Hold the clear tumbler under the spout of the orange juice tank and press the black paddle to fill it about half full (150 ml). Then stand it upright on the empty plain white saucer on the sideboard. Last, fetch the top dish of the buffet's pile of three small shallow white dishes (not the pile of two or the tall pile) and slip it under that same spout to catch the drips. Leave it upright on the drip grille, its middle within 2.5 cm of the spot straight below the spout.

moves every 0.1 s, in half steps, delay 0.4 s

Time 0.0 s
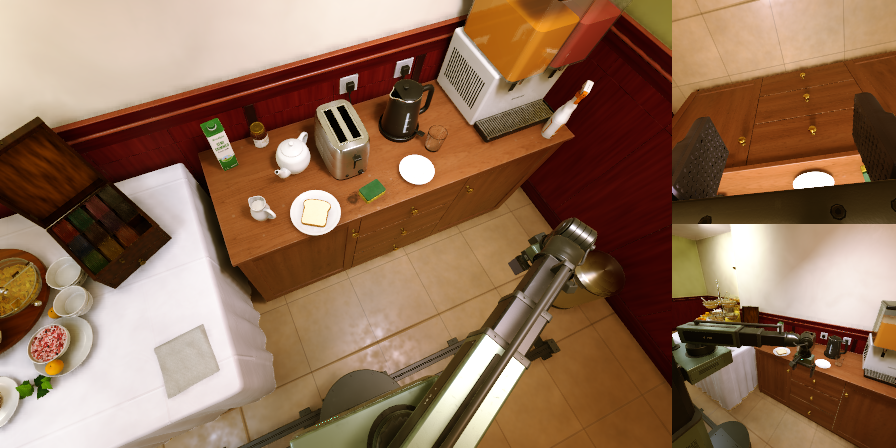C565 R643721327500600500407500464094e625673309

hold
R494500508503506500500
R483500519509514502500
R465498539516526502500
R449496556525540504500
R433492570530550510500
R423488577535556517500
R419484576536560522500
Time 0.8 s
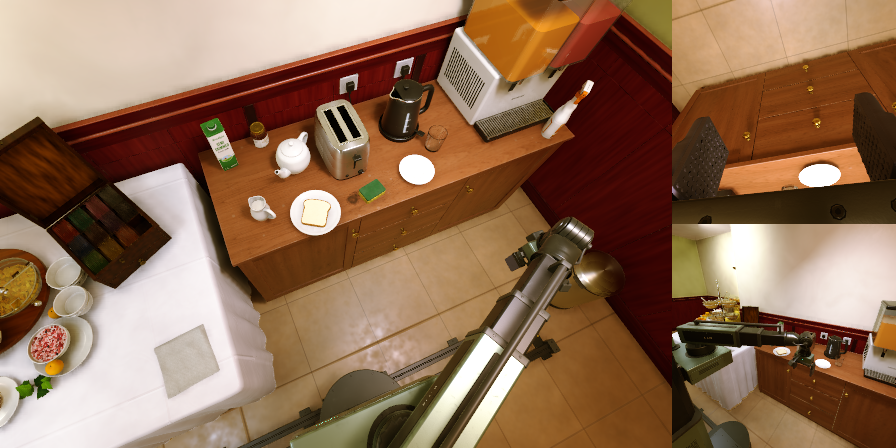C565 R639721332500600507403501474094e622673310

R415480571534560528500
R417476565533558533500
R418472560532556537500
R417470555528554542500
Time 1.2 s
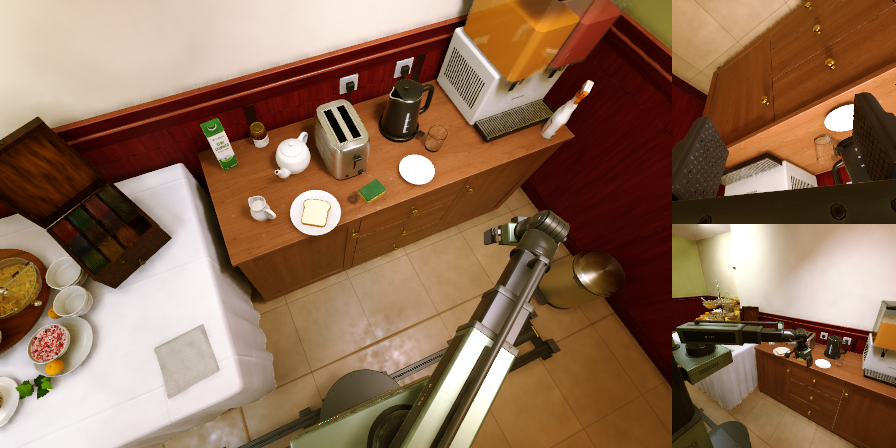C565 R623719348497595531402492515094e610673313

R418468550525552547500
R420466545525550550500
R422464539522548553500
R424462533520546556500
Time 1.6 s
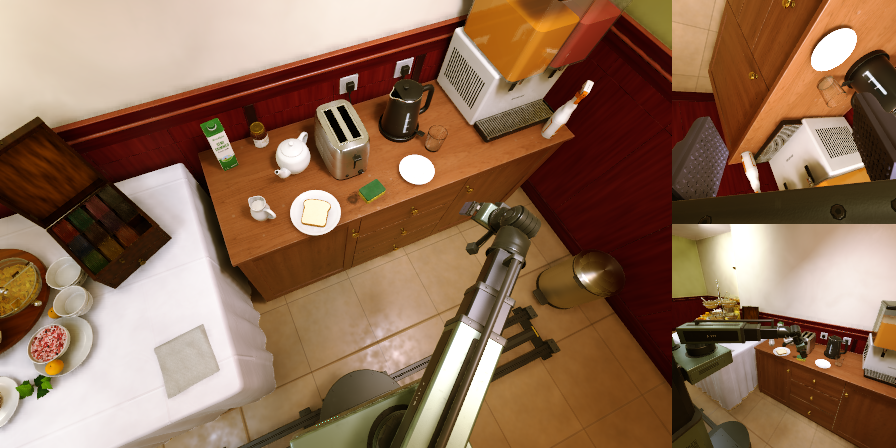C565 R605713362491584554423460549094e596673314

R427462529519544557500
R430460525518540559500
R431460520515538562500
R435462516512536563500
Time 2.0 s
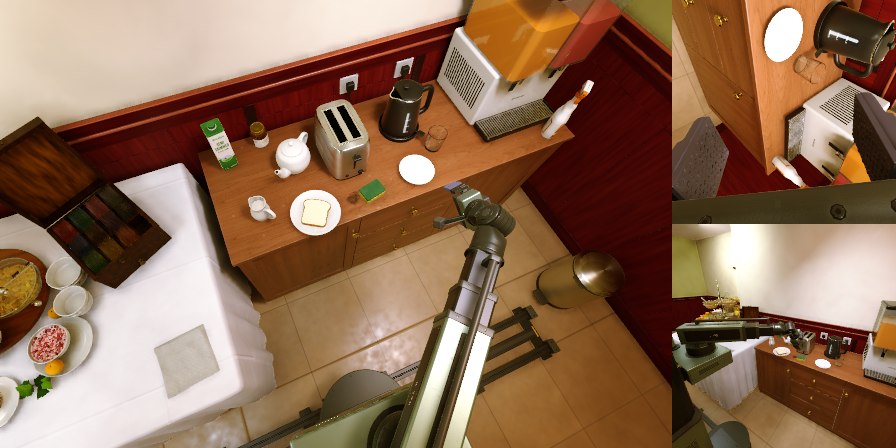C565 R588706371485569571467429562094e585673313

R439462514511534564500
R441460510510532566500
R442460506509530567500
R445462503507528569500
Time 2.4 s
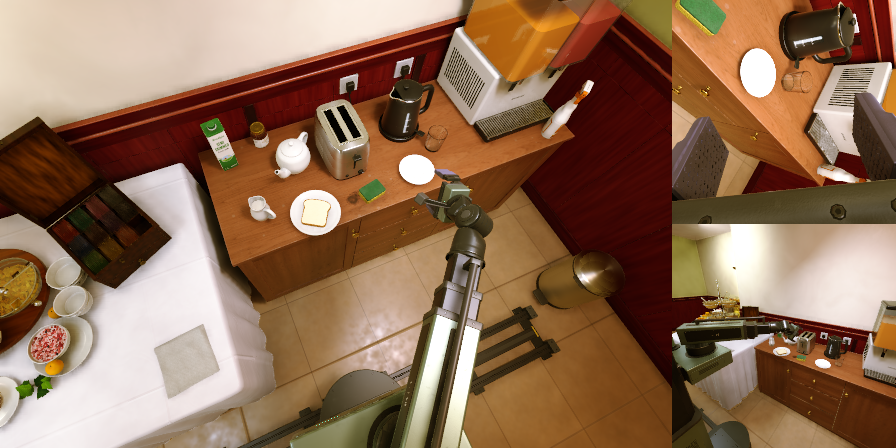C565 R573698375480552583520419556094e574673311

R449464501506526570500
R454466497505524569500
R458468495504522566500
R464472495503518558500
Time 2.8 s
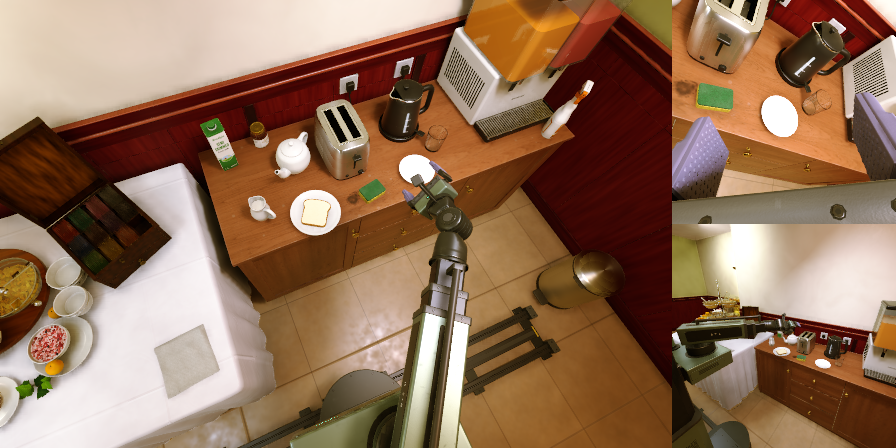C565 R560690377479536591569440540094e565673309

R471478495503512548500
R481484495502508537500
R488490496502506524500
R492494497501504511500
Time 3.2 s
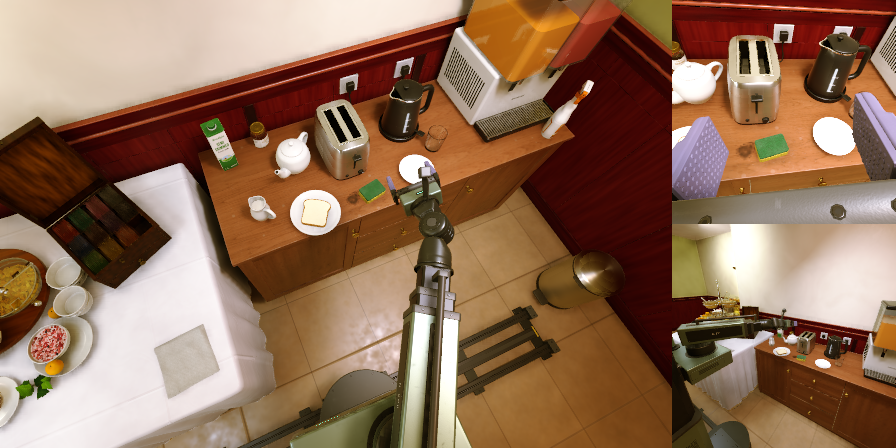C565 R551684376480523595595480525094e557673305

hold
hold
hold
B500498500
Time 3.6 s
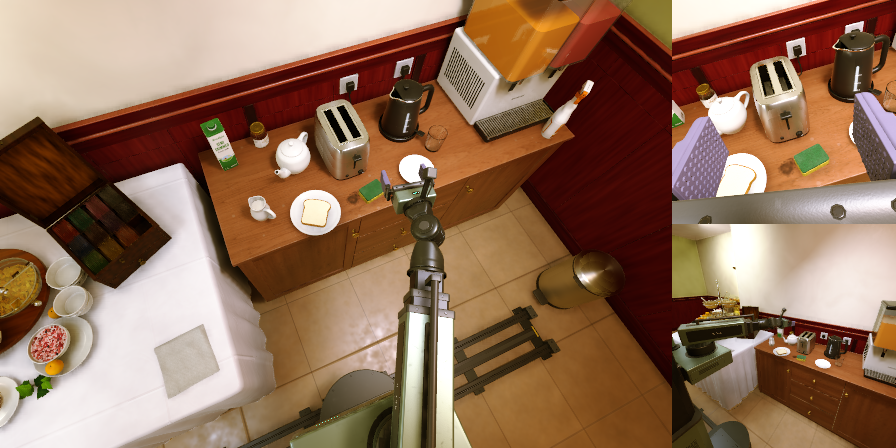C565 R548681376481518597598500520094e554673304

B500492500
R502500501 B501483500
R503500502499500502500 B501474501
B501466501
B501459501
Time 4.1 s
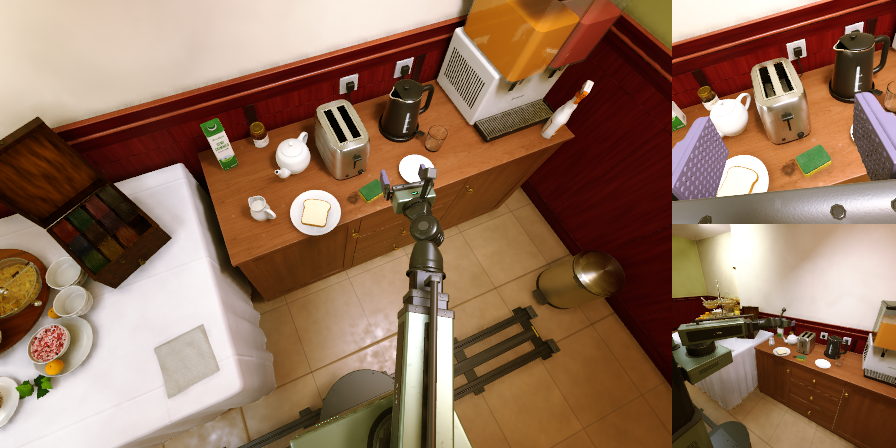C565 R549681376481517597598499519094e555673304

B501453501
B502447501
B502442501
B502438501
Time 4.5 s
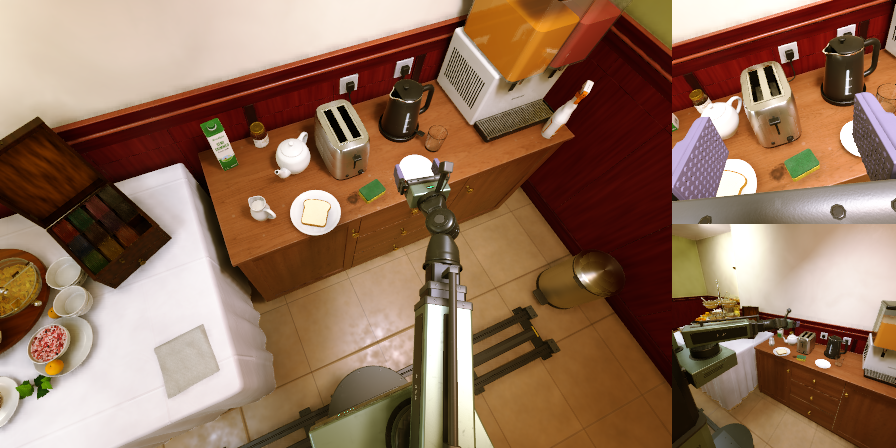C565 R560681381481517597598500520094e564673308

B502435501
B501432501
R500500500500500500500 B501431501
B502431502
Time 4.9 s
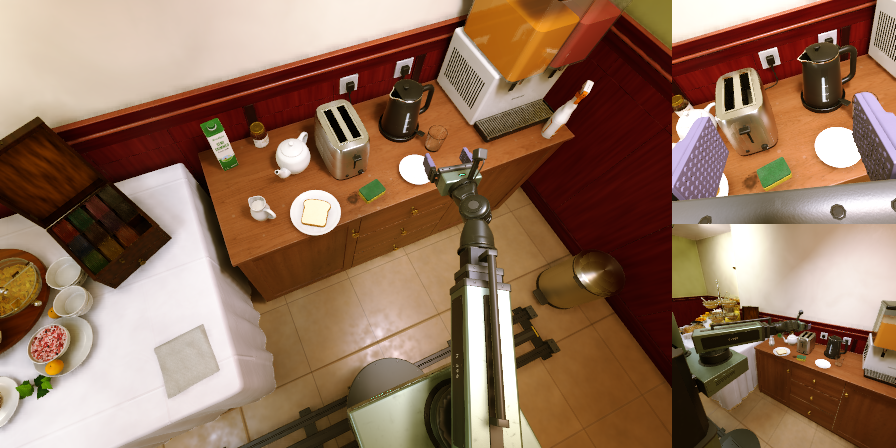C565 R585681392480517596598500520094e591673320

B502432502
B502433501
B501436501
B501440501
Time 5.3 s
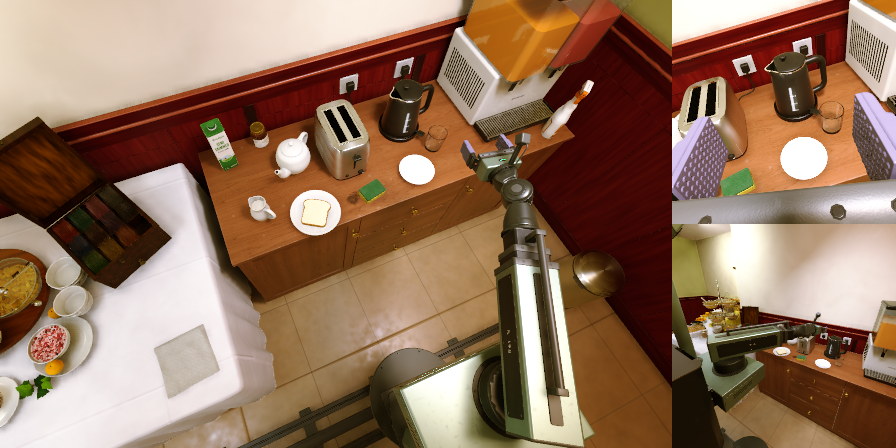C565 R612681404480518596598500520094e618673332

B501445501
B501451501
B501457501
B500464501
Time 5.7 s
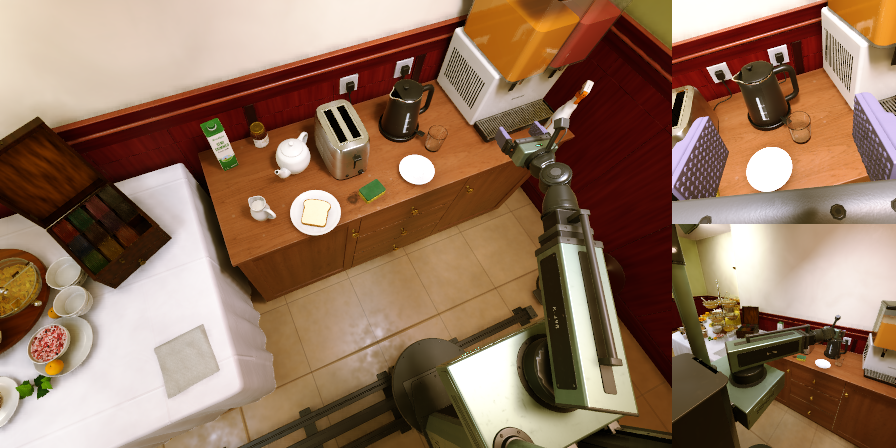C565 R638681415479517596598500521094e644673343

B501471501
B501480500
B500488500
hold
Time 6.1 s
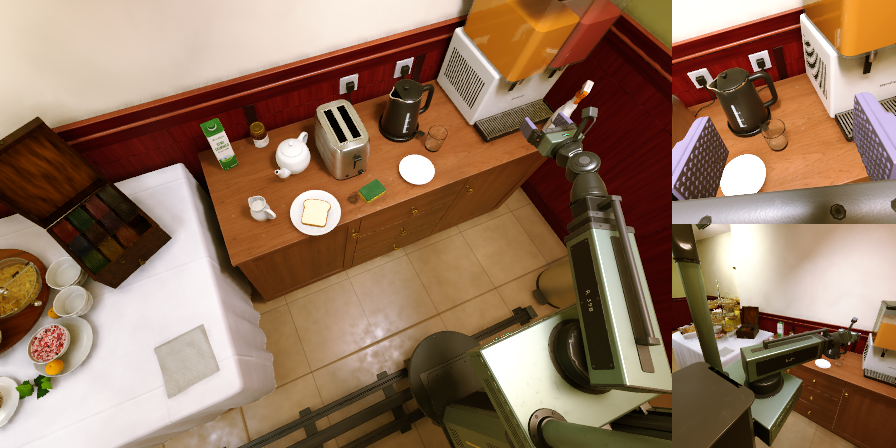C565 R654681422479518596598500521094e659673349

hold
B500500500
R500502500
R502508501e500508500
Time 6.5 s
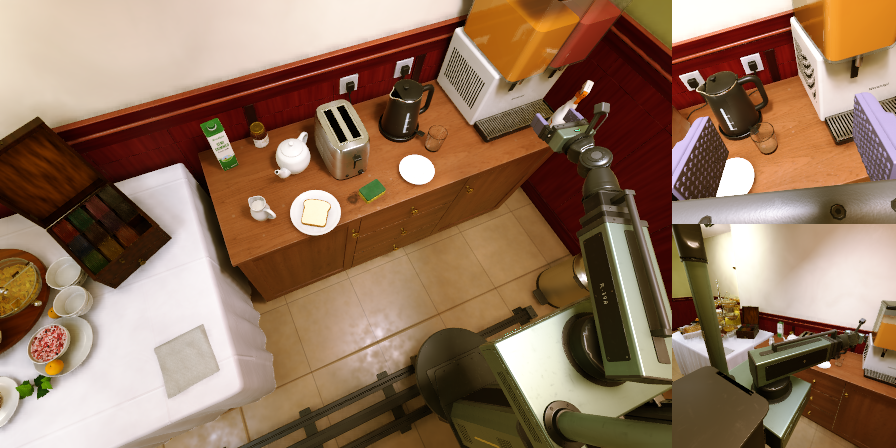C565 R661681425479517596598500521094e668673353

R500516500e500516500
R498524499e500524500
R500530500e500530500
R500538500e500536500
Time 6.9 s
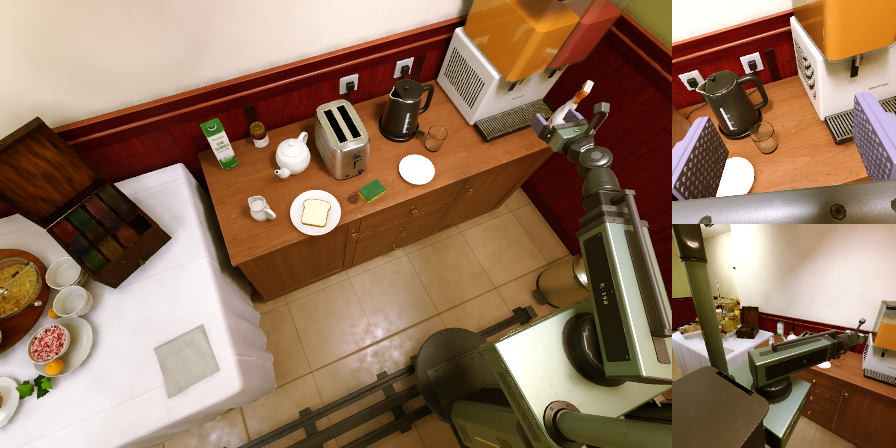C565 R660682425479518596598500521094e668673353

R500546500e500542500
R500552500e500544500
R500556500e500544503
R500554500e500544500
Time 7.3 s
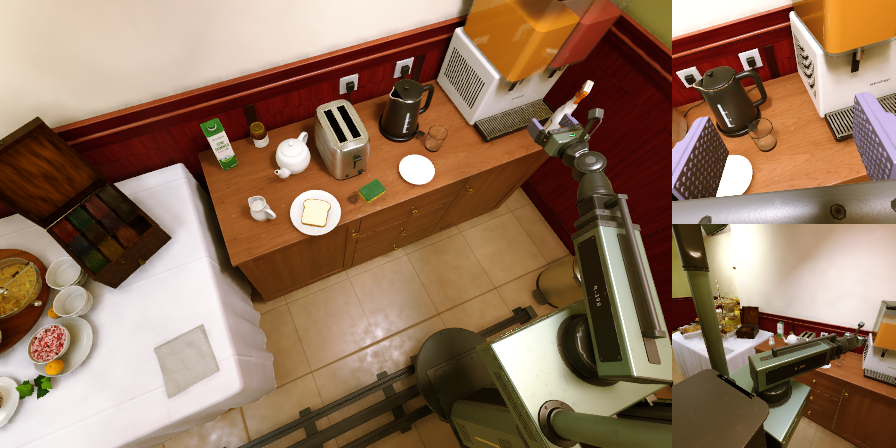C565 R660688425479518596598500521094e668680353

R500548500e500542500
R500550500e500542500
R500550500e500544500
R500550500e500542500
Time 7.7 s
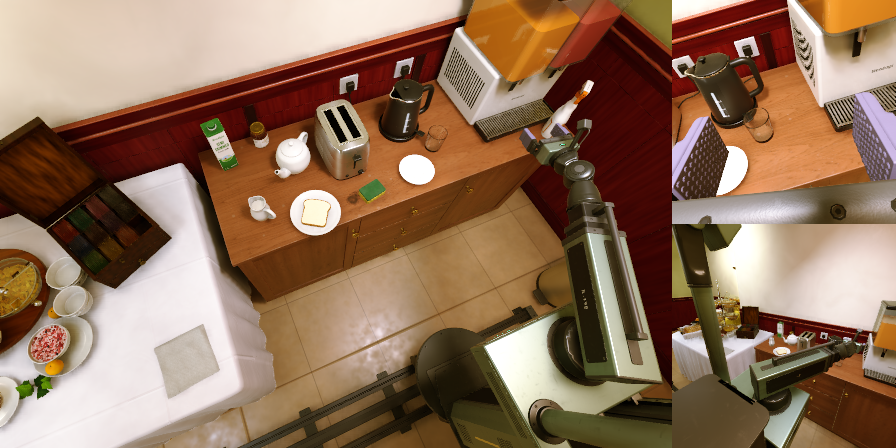C565 R660699425479519596598500521094e668690354

R500550500e500542500
R500550500e500542500
R500550500e500542500
R500550500e500542500
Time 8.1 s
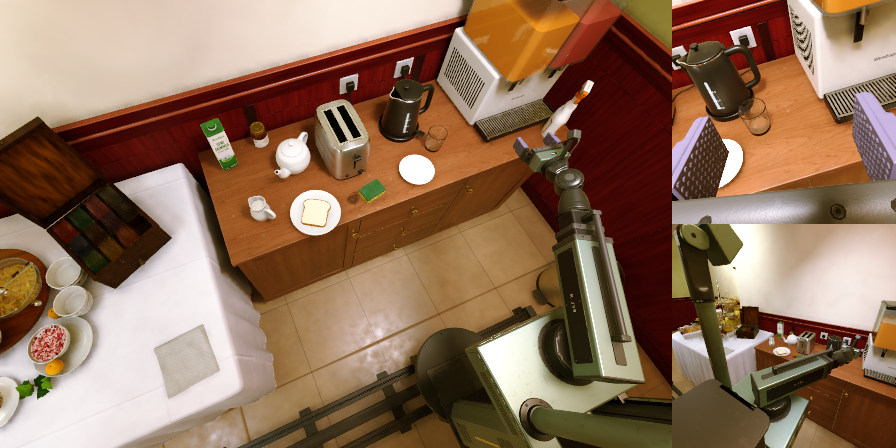C565 R660709425479519596598500521094e668700354

R500548500e500542500
R500548500e500542500
R500550500e500544500
R500550500e500542500
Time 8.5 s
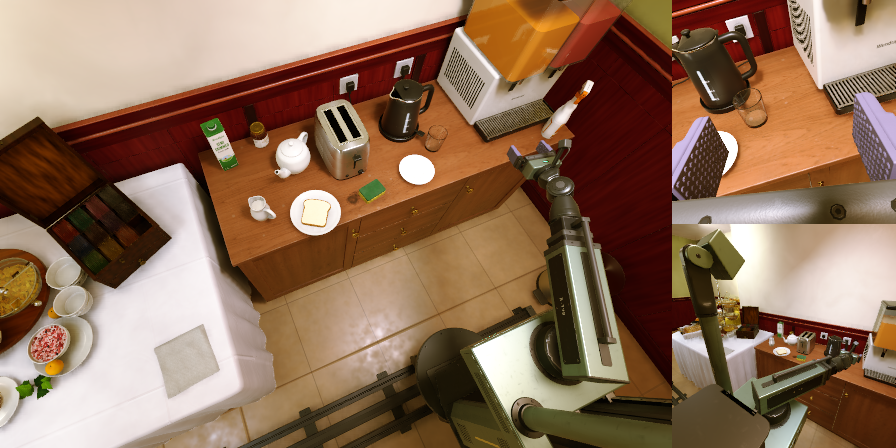C565 R660718425479519596598500521094e668707354

R500550500e500544500
R500548500e500542500
R500550500e500544500
R500550500e500542500
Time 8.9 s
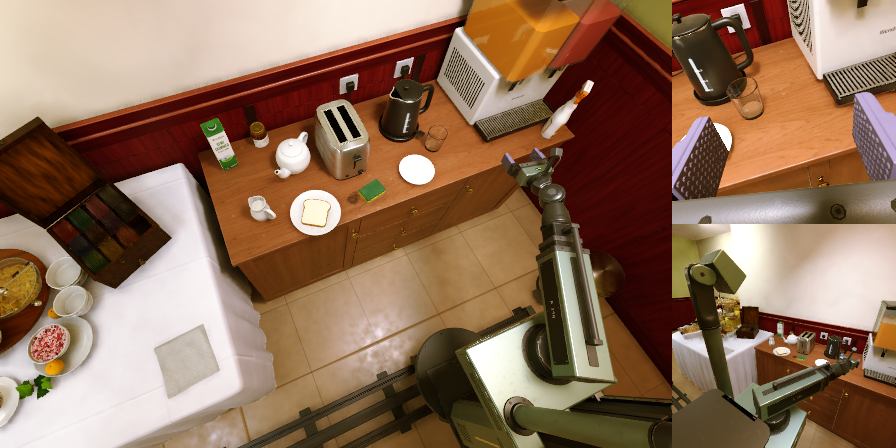C565 R660729425479519596598500521094e668720354

R500550500e500542500
R500550500e500542500
R500550500e500544500
R500550500e500542500
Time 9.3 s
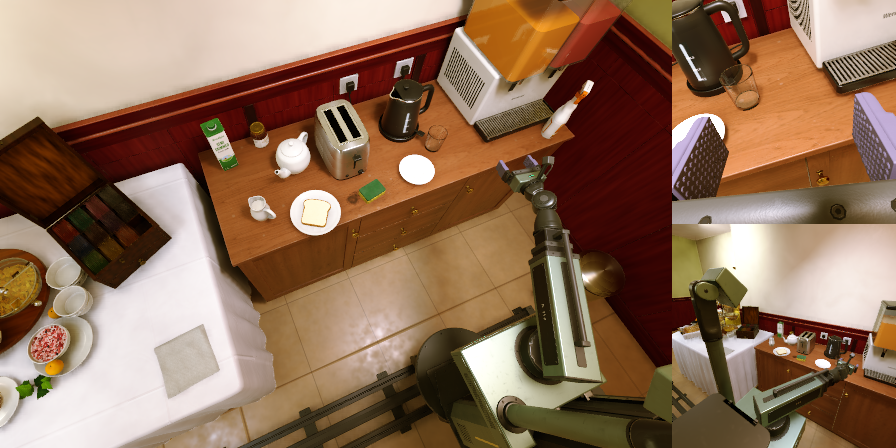C565 R660738425479519596598500521094e668727354

R500548500e500544500
R500550500e500544500
R500548500e500542500
R500544500e500542500
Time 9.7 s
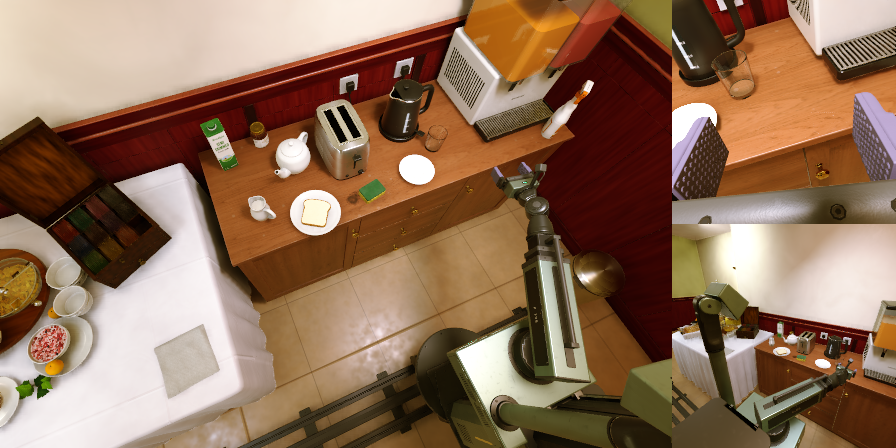C565 R660749425479519596598500521094e668740354

R500536500e501542498
R500526500e501532498
R500516500e500518500
R500508500e500508500
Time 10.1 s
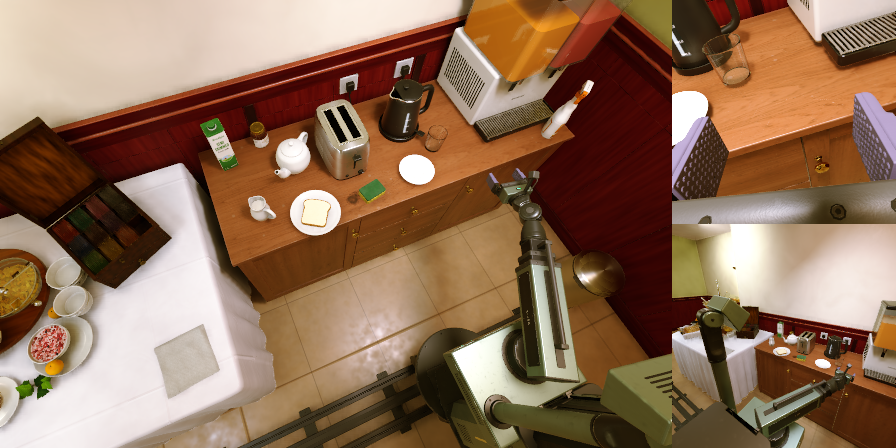C565 R660759425479519596598500521094e668750353

hold
hold
hold
R491500511
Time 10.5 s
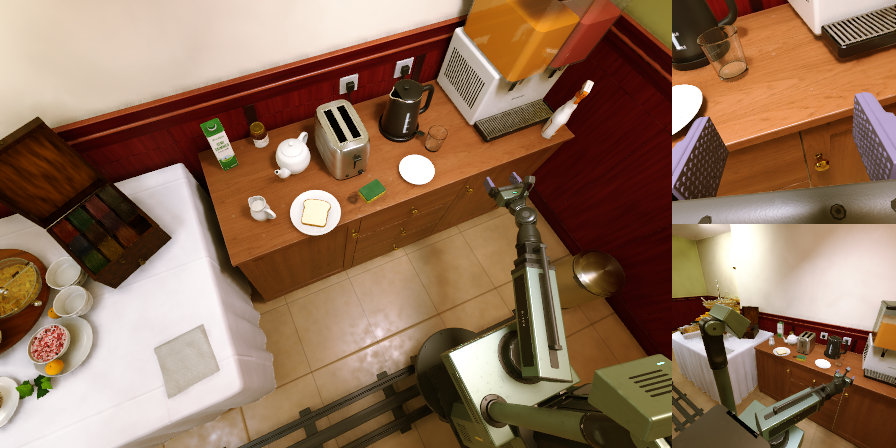C565 R660763425479517596598500521094e668754353

R479500527500498500500
R466500547500496500500
R455500561500496500500
R443500574500494500500
R438500581500494500500
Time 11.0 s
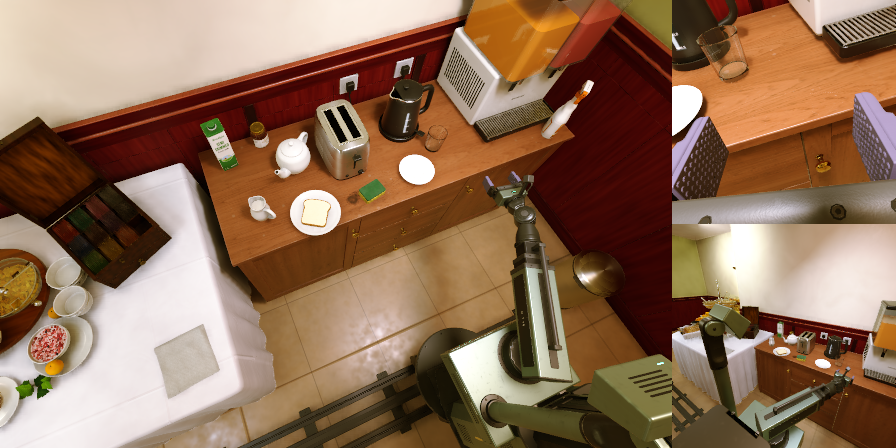C565 R659763427479517596598500521094e667754354

R438500584500494500500
R438500584500494500500
R435500584500494500500
R435500584500494500500
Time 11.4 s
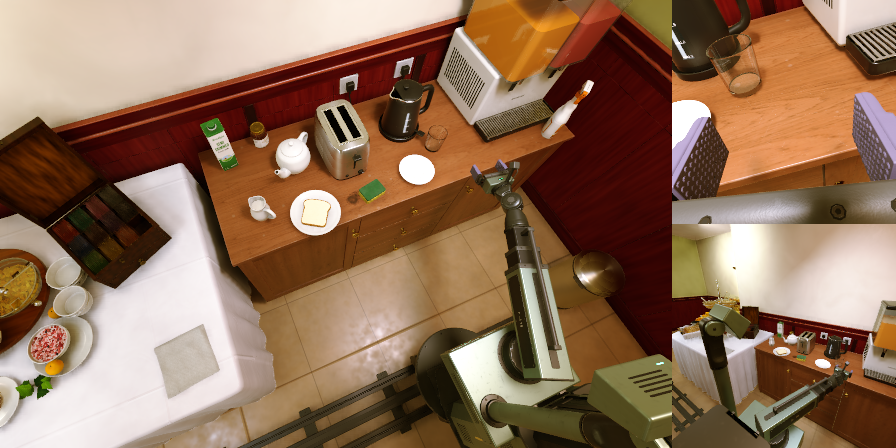C565 R647763444475518595597500525094e659754372

R436500582500494500500
R438500584500494500500
R439498582500494500500
R443498574502494501500
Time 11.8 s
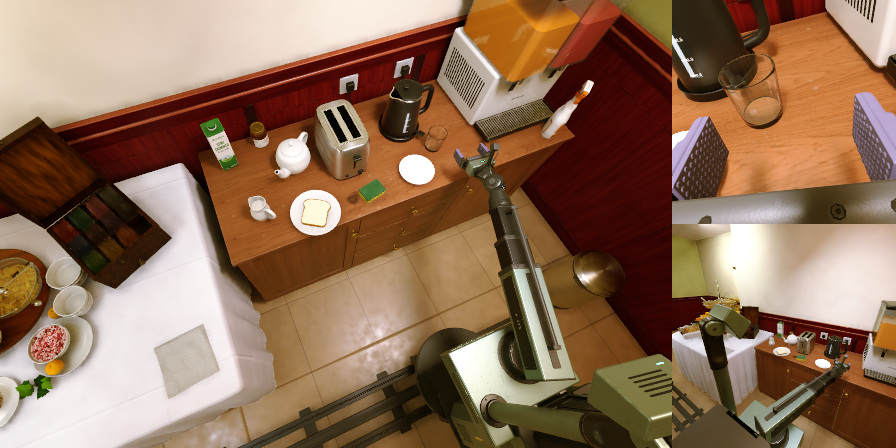C565 R633763463471518594595500530094e649754392

R454498560500494500500
R463500547500496500500
R474500533
R483500522500498500500
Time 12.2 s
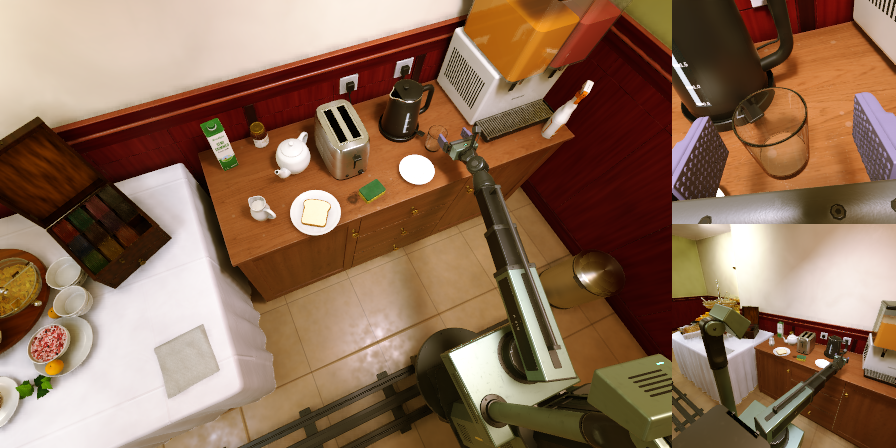C565 R619763481467518593594500534094e639754411

R491500511
hold
hold
R502500501
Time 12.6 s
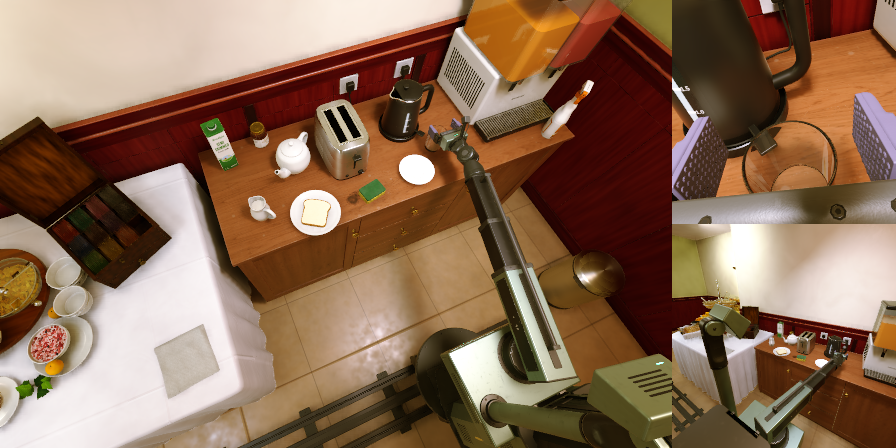C565 R613763489465518592593500536094e634754419

R502510501e502510501
R500526500e500526500
R500542500e500538500
R500552500e500544500
R500556500e499544502
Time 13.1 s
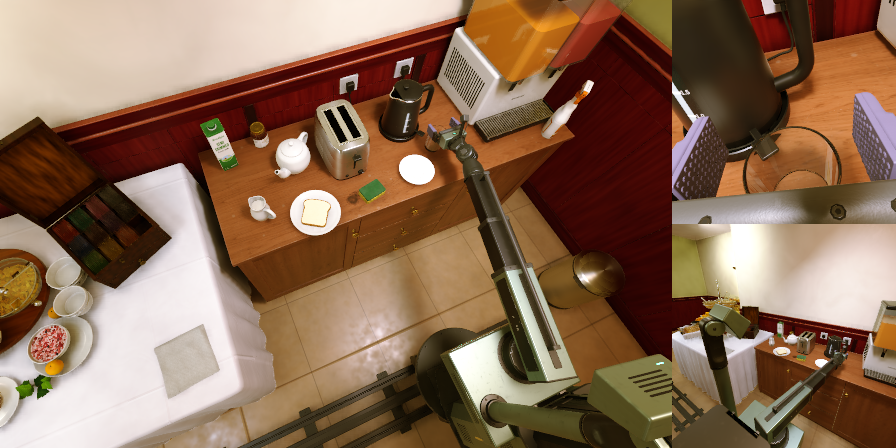C565 R613763489464518592593500536094e634754420

R500554500e499544502
R500546500e500544500
R500530500e501538498
R500514500e501518498
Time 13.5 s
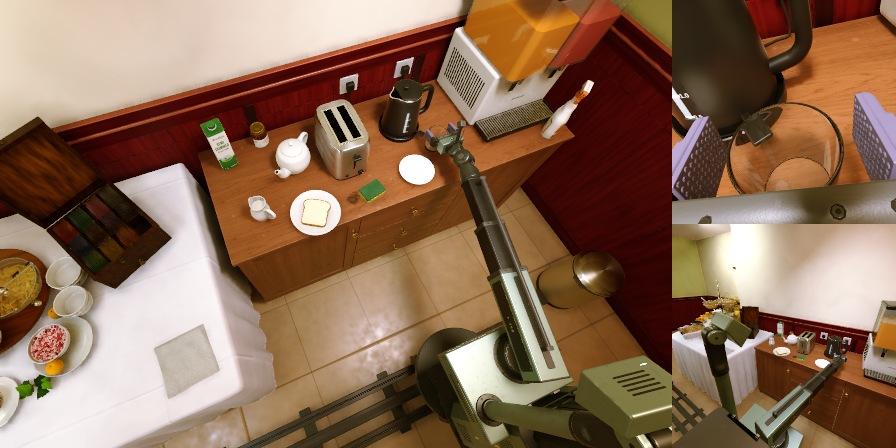C565 R613774489464519591593500536094e634765420

hold
hold
R500498500500500500460
R500500500500500500460
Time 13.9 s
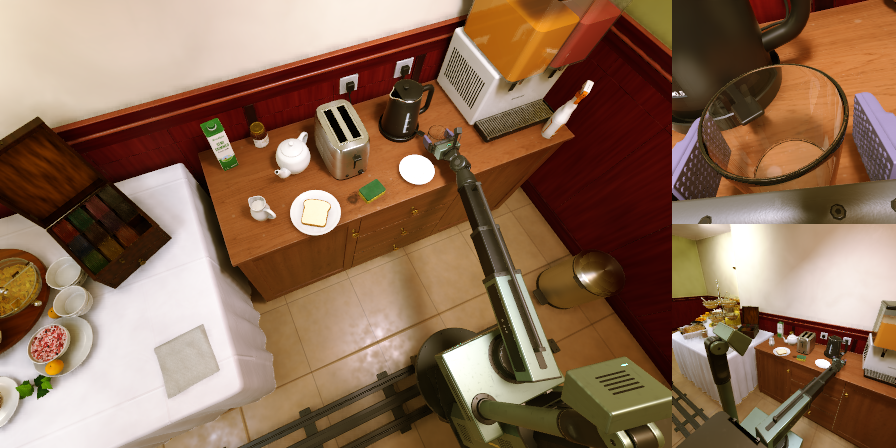C565 R613781489464518592593500536094e634772420

R500500500500500500460
R500500500500500500460
R500500500500500500490
R500500500500500500490
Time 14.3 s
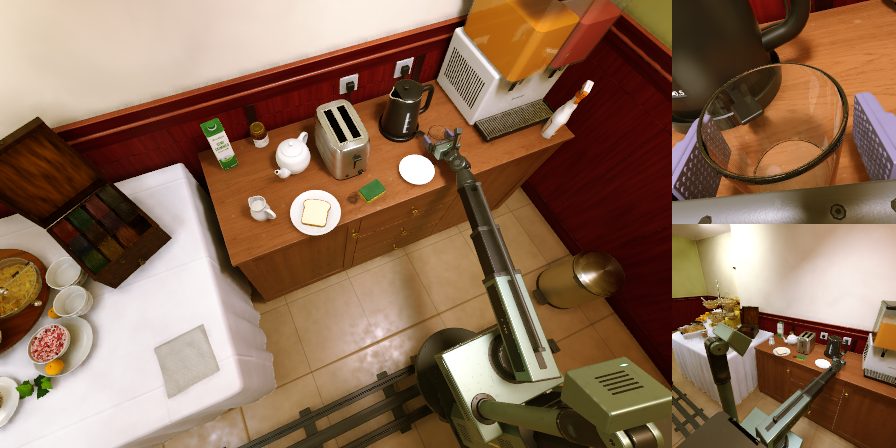C565 R613781489464518592593500536087e634772420

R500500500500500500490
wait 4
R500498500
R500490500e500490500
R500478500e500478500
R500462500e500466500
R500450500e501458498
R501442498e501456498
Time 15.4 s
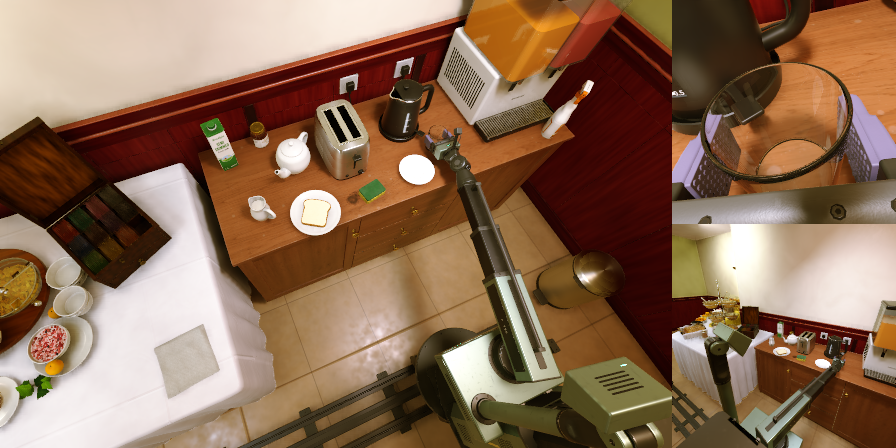C565 R613781489464518592593500536077e634772420

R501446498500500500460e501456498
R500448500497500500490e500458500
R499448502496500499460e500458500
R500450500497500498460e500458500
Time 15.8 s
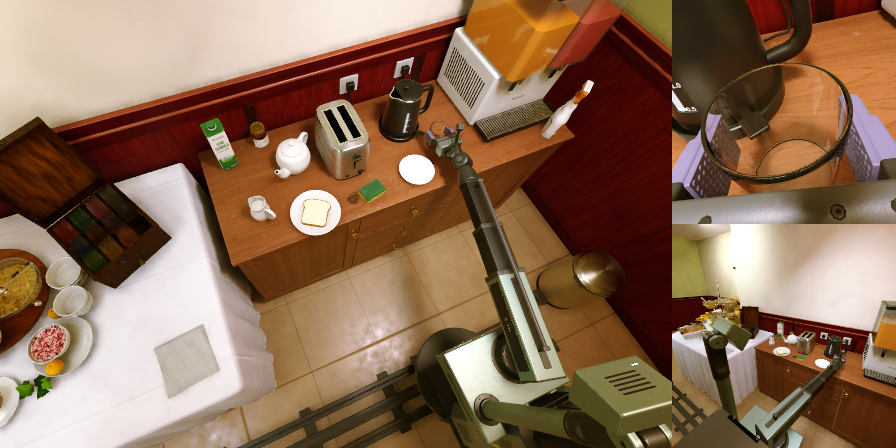C565 R613773490464517592593500536078e634765420

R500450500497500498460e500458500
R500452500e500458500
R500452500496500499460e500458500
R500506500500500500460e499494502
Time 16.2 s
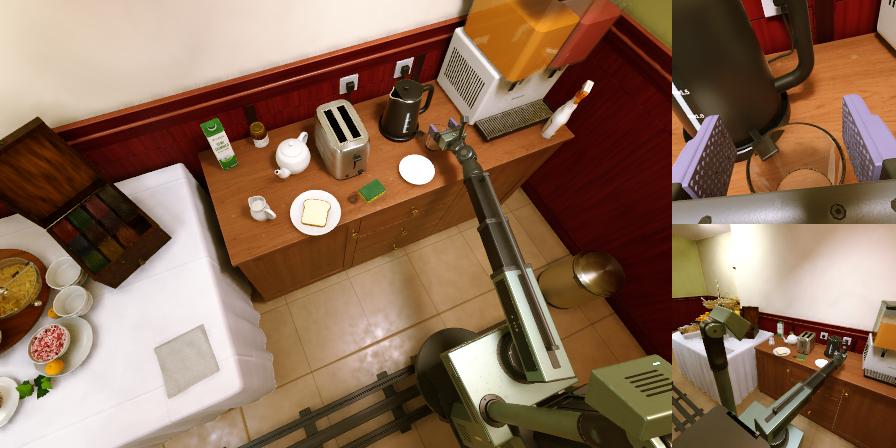C565 R613761490464516592593500536080e634752420

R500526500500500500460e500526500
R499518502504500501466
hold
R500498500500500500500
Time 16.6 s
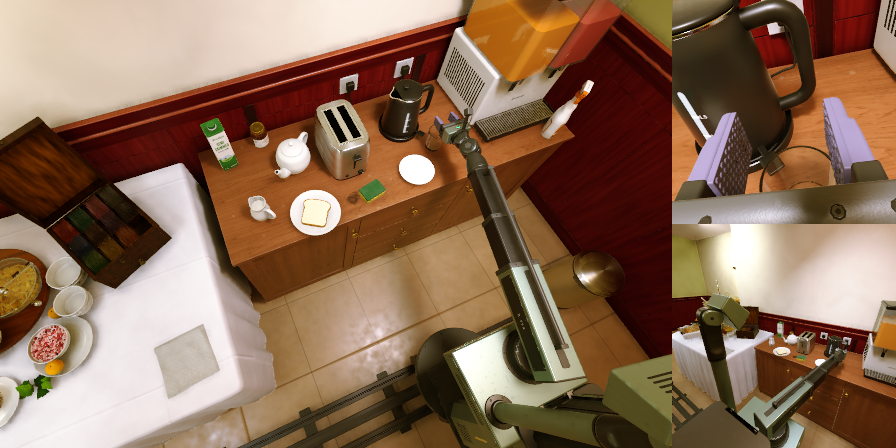C565 R613752489464516592593500536041e634745420

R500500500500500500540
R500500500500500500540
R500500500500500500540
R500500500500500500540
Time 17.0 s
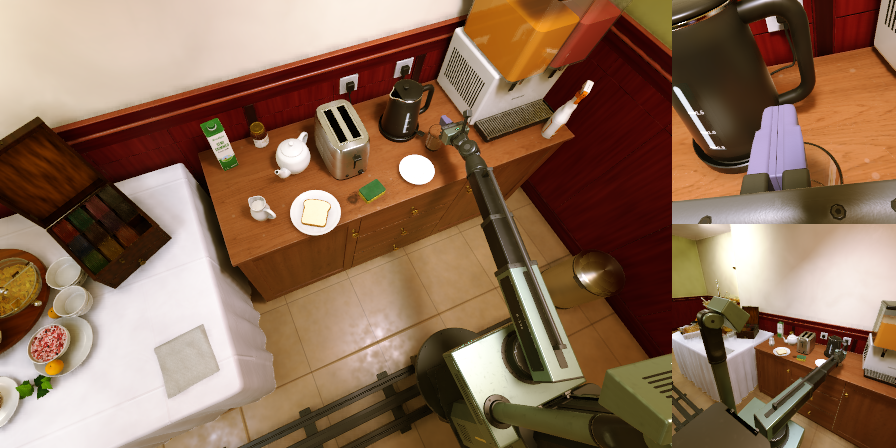C565 R613756489464515592593500536000e634748420

R500500500500500500540
R500500500500500500540
R500500500500500500540
R500500500500500500540
R500500500500500500540
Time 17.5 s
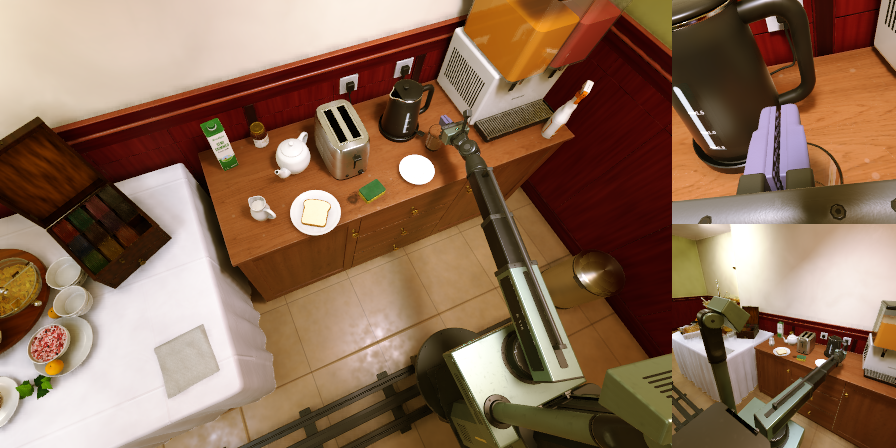C565 R613756489464515592593500536009e634748420

R500500500500500500527
hold
hold
hold
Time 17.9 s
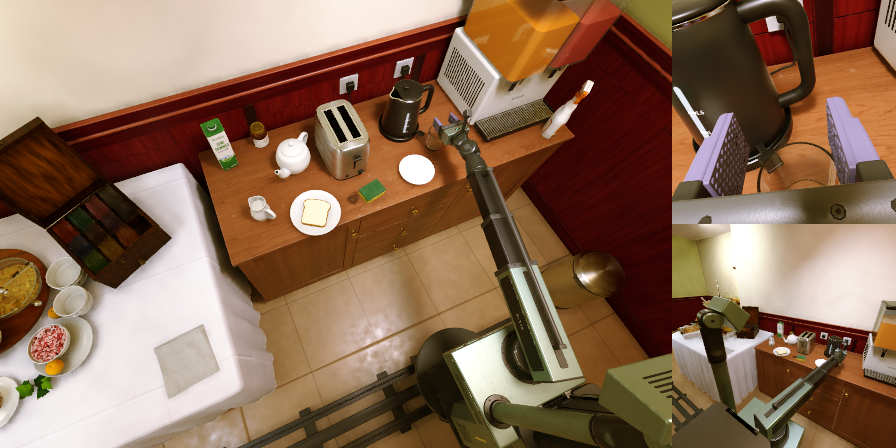C565 R613756489464516592593500536074e634748420

hold
R500504500
R500514500e500514500
R500528500e500528500
R500544500e500538500
R500554500e499544502
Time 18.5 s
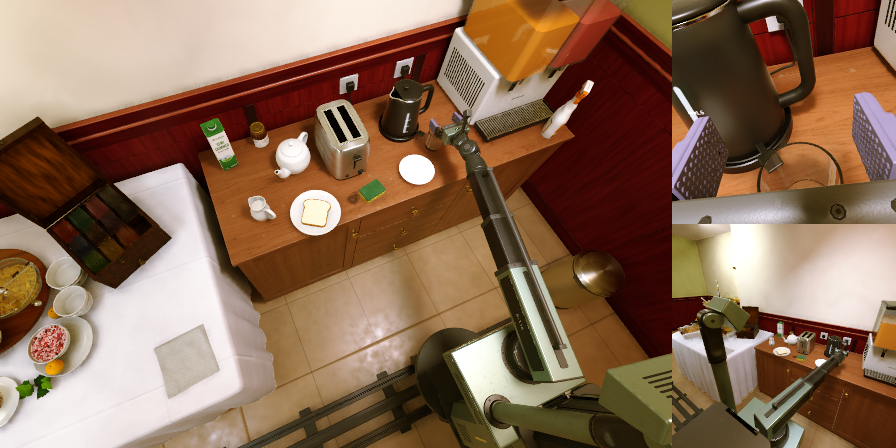C565 R613756489464516592593500536094e634748420

R500556500e499544502
R500554500e500544500
R500550500e500544500
R500550500e500542500
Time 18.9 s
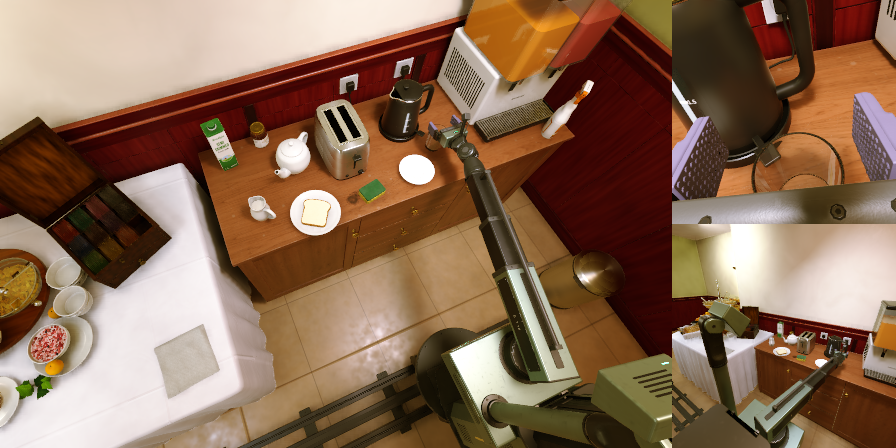C565 R613761489464516592593500536094e634754420

R500548500e500542500
R500542500e500542500
R500528500e501534498
hold
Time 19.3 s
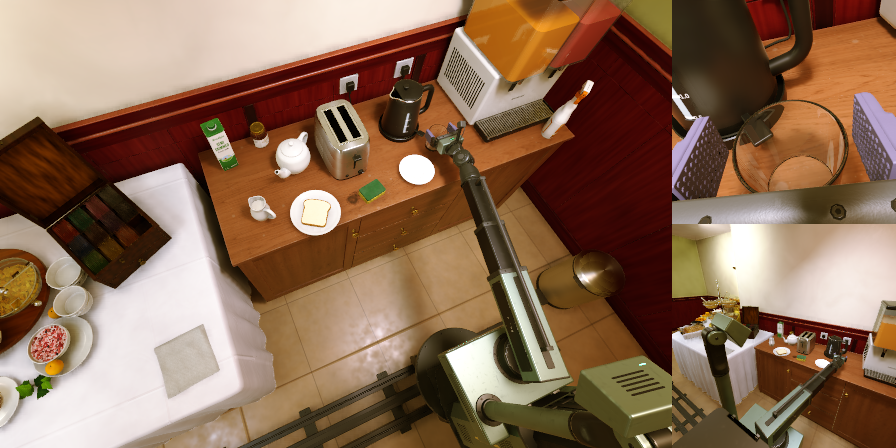C565 R613772489464517592593500536094e634764420

hold
hold
hold
R500500500500500500460
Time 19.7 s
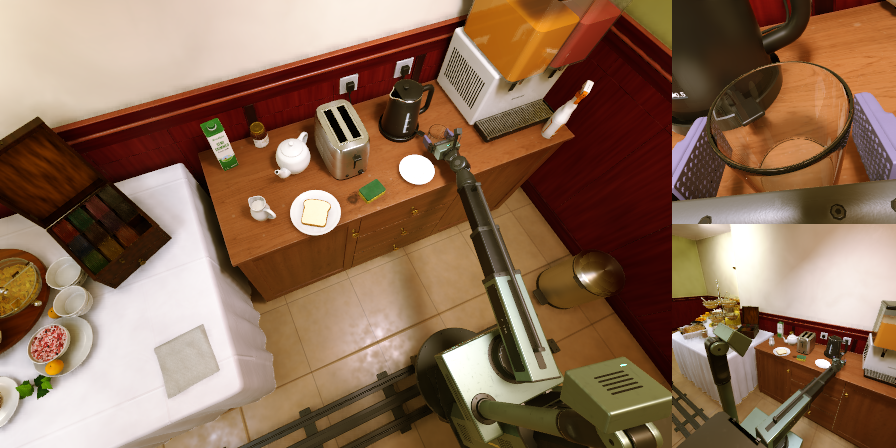C565 R613781489464516592593500536094e634773420

R500500500500500500460
R500500500500500500460
R500500500500500500460
R500500500500500500490
R500500500500500500490
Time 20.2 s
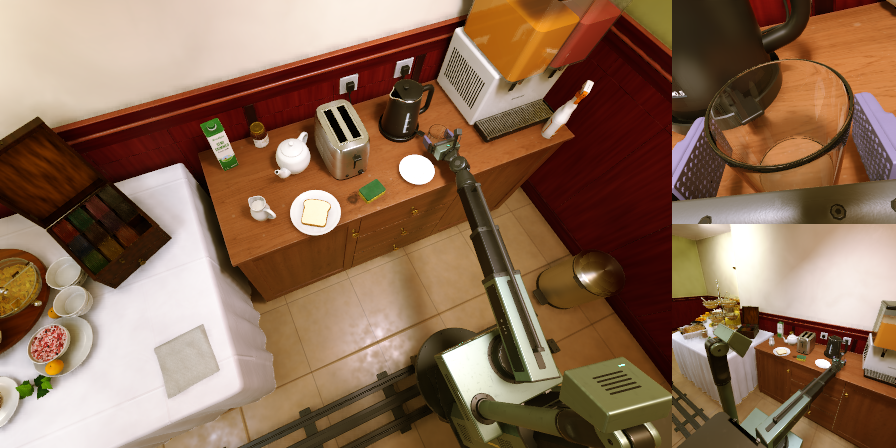C565 R613781489464516592593500536094e634773420

R500500500500500500490
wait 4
R500498500
R500490500e500488500
R500476500e500474500
R500460500e500464500
R500450500e500458500
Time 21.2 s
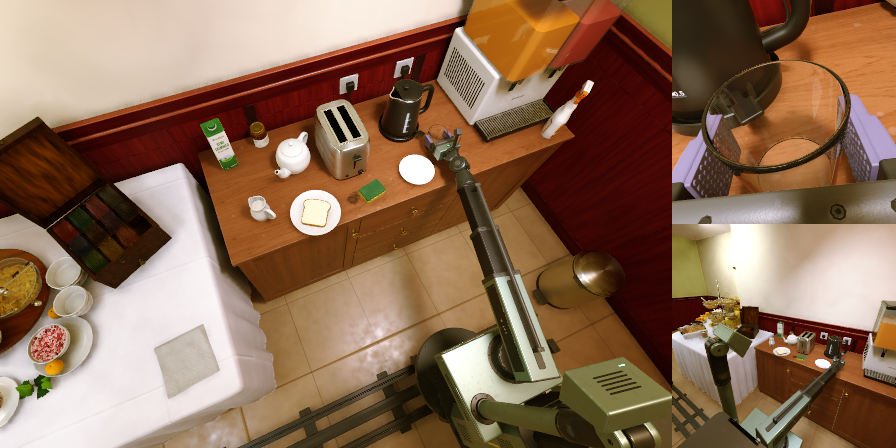C565 R613781489464515592593500536077e634773420

R500440500e501456498
R500444500e501456498
R501450498e500456500
R501450498e501458498
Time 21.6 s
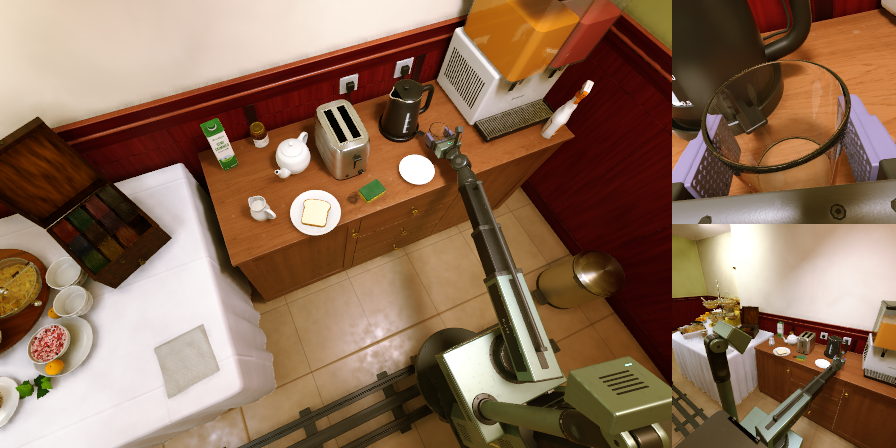C565 R613775490464515592593500536077e634766420

R500448500e500458500
R500450500e500458500
R500448500e500458500
R500450500e500458500
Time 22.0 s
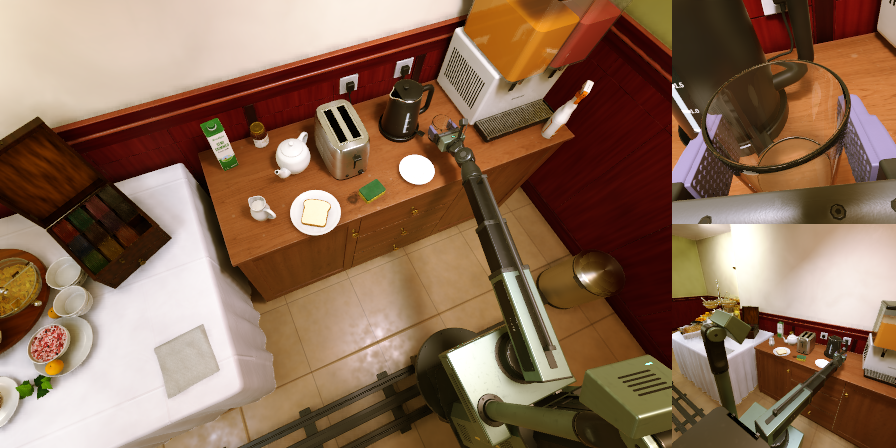C565 R613764489464514592593500536077e634756420

R500450500e500456500
R500456500e500458500
R500468500e500462500
R500484500e500480500
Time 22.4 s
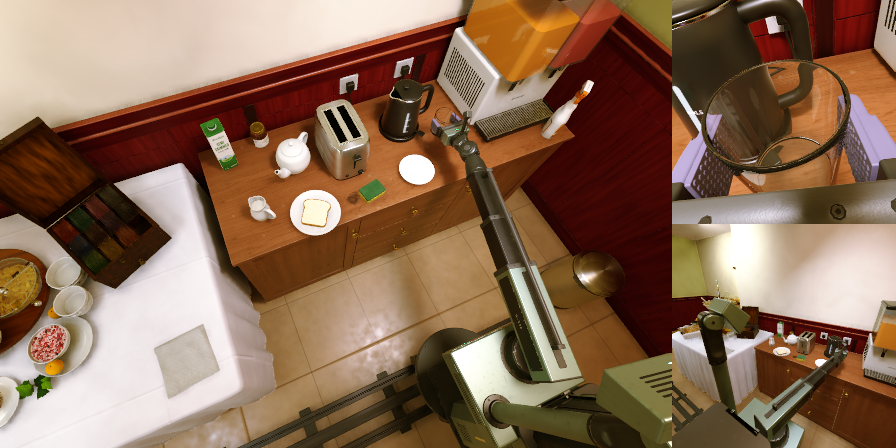C565 R613755490464514592593500536077e634748420

hold
hold
R507500485
R516498472
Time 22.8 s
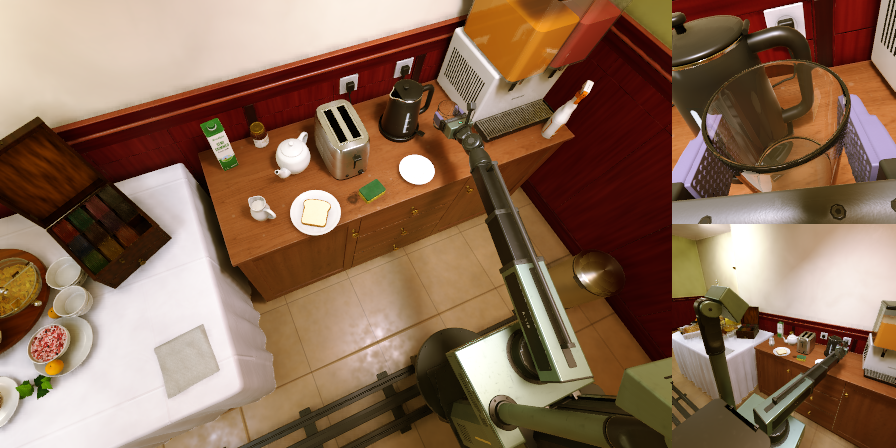C565 R613746490464515592593500536077e634739420

R537498468
R559500472
R580498488
R595498508
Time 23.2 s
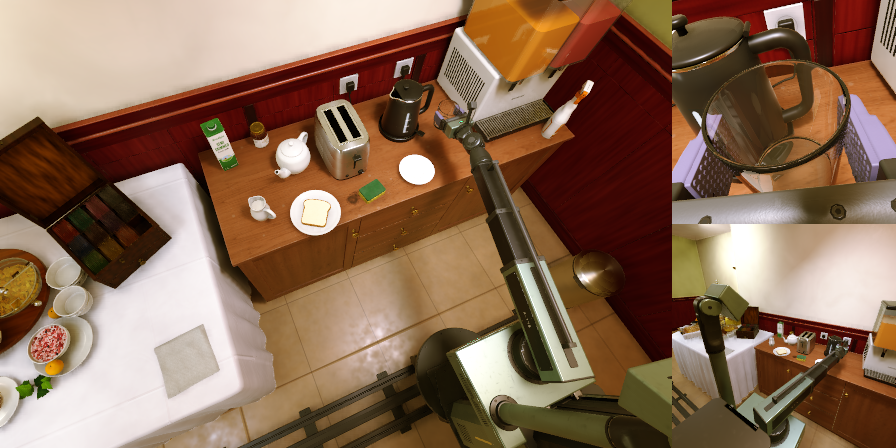C565 R614746488464516592593500536077e636738417

R601500523
R600500531
R597498535
R599498536
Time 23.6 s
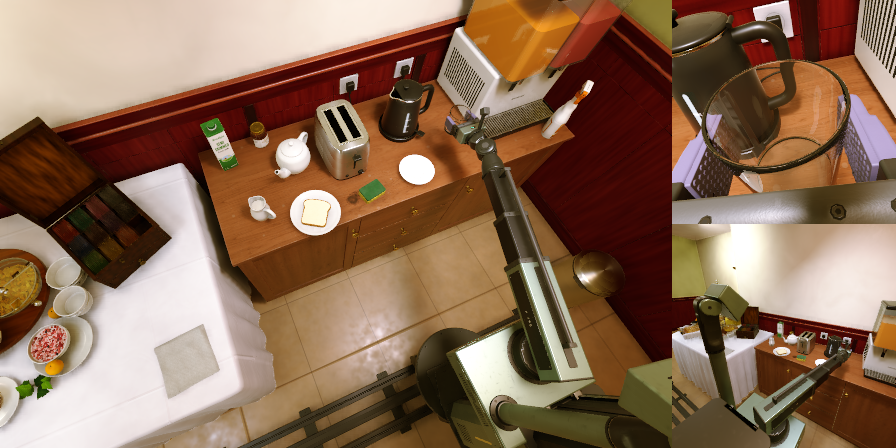C565 R626746483464515592593500536077e645738413

R599498536
R597500535
R597500535
R594498535
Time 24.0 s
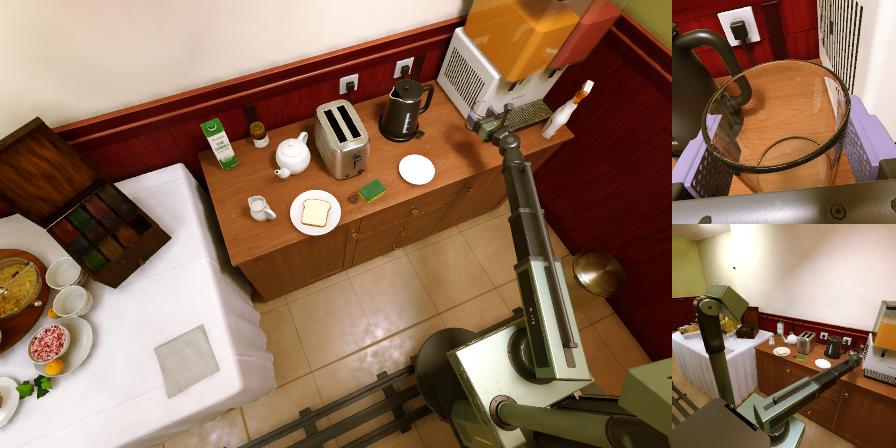C565 R650746490464515592593500536077e669738421

R588498533
R577498531
R556498533
R533500536
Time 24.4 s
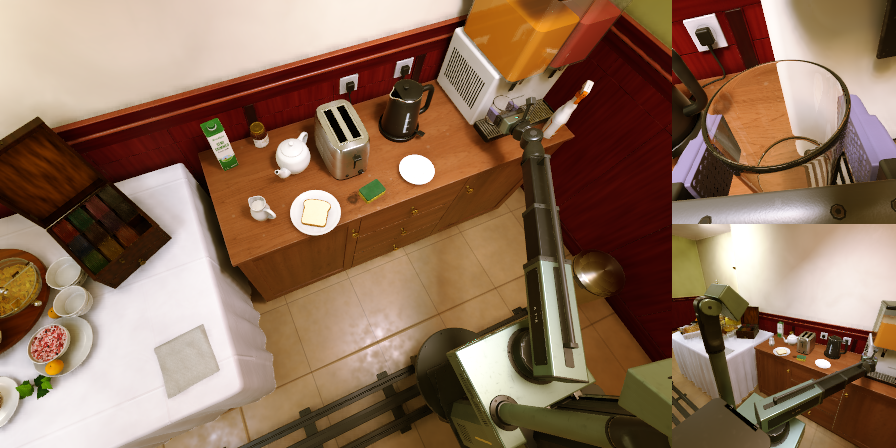C565 R670746497464516592593500536077e683738427

R512500534
R496498532
R489498527
R489498524
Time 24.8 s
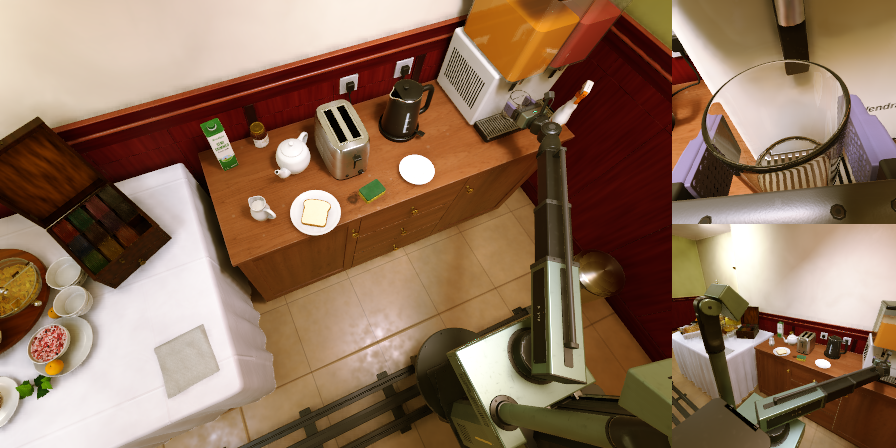C565 R686746504464515592593500536077e698738435

R491498521
R491502521
R493502515
hold
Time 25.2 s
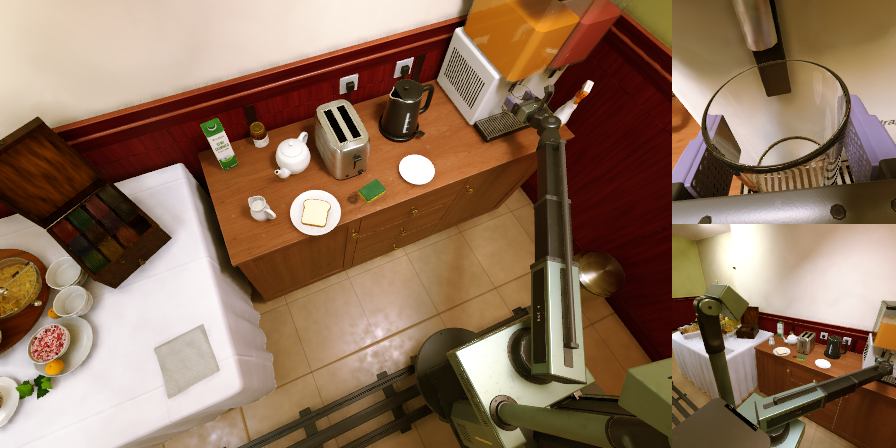C565 R687746511464515592593500536077e698738442

hold
hold
hold
hold
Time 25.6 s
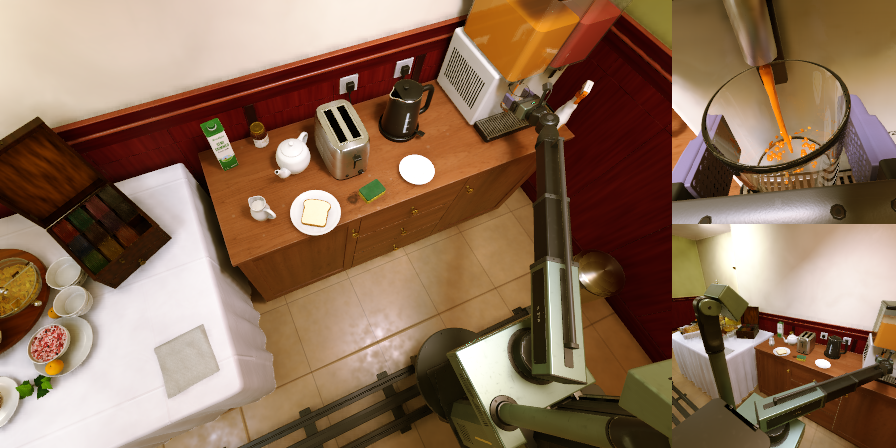C565 R686745514464515592593499536077e698738444

hold
hold
hold
hold
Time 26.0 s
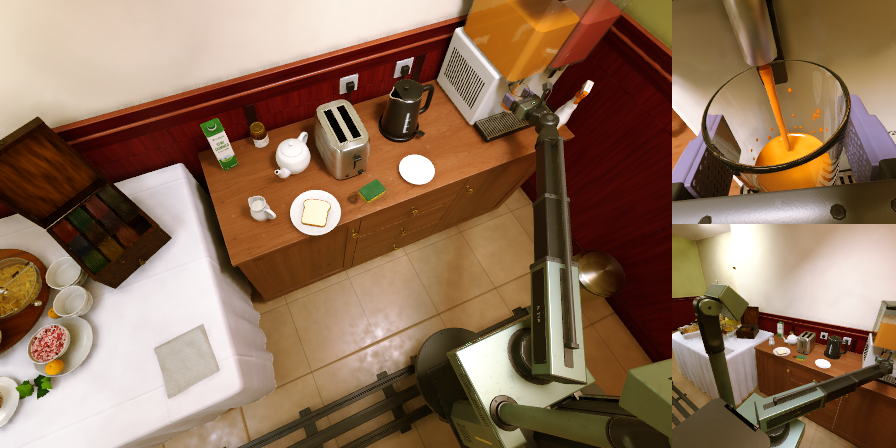C565 R686745514464515592593499536077e698738444

hold
hold
hold
hold
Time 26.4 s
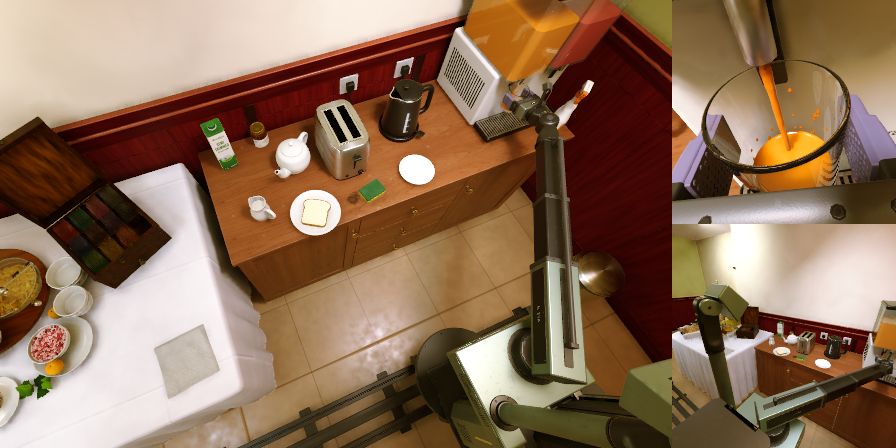C565 R686745514464515592593499536077e698738444

hold
hold
hold
hold
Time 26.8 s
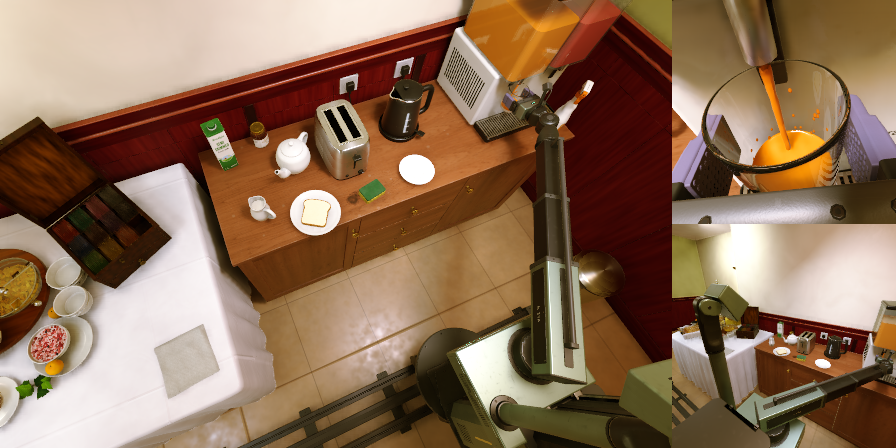C565 R686745514464515592593499536077e698738444

hold
hold
hold
hold
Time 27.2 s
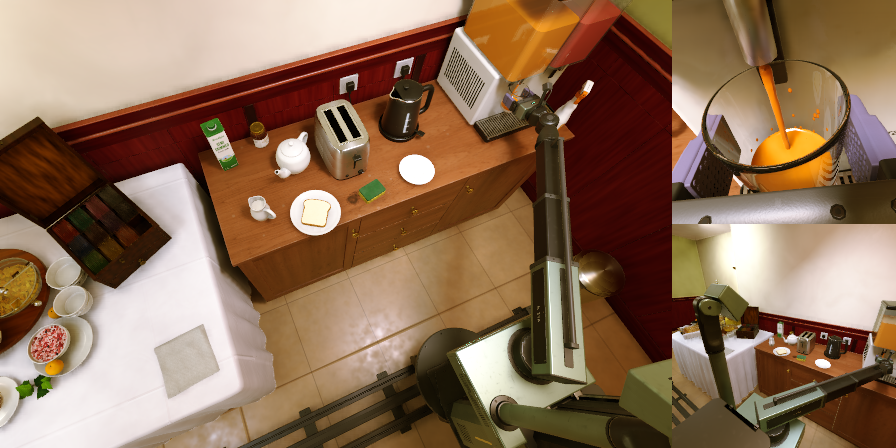C565 R686745514464515592593499536077e698738444

hold
hold
hold
hold
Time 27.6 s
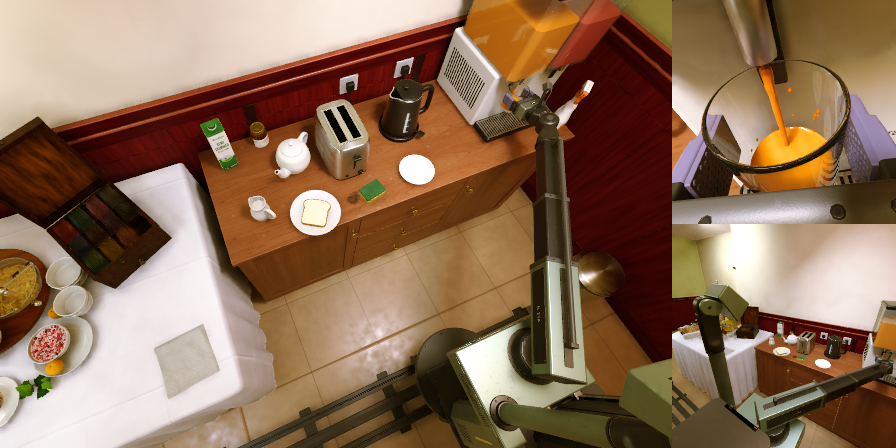C565 R686745514464515592593499536077e698738444

hold
hold
hold
hold
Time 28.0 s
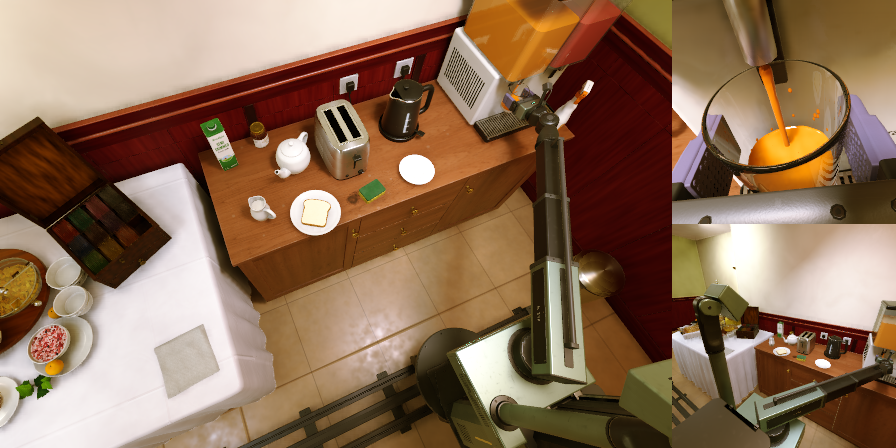C565 R686745514464515592593499536077e698738444

hold
hold
hold
hold
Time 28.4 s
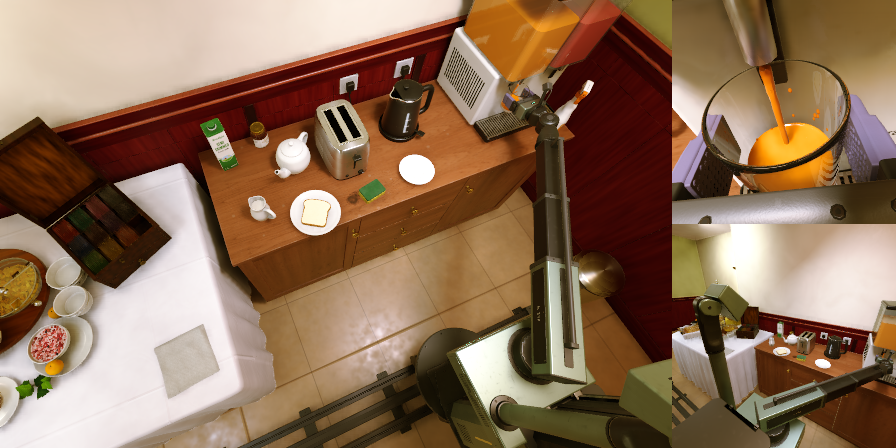C565 R686745514464515592593499536077e698738444

hold
hold
hold
hold
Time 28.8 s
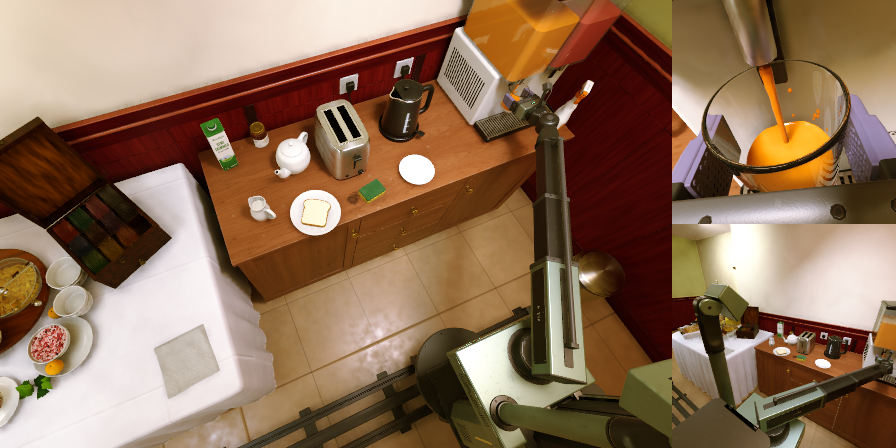C565 R686745514464515592593499536077e698738444

hold
hold
hold
hold
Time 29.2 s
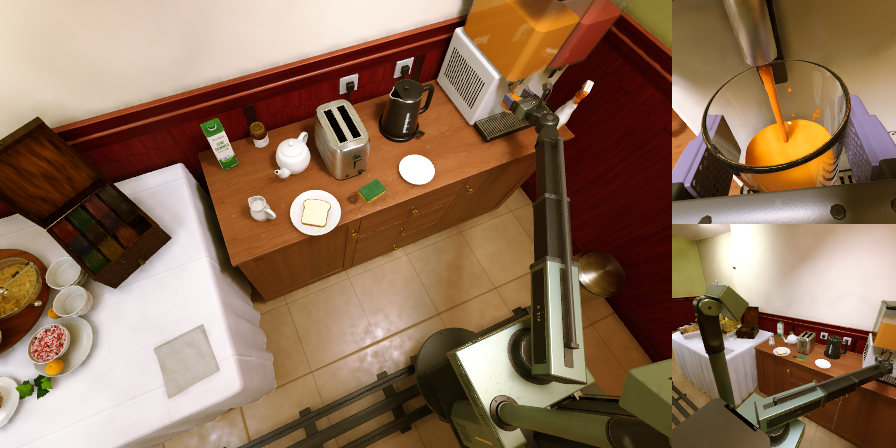C565 R686745514464515592593499536077e698738444

hold
hold
hold
hold
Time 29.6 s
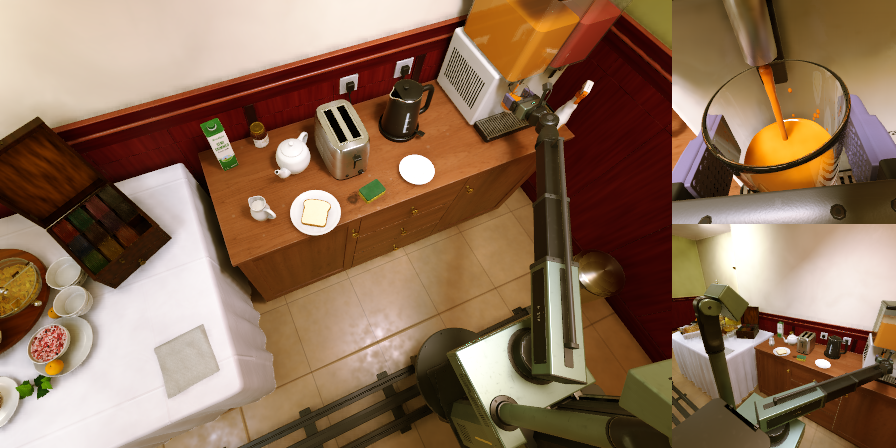C565 R686745514464515592593499536077e698738444

hold
hold
hold
hold
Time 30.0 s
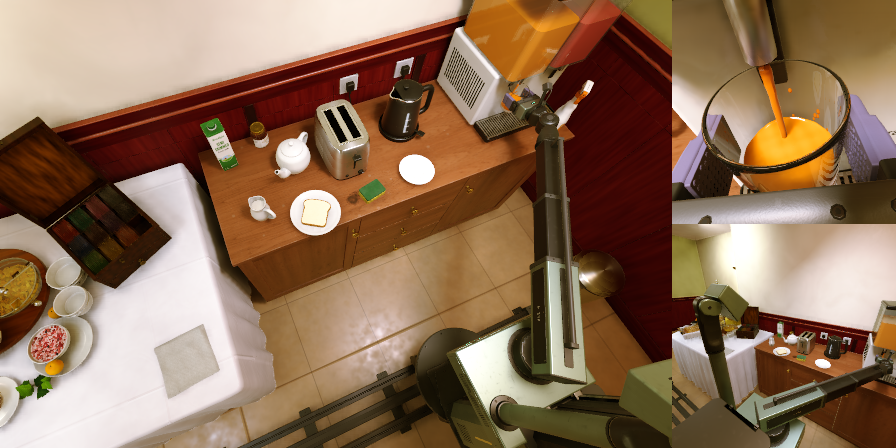C565 R686745514464515592593499536077e698738444

hold
hold
hold
hold
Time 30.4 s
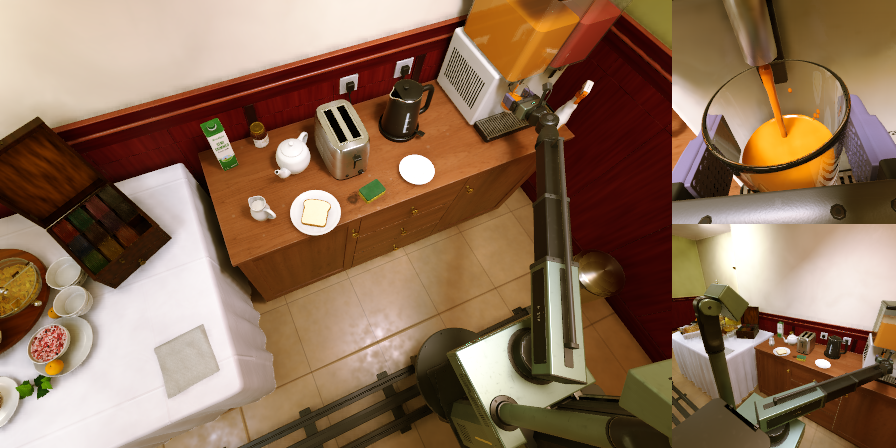C565 R686745514464515592593499536077e698738444

hold
hold
hold
hold
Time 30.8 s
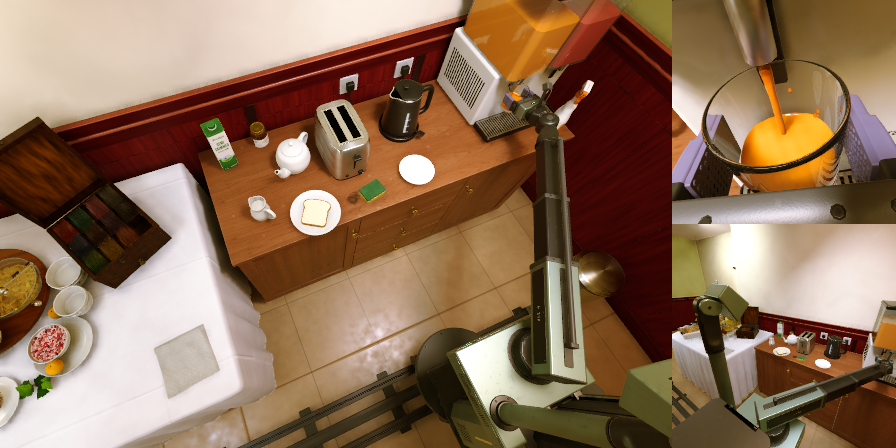C565 R686745514464515592593499536077e698738444

hold
hold
hold
hold
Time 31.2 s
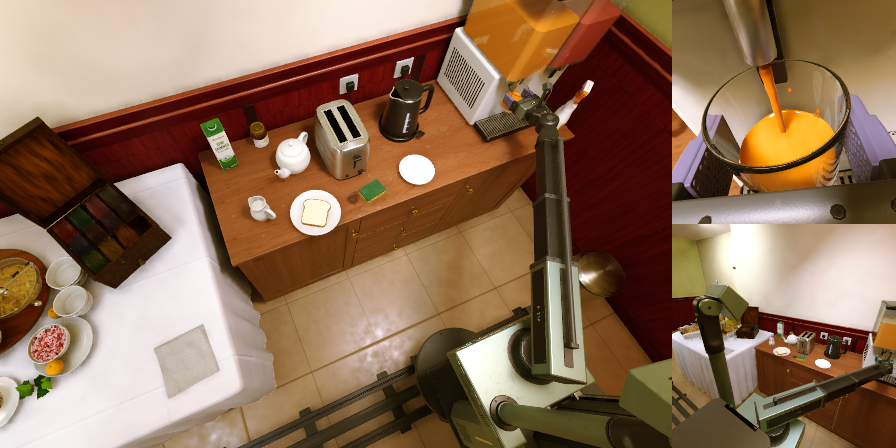C565 R686745514464515592593499536077e698738444

hold
hold
hold
hold
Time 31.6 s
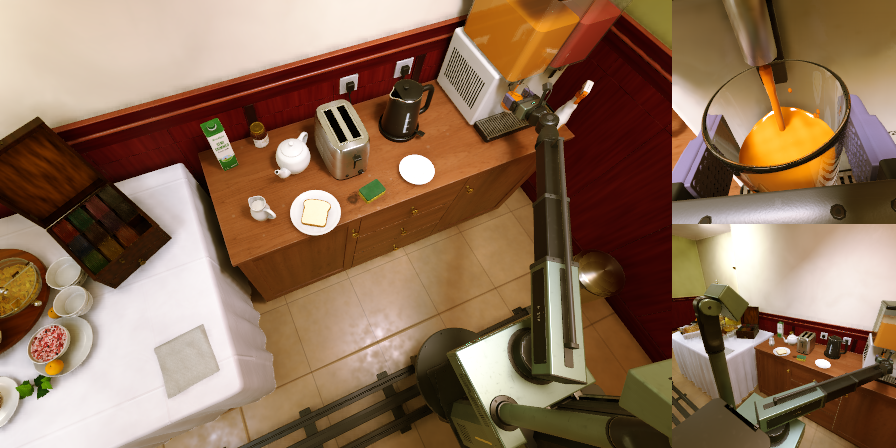C565 R686745514464515592593499536077e698738444

hold
hold
hold
hold
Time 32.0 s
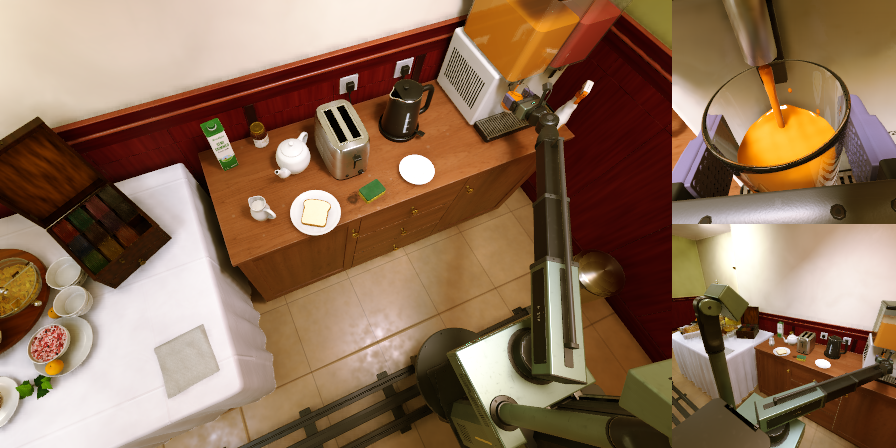C565 R686745514464515592593499536077e698738444

R498502499
R503502490
R505502484
R506502479
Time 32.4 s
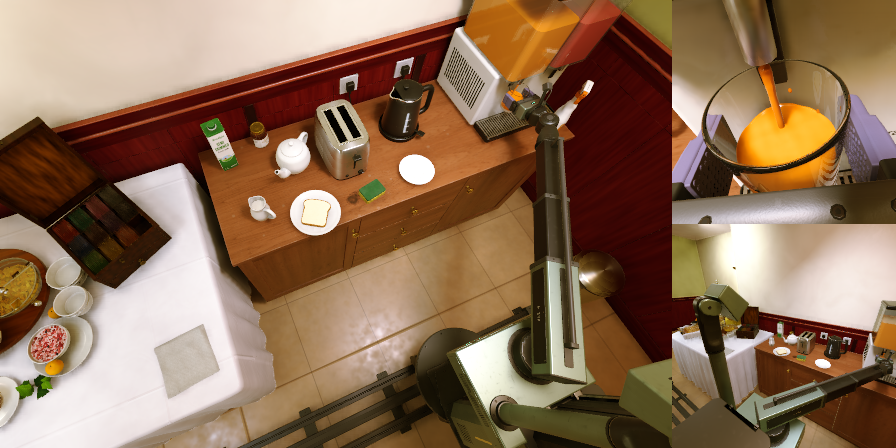C565 R686745514464515592593499536077e698738444

R509500472
R508498463
R494498455
R478498450500498500500
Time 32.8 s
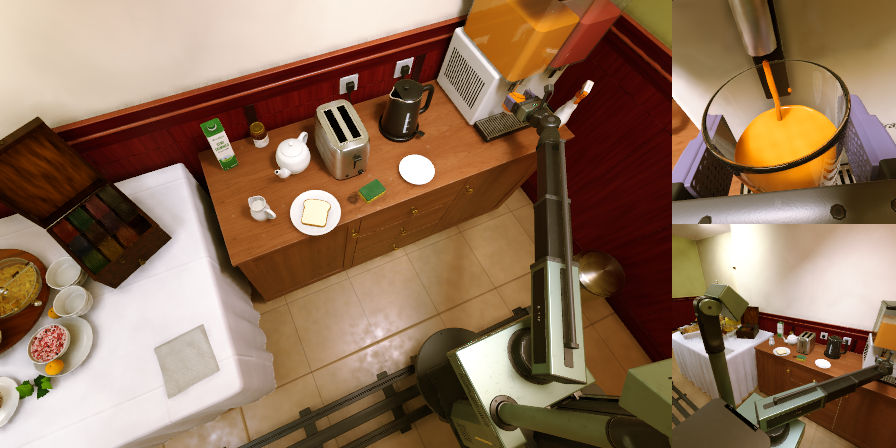C565 R687746511464515592593500536077e699738441

R452498448500496500500
R428498452500496500500
R416498455500496500500
R413498456500496500500
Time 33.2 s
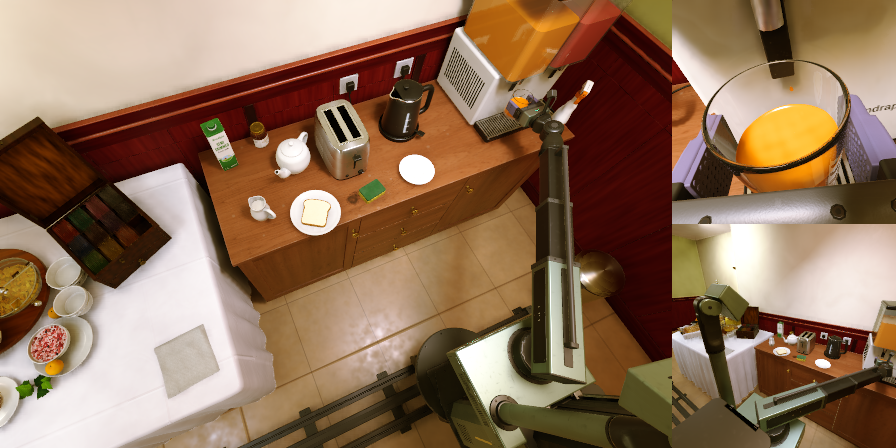C565 R688746504464516592593500536077e699738434

R412498457500496500500
R410498456500494500500
R410498456500494500500
R412498457500494500500
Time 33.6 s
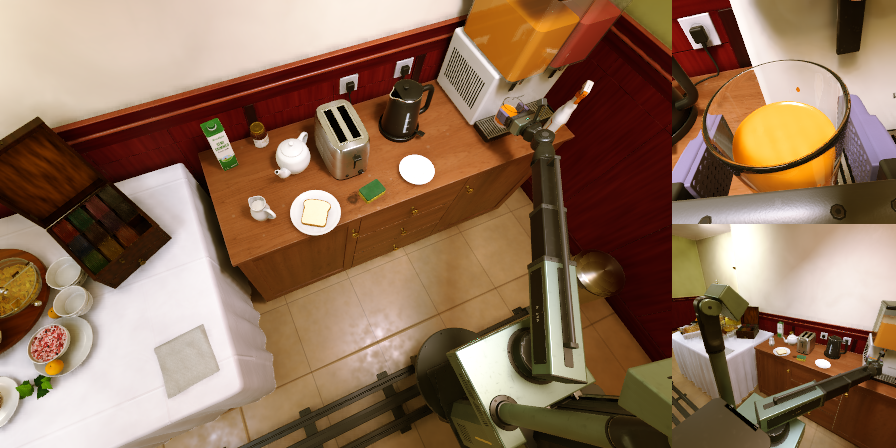C565 R673746493462515591592500539077e687738424

R412498457
R412498457500496500500
R410498456499494502500
R411500459500494500500
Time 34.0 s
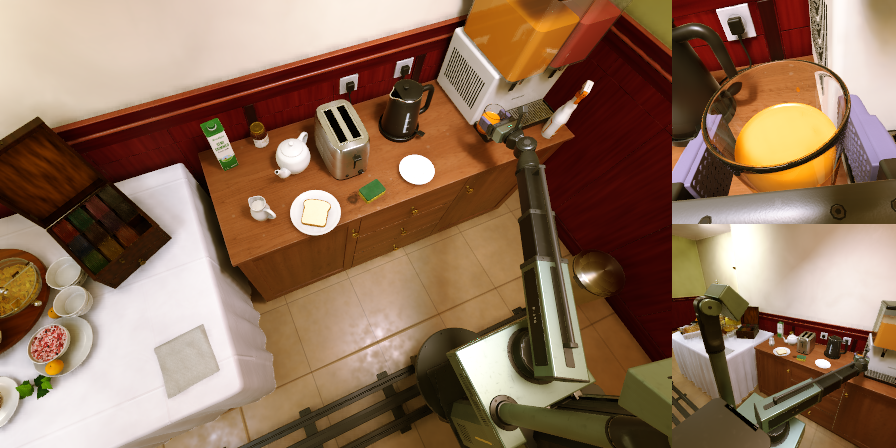C565 R654746483459515590591500542077e671738415

R412498457500494500500
R410498456500494500500
R412498457500494500500
R412498457
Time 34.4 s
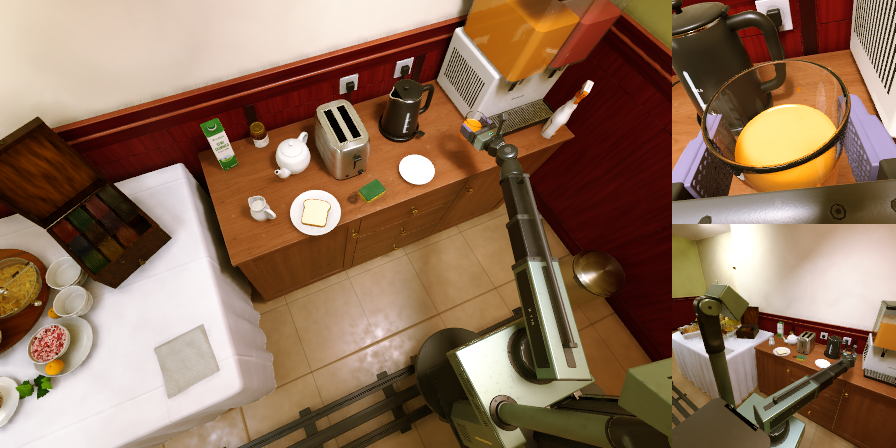C565 R634746474456515588589500545077e656738406

R416498458500496500500
R421498462500496500500
R438500470500496500500
R453498476500496500500
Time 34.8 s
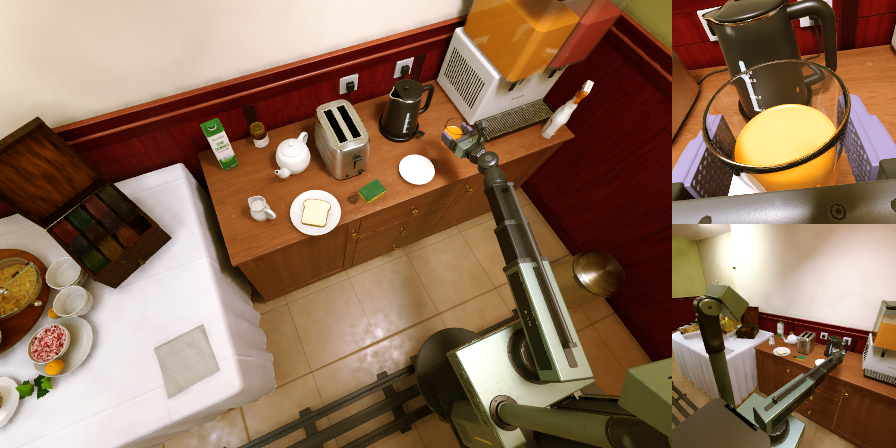C565 R611746464452515586587500549077e636738396

R465498483
R473498486500498500500
R486498492
R497498498
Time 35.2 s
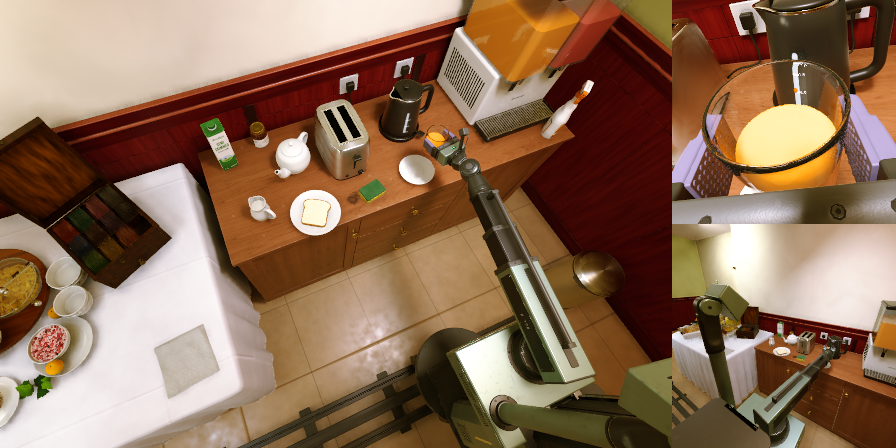C565 R596746456450515585586500551077e625738390

hold
hold
R500500500
R500506500e500506500
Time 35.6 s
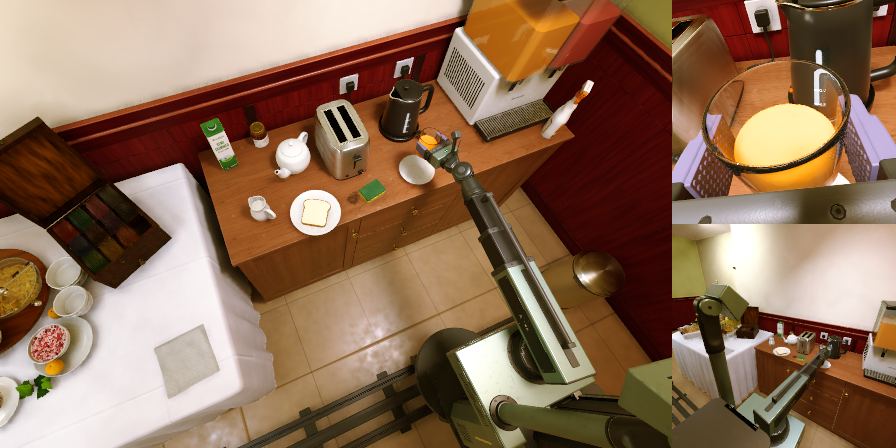C565 R591746454449515585586500552077e623738389

R501518498e500520500
R501534498e501534498
R500546500e500542500
R500554500e499544502
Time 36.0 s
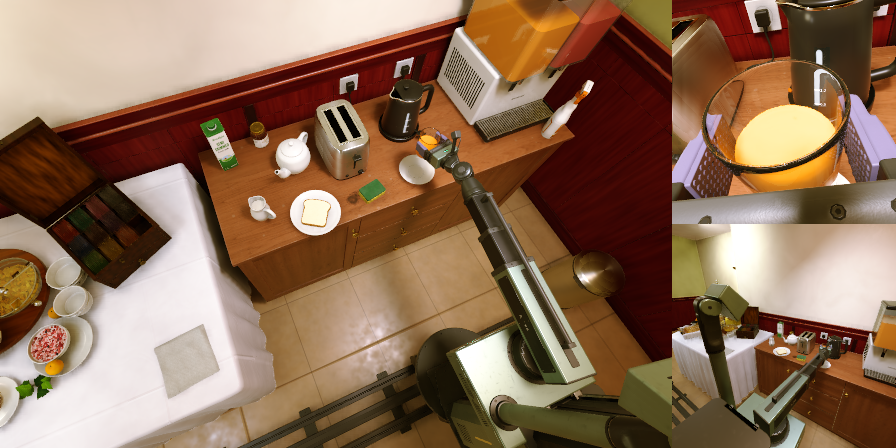C565 R591746454449516584586500552077e623739389

R500556500e499544502
R500550500e500544500
R500548500e500542500
R501548498e500542500
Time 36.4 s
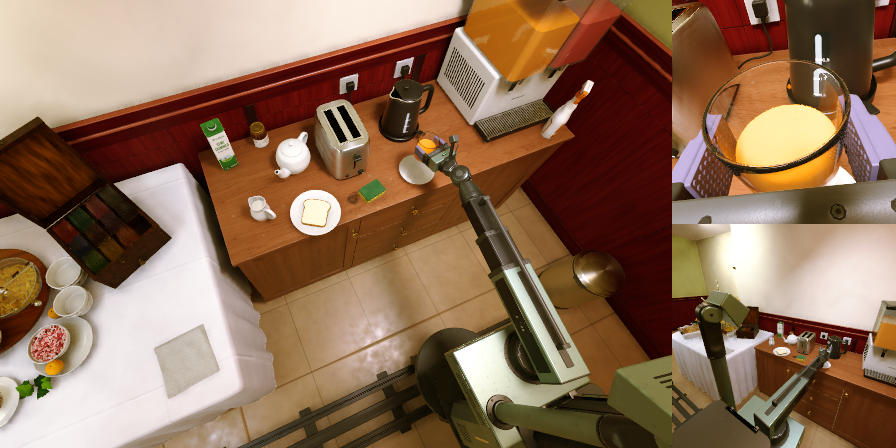C565 R591754454449516584585500552077e623747389

R501548498e500542500
R500548500e500544500
R500548500e500542500
R498546499e500542500
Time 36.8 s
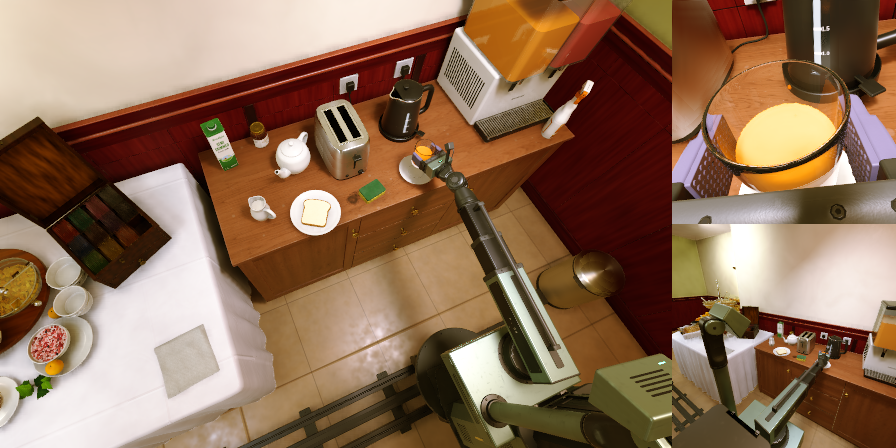C565 R591765454449517584585500552077e623757389

R501538498e501542498
R501526498e501532498
hold
hold
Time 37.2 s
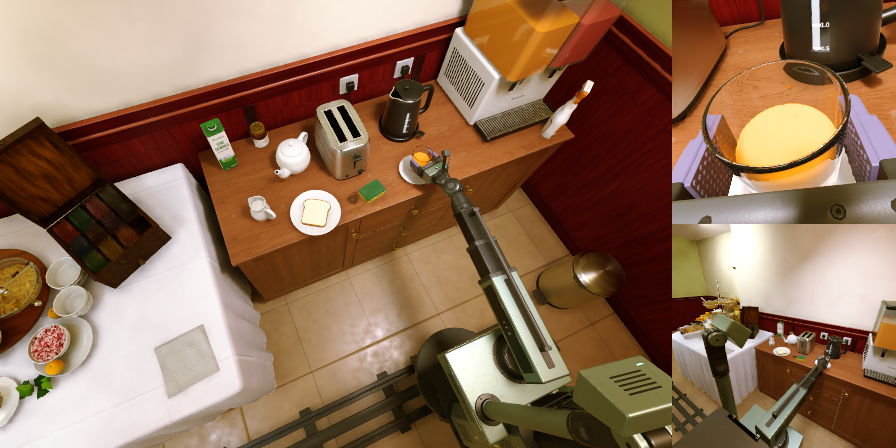C565 R591773454449517584585500552077e623765389

R499500502500500500517
hold
hold
hold
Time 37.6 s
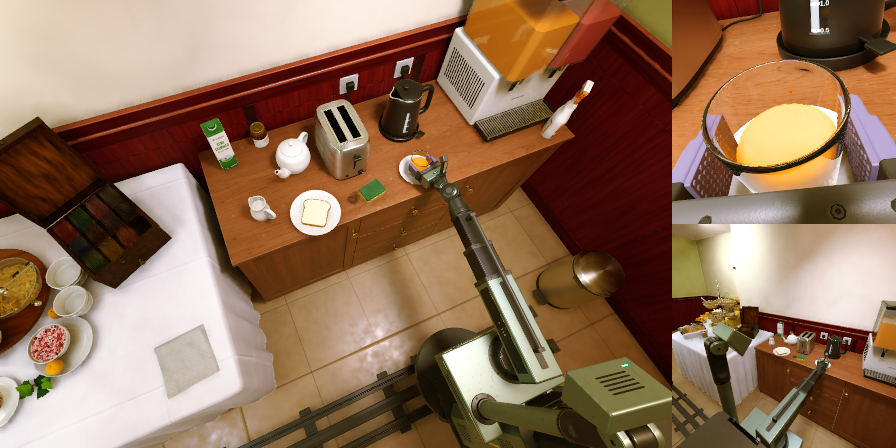C565 R591779454449515585586500552077e623772389

hold
hold
hold
hold
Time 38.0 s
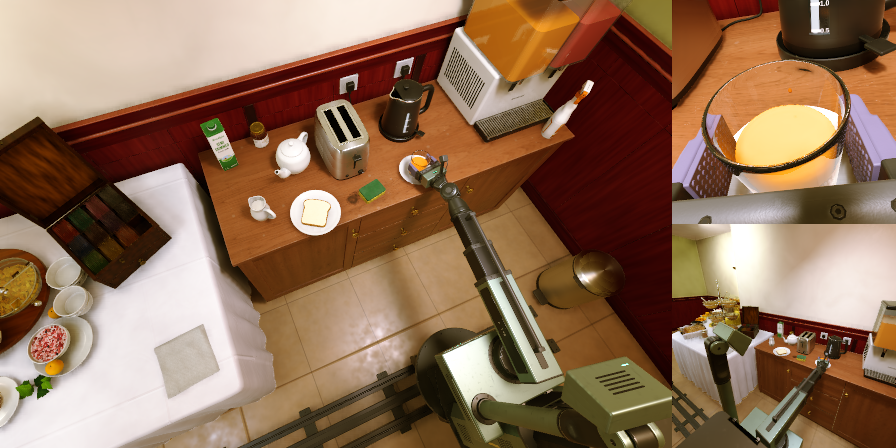C565 R591779454449515585586500552093e623771389

hold
R505502491
R513502480
R525502461500500500500
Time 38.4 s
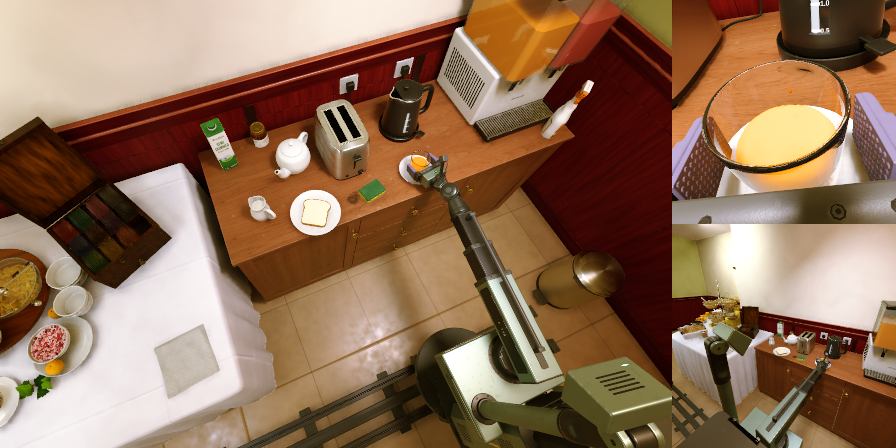C565 R591779454449515585586500552094e623771389

R536502444498500499500
R544502430
R547504423497500500500
R542504429
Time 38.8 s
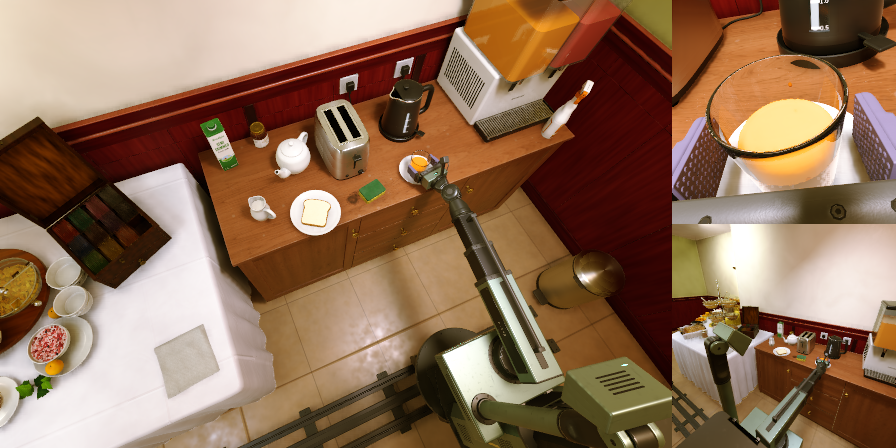C565 R593779451449516585586500552094e625772384

R537502443
R526502460
R516502472
R508502486
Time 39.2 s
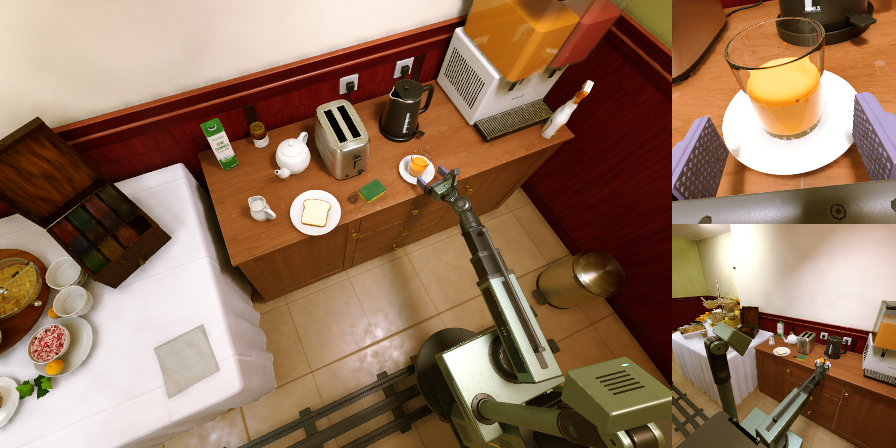C565 R602780435449517584586500552094e634772368

hold
R500502500500500500500
hold
hold
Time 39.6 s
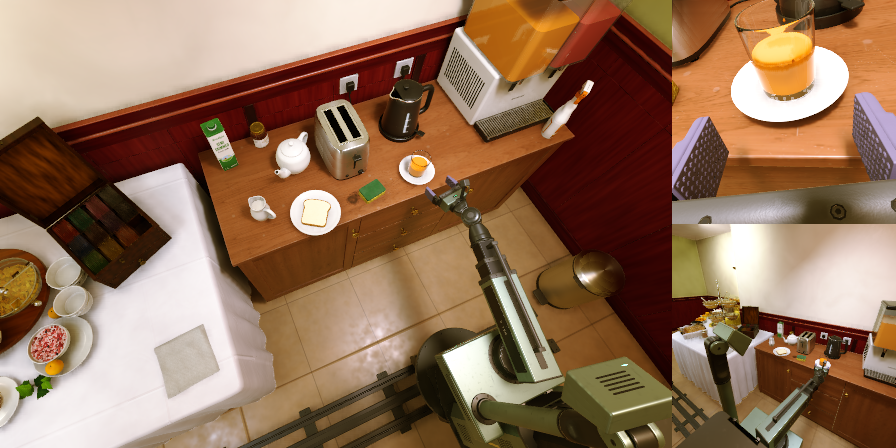C565 R607780427449517584586500552094e637772361

R502496501
R502488501e502488501
R500476500e500476500
R500464500e500464500
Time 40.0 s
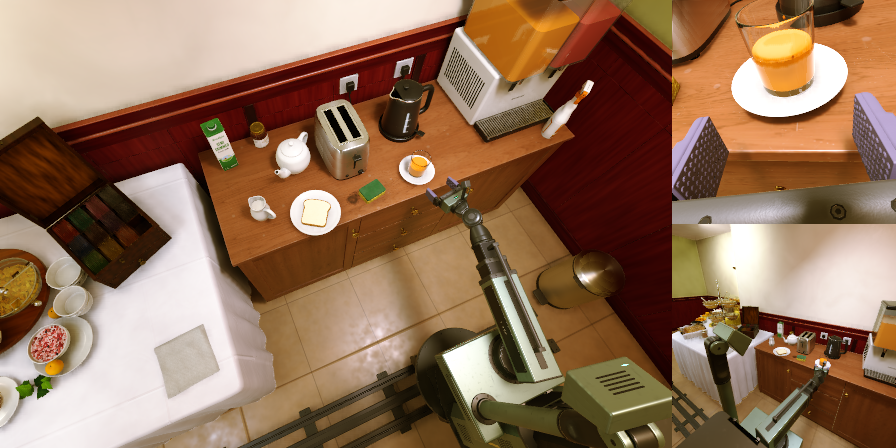C565 R607780427449518584586500552094e637772361

R500454500e500458500
R500446500e500456500
R500446500e500456500
R500448500e500456500
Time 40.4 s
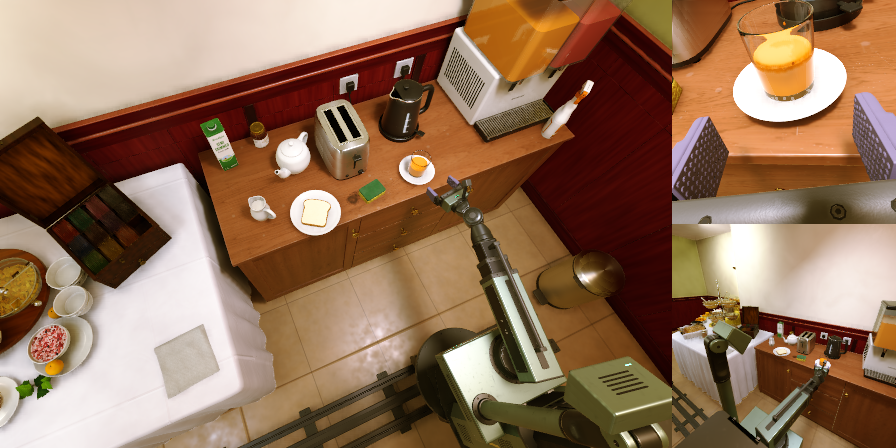C565 R607776427449517584586500552094e638767361

R500450500497500498500e500458500
R500452500e500458500
R500452500e500458500
R500450500e500458500
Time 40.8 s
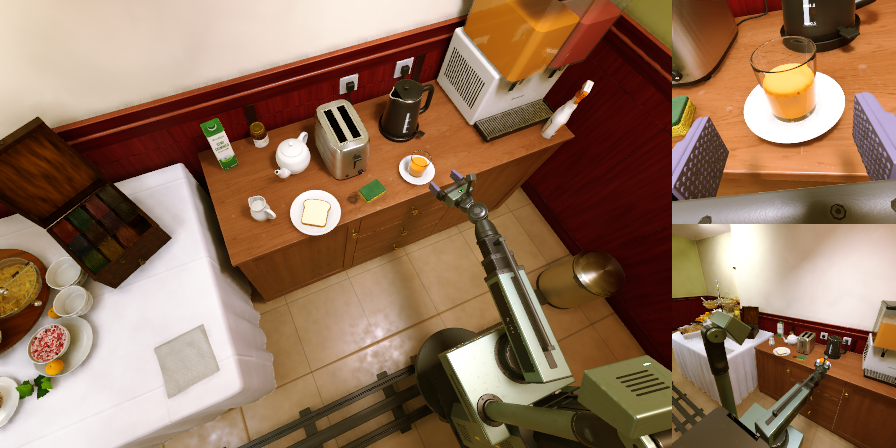C565 R607767427449516584586500552094e638759361

R500448500e500458500
R500450500e500456500
R500452500e500456500
R500450500e500456500
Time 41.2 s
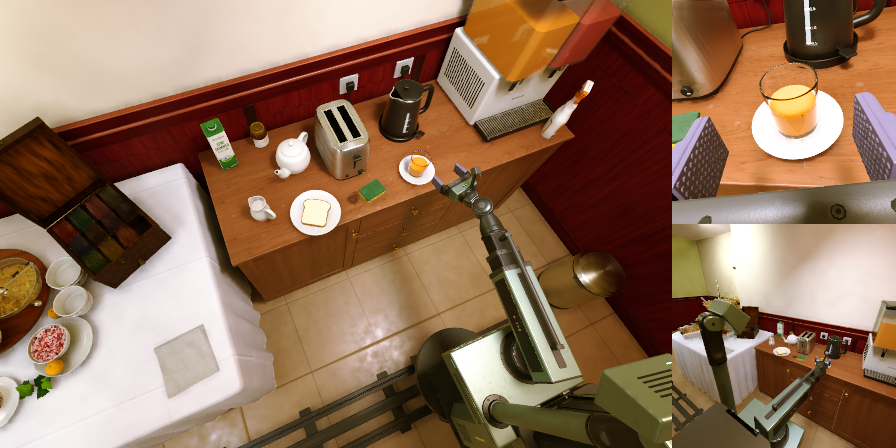C565 R608757427449516584586500552094e638749361

R500452500e500458500
R500456500e500458500
R500464500e499458502
R500476500e499472502
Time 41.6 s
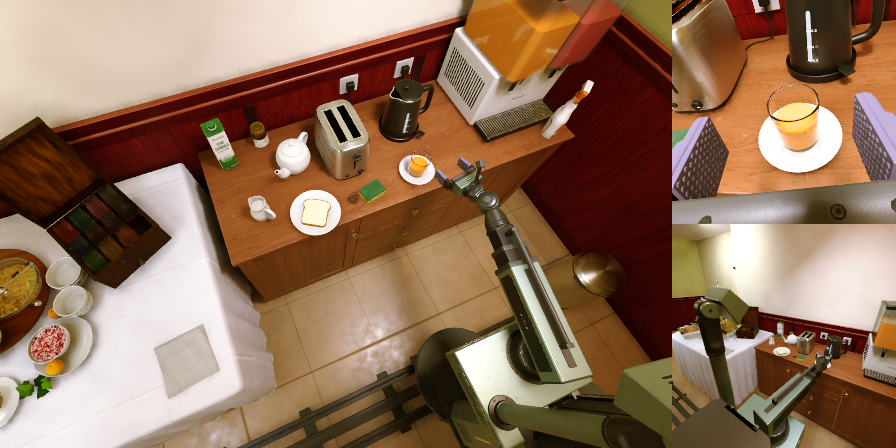C565 R608746427449516584586500552094e638737361

hold
hold
hold
hold
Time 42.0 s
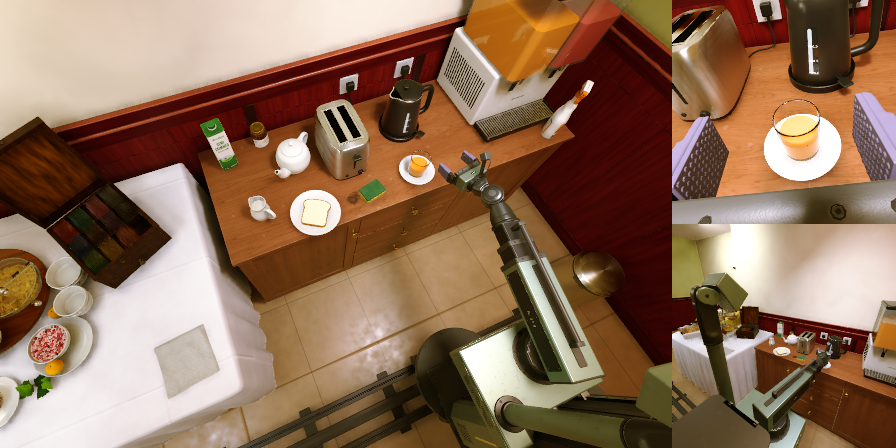C565 R608737427449518584586500552094e638728361

hold
B500502500
B500505500
B500510500
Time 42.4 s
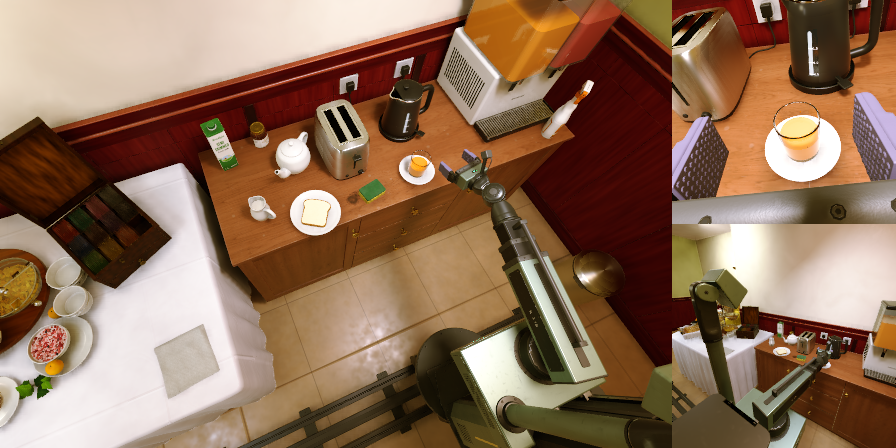C565 R608737427449518584586500552094e638728361

B499514500
B499518500
B500521501
B500525501
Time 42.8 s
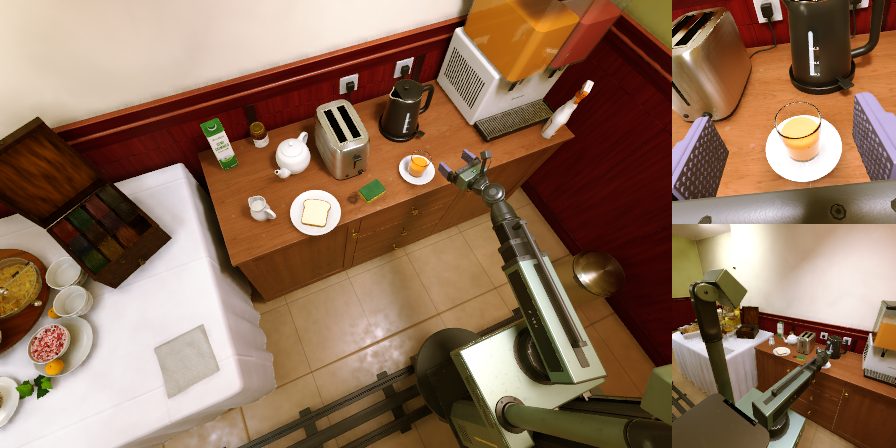C565 R606737426449518584586500552094e636728360

B500529500
B500532500
B499535500
B499539501
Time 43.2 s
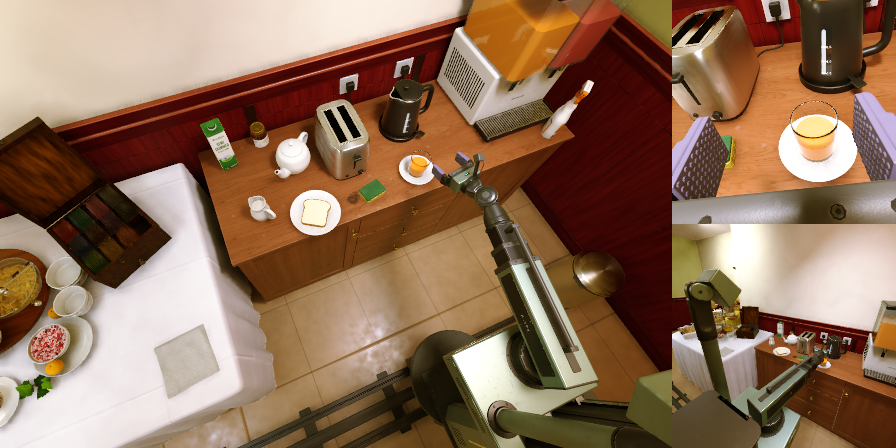C565 R598737423449518584585500552094e627728357

B500543501
B499546501
B499549500
B500552500
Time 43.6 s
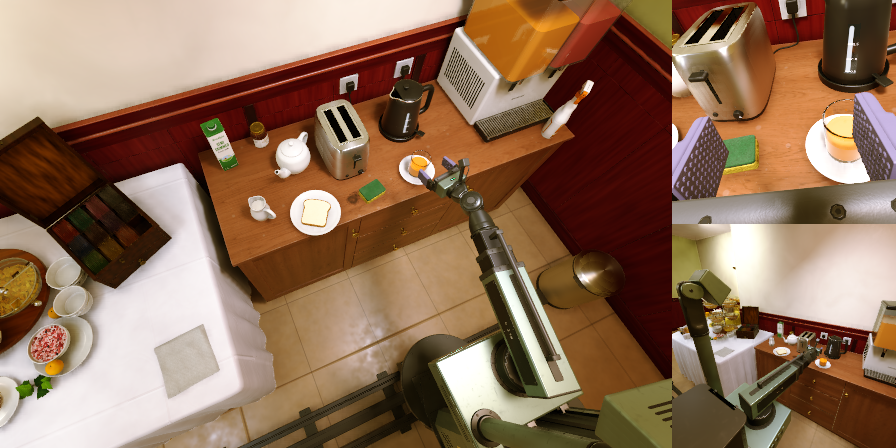C565 R585737417449518584585500552094e613728351

B500554501
B499557501
B499560501
B500562501
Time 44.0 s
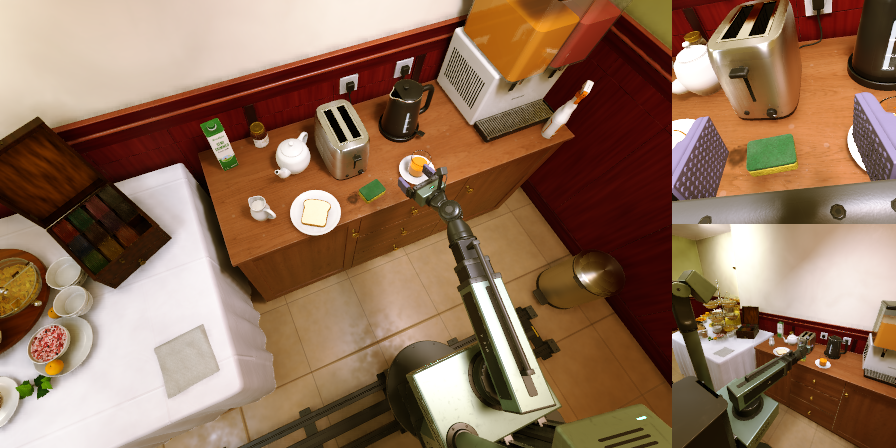C565 R565737409449518584585500552094e593728342

B499564501
B499566501
B500568501
B500569501
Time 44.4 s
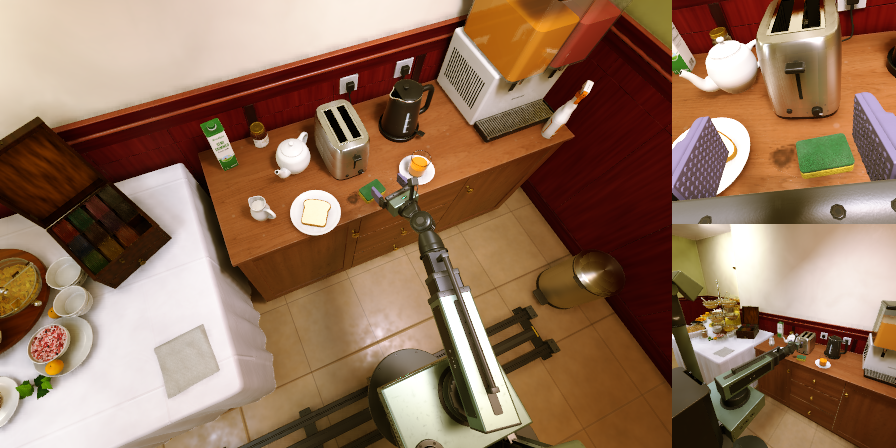C565 R541737398448518584585500552094e568728332

B500570501
B499571501
B499573501
B500574501
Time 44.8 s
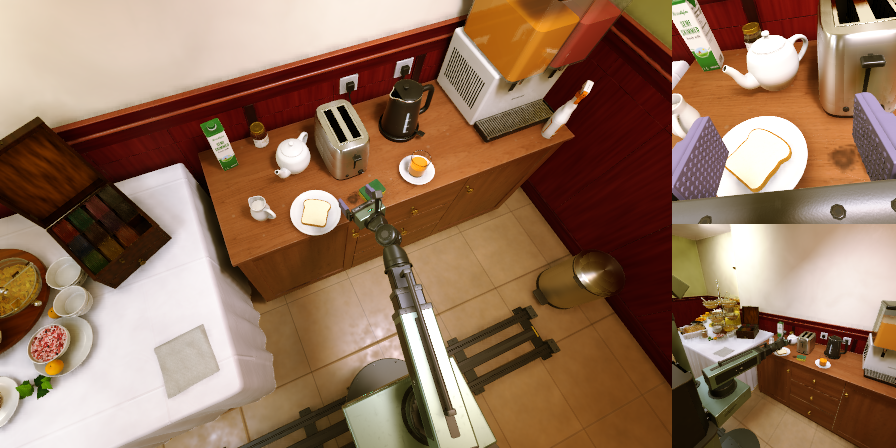C565 R513737387448518584585500553094e540728320

B500575501
B500575501
B500575501
B500574500
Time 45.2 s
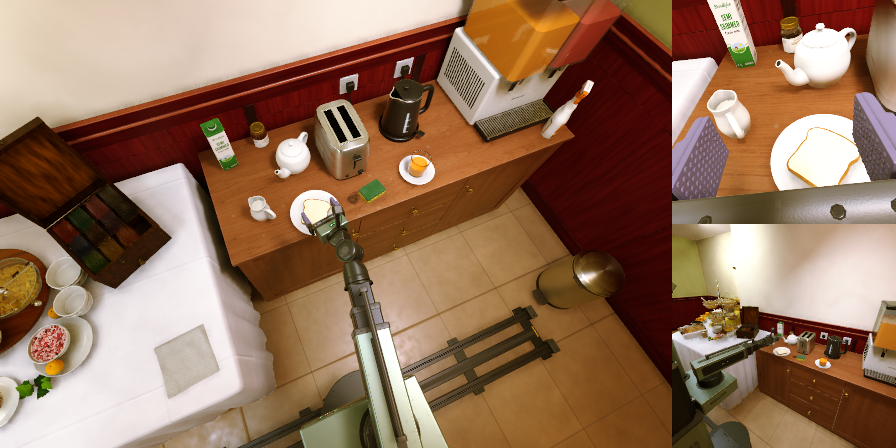C565 R483737374448518584585500553094e510728307

B500574500
B500574501
B500574502
B500572501
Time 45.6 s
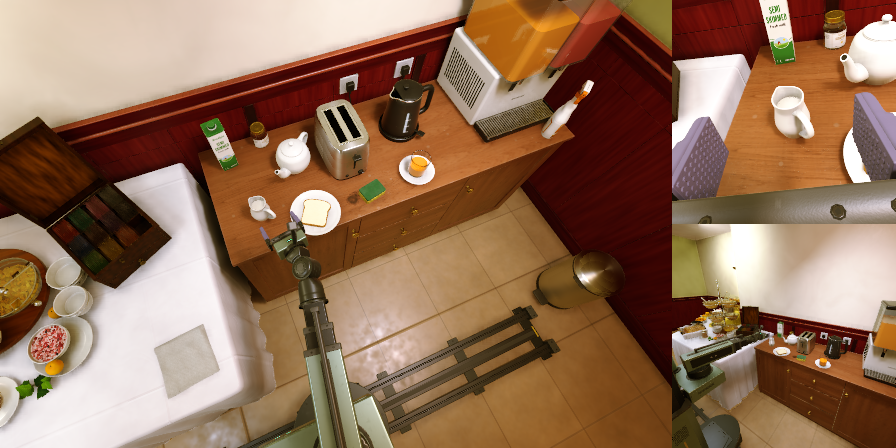C565 R452737361448518583585500553094e480728294

R500500500 B500571501
B501570501
B501569501
B500567501
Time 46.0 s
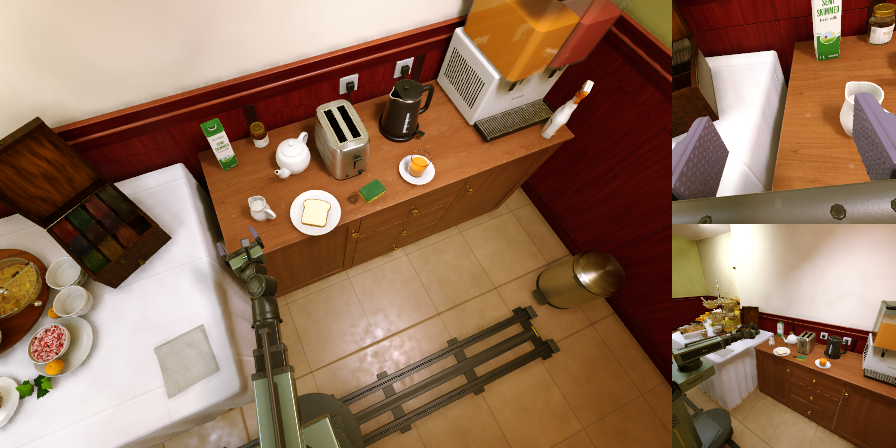C565 R421737347447518583585500553094e449728281

B500565501
B500563501
B501561500
B501558500
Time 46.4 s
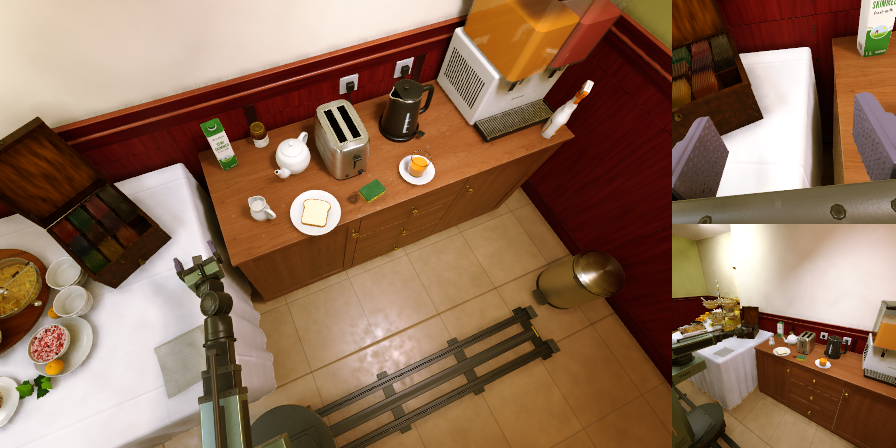C565 R393737335447518583584500554094e421728269

B500556501
B500553501
B501550501
B501547501
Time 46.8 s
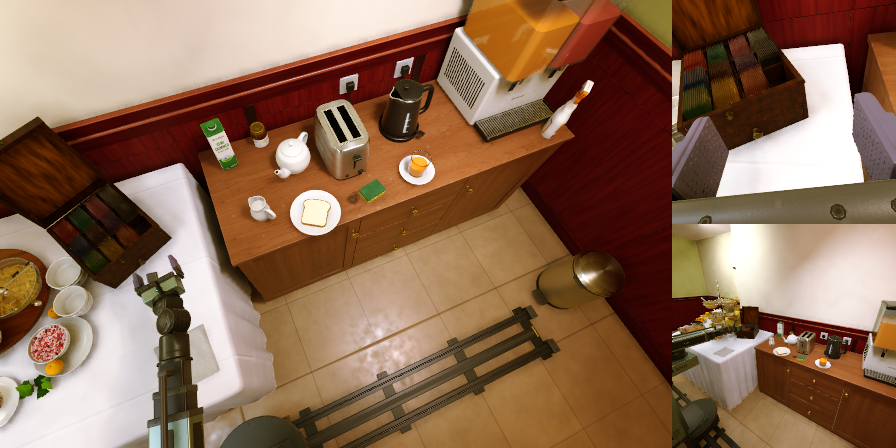C565 R367737324447518583584500554094e396728258

B500544500
B500541500
B501538501
B501534501
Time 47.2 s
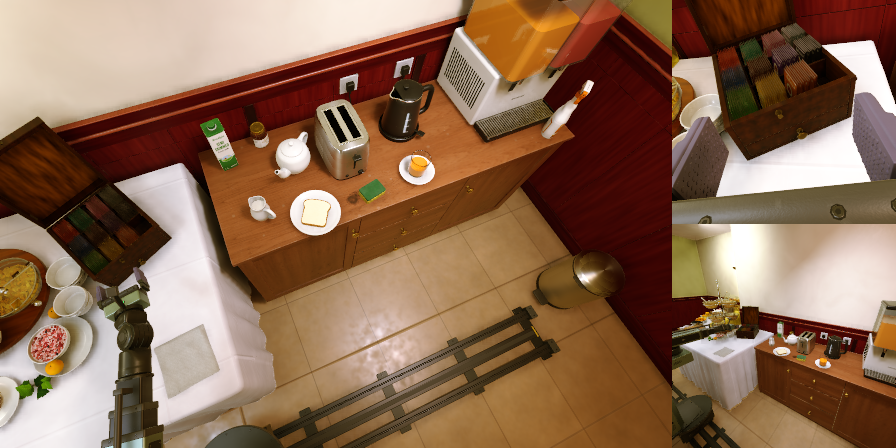C565 R345737315447518583584500554094e374728249

B500531500
B500527500
B500523500
B500519500
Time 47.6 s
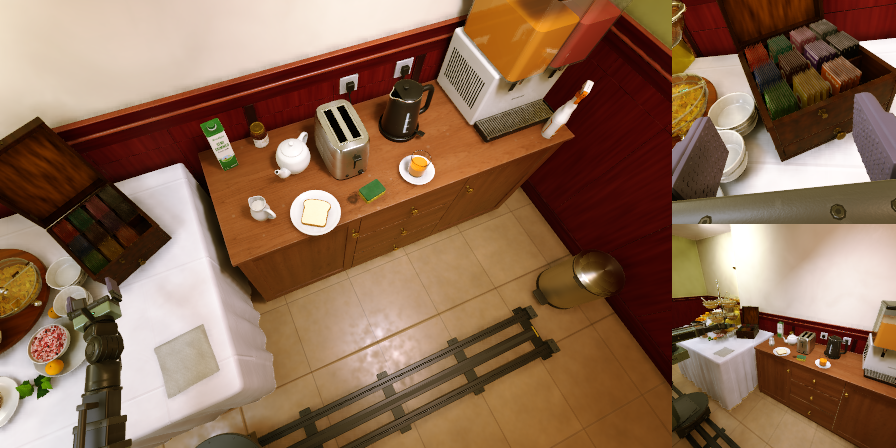C565 R330737309447518583584500554094e362728244

B501516500
B500512501
B499508501
hold
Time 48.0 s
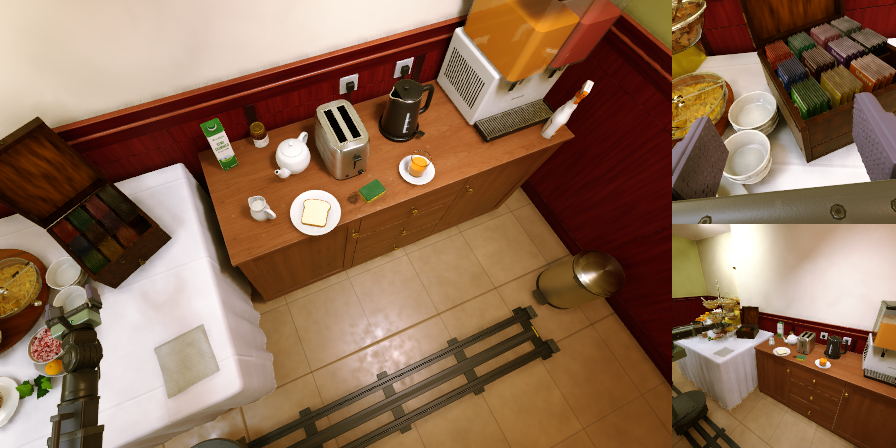C565 R318737303447518583584500554094e349728238

hold
hold
hold
R499502502501500498460
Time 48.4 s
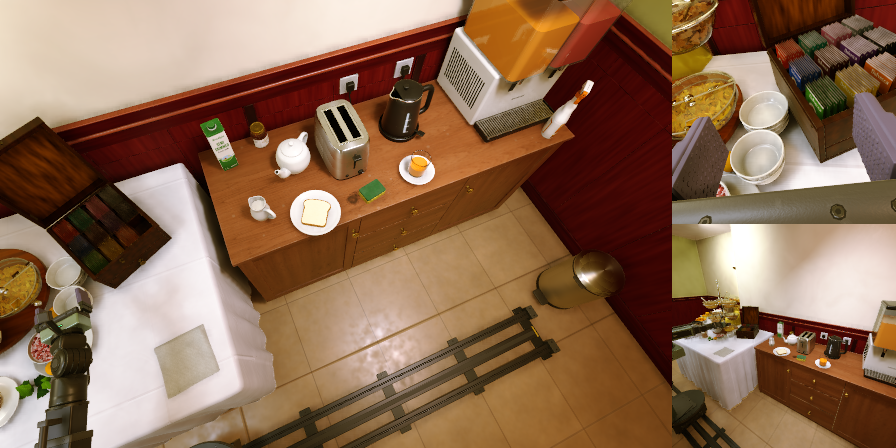C565 R313737301447518583584500554094e345728237

R491504505502496491460
R480512510503490482460
R464522518506480469500
R452530523510472457460
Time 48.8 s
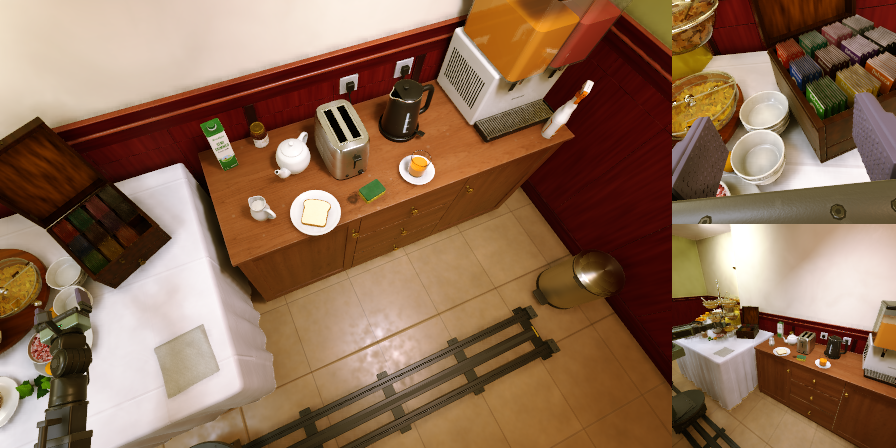C565 R314737301447518583584500554094e346728237

R444538530512466449460
R441546530512462441464
R447550530512460441500
R451550528512460441500
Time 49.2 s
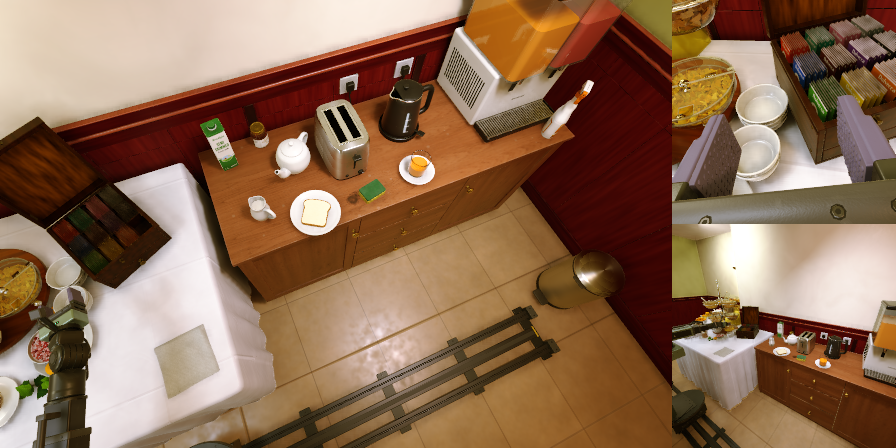C565 R308740304442525577576483563058e342728244

R455552529512460441500
R460552529510458442500
R465550529508456443500
R471550528508456443500
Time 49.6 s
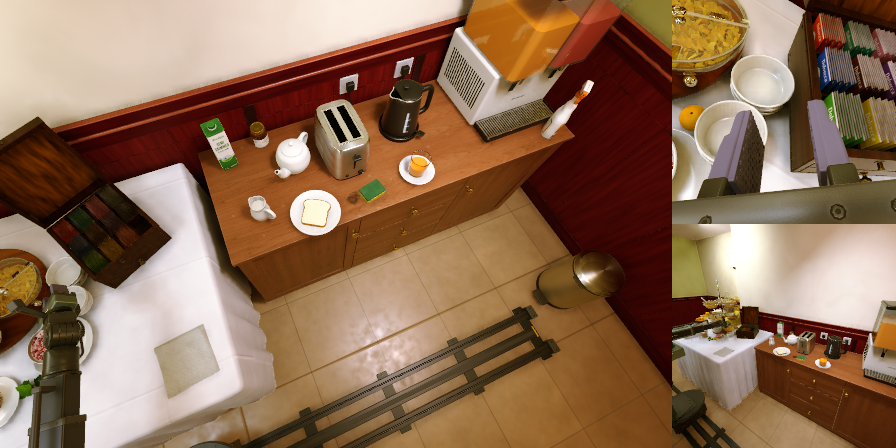C565 R295750311436545563540450576021e332728258

R476548527506456444500
R480544530503454444500
R484542531503454444500
R488538531502454446500
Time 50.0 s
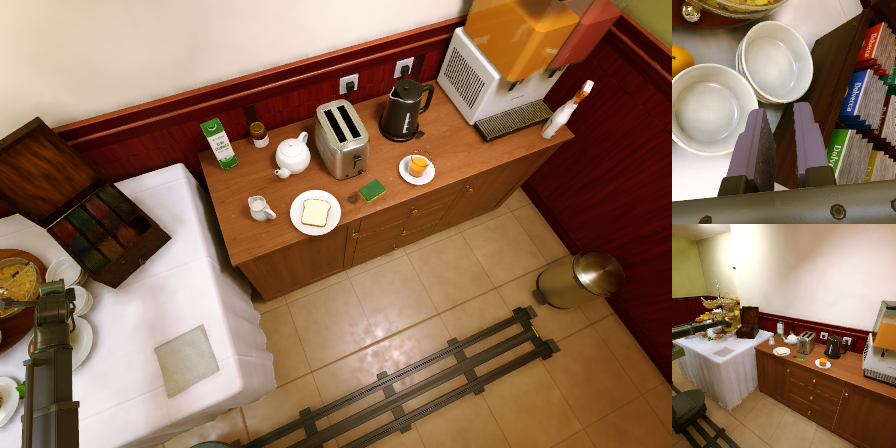C565 R288760317442565549495437577018e324728269

R490532530498456448500
R494524531496458449500
R496516528496464456500
R497510520494472465500
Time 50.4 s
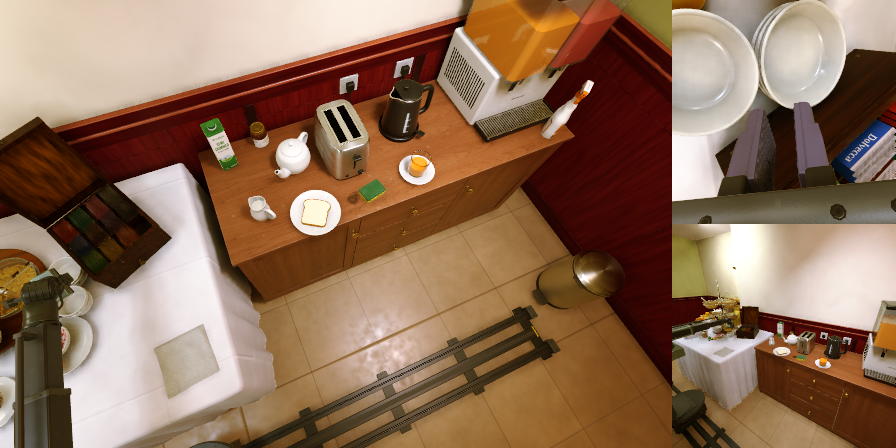C565 R283771324463587533438450561018e309728287

R499506514496480476500
R500502510497488485500
R499500504499496492500
hold
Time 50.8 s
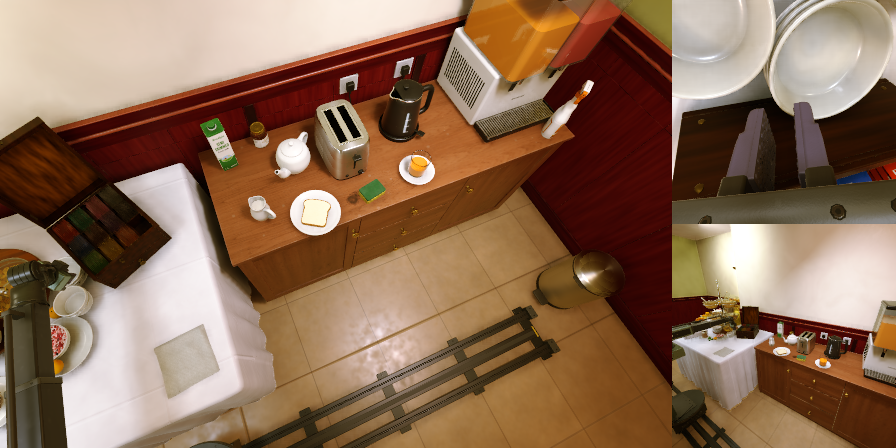C565 R282775331487597523410479539018e297728298

hold
hold
R500500500
R500510500e502510501
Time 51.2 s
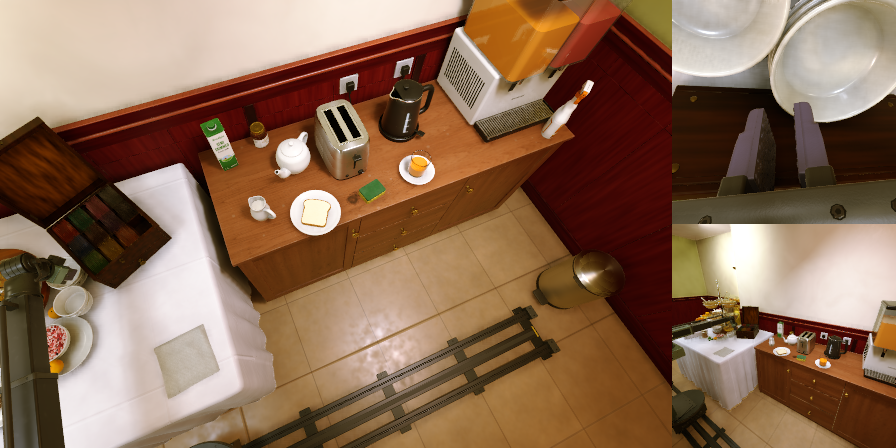C565 R281776332496598520406490532018e294728300

R500526500e500526500
R500542500e500538500
R500546500e500544500
R500542500e500542500
R500528500e500528500
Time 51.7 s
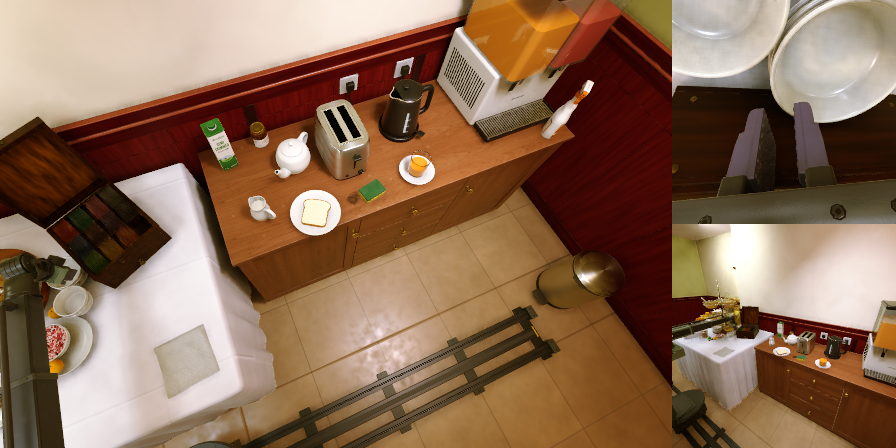C565 R282777332496598520406489532018e294729300

hold
hold
hold
hold
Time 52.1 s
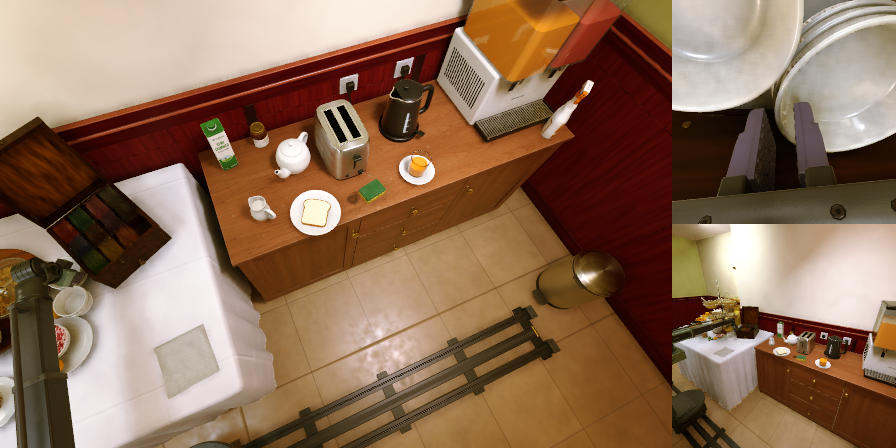C565 R281787332496598520406489532018e294739300

R500500500500500500482
hold
hold
hold
hold
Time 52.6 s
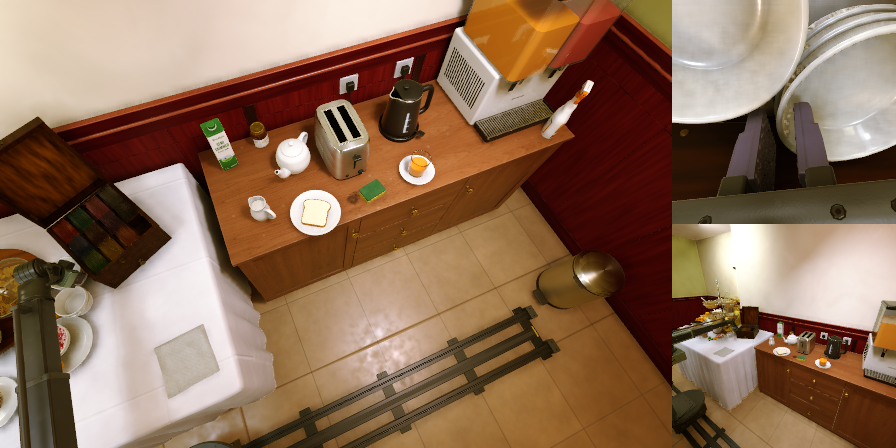C565 R282787332496598520406489532018e294739300

hold
R500498500
R500486500e499484502
R500468500e499468502
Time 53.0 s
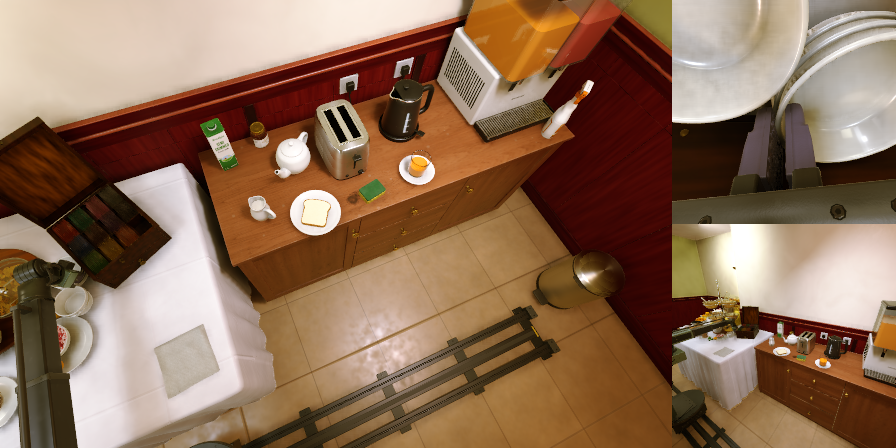C565 R282787332496598520406489532007e294739300

R500454500e500458500
R500452500e501456498
R500458500e500460500
R500472500e500474500
Re500492500
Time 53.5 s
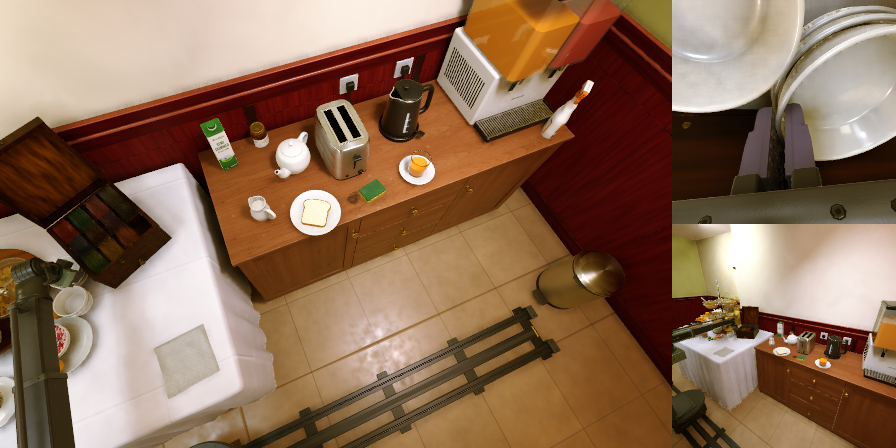C565 R282782332496598520406490532006e294733300

hold
R500502500
hold
hold
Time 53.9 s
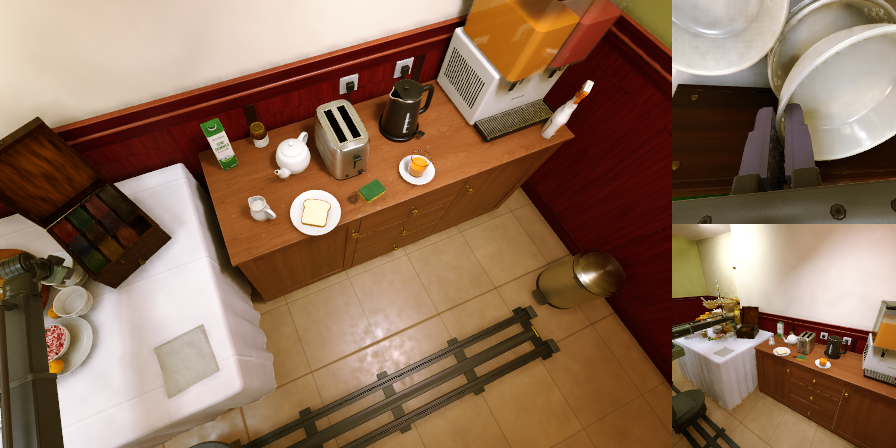C565 R282775332496598520406490532006e294727300

hold
R504500488500500503500
R512500474501500506500
R522498459502500507500
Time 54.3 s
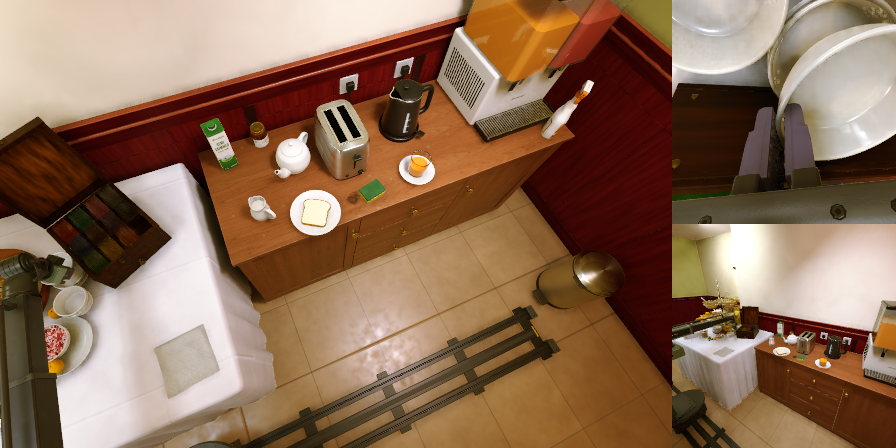C565 R282775332496598520406490532006e294727300

R526498447503500510500
R529498439503500510500
R533500437501502506500
R538500431500506503500
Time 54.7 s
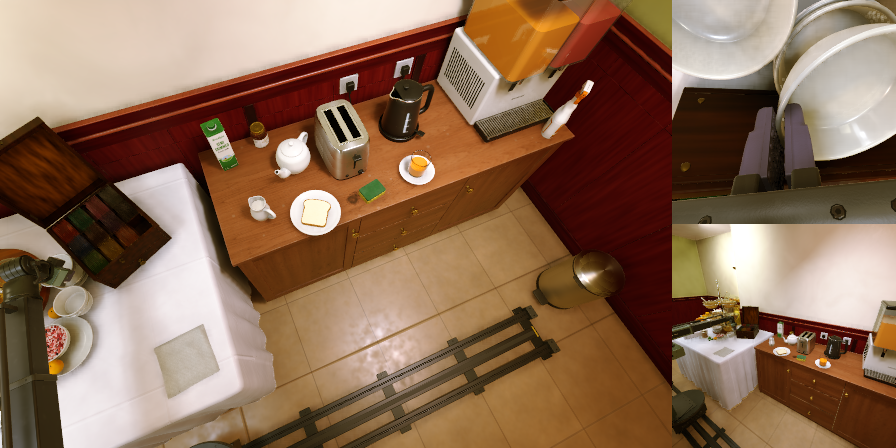C565 R283775328494598520406487532006e298727294

R544500420500510503500
R552498416499510502500
R560500422500510500500
R571500434500510500500
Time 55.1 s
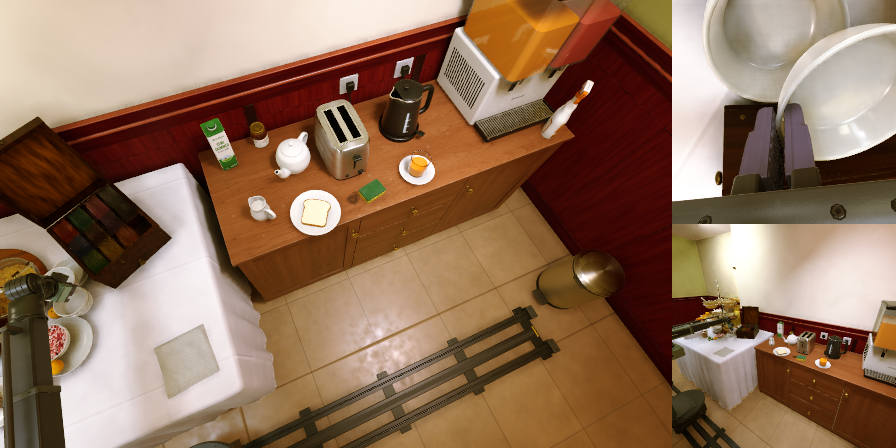C565 R289775317489597522407482532006e305727283

R580500445500510500500
R591500464500510500500
R596500481500508500500
R598500500498508499500
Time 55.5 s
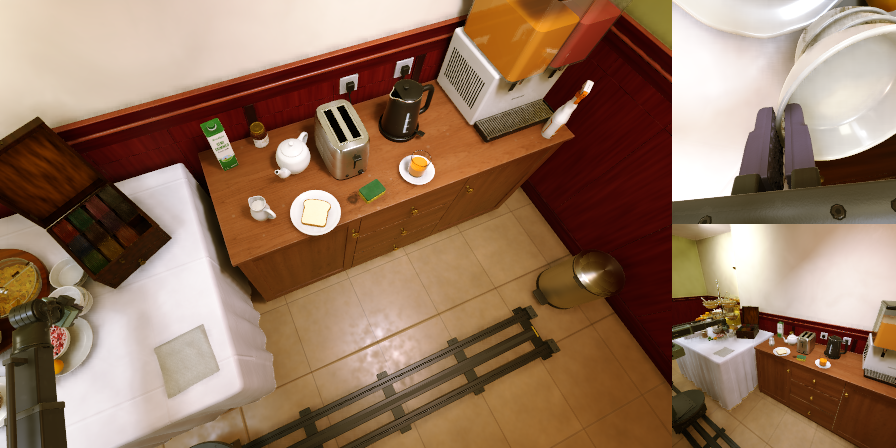C565 R302775297490597523410481540006e319727261

R599500513498508499500
R598500520500506500500
R598500523500506500500
R599500526500506500500
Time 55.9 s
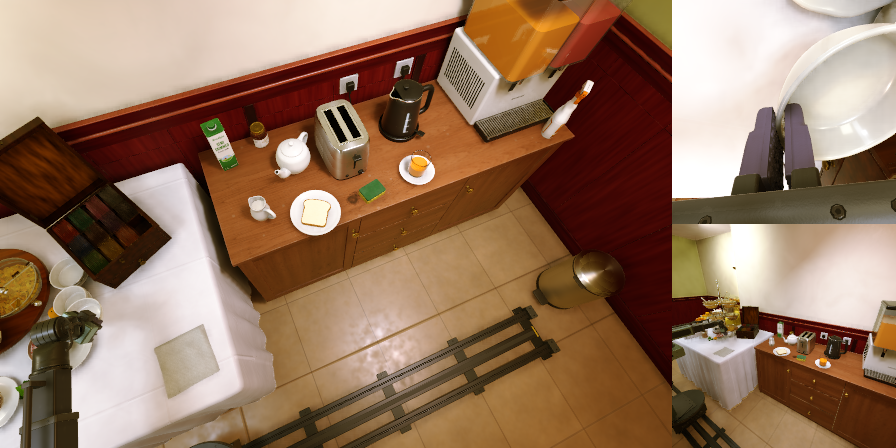C565 R322775290491597524413481546006e336727255

R596500526501506498500
R593500524501504498500
R586500523500504500500
R571500519500504500500
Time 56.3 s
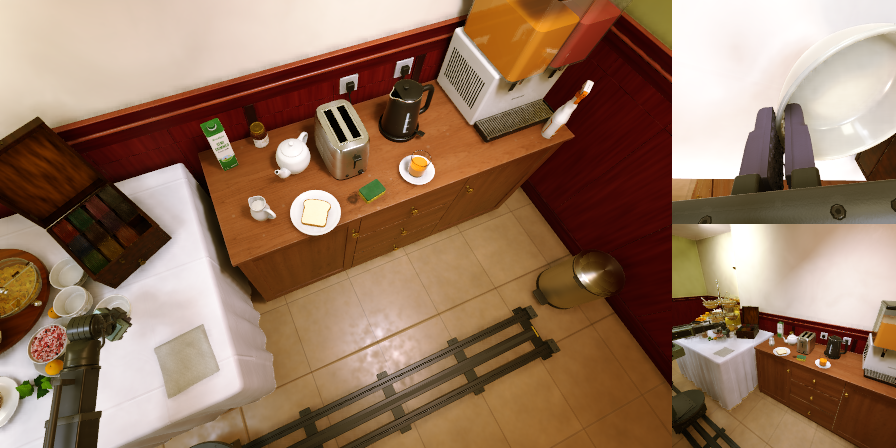C565 R344775294492597523416481551006e354727259

R557500514501504498500
R540500511
R522500507
R510500503
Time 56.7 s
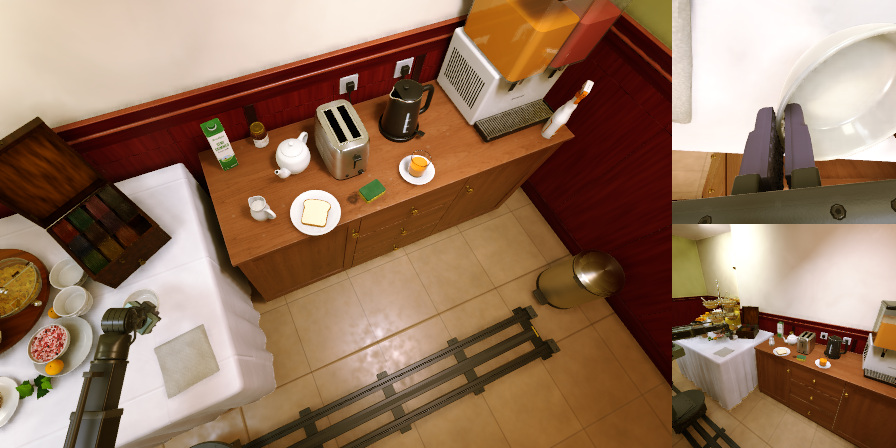C565 R362775299493597524417481553006e366727262

hold
hold
hold
B500499500
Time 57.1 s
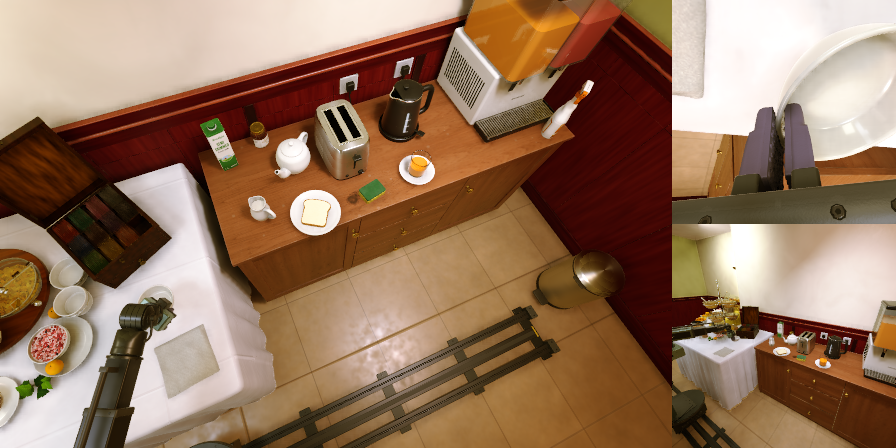C565 R371775301494597524418481554006e373727264

B500496500
B500493500
B500489500
B500485500
B500482500
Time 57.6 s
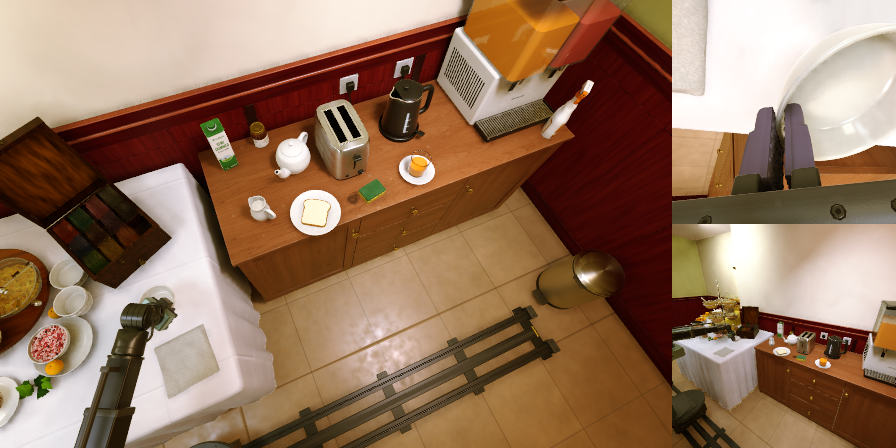C565 R372775301494597524418481554006e374727264

B500478500
B500474500
B499471500
B499468500
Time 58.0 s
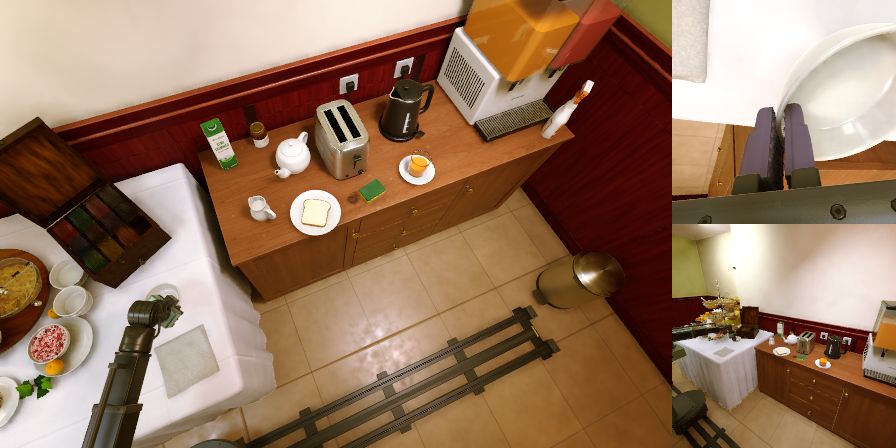C565 R377775303494597524418481554006e378727266

B500465500
B500461500
B499458499
B499455499
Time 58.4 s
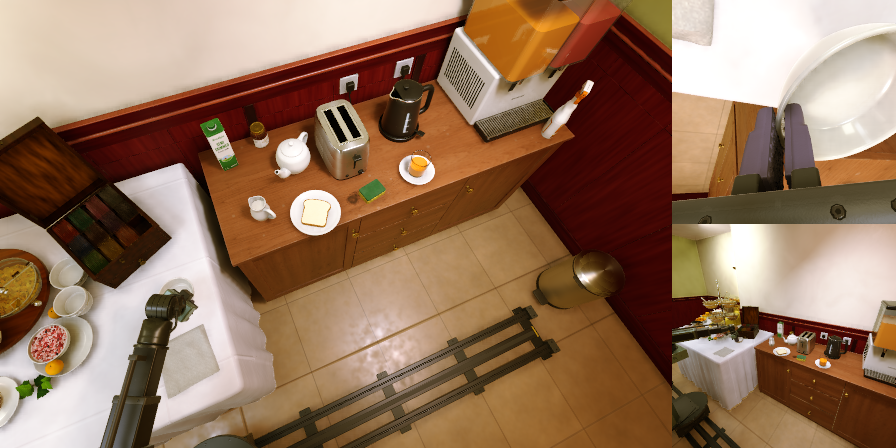C565 R388775308494597524418481554006e388727270

B500452500
B499449500
B499446500
B500443500
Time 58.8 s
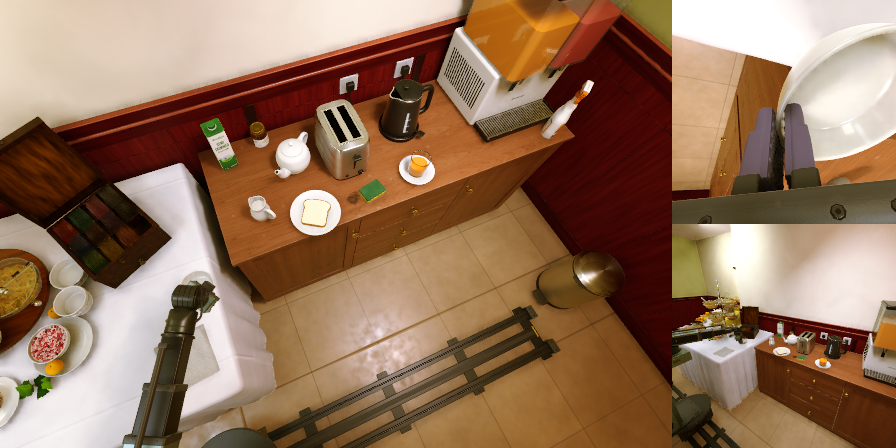C565 R407775316494597524418481555006e409727279

B499441500
B499440500
B499438500
B499435499
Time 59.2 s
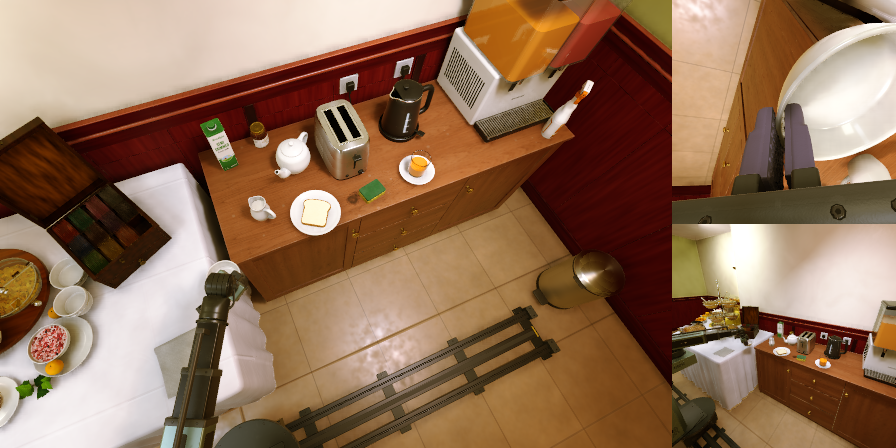C565 R426775324494597524418481554006e424727286

B499433499
B499431500
B500430500
B499429500
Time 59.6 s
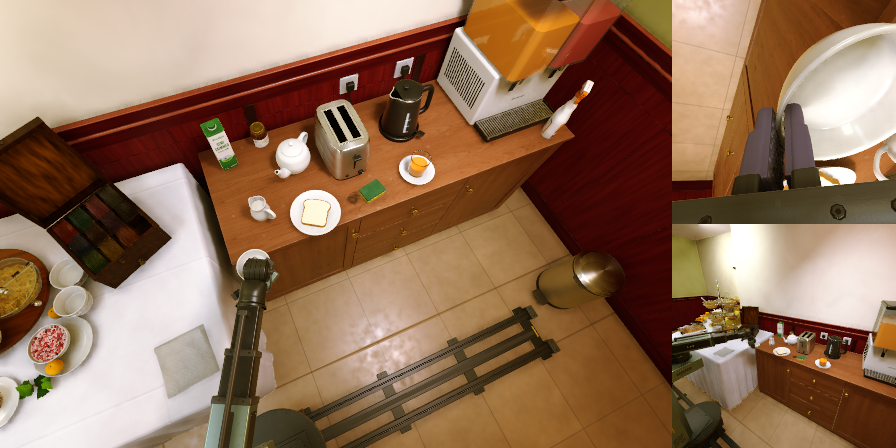C565 R451775334494597524418481555006e449727296

B499428500
B499427500
B499426499
B500426499
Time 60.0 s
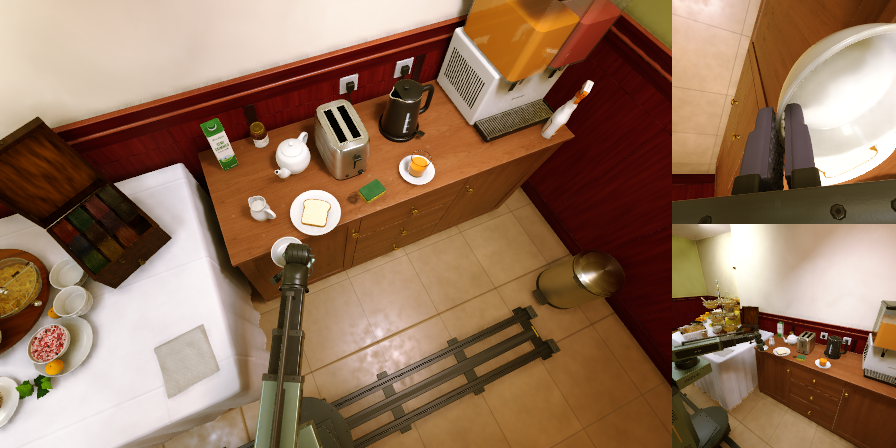C565 R479775347494597524418481555006e477727309

B499425500
B499425500
B499425500
B499426500
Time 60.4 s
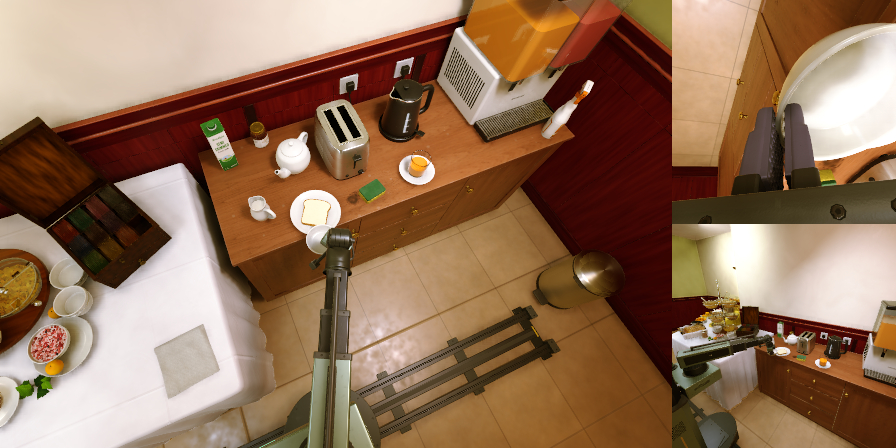C565 R513775361494597524418481555006e515727324

B500426500
B499426499
B499426499
B500428500
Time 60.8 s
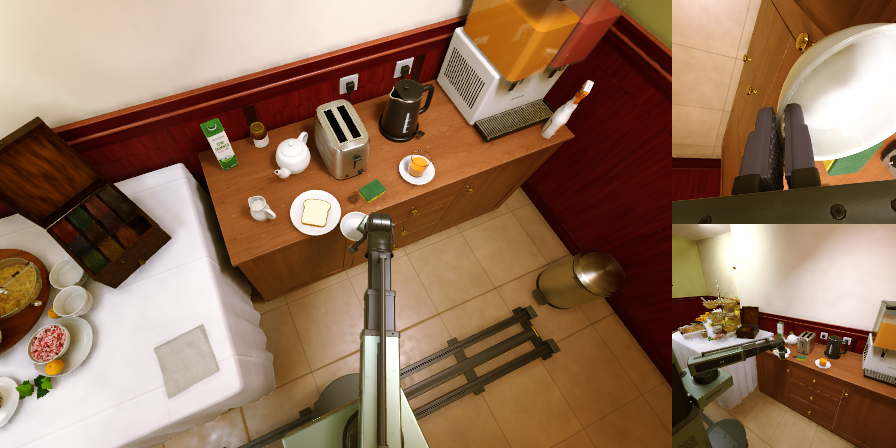C565 R544775374494597524418481555006e545727337

B499429500
B499430500
B500432500
B499434500
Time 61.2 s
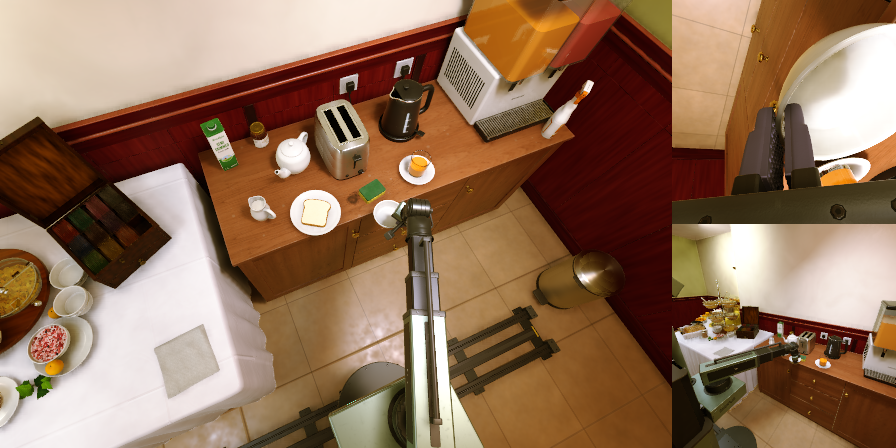C565 R574775387494597524419481555006e576727350

B499435500
B500437499
B500439499
B499441500
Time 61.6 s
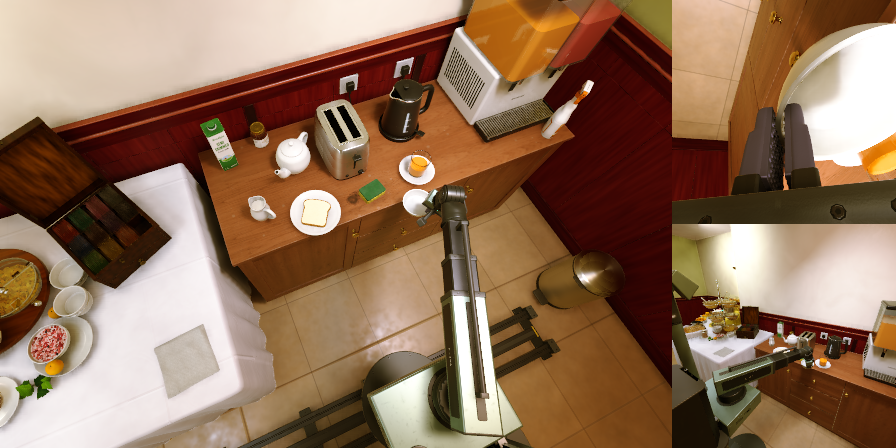C565 R602775399494597524419481555006e603727362

B499444500
B500447500
B500449500
B500451500
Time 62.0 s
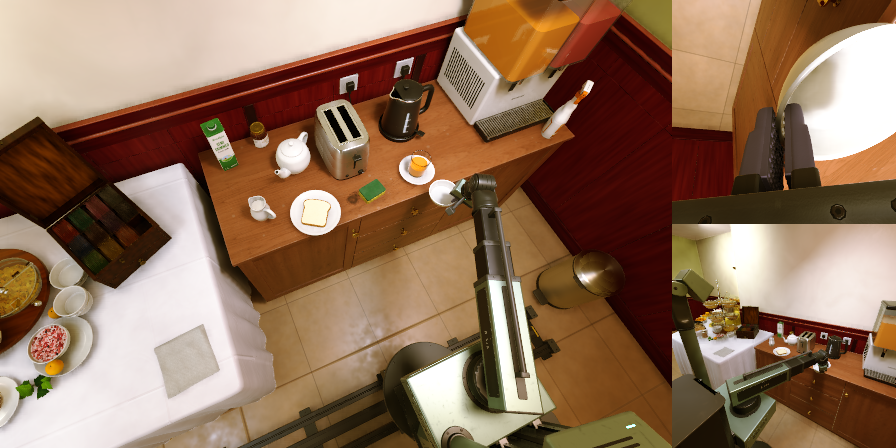C565 R627775410494597524419481555006e629727373

B499455500
B499458500
B500461500
B500464500
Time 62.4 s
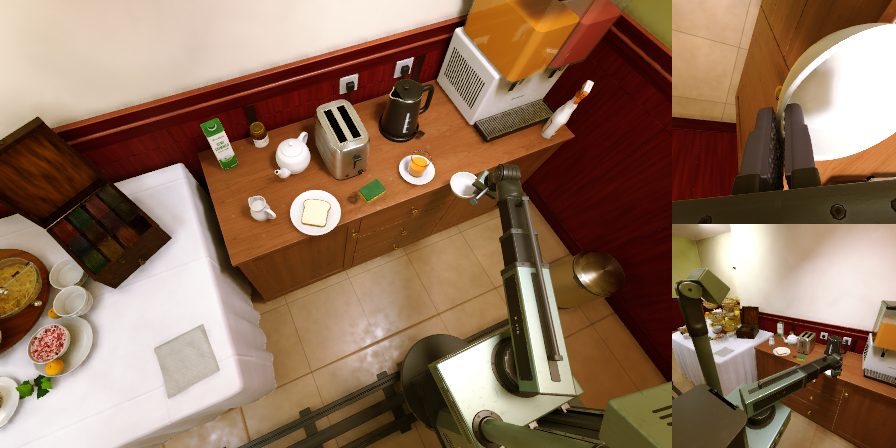C565 R646775418494597524419481555006e645727380

B500467499
B500471499
B500475500
B500478500
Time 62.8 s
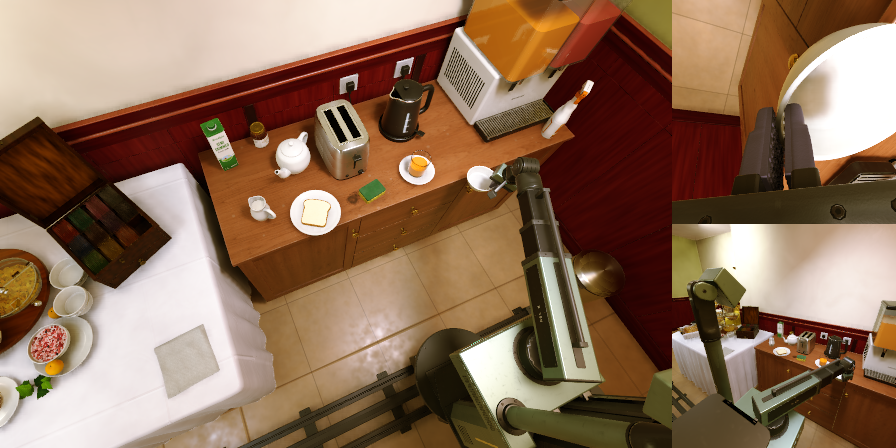C565 R665775426494597524419481555006e666727389

B500481500
B500485500
B500489500
B500493500
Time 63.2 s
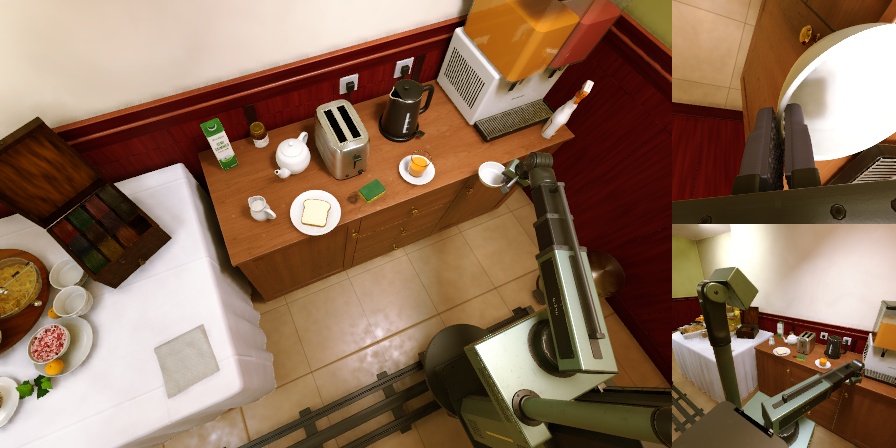C565 R675775430494597524419481555006e677727393

hold
hold
R502498501
R509500512
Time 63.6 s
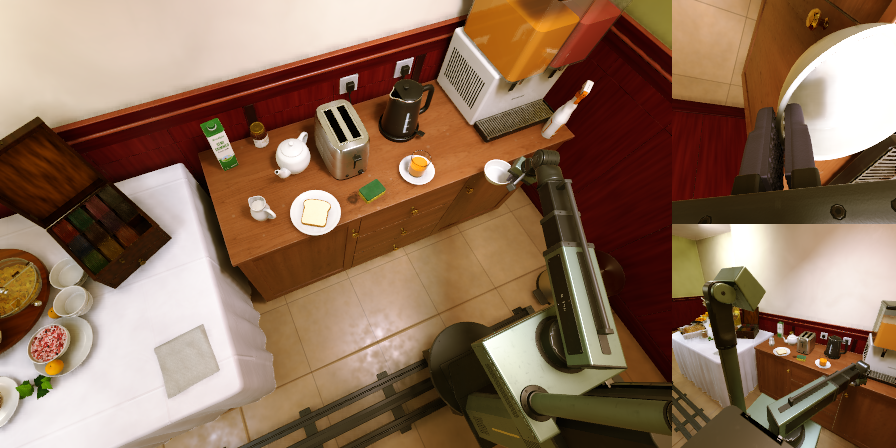C565 R680775432494597524419481555006e682727396

R516500525
R527500546
R540498563
R550498576502500501500
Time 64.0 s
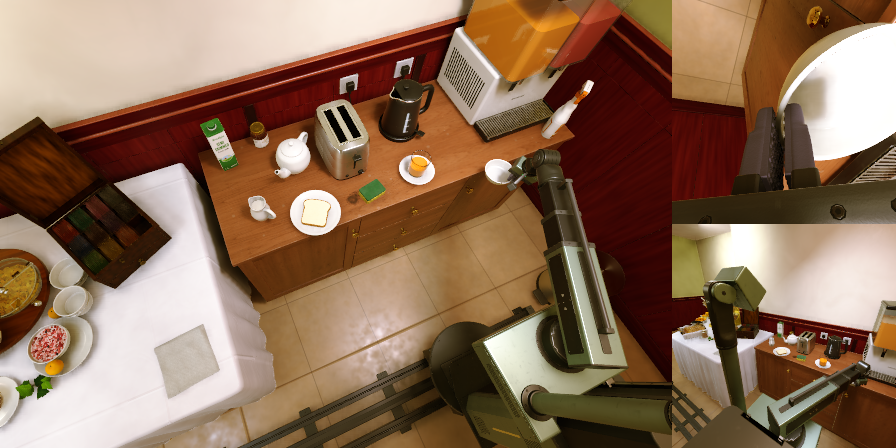C565 R681774433494597524419481555006e682727396

R555498583
R554500587
R552500590502500501500
R542500593
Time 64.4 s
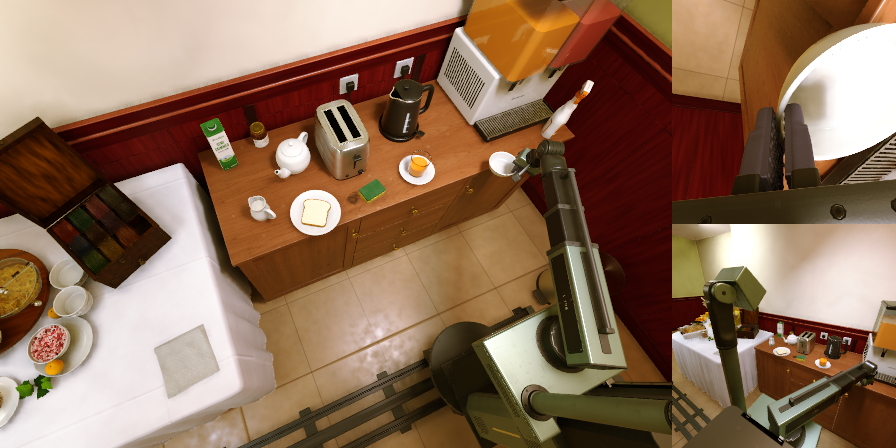C565 R689774446494597524419481555006e690727410

R531500594
R518500592
R506500588502500501500
R494500584
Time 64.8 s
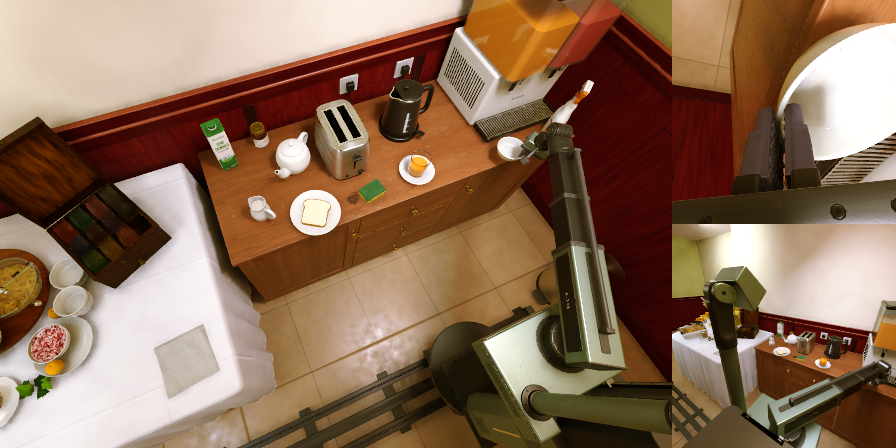C565 R701774466493597524419480555006e700727430

R486500577
R484500563
R483498548
R486498535
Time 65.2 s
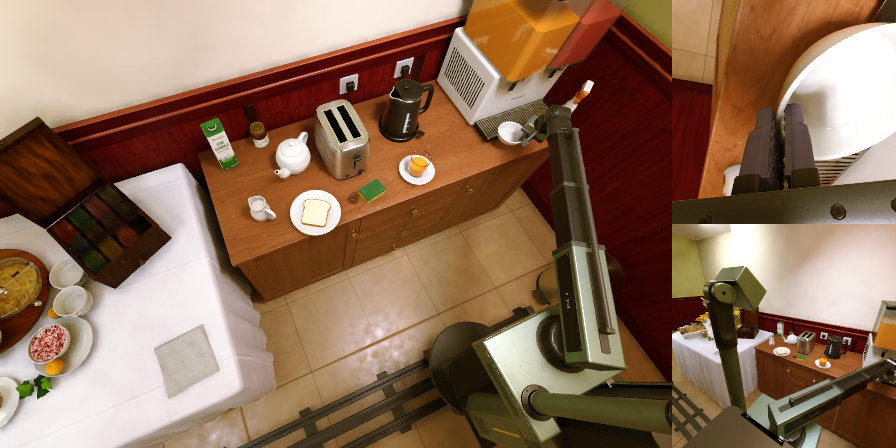C565 R703774486493597525419480555006e702727449

R489498524
R494498518
R495500514
R495500509
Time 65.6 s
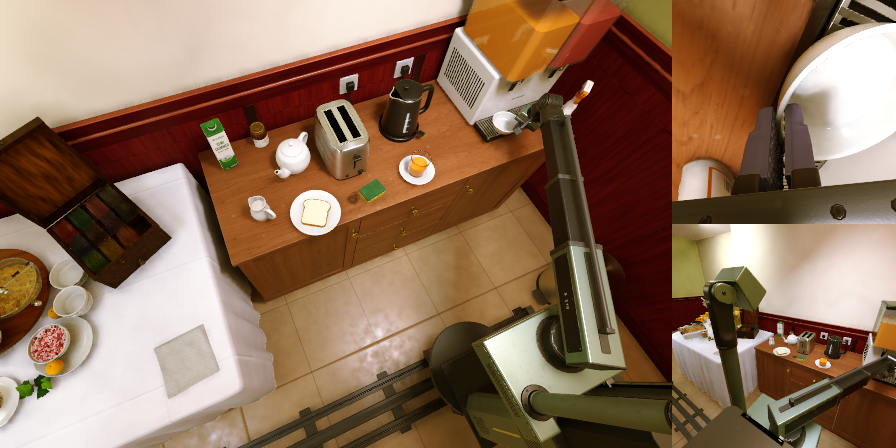C565 R699775498493597525419480555006e700727461

hold
hold
hold
R500502500
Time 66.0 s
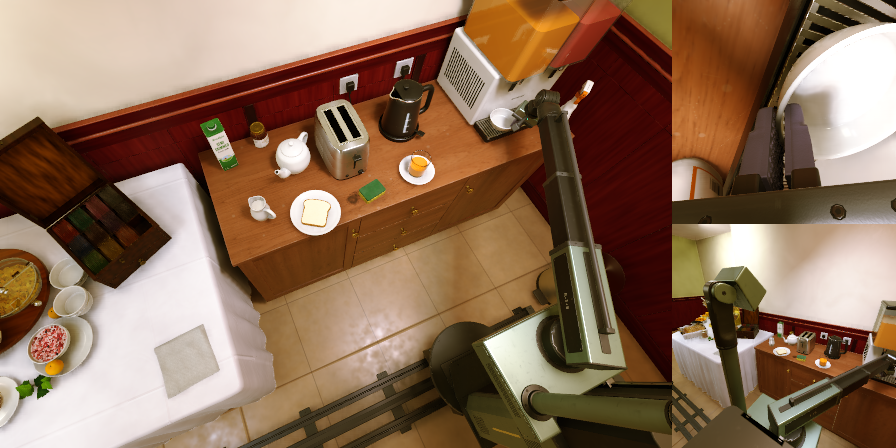C565 R698775501493597525419480555006e699727463

R500510500e500510500
R500516500e500516500
R500512500e500512500
hold
hold
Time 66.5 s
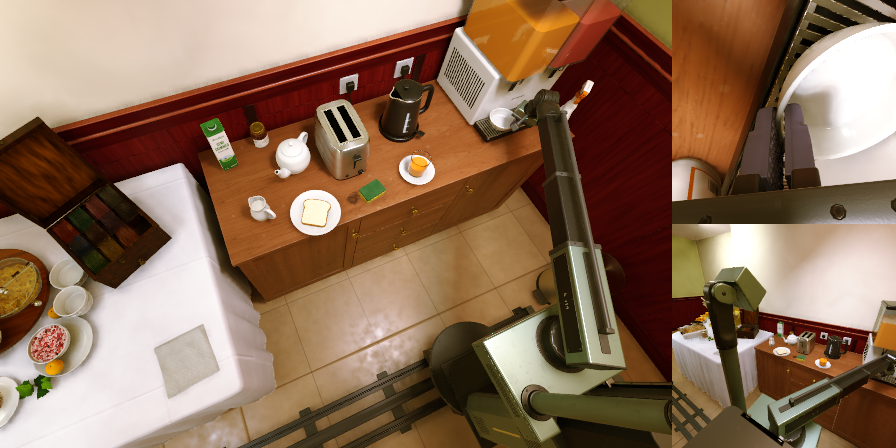C565 R698775501493597525419480555006e698728464

R500500500500500500527
hold
hold
hold
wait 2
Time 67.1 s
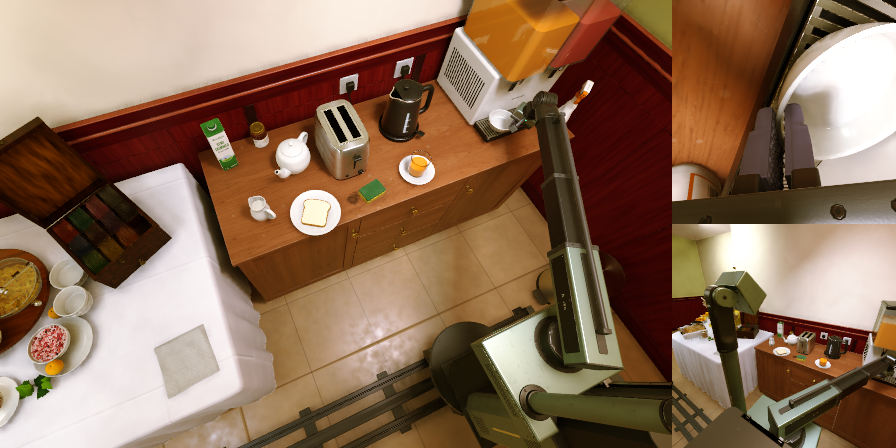C565 R698777501493597525419480555006e698730464

hold
hold
hold
R500498500503500502500
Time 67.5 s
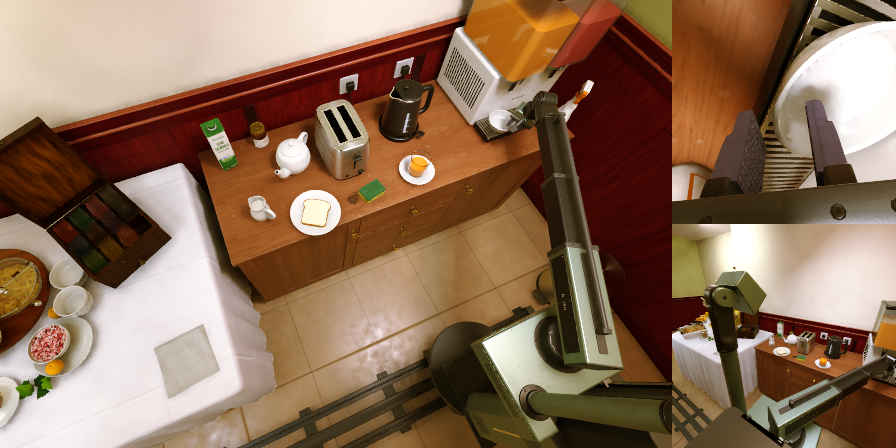C565 R698777501493597525419480555033e698730464

R500496500508500503500
R501494498512500504500
R500490500518500506500
R501486498521500509500
R501484496521500509500
R504484488519500507500
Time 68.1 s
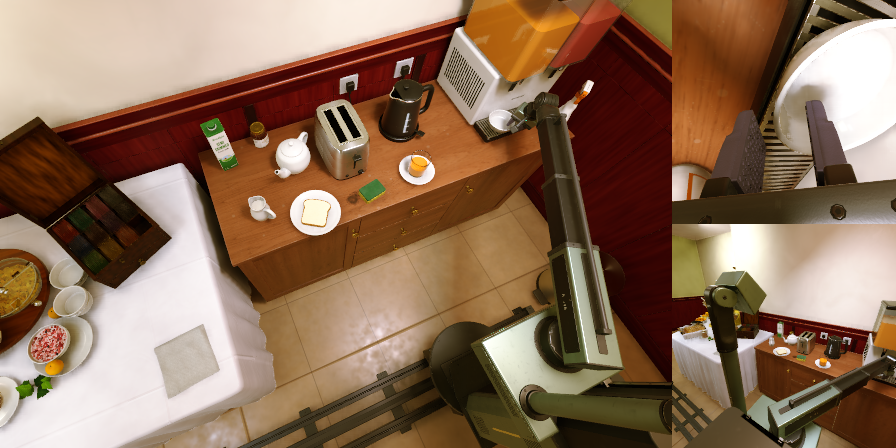C565 R698776501491595530419475554033e699730461

R509484479518500506500
R515486461515500507500
R521488443512500507500
R527488432514500505500
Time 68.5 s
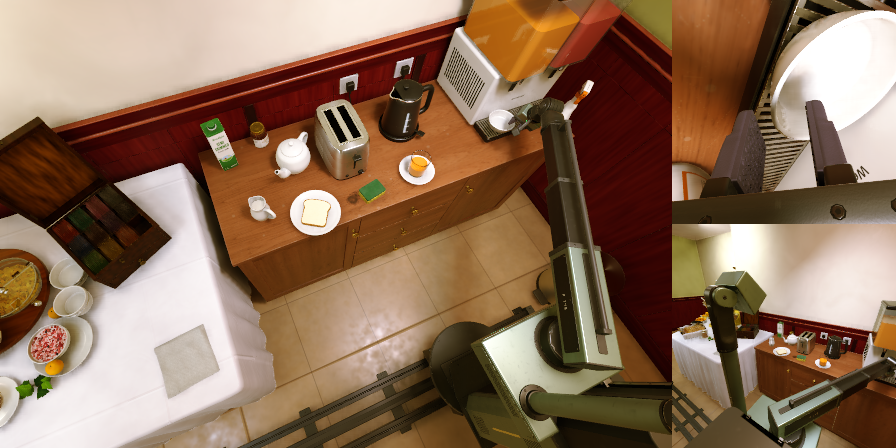C565 R698773500485588544421462549033e702730453

R529488429512500504500
R526488437509500505500
R521490450508500503500
R514494465506500502500
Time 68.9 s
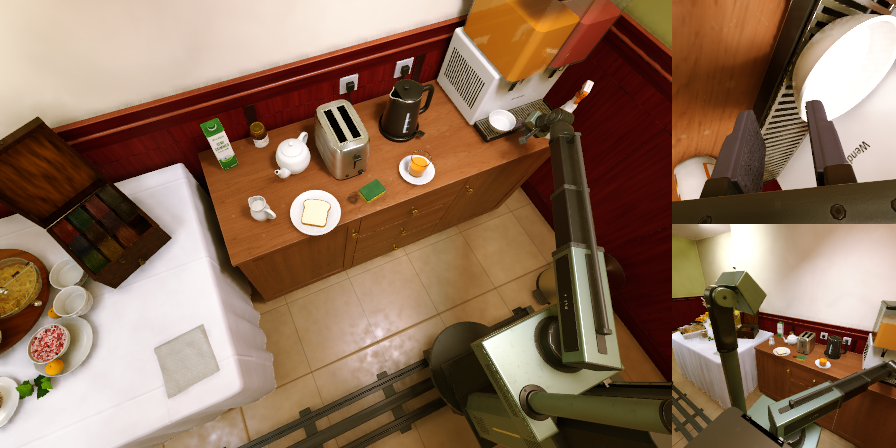C565 R703770488481582554423454544033e707730438

R510496477
R504498488502500501500
R501500496
R500500500
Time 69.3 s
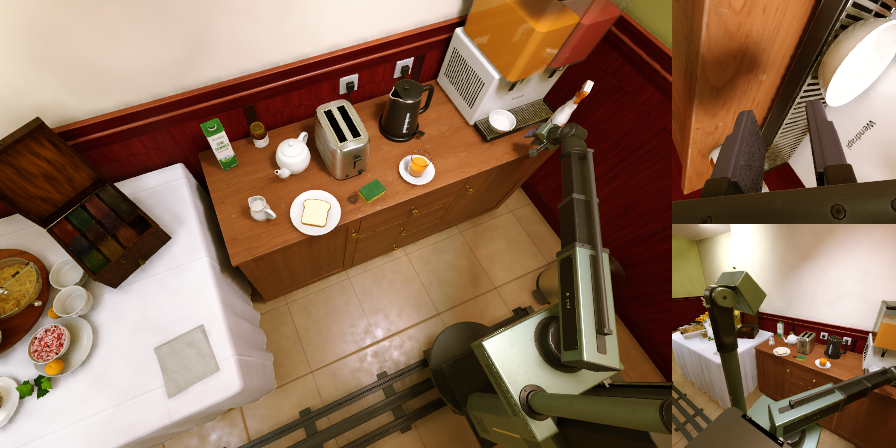C565 R707768477479578558424449541033e711730426

hold
hold
hold
hold
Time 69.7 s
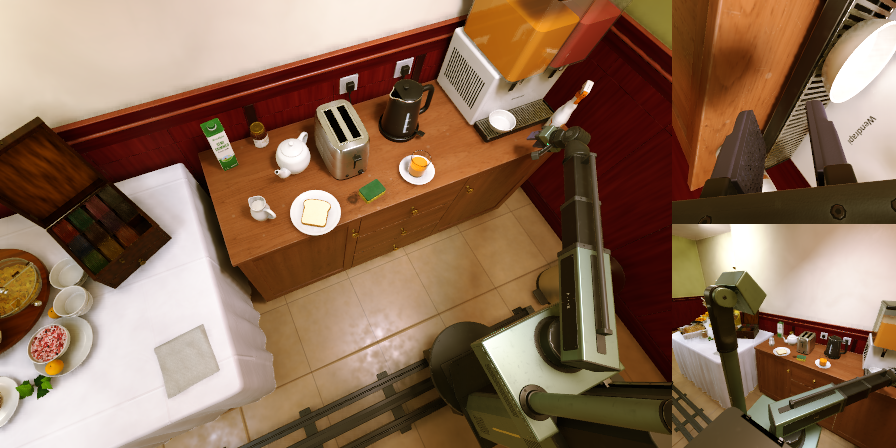C565 R708768475479578559425448541033e712730422

hold
hold
hold
hold
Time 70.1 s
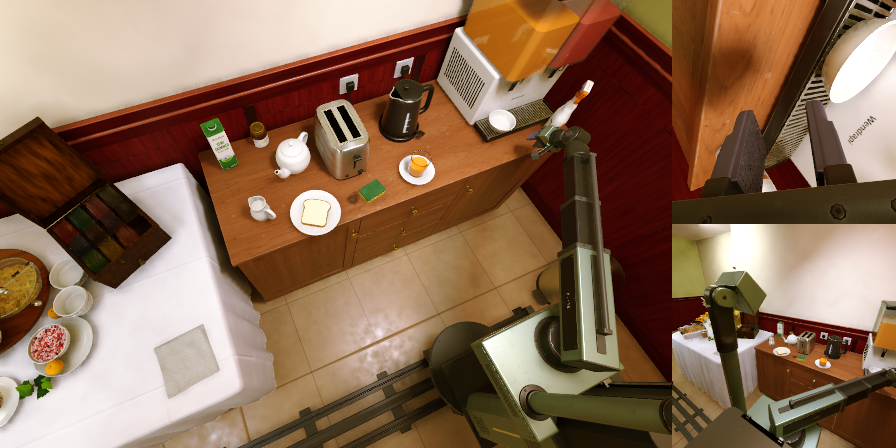C565 R708768475479578559425448541033e712730422

hold
hold
hold
hold
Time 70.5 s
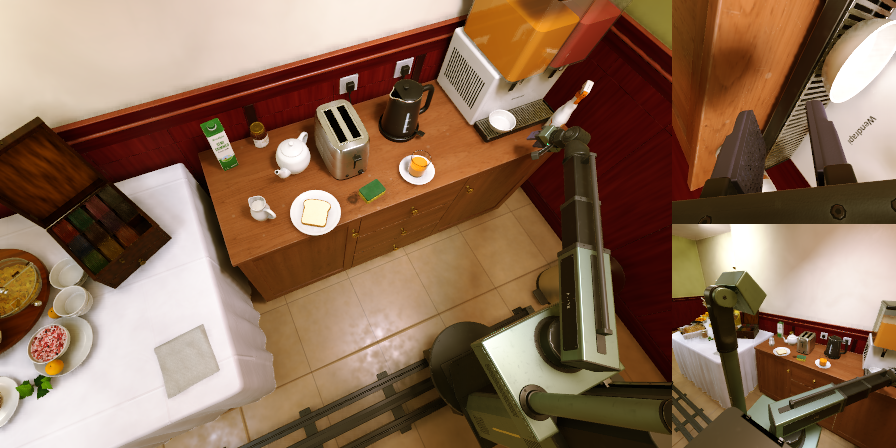C565 R708768475479578559425448541033e712730422

done
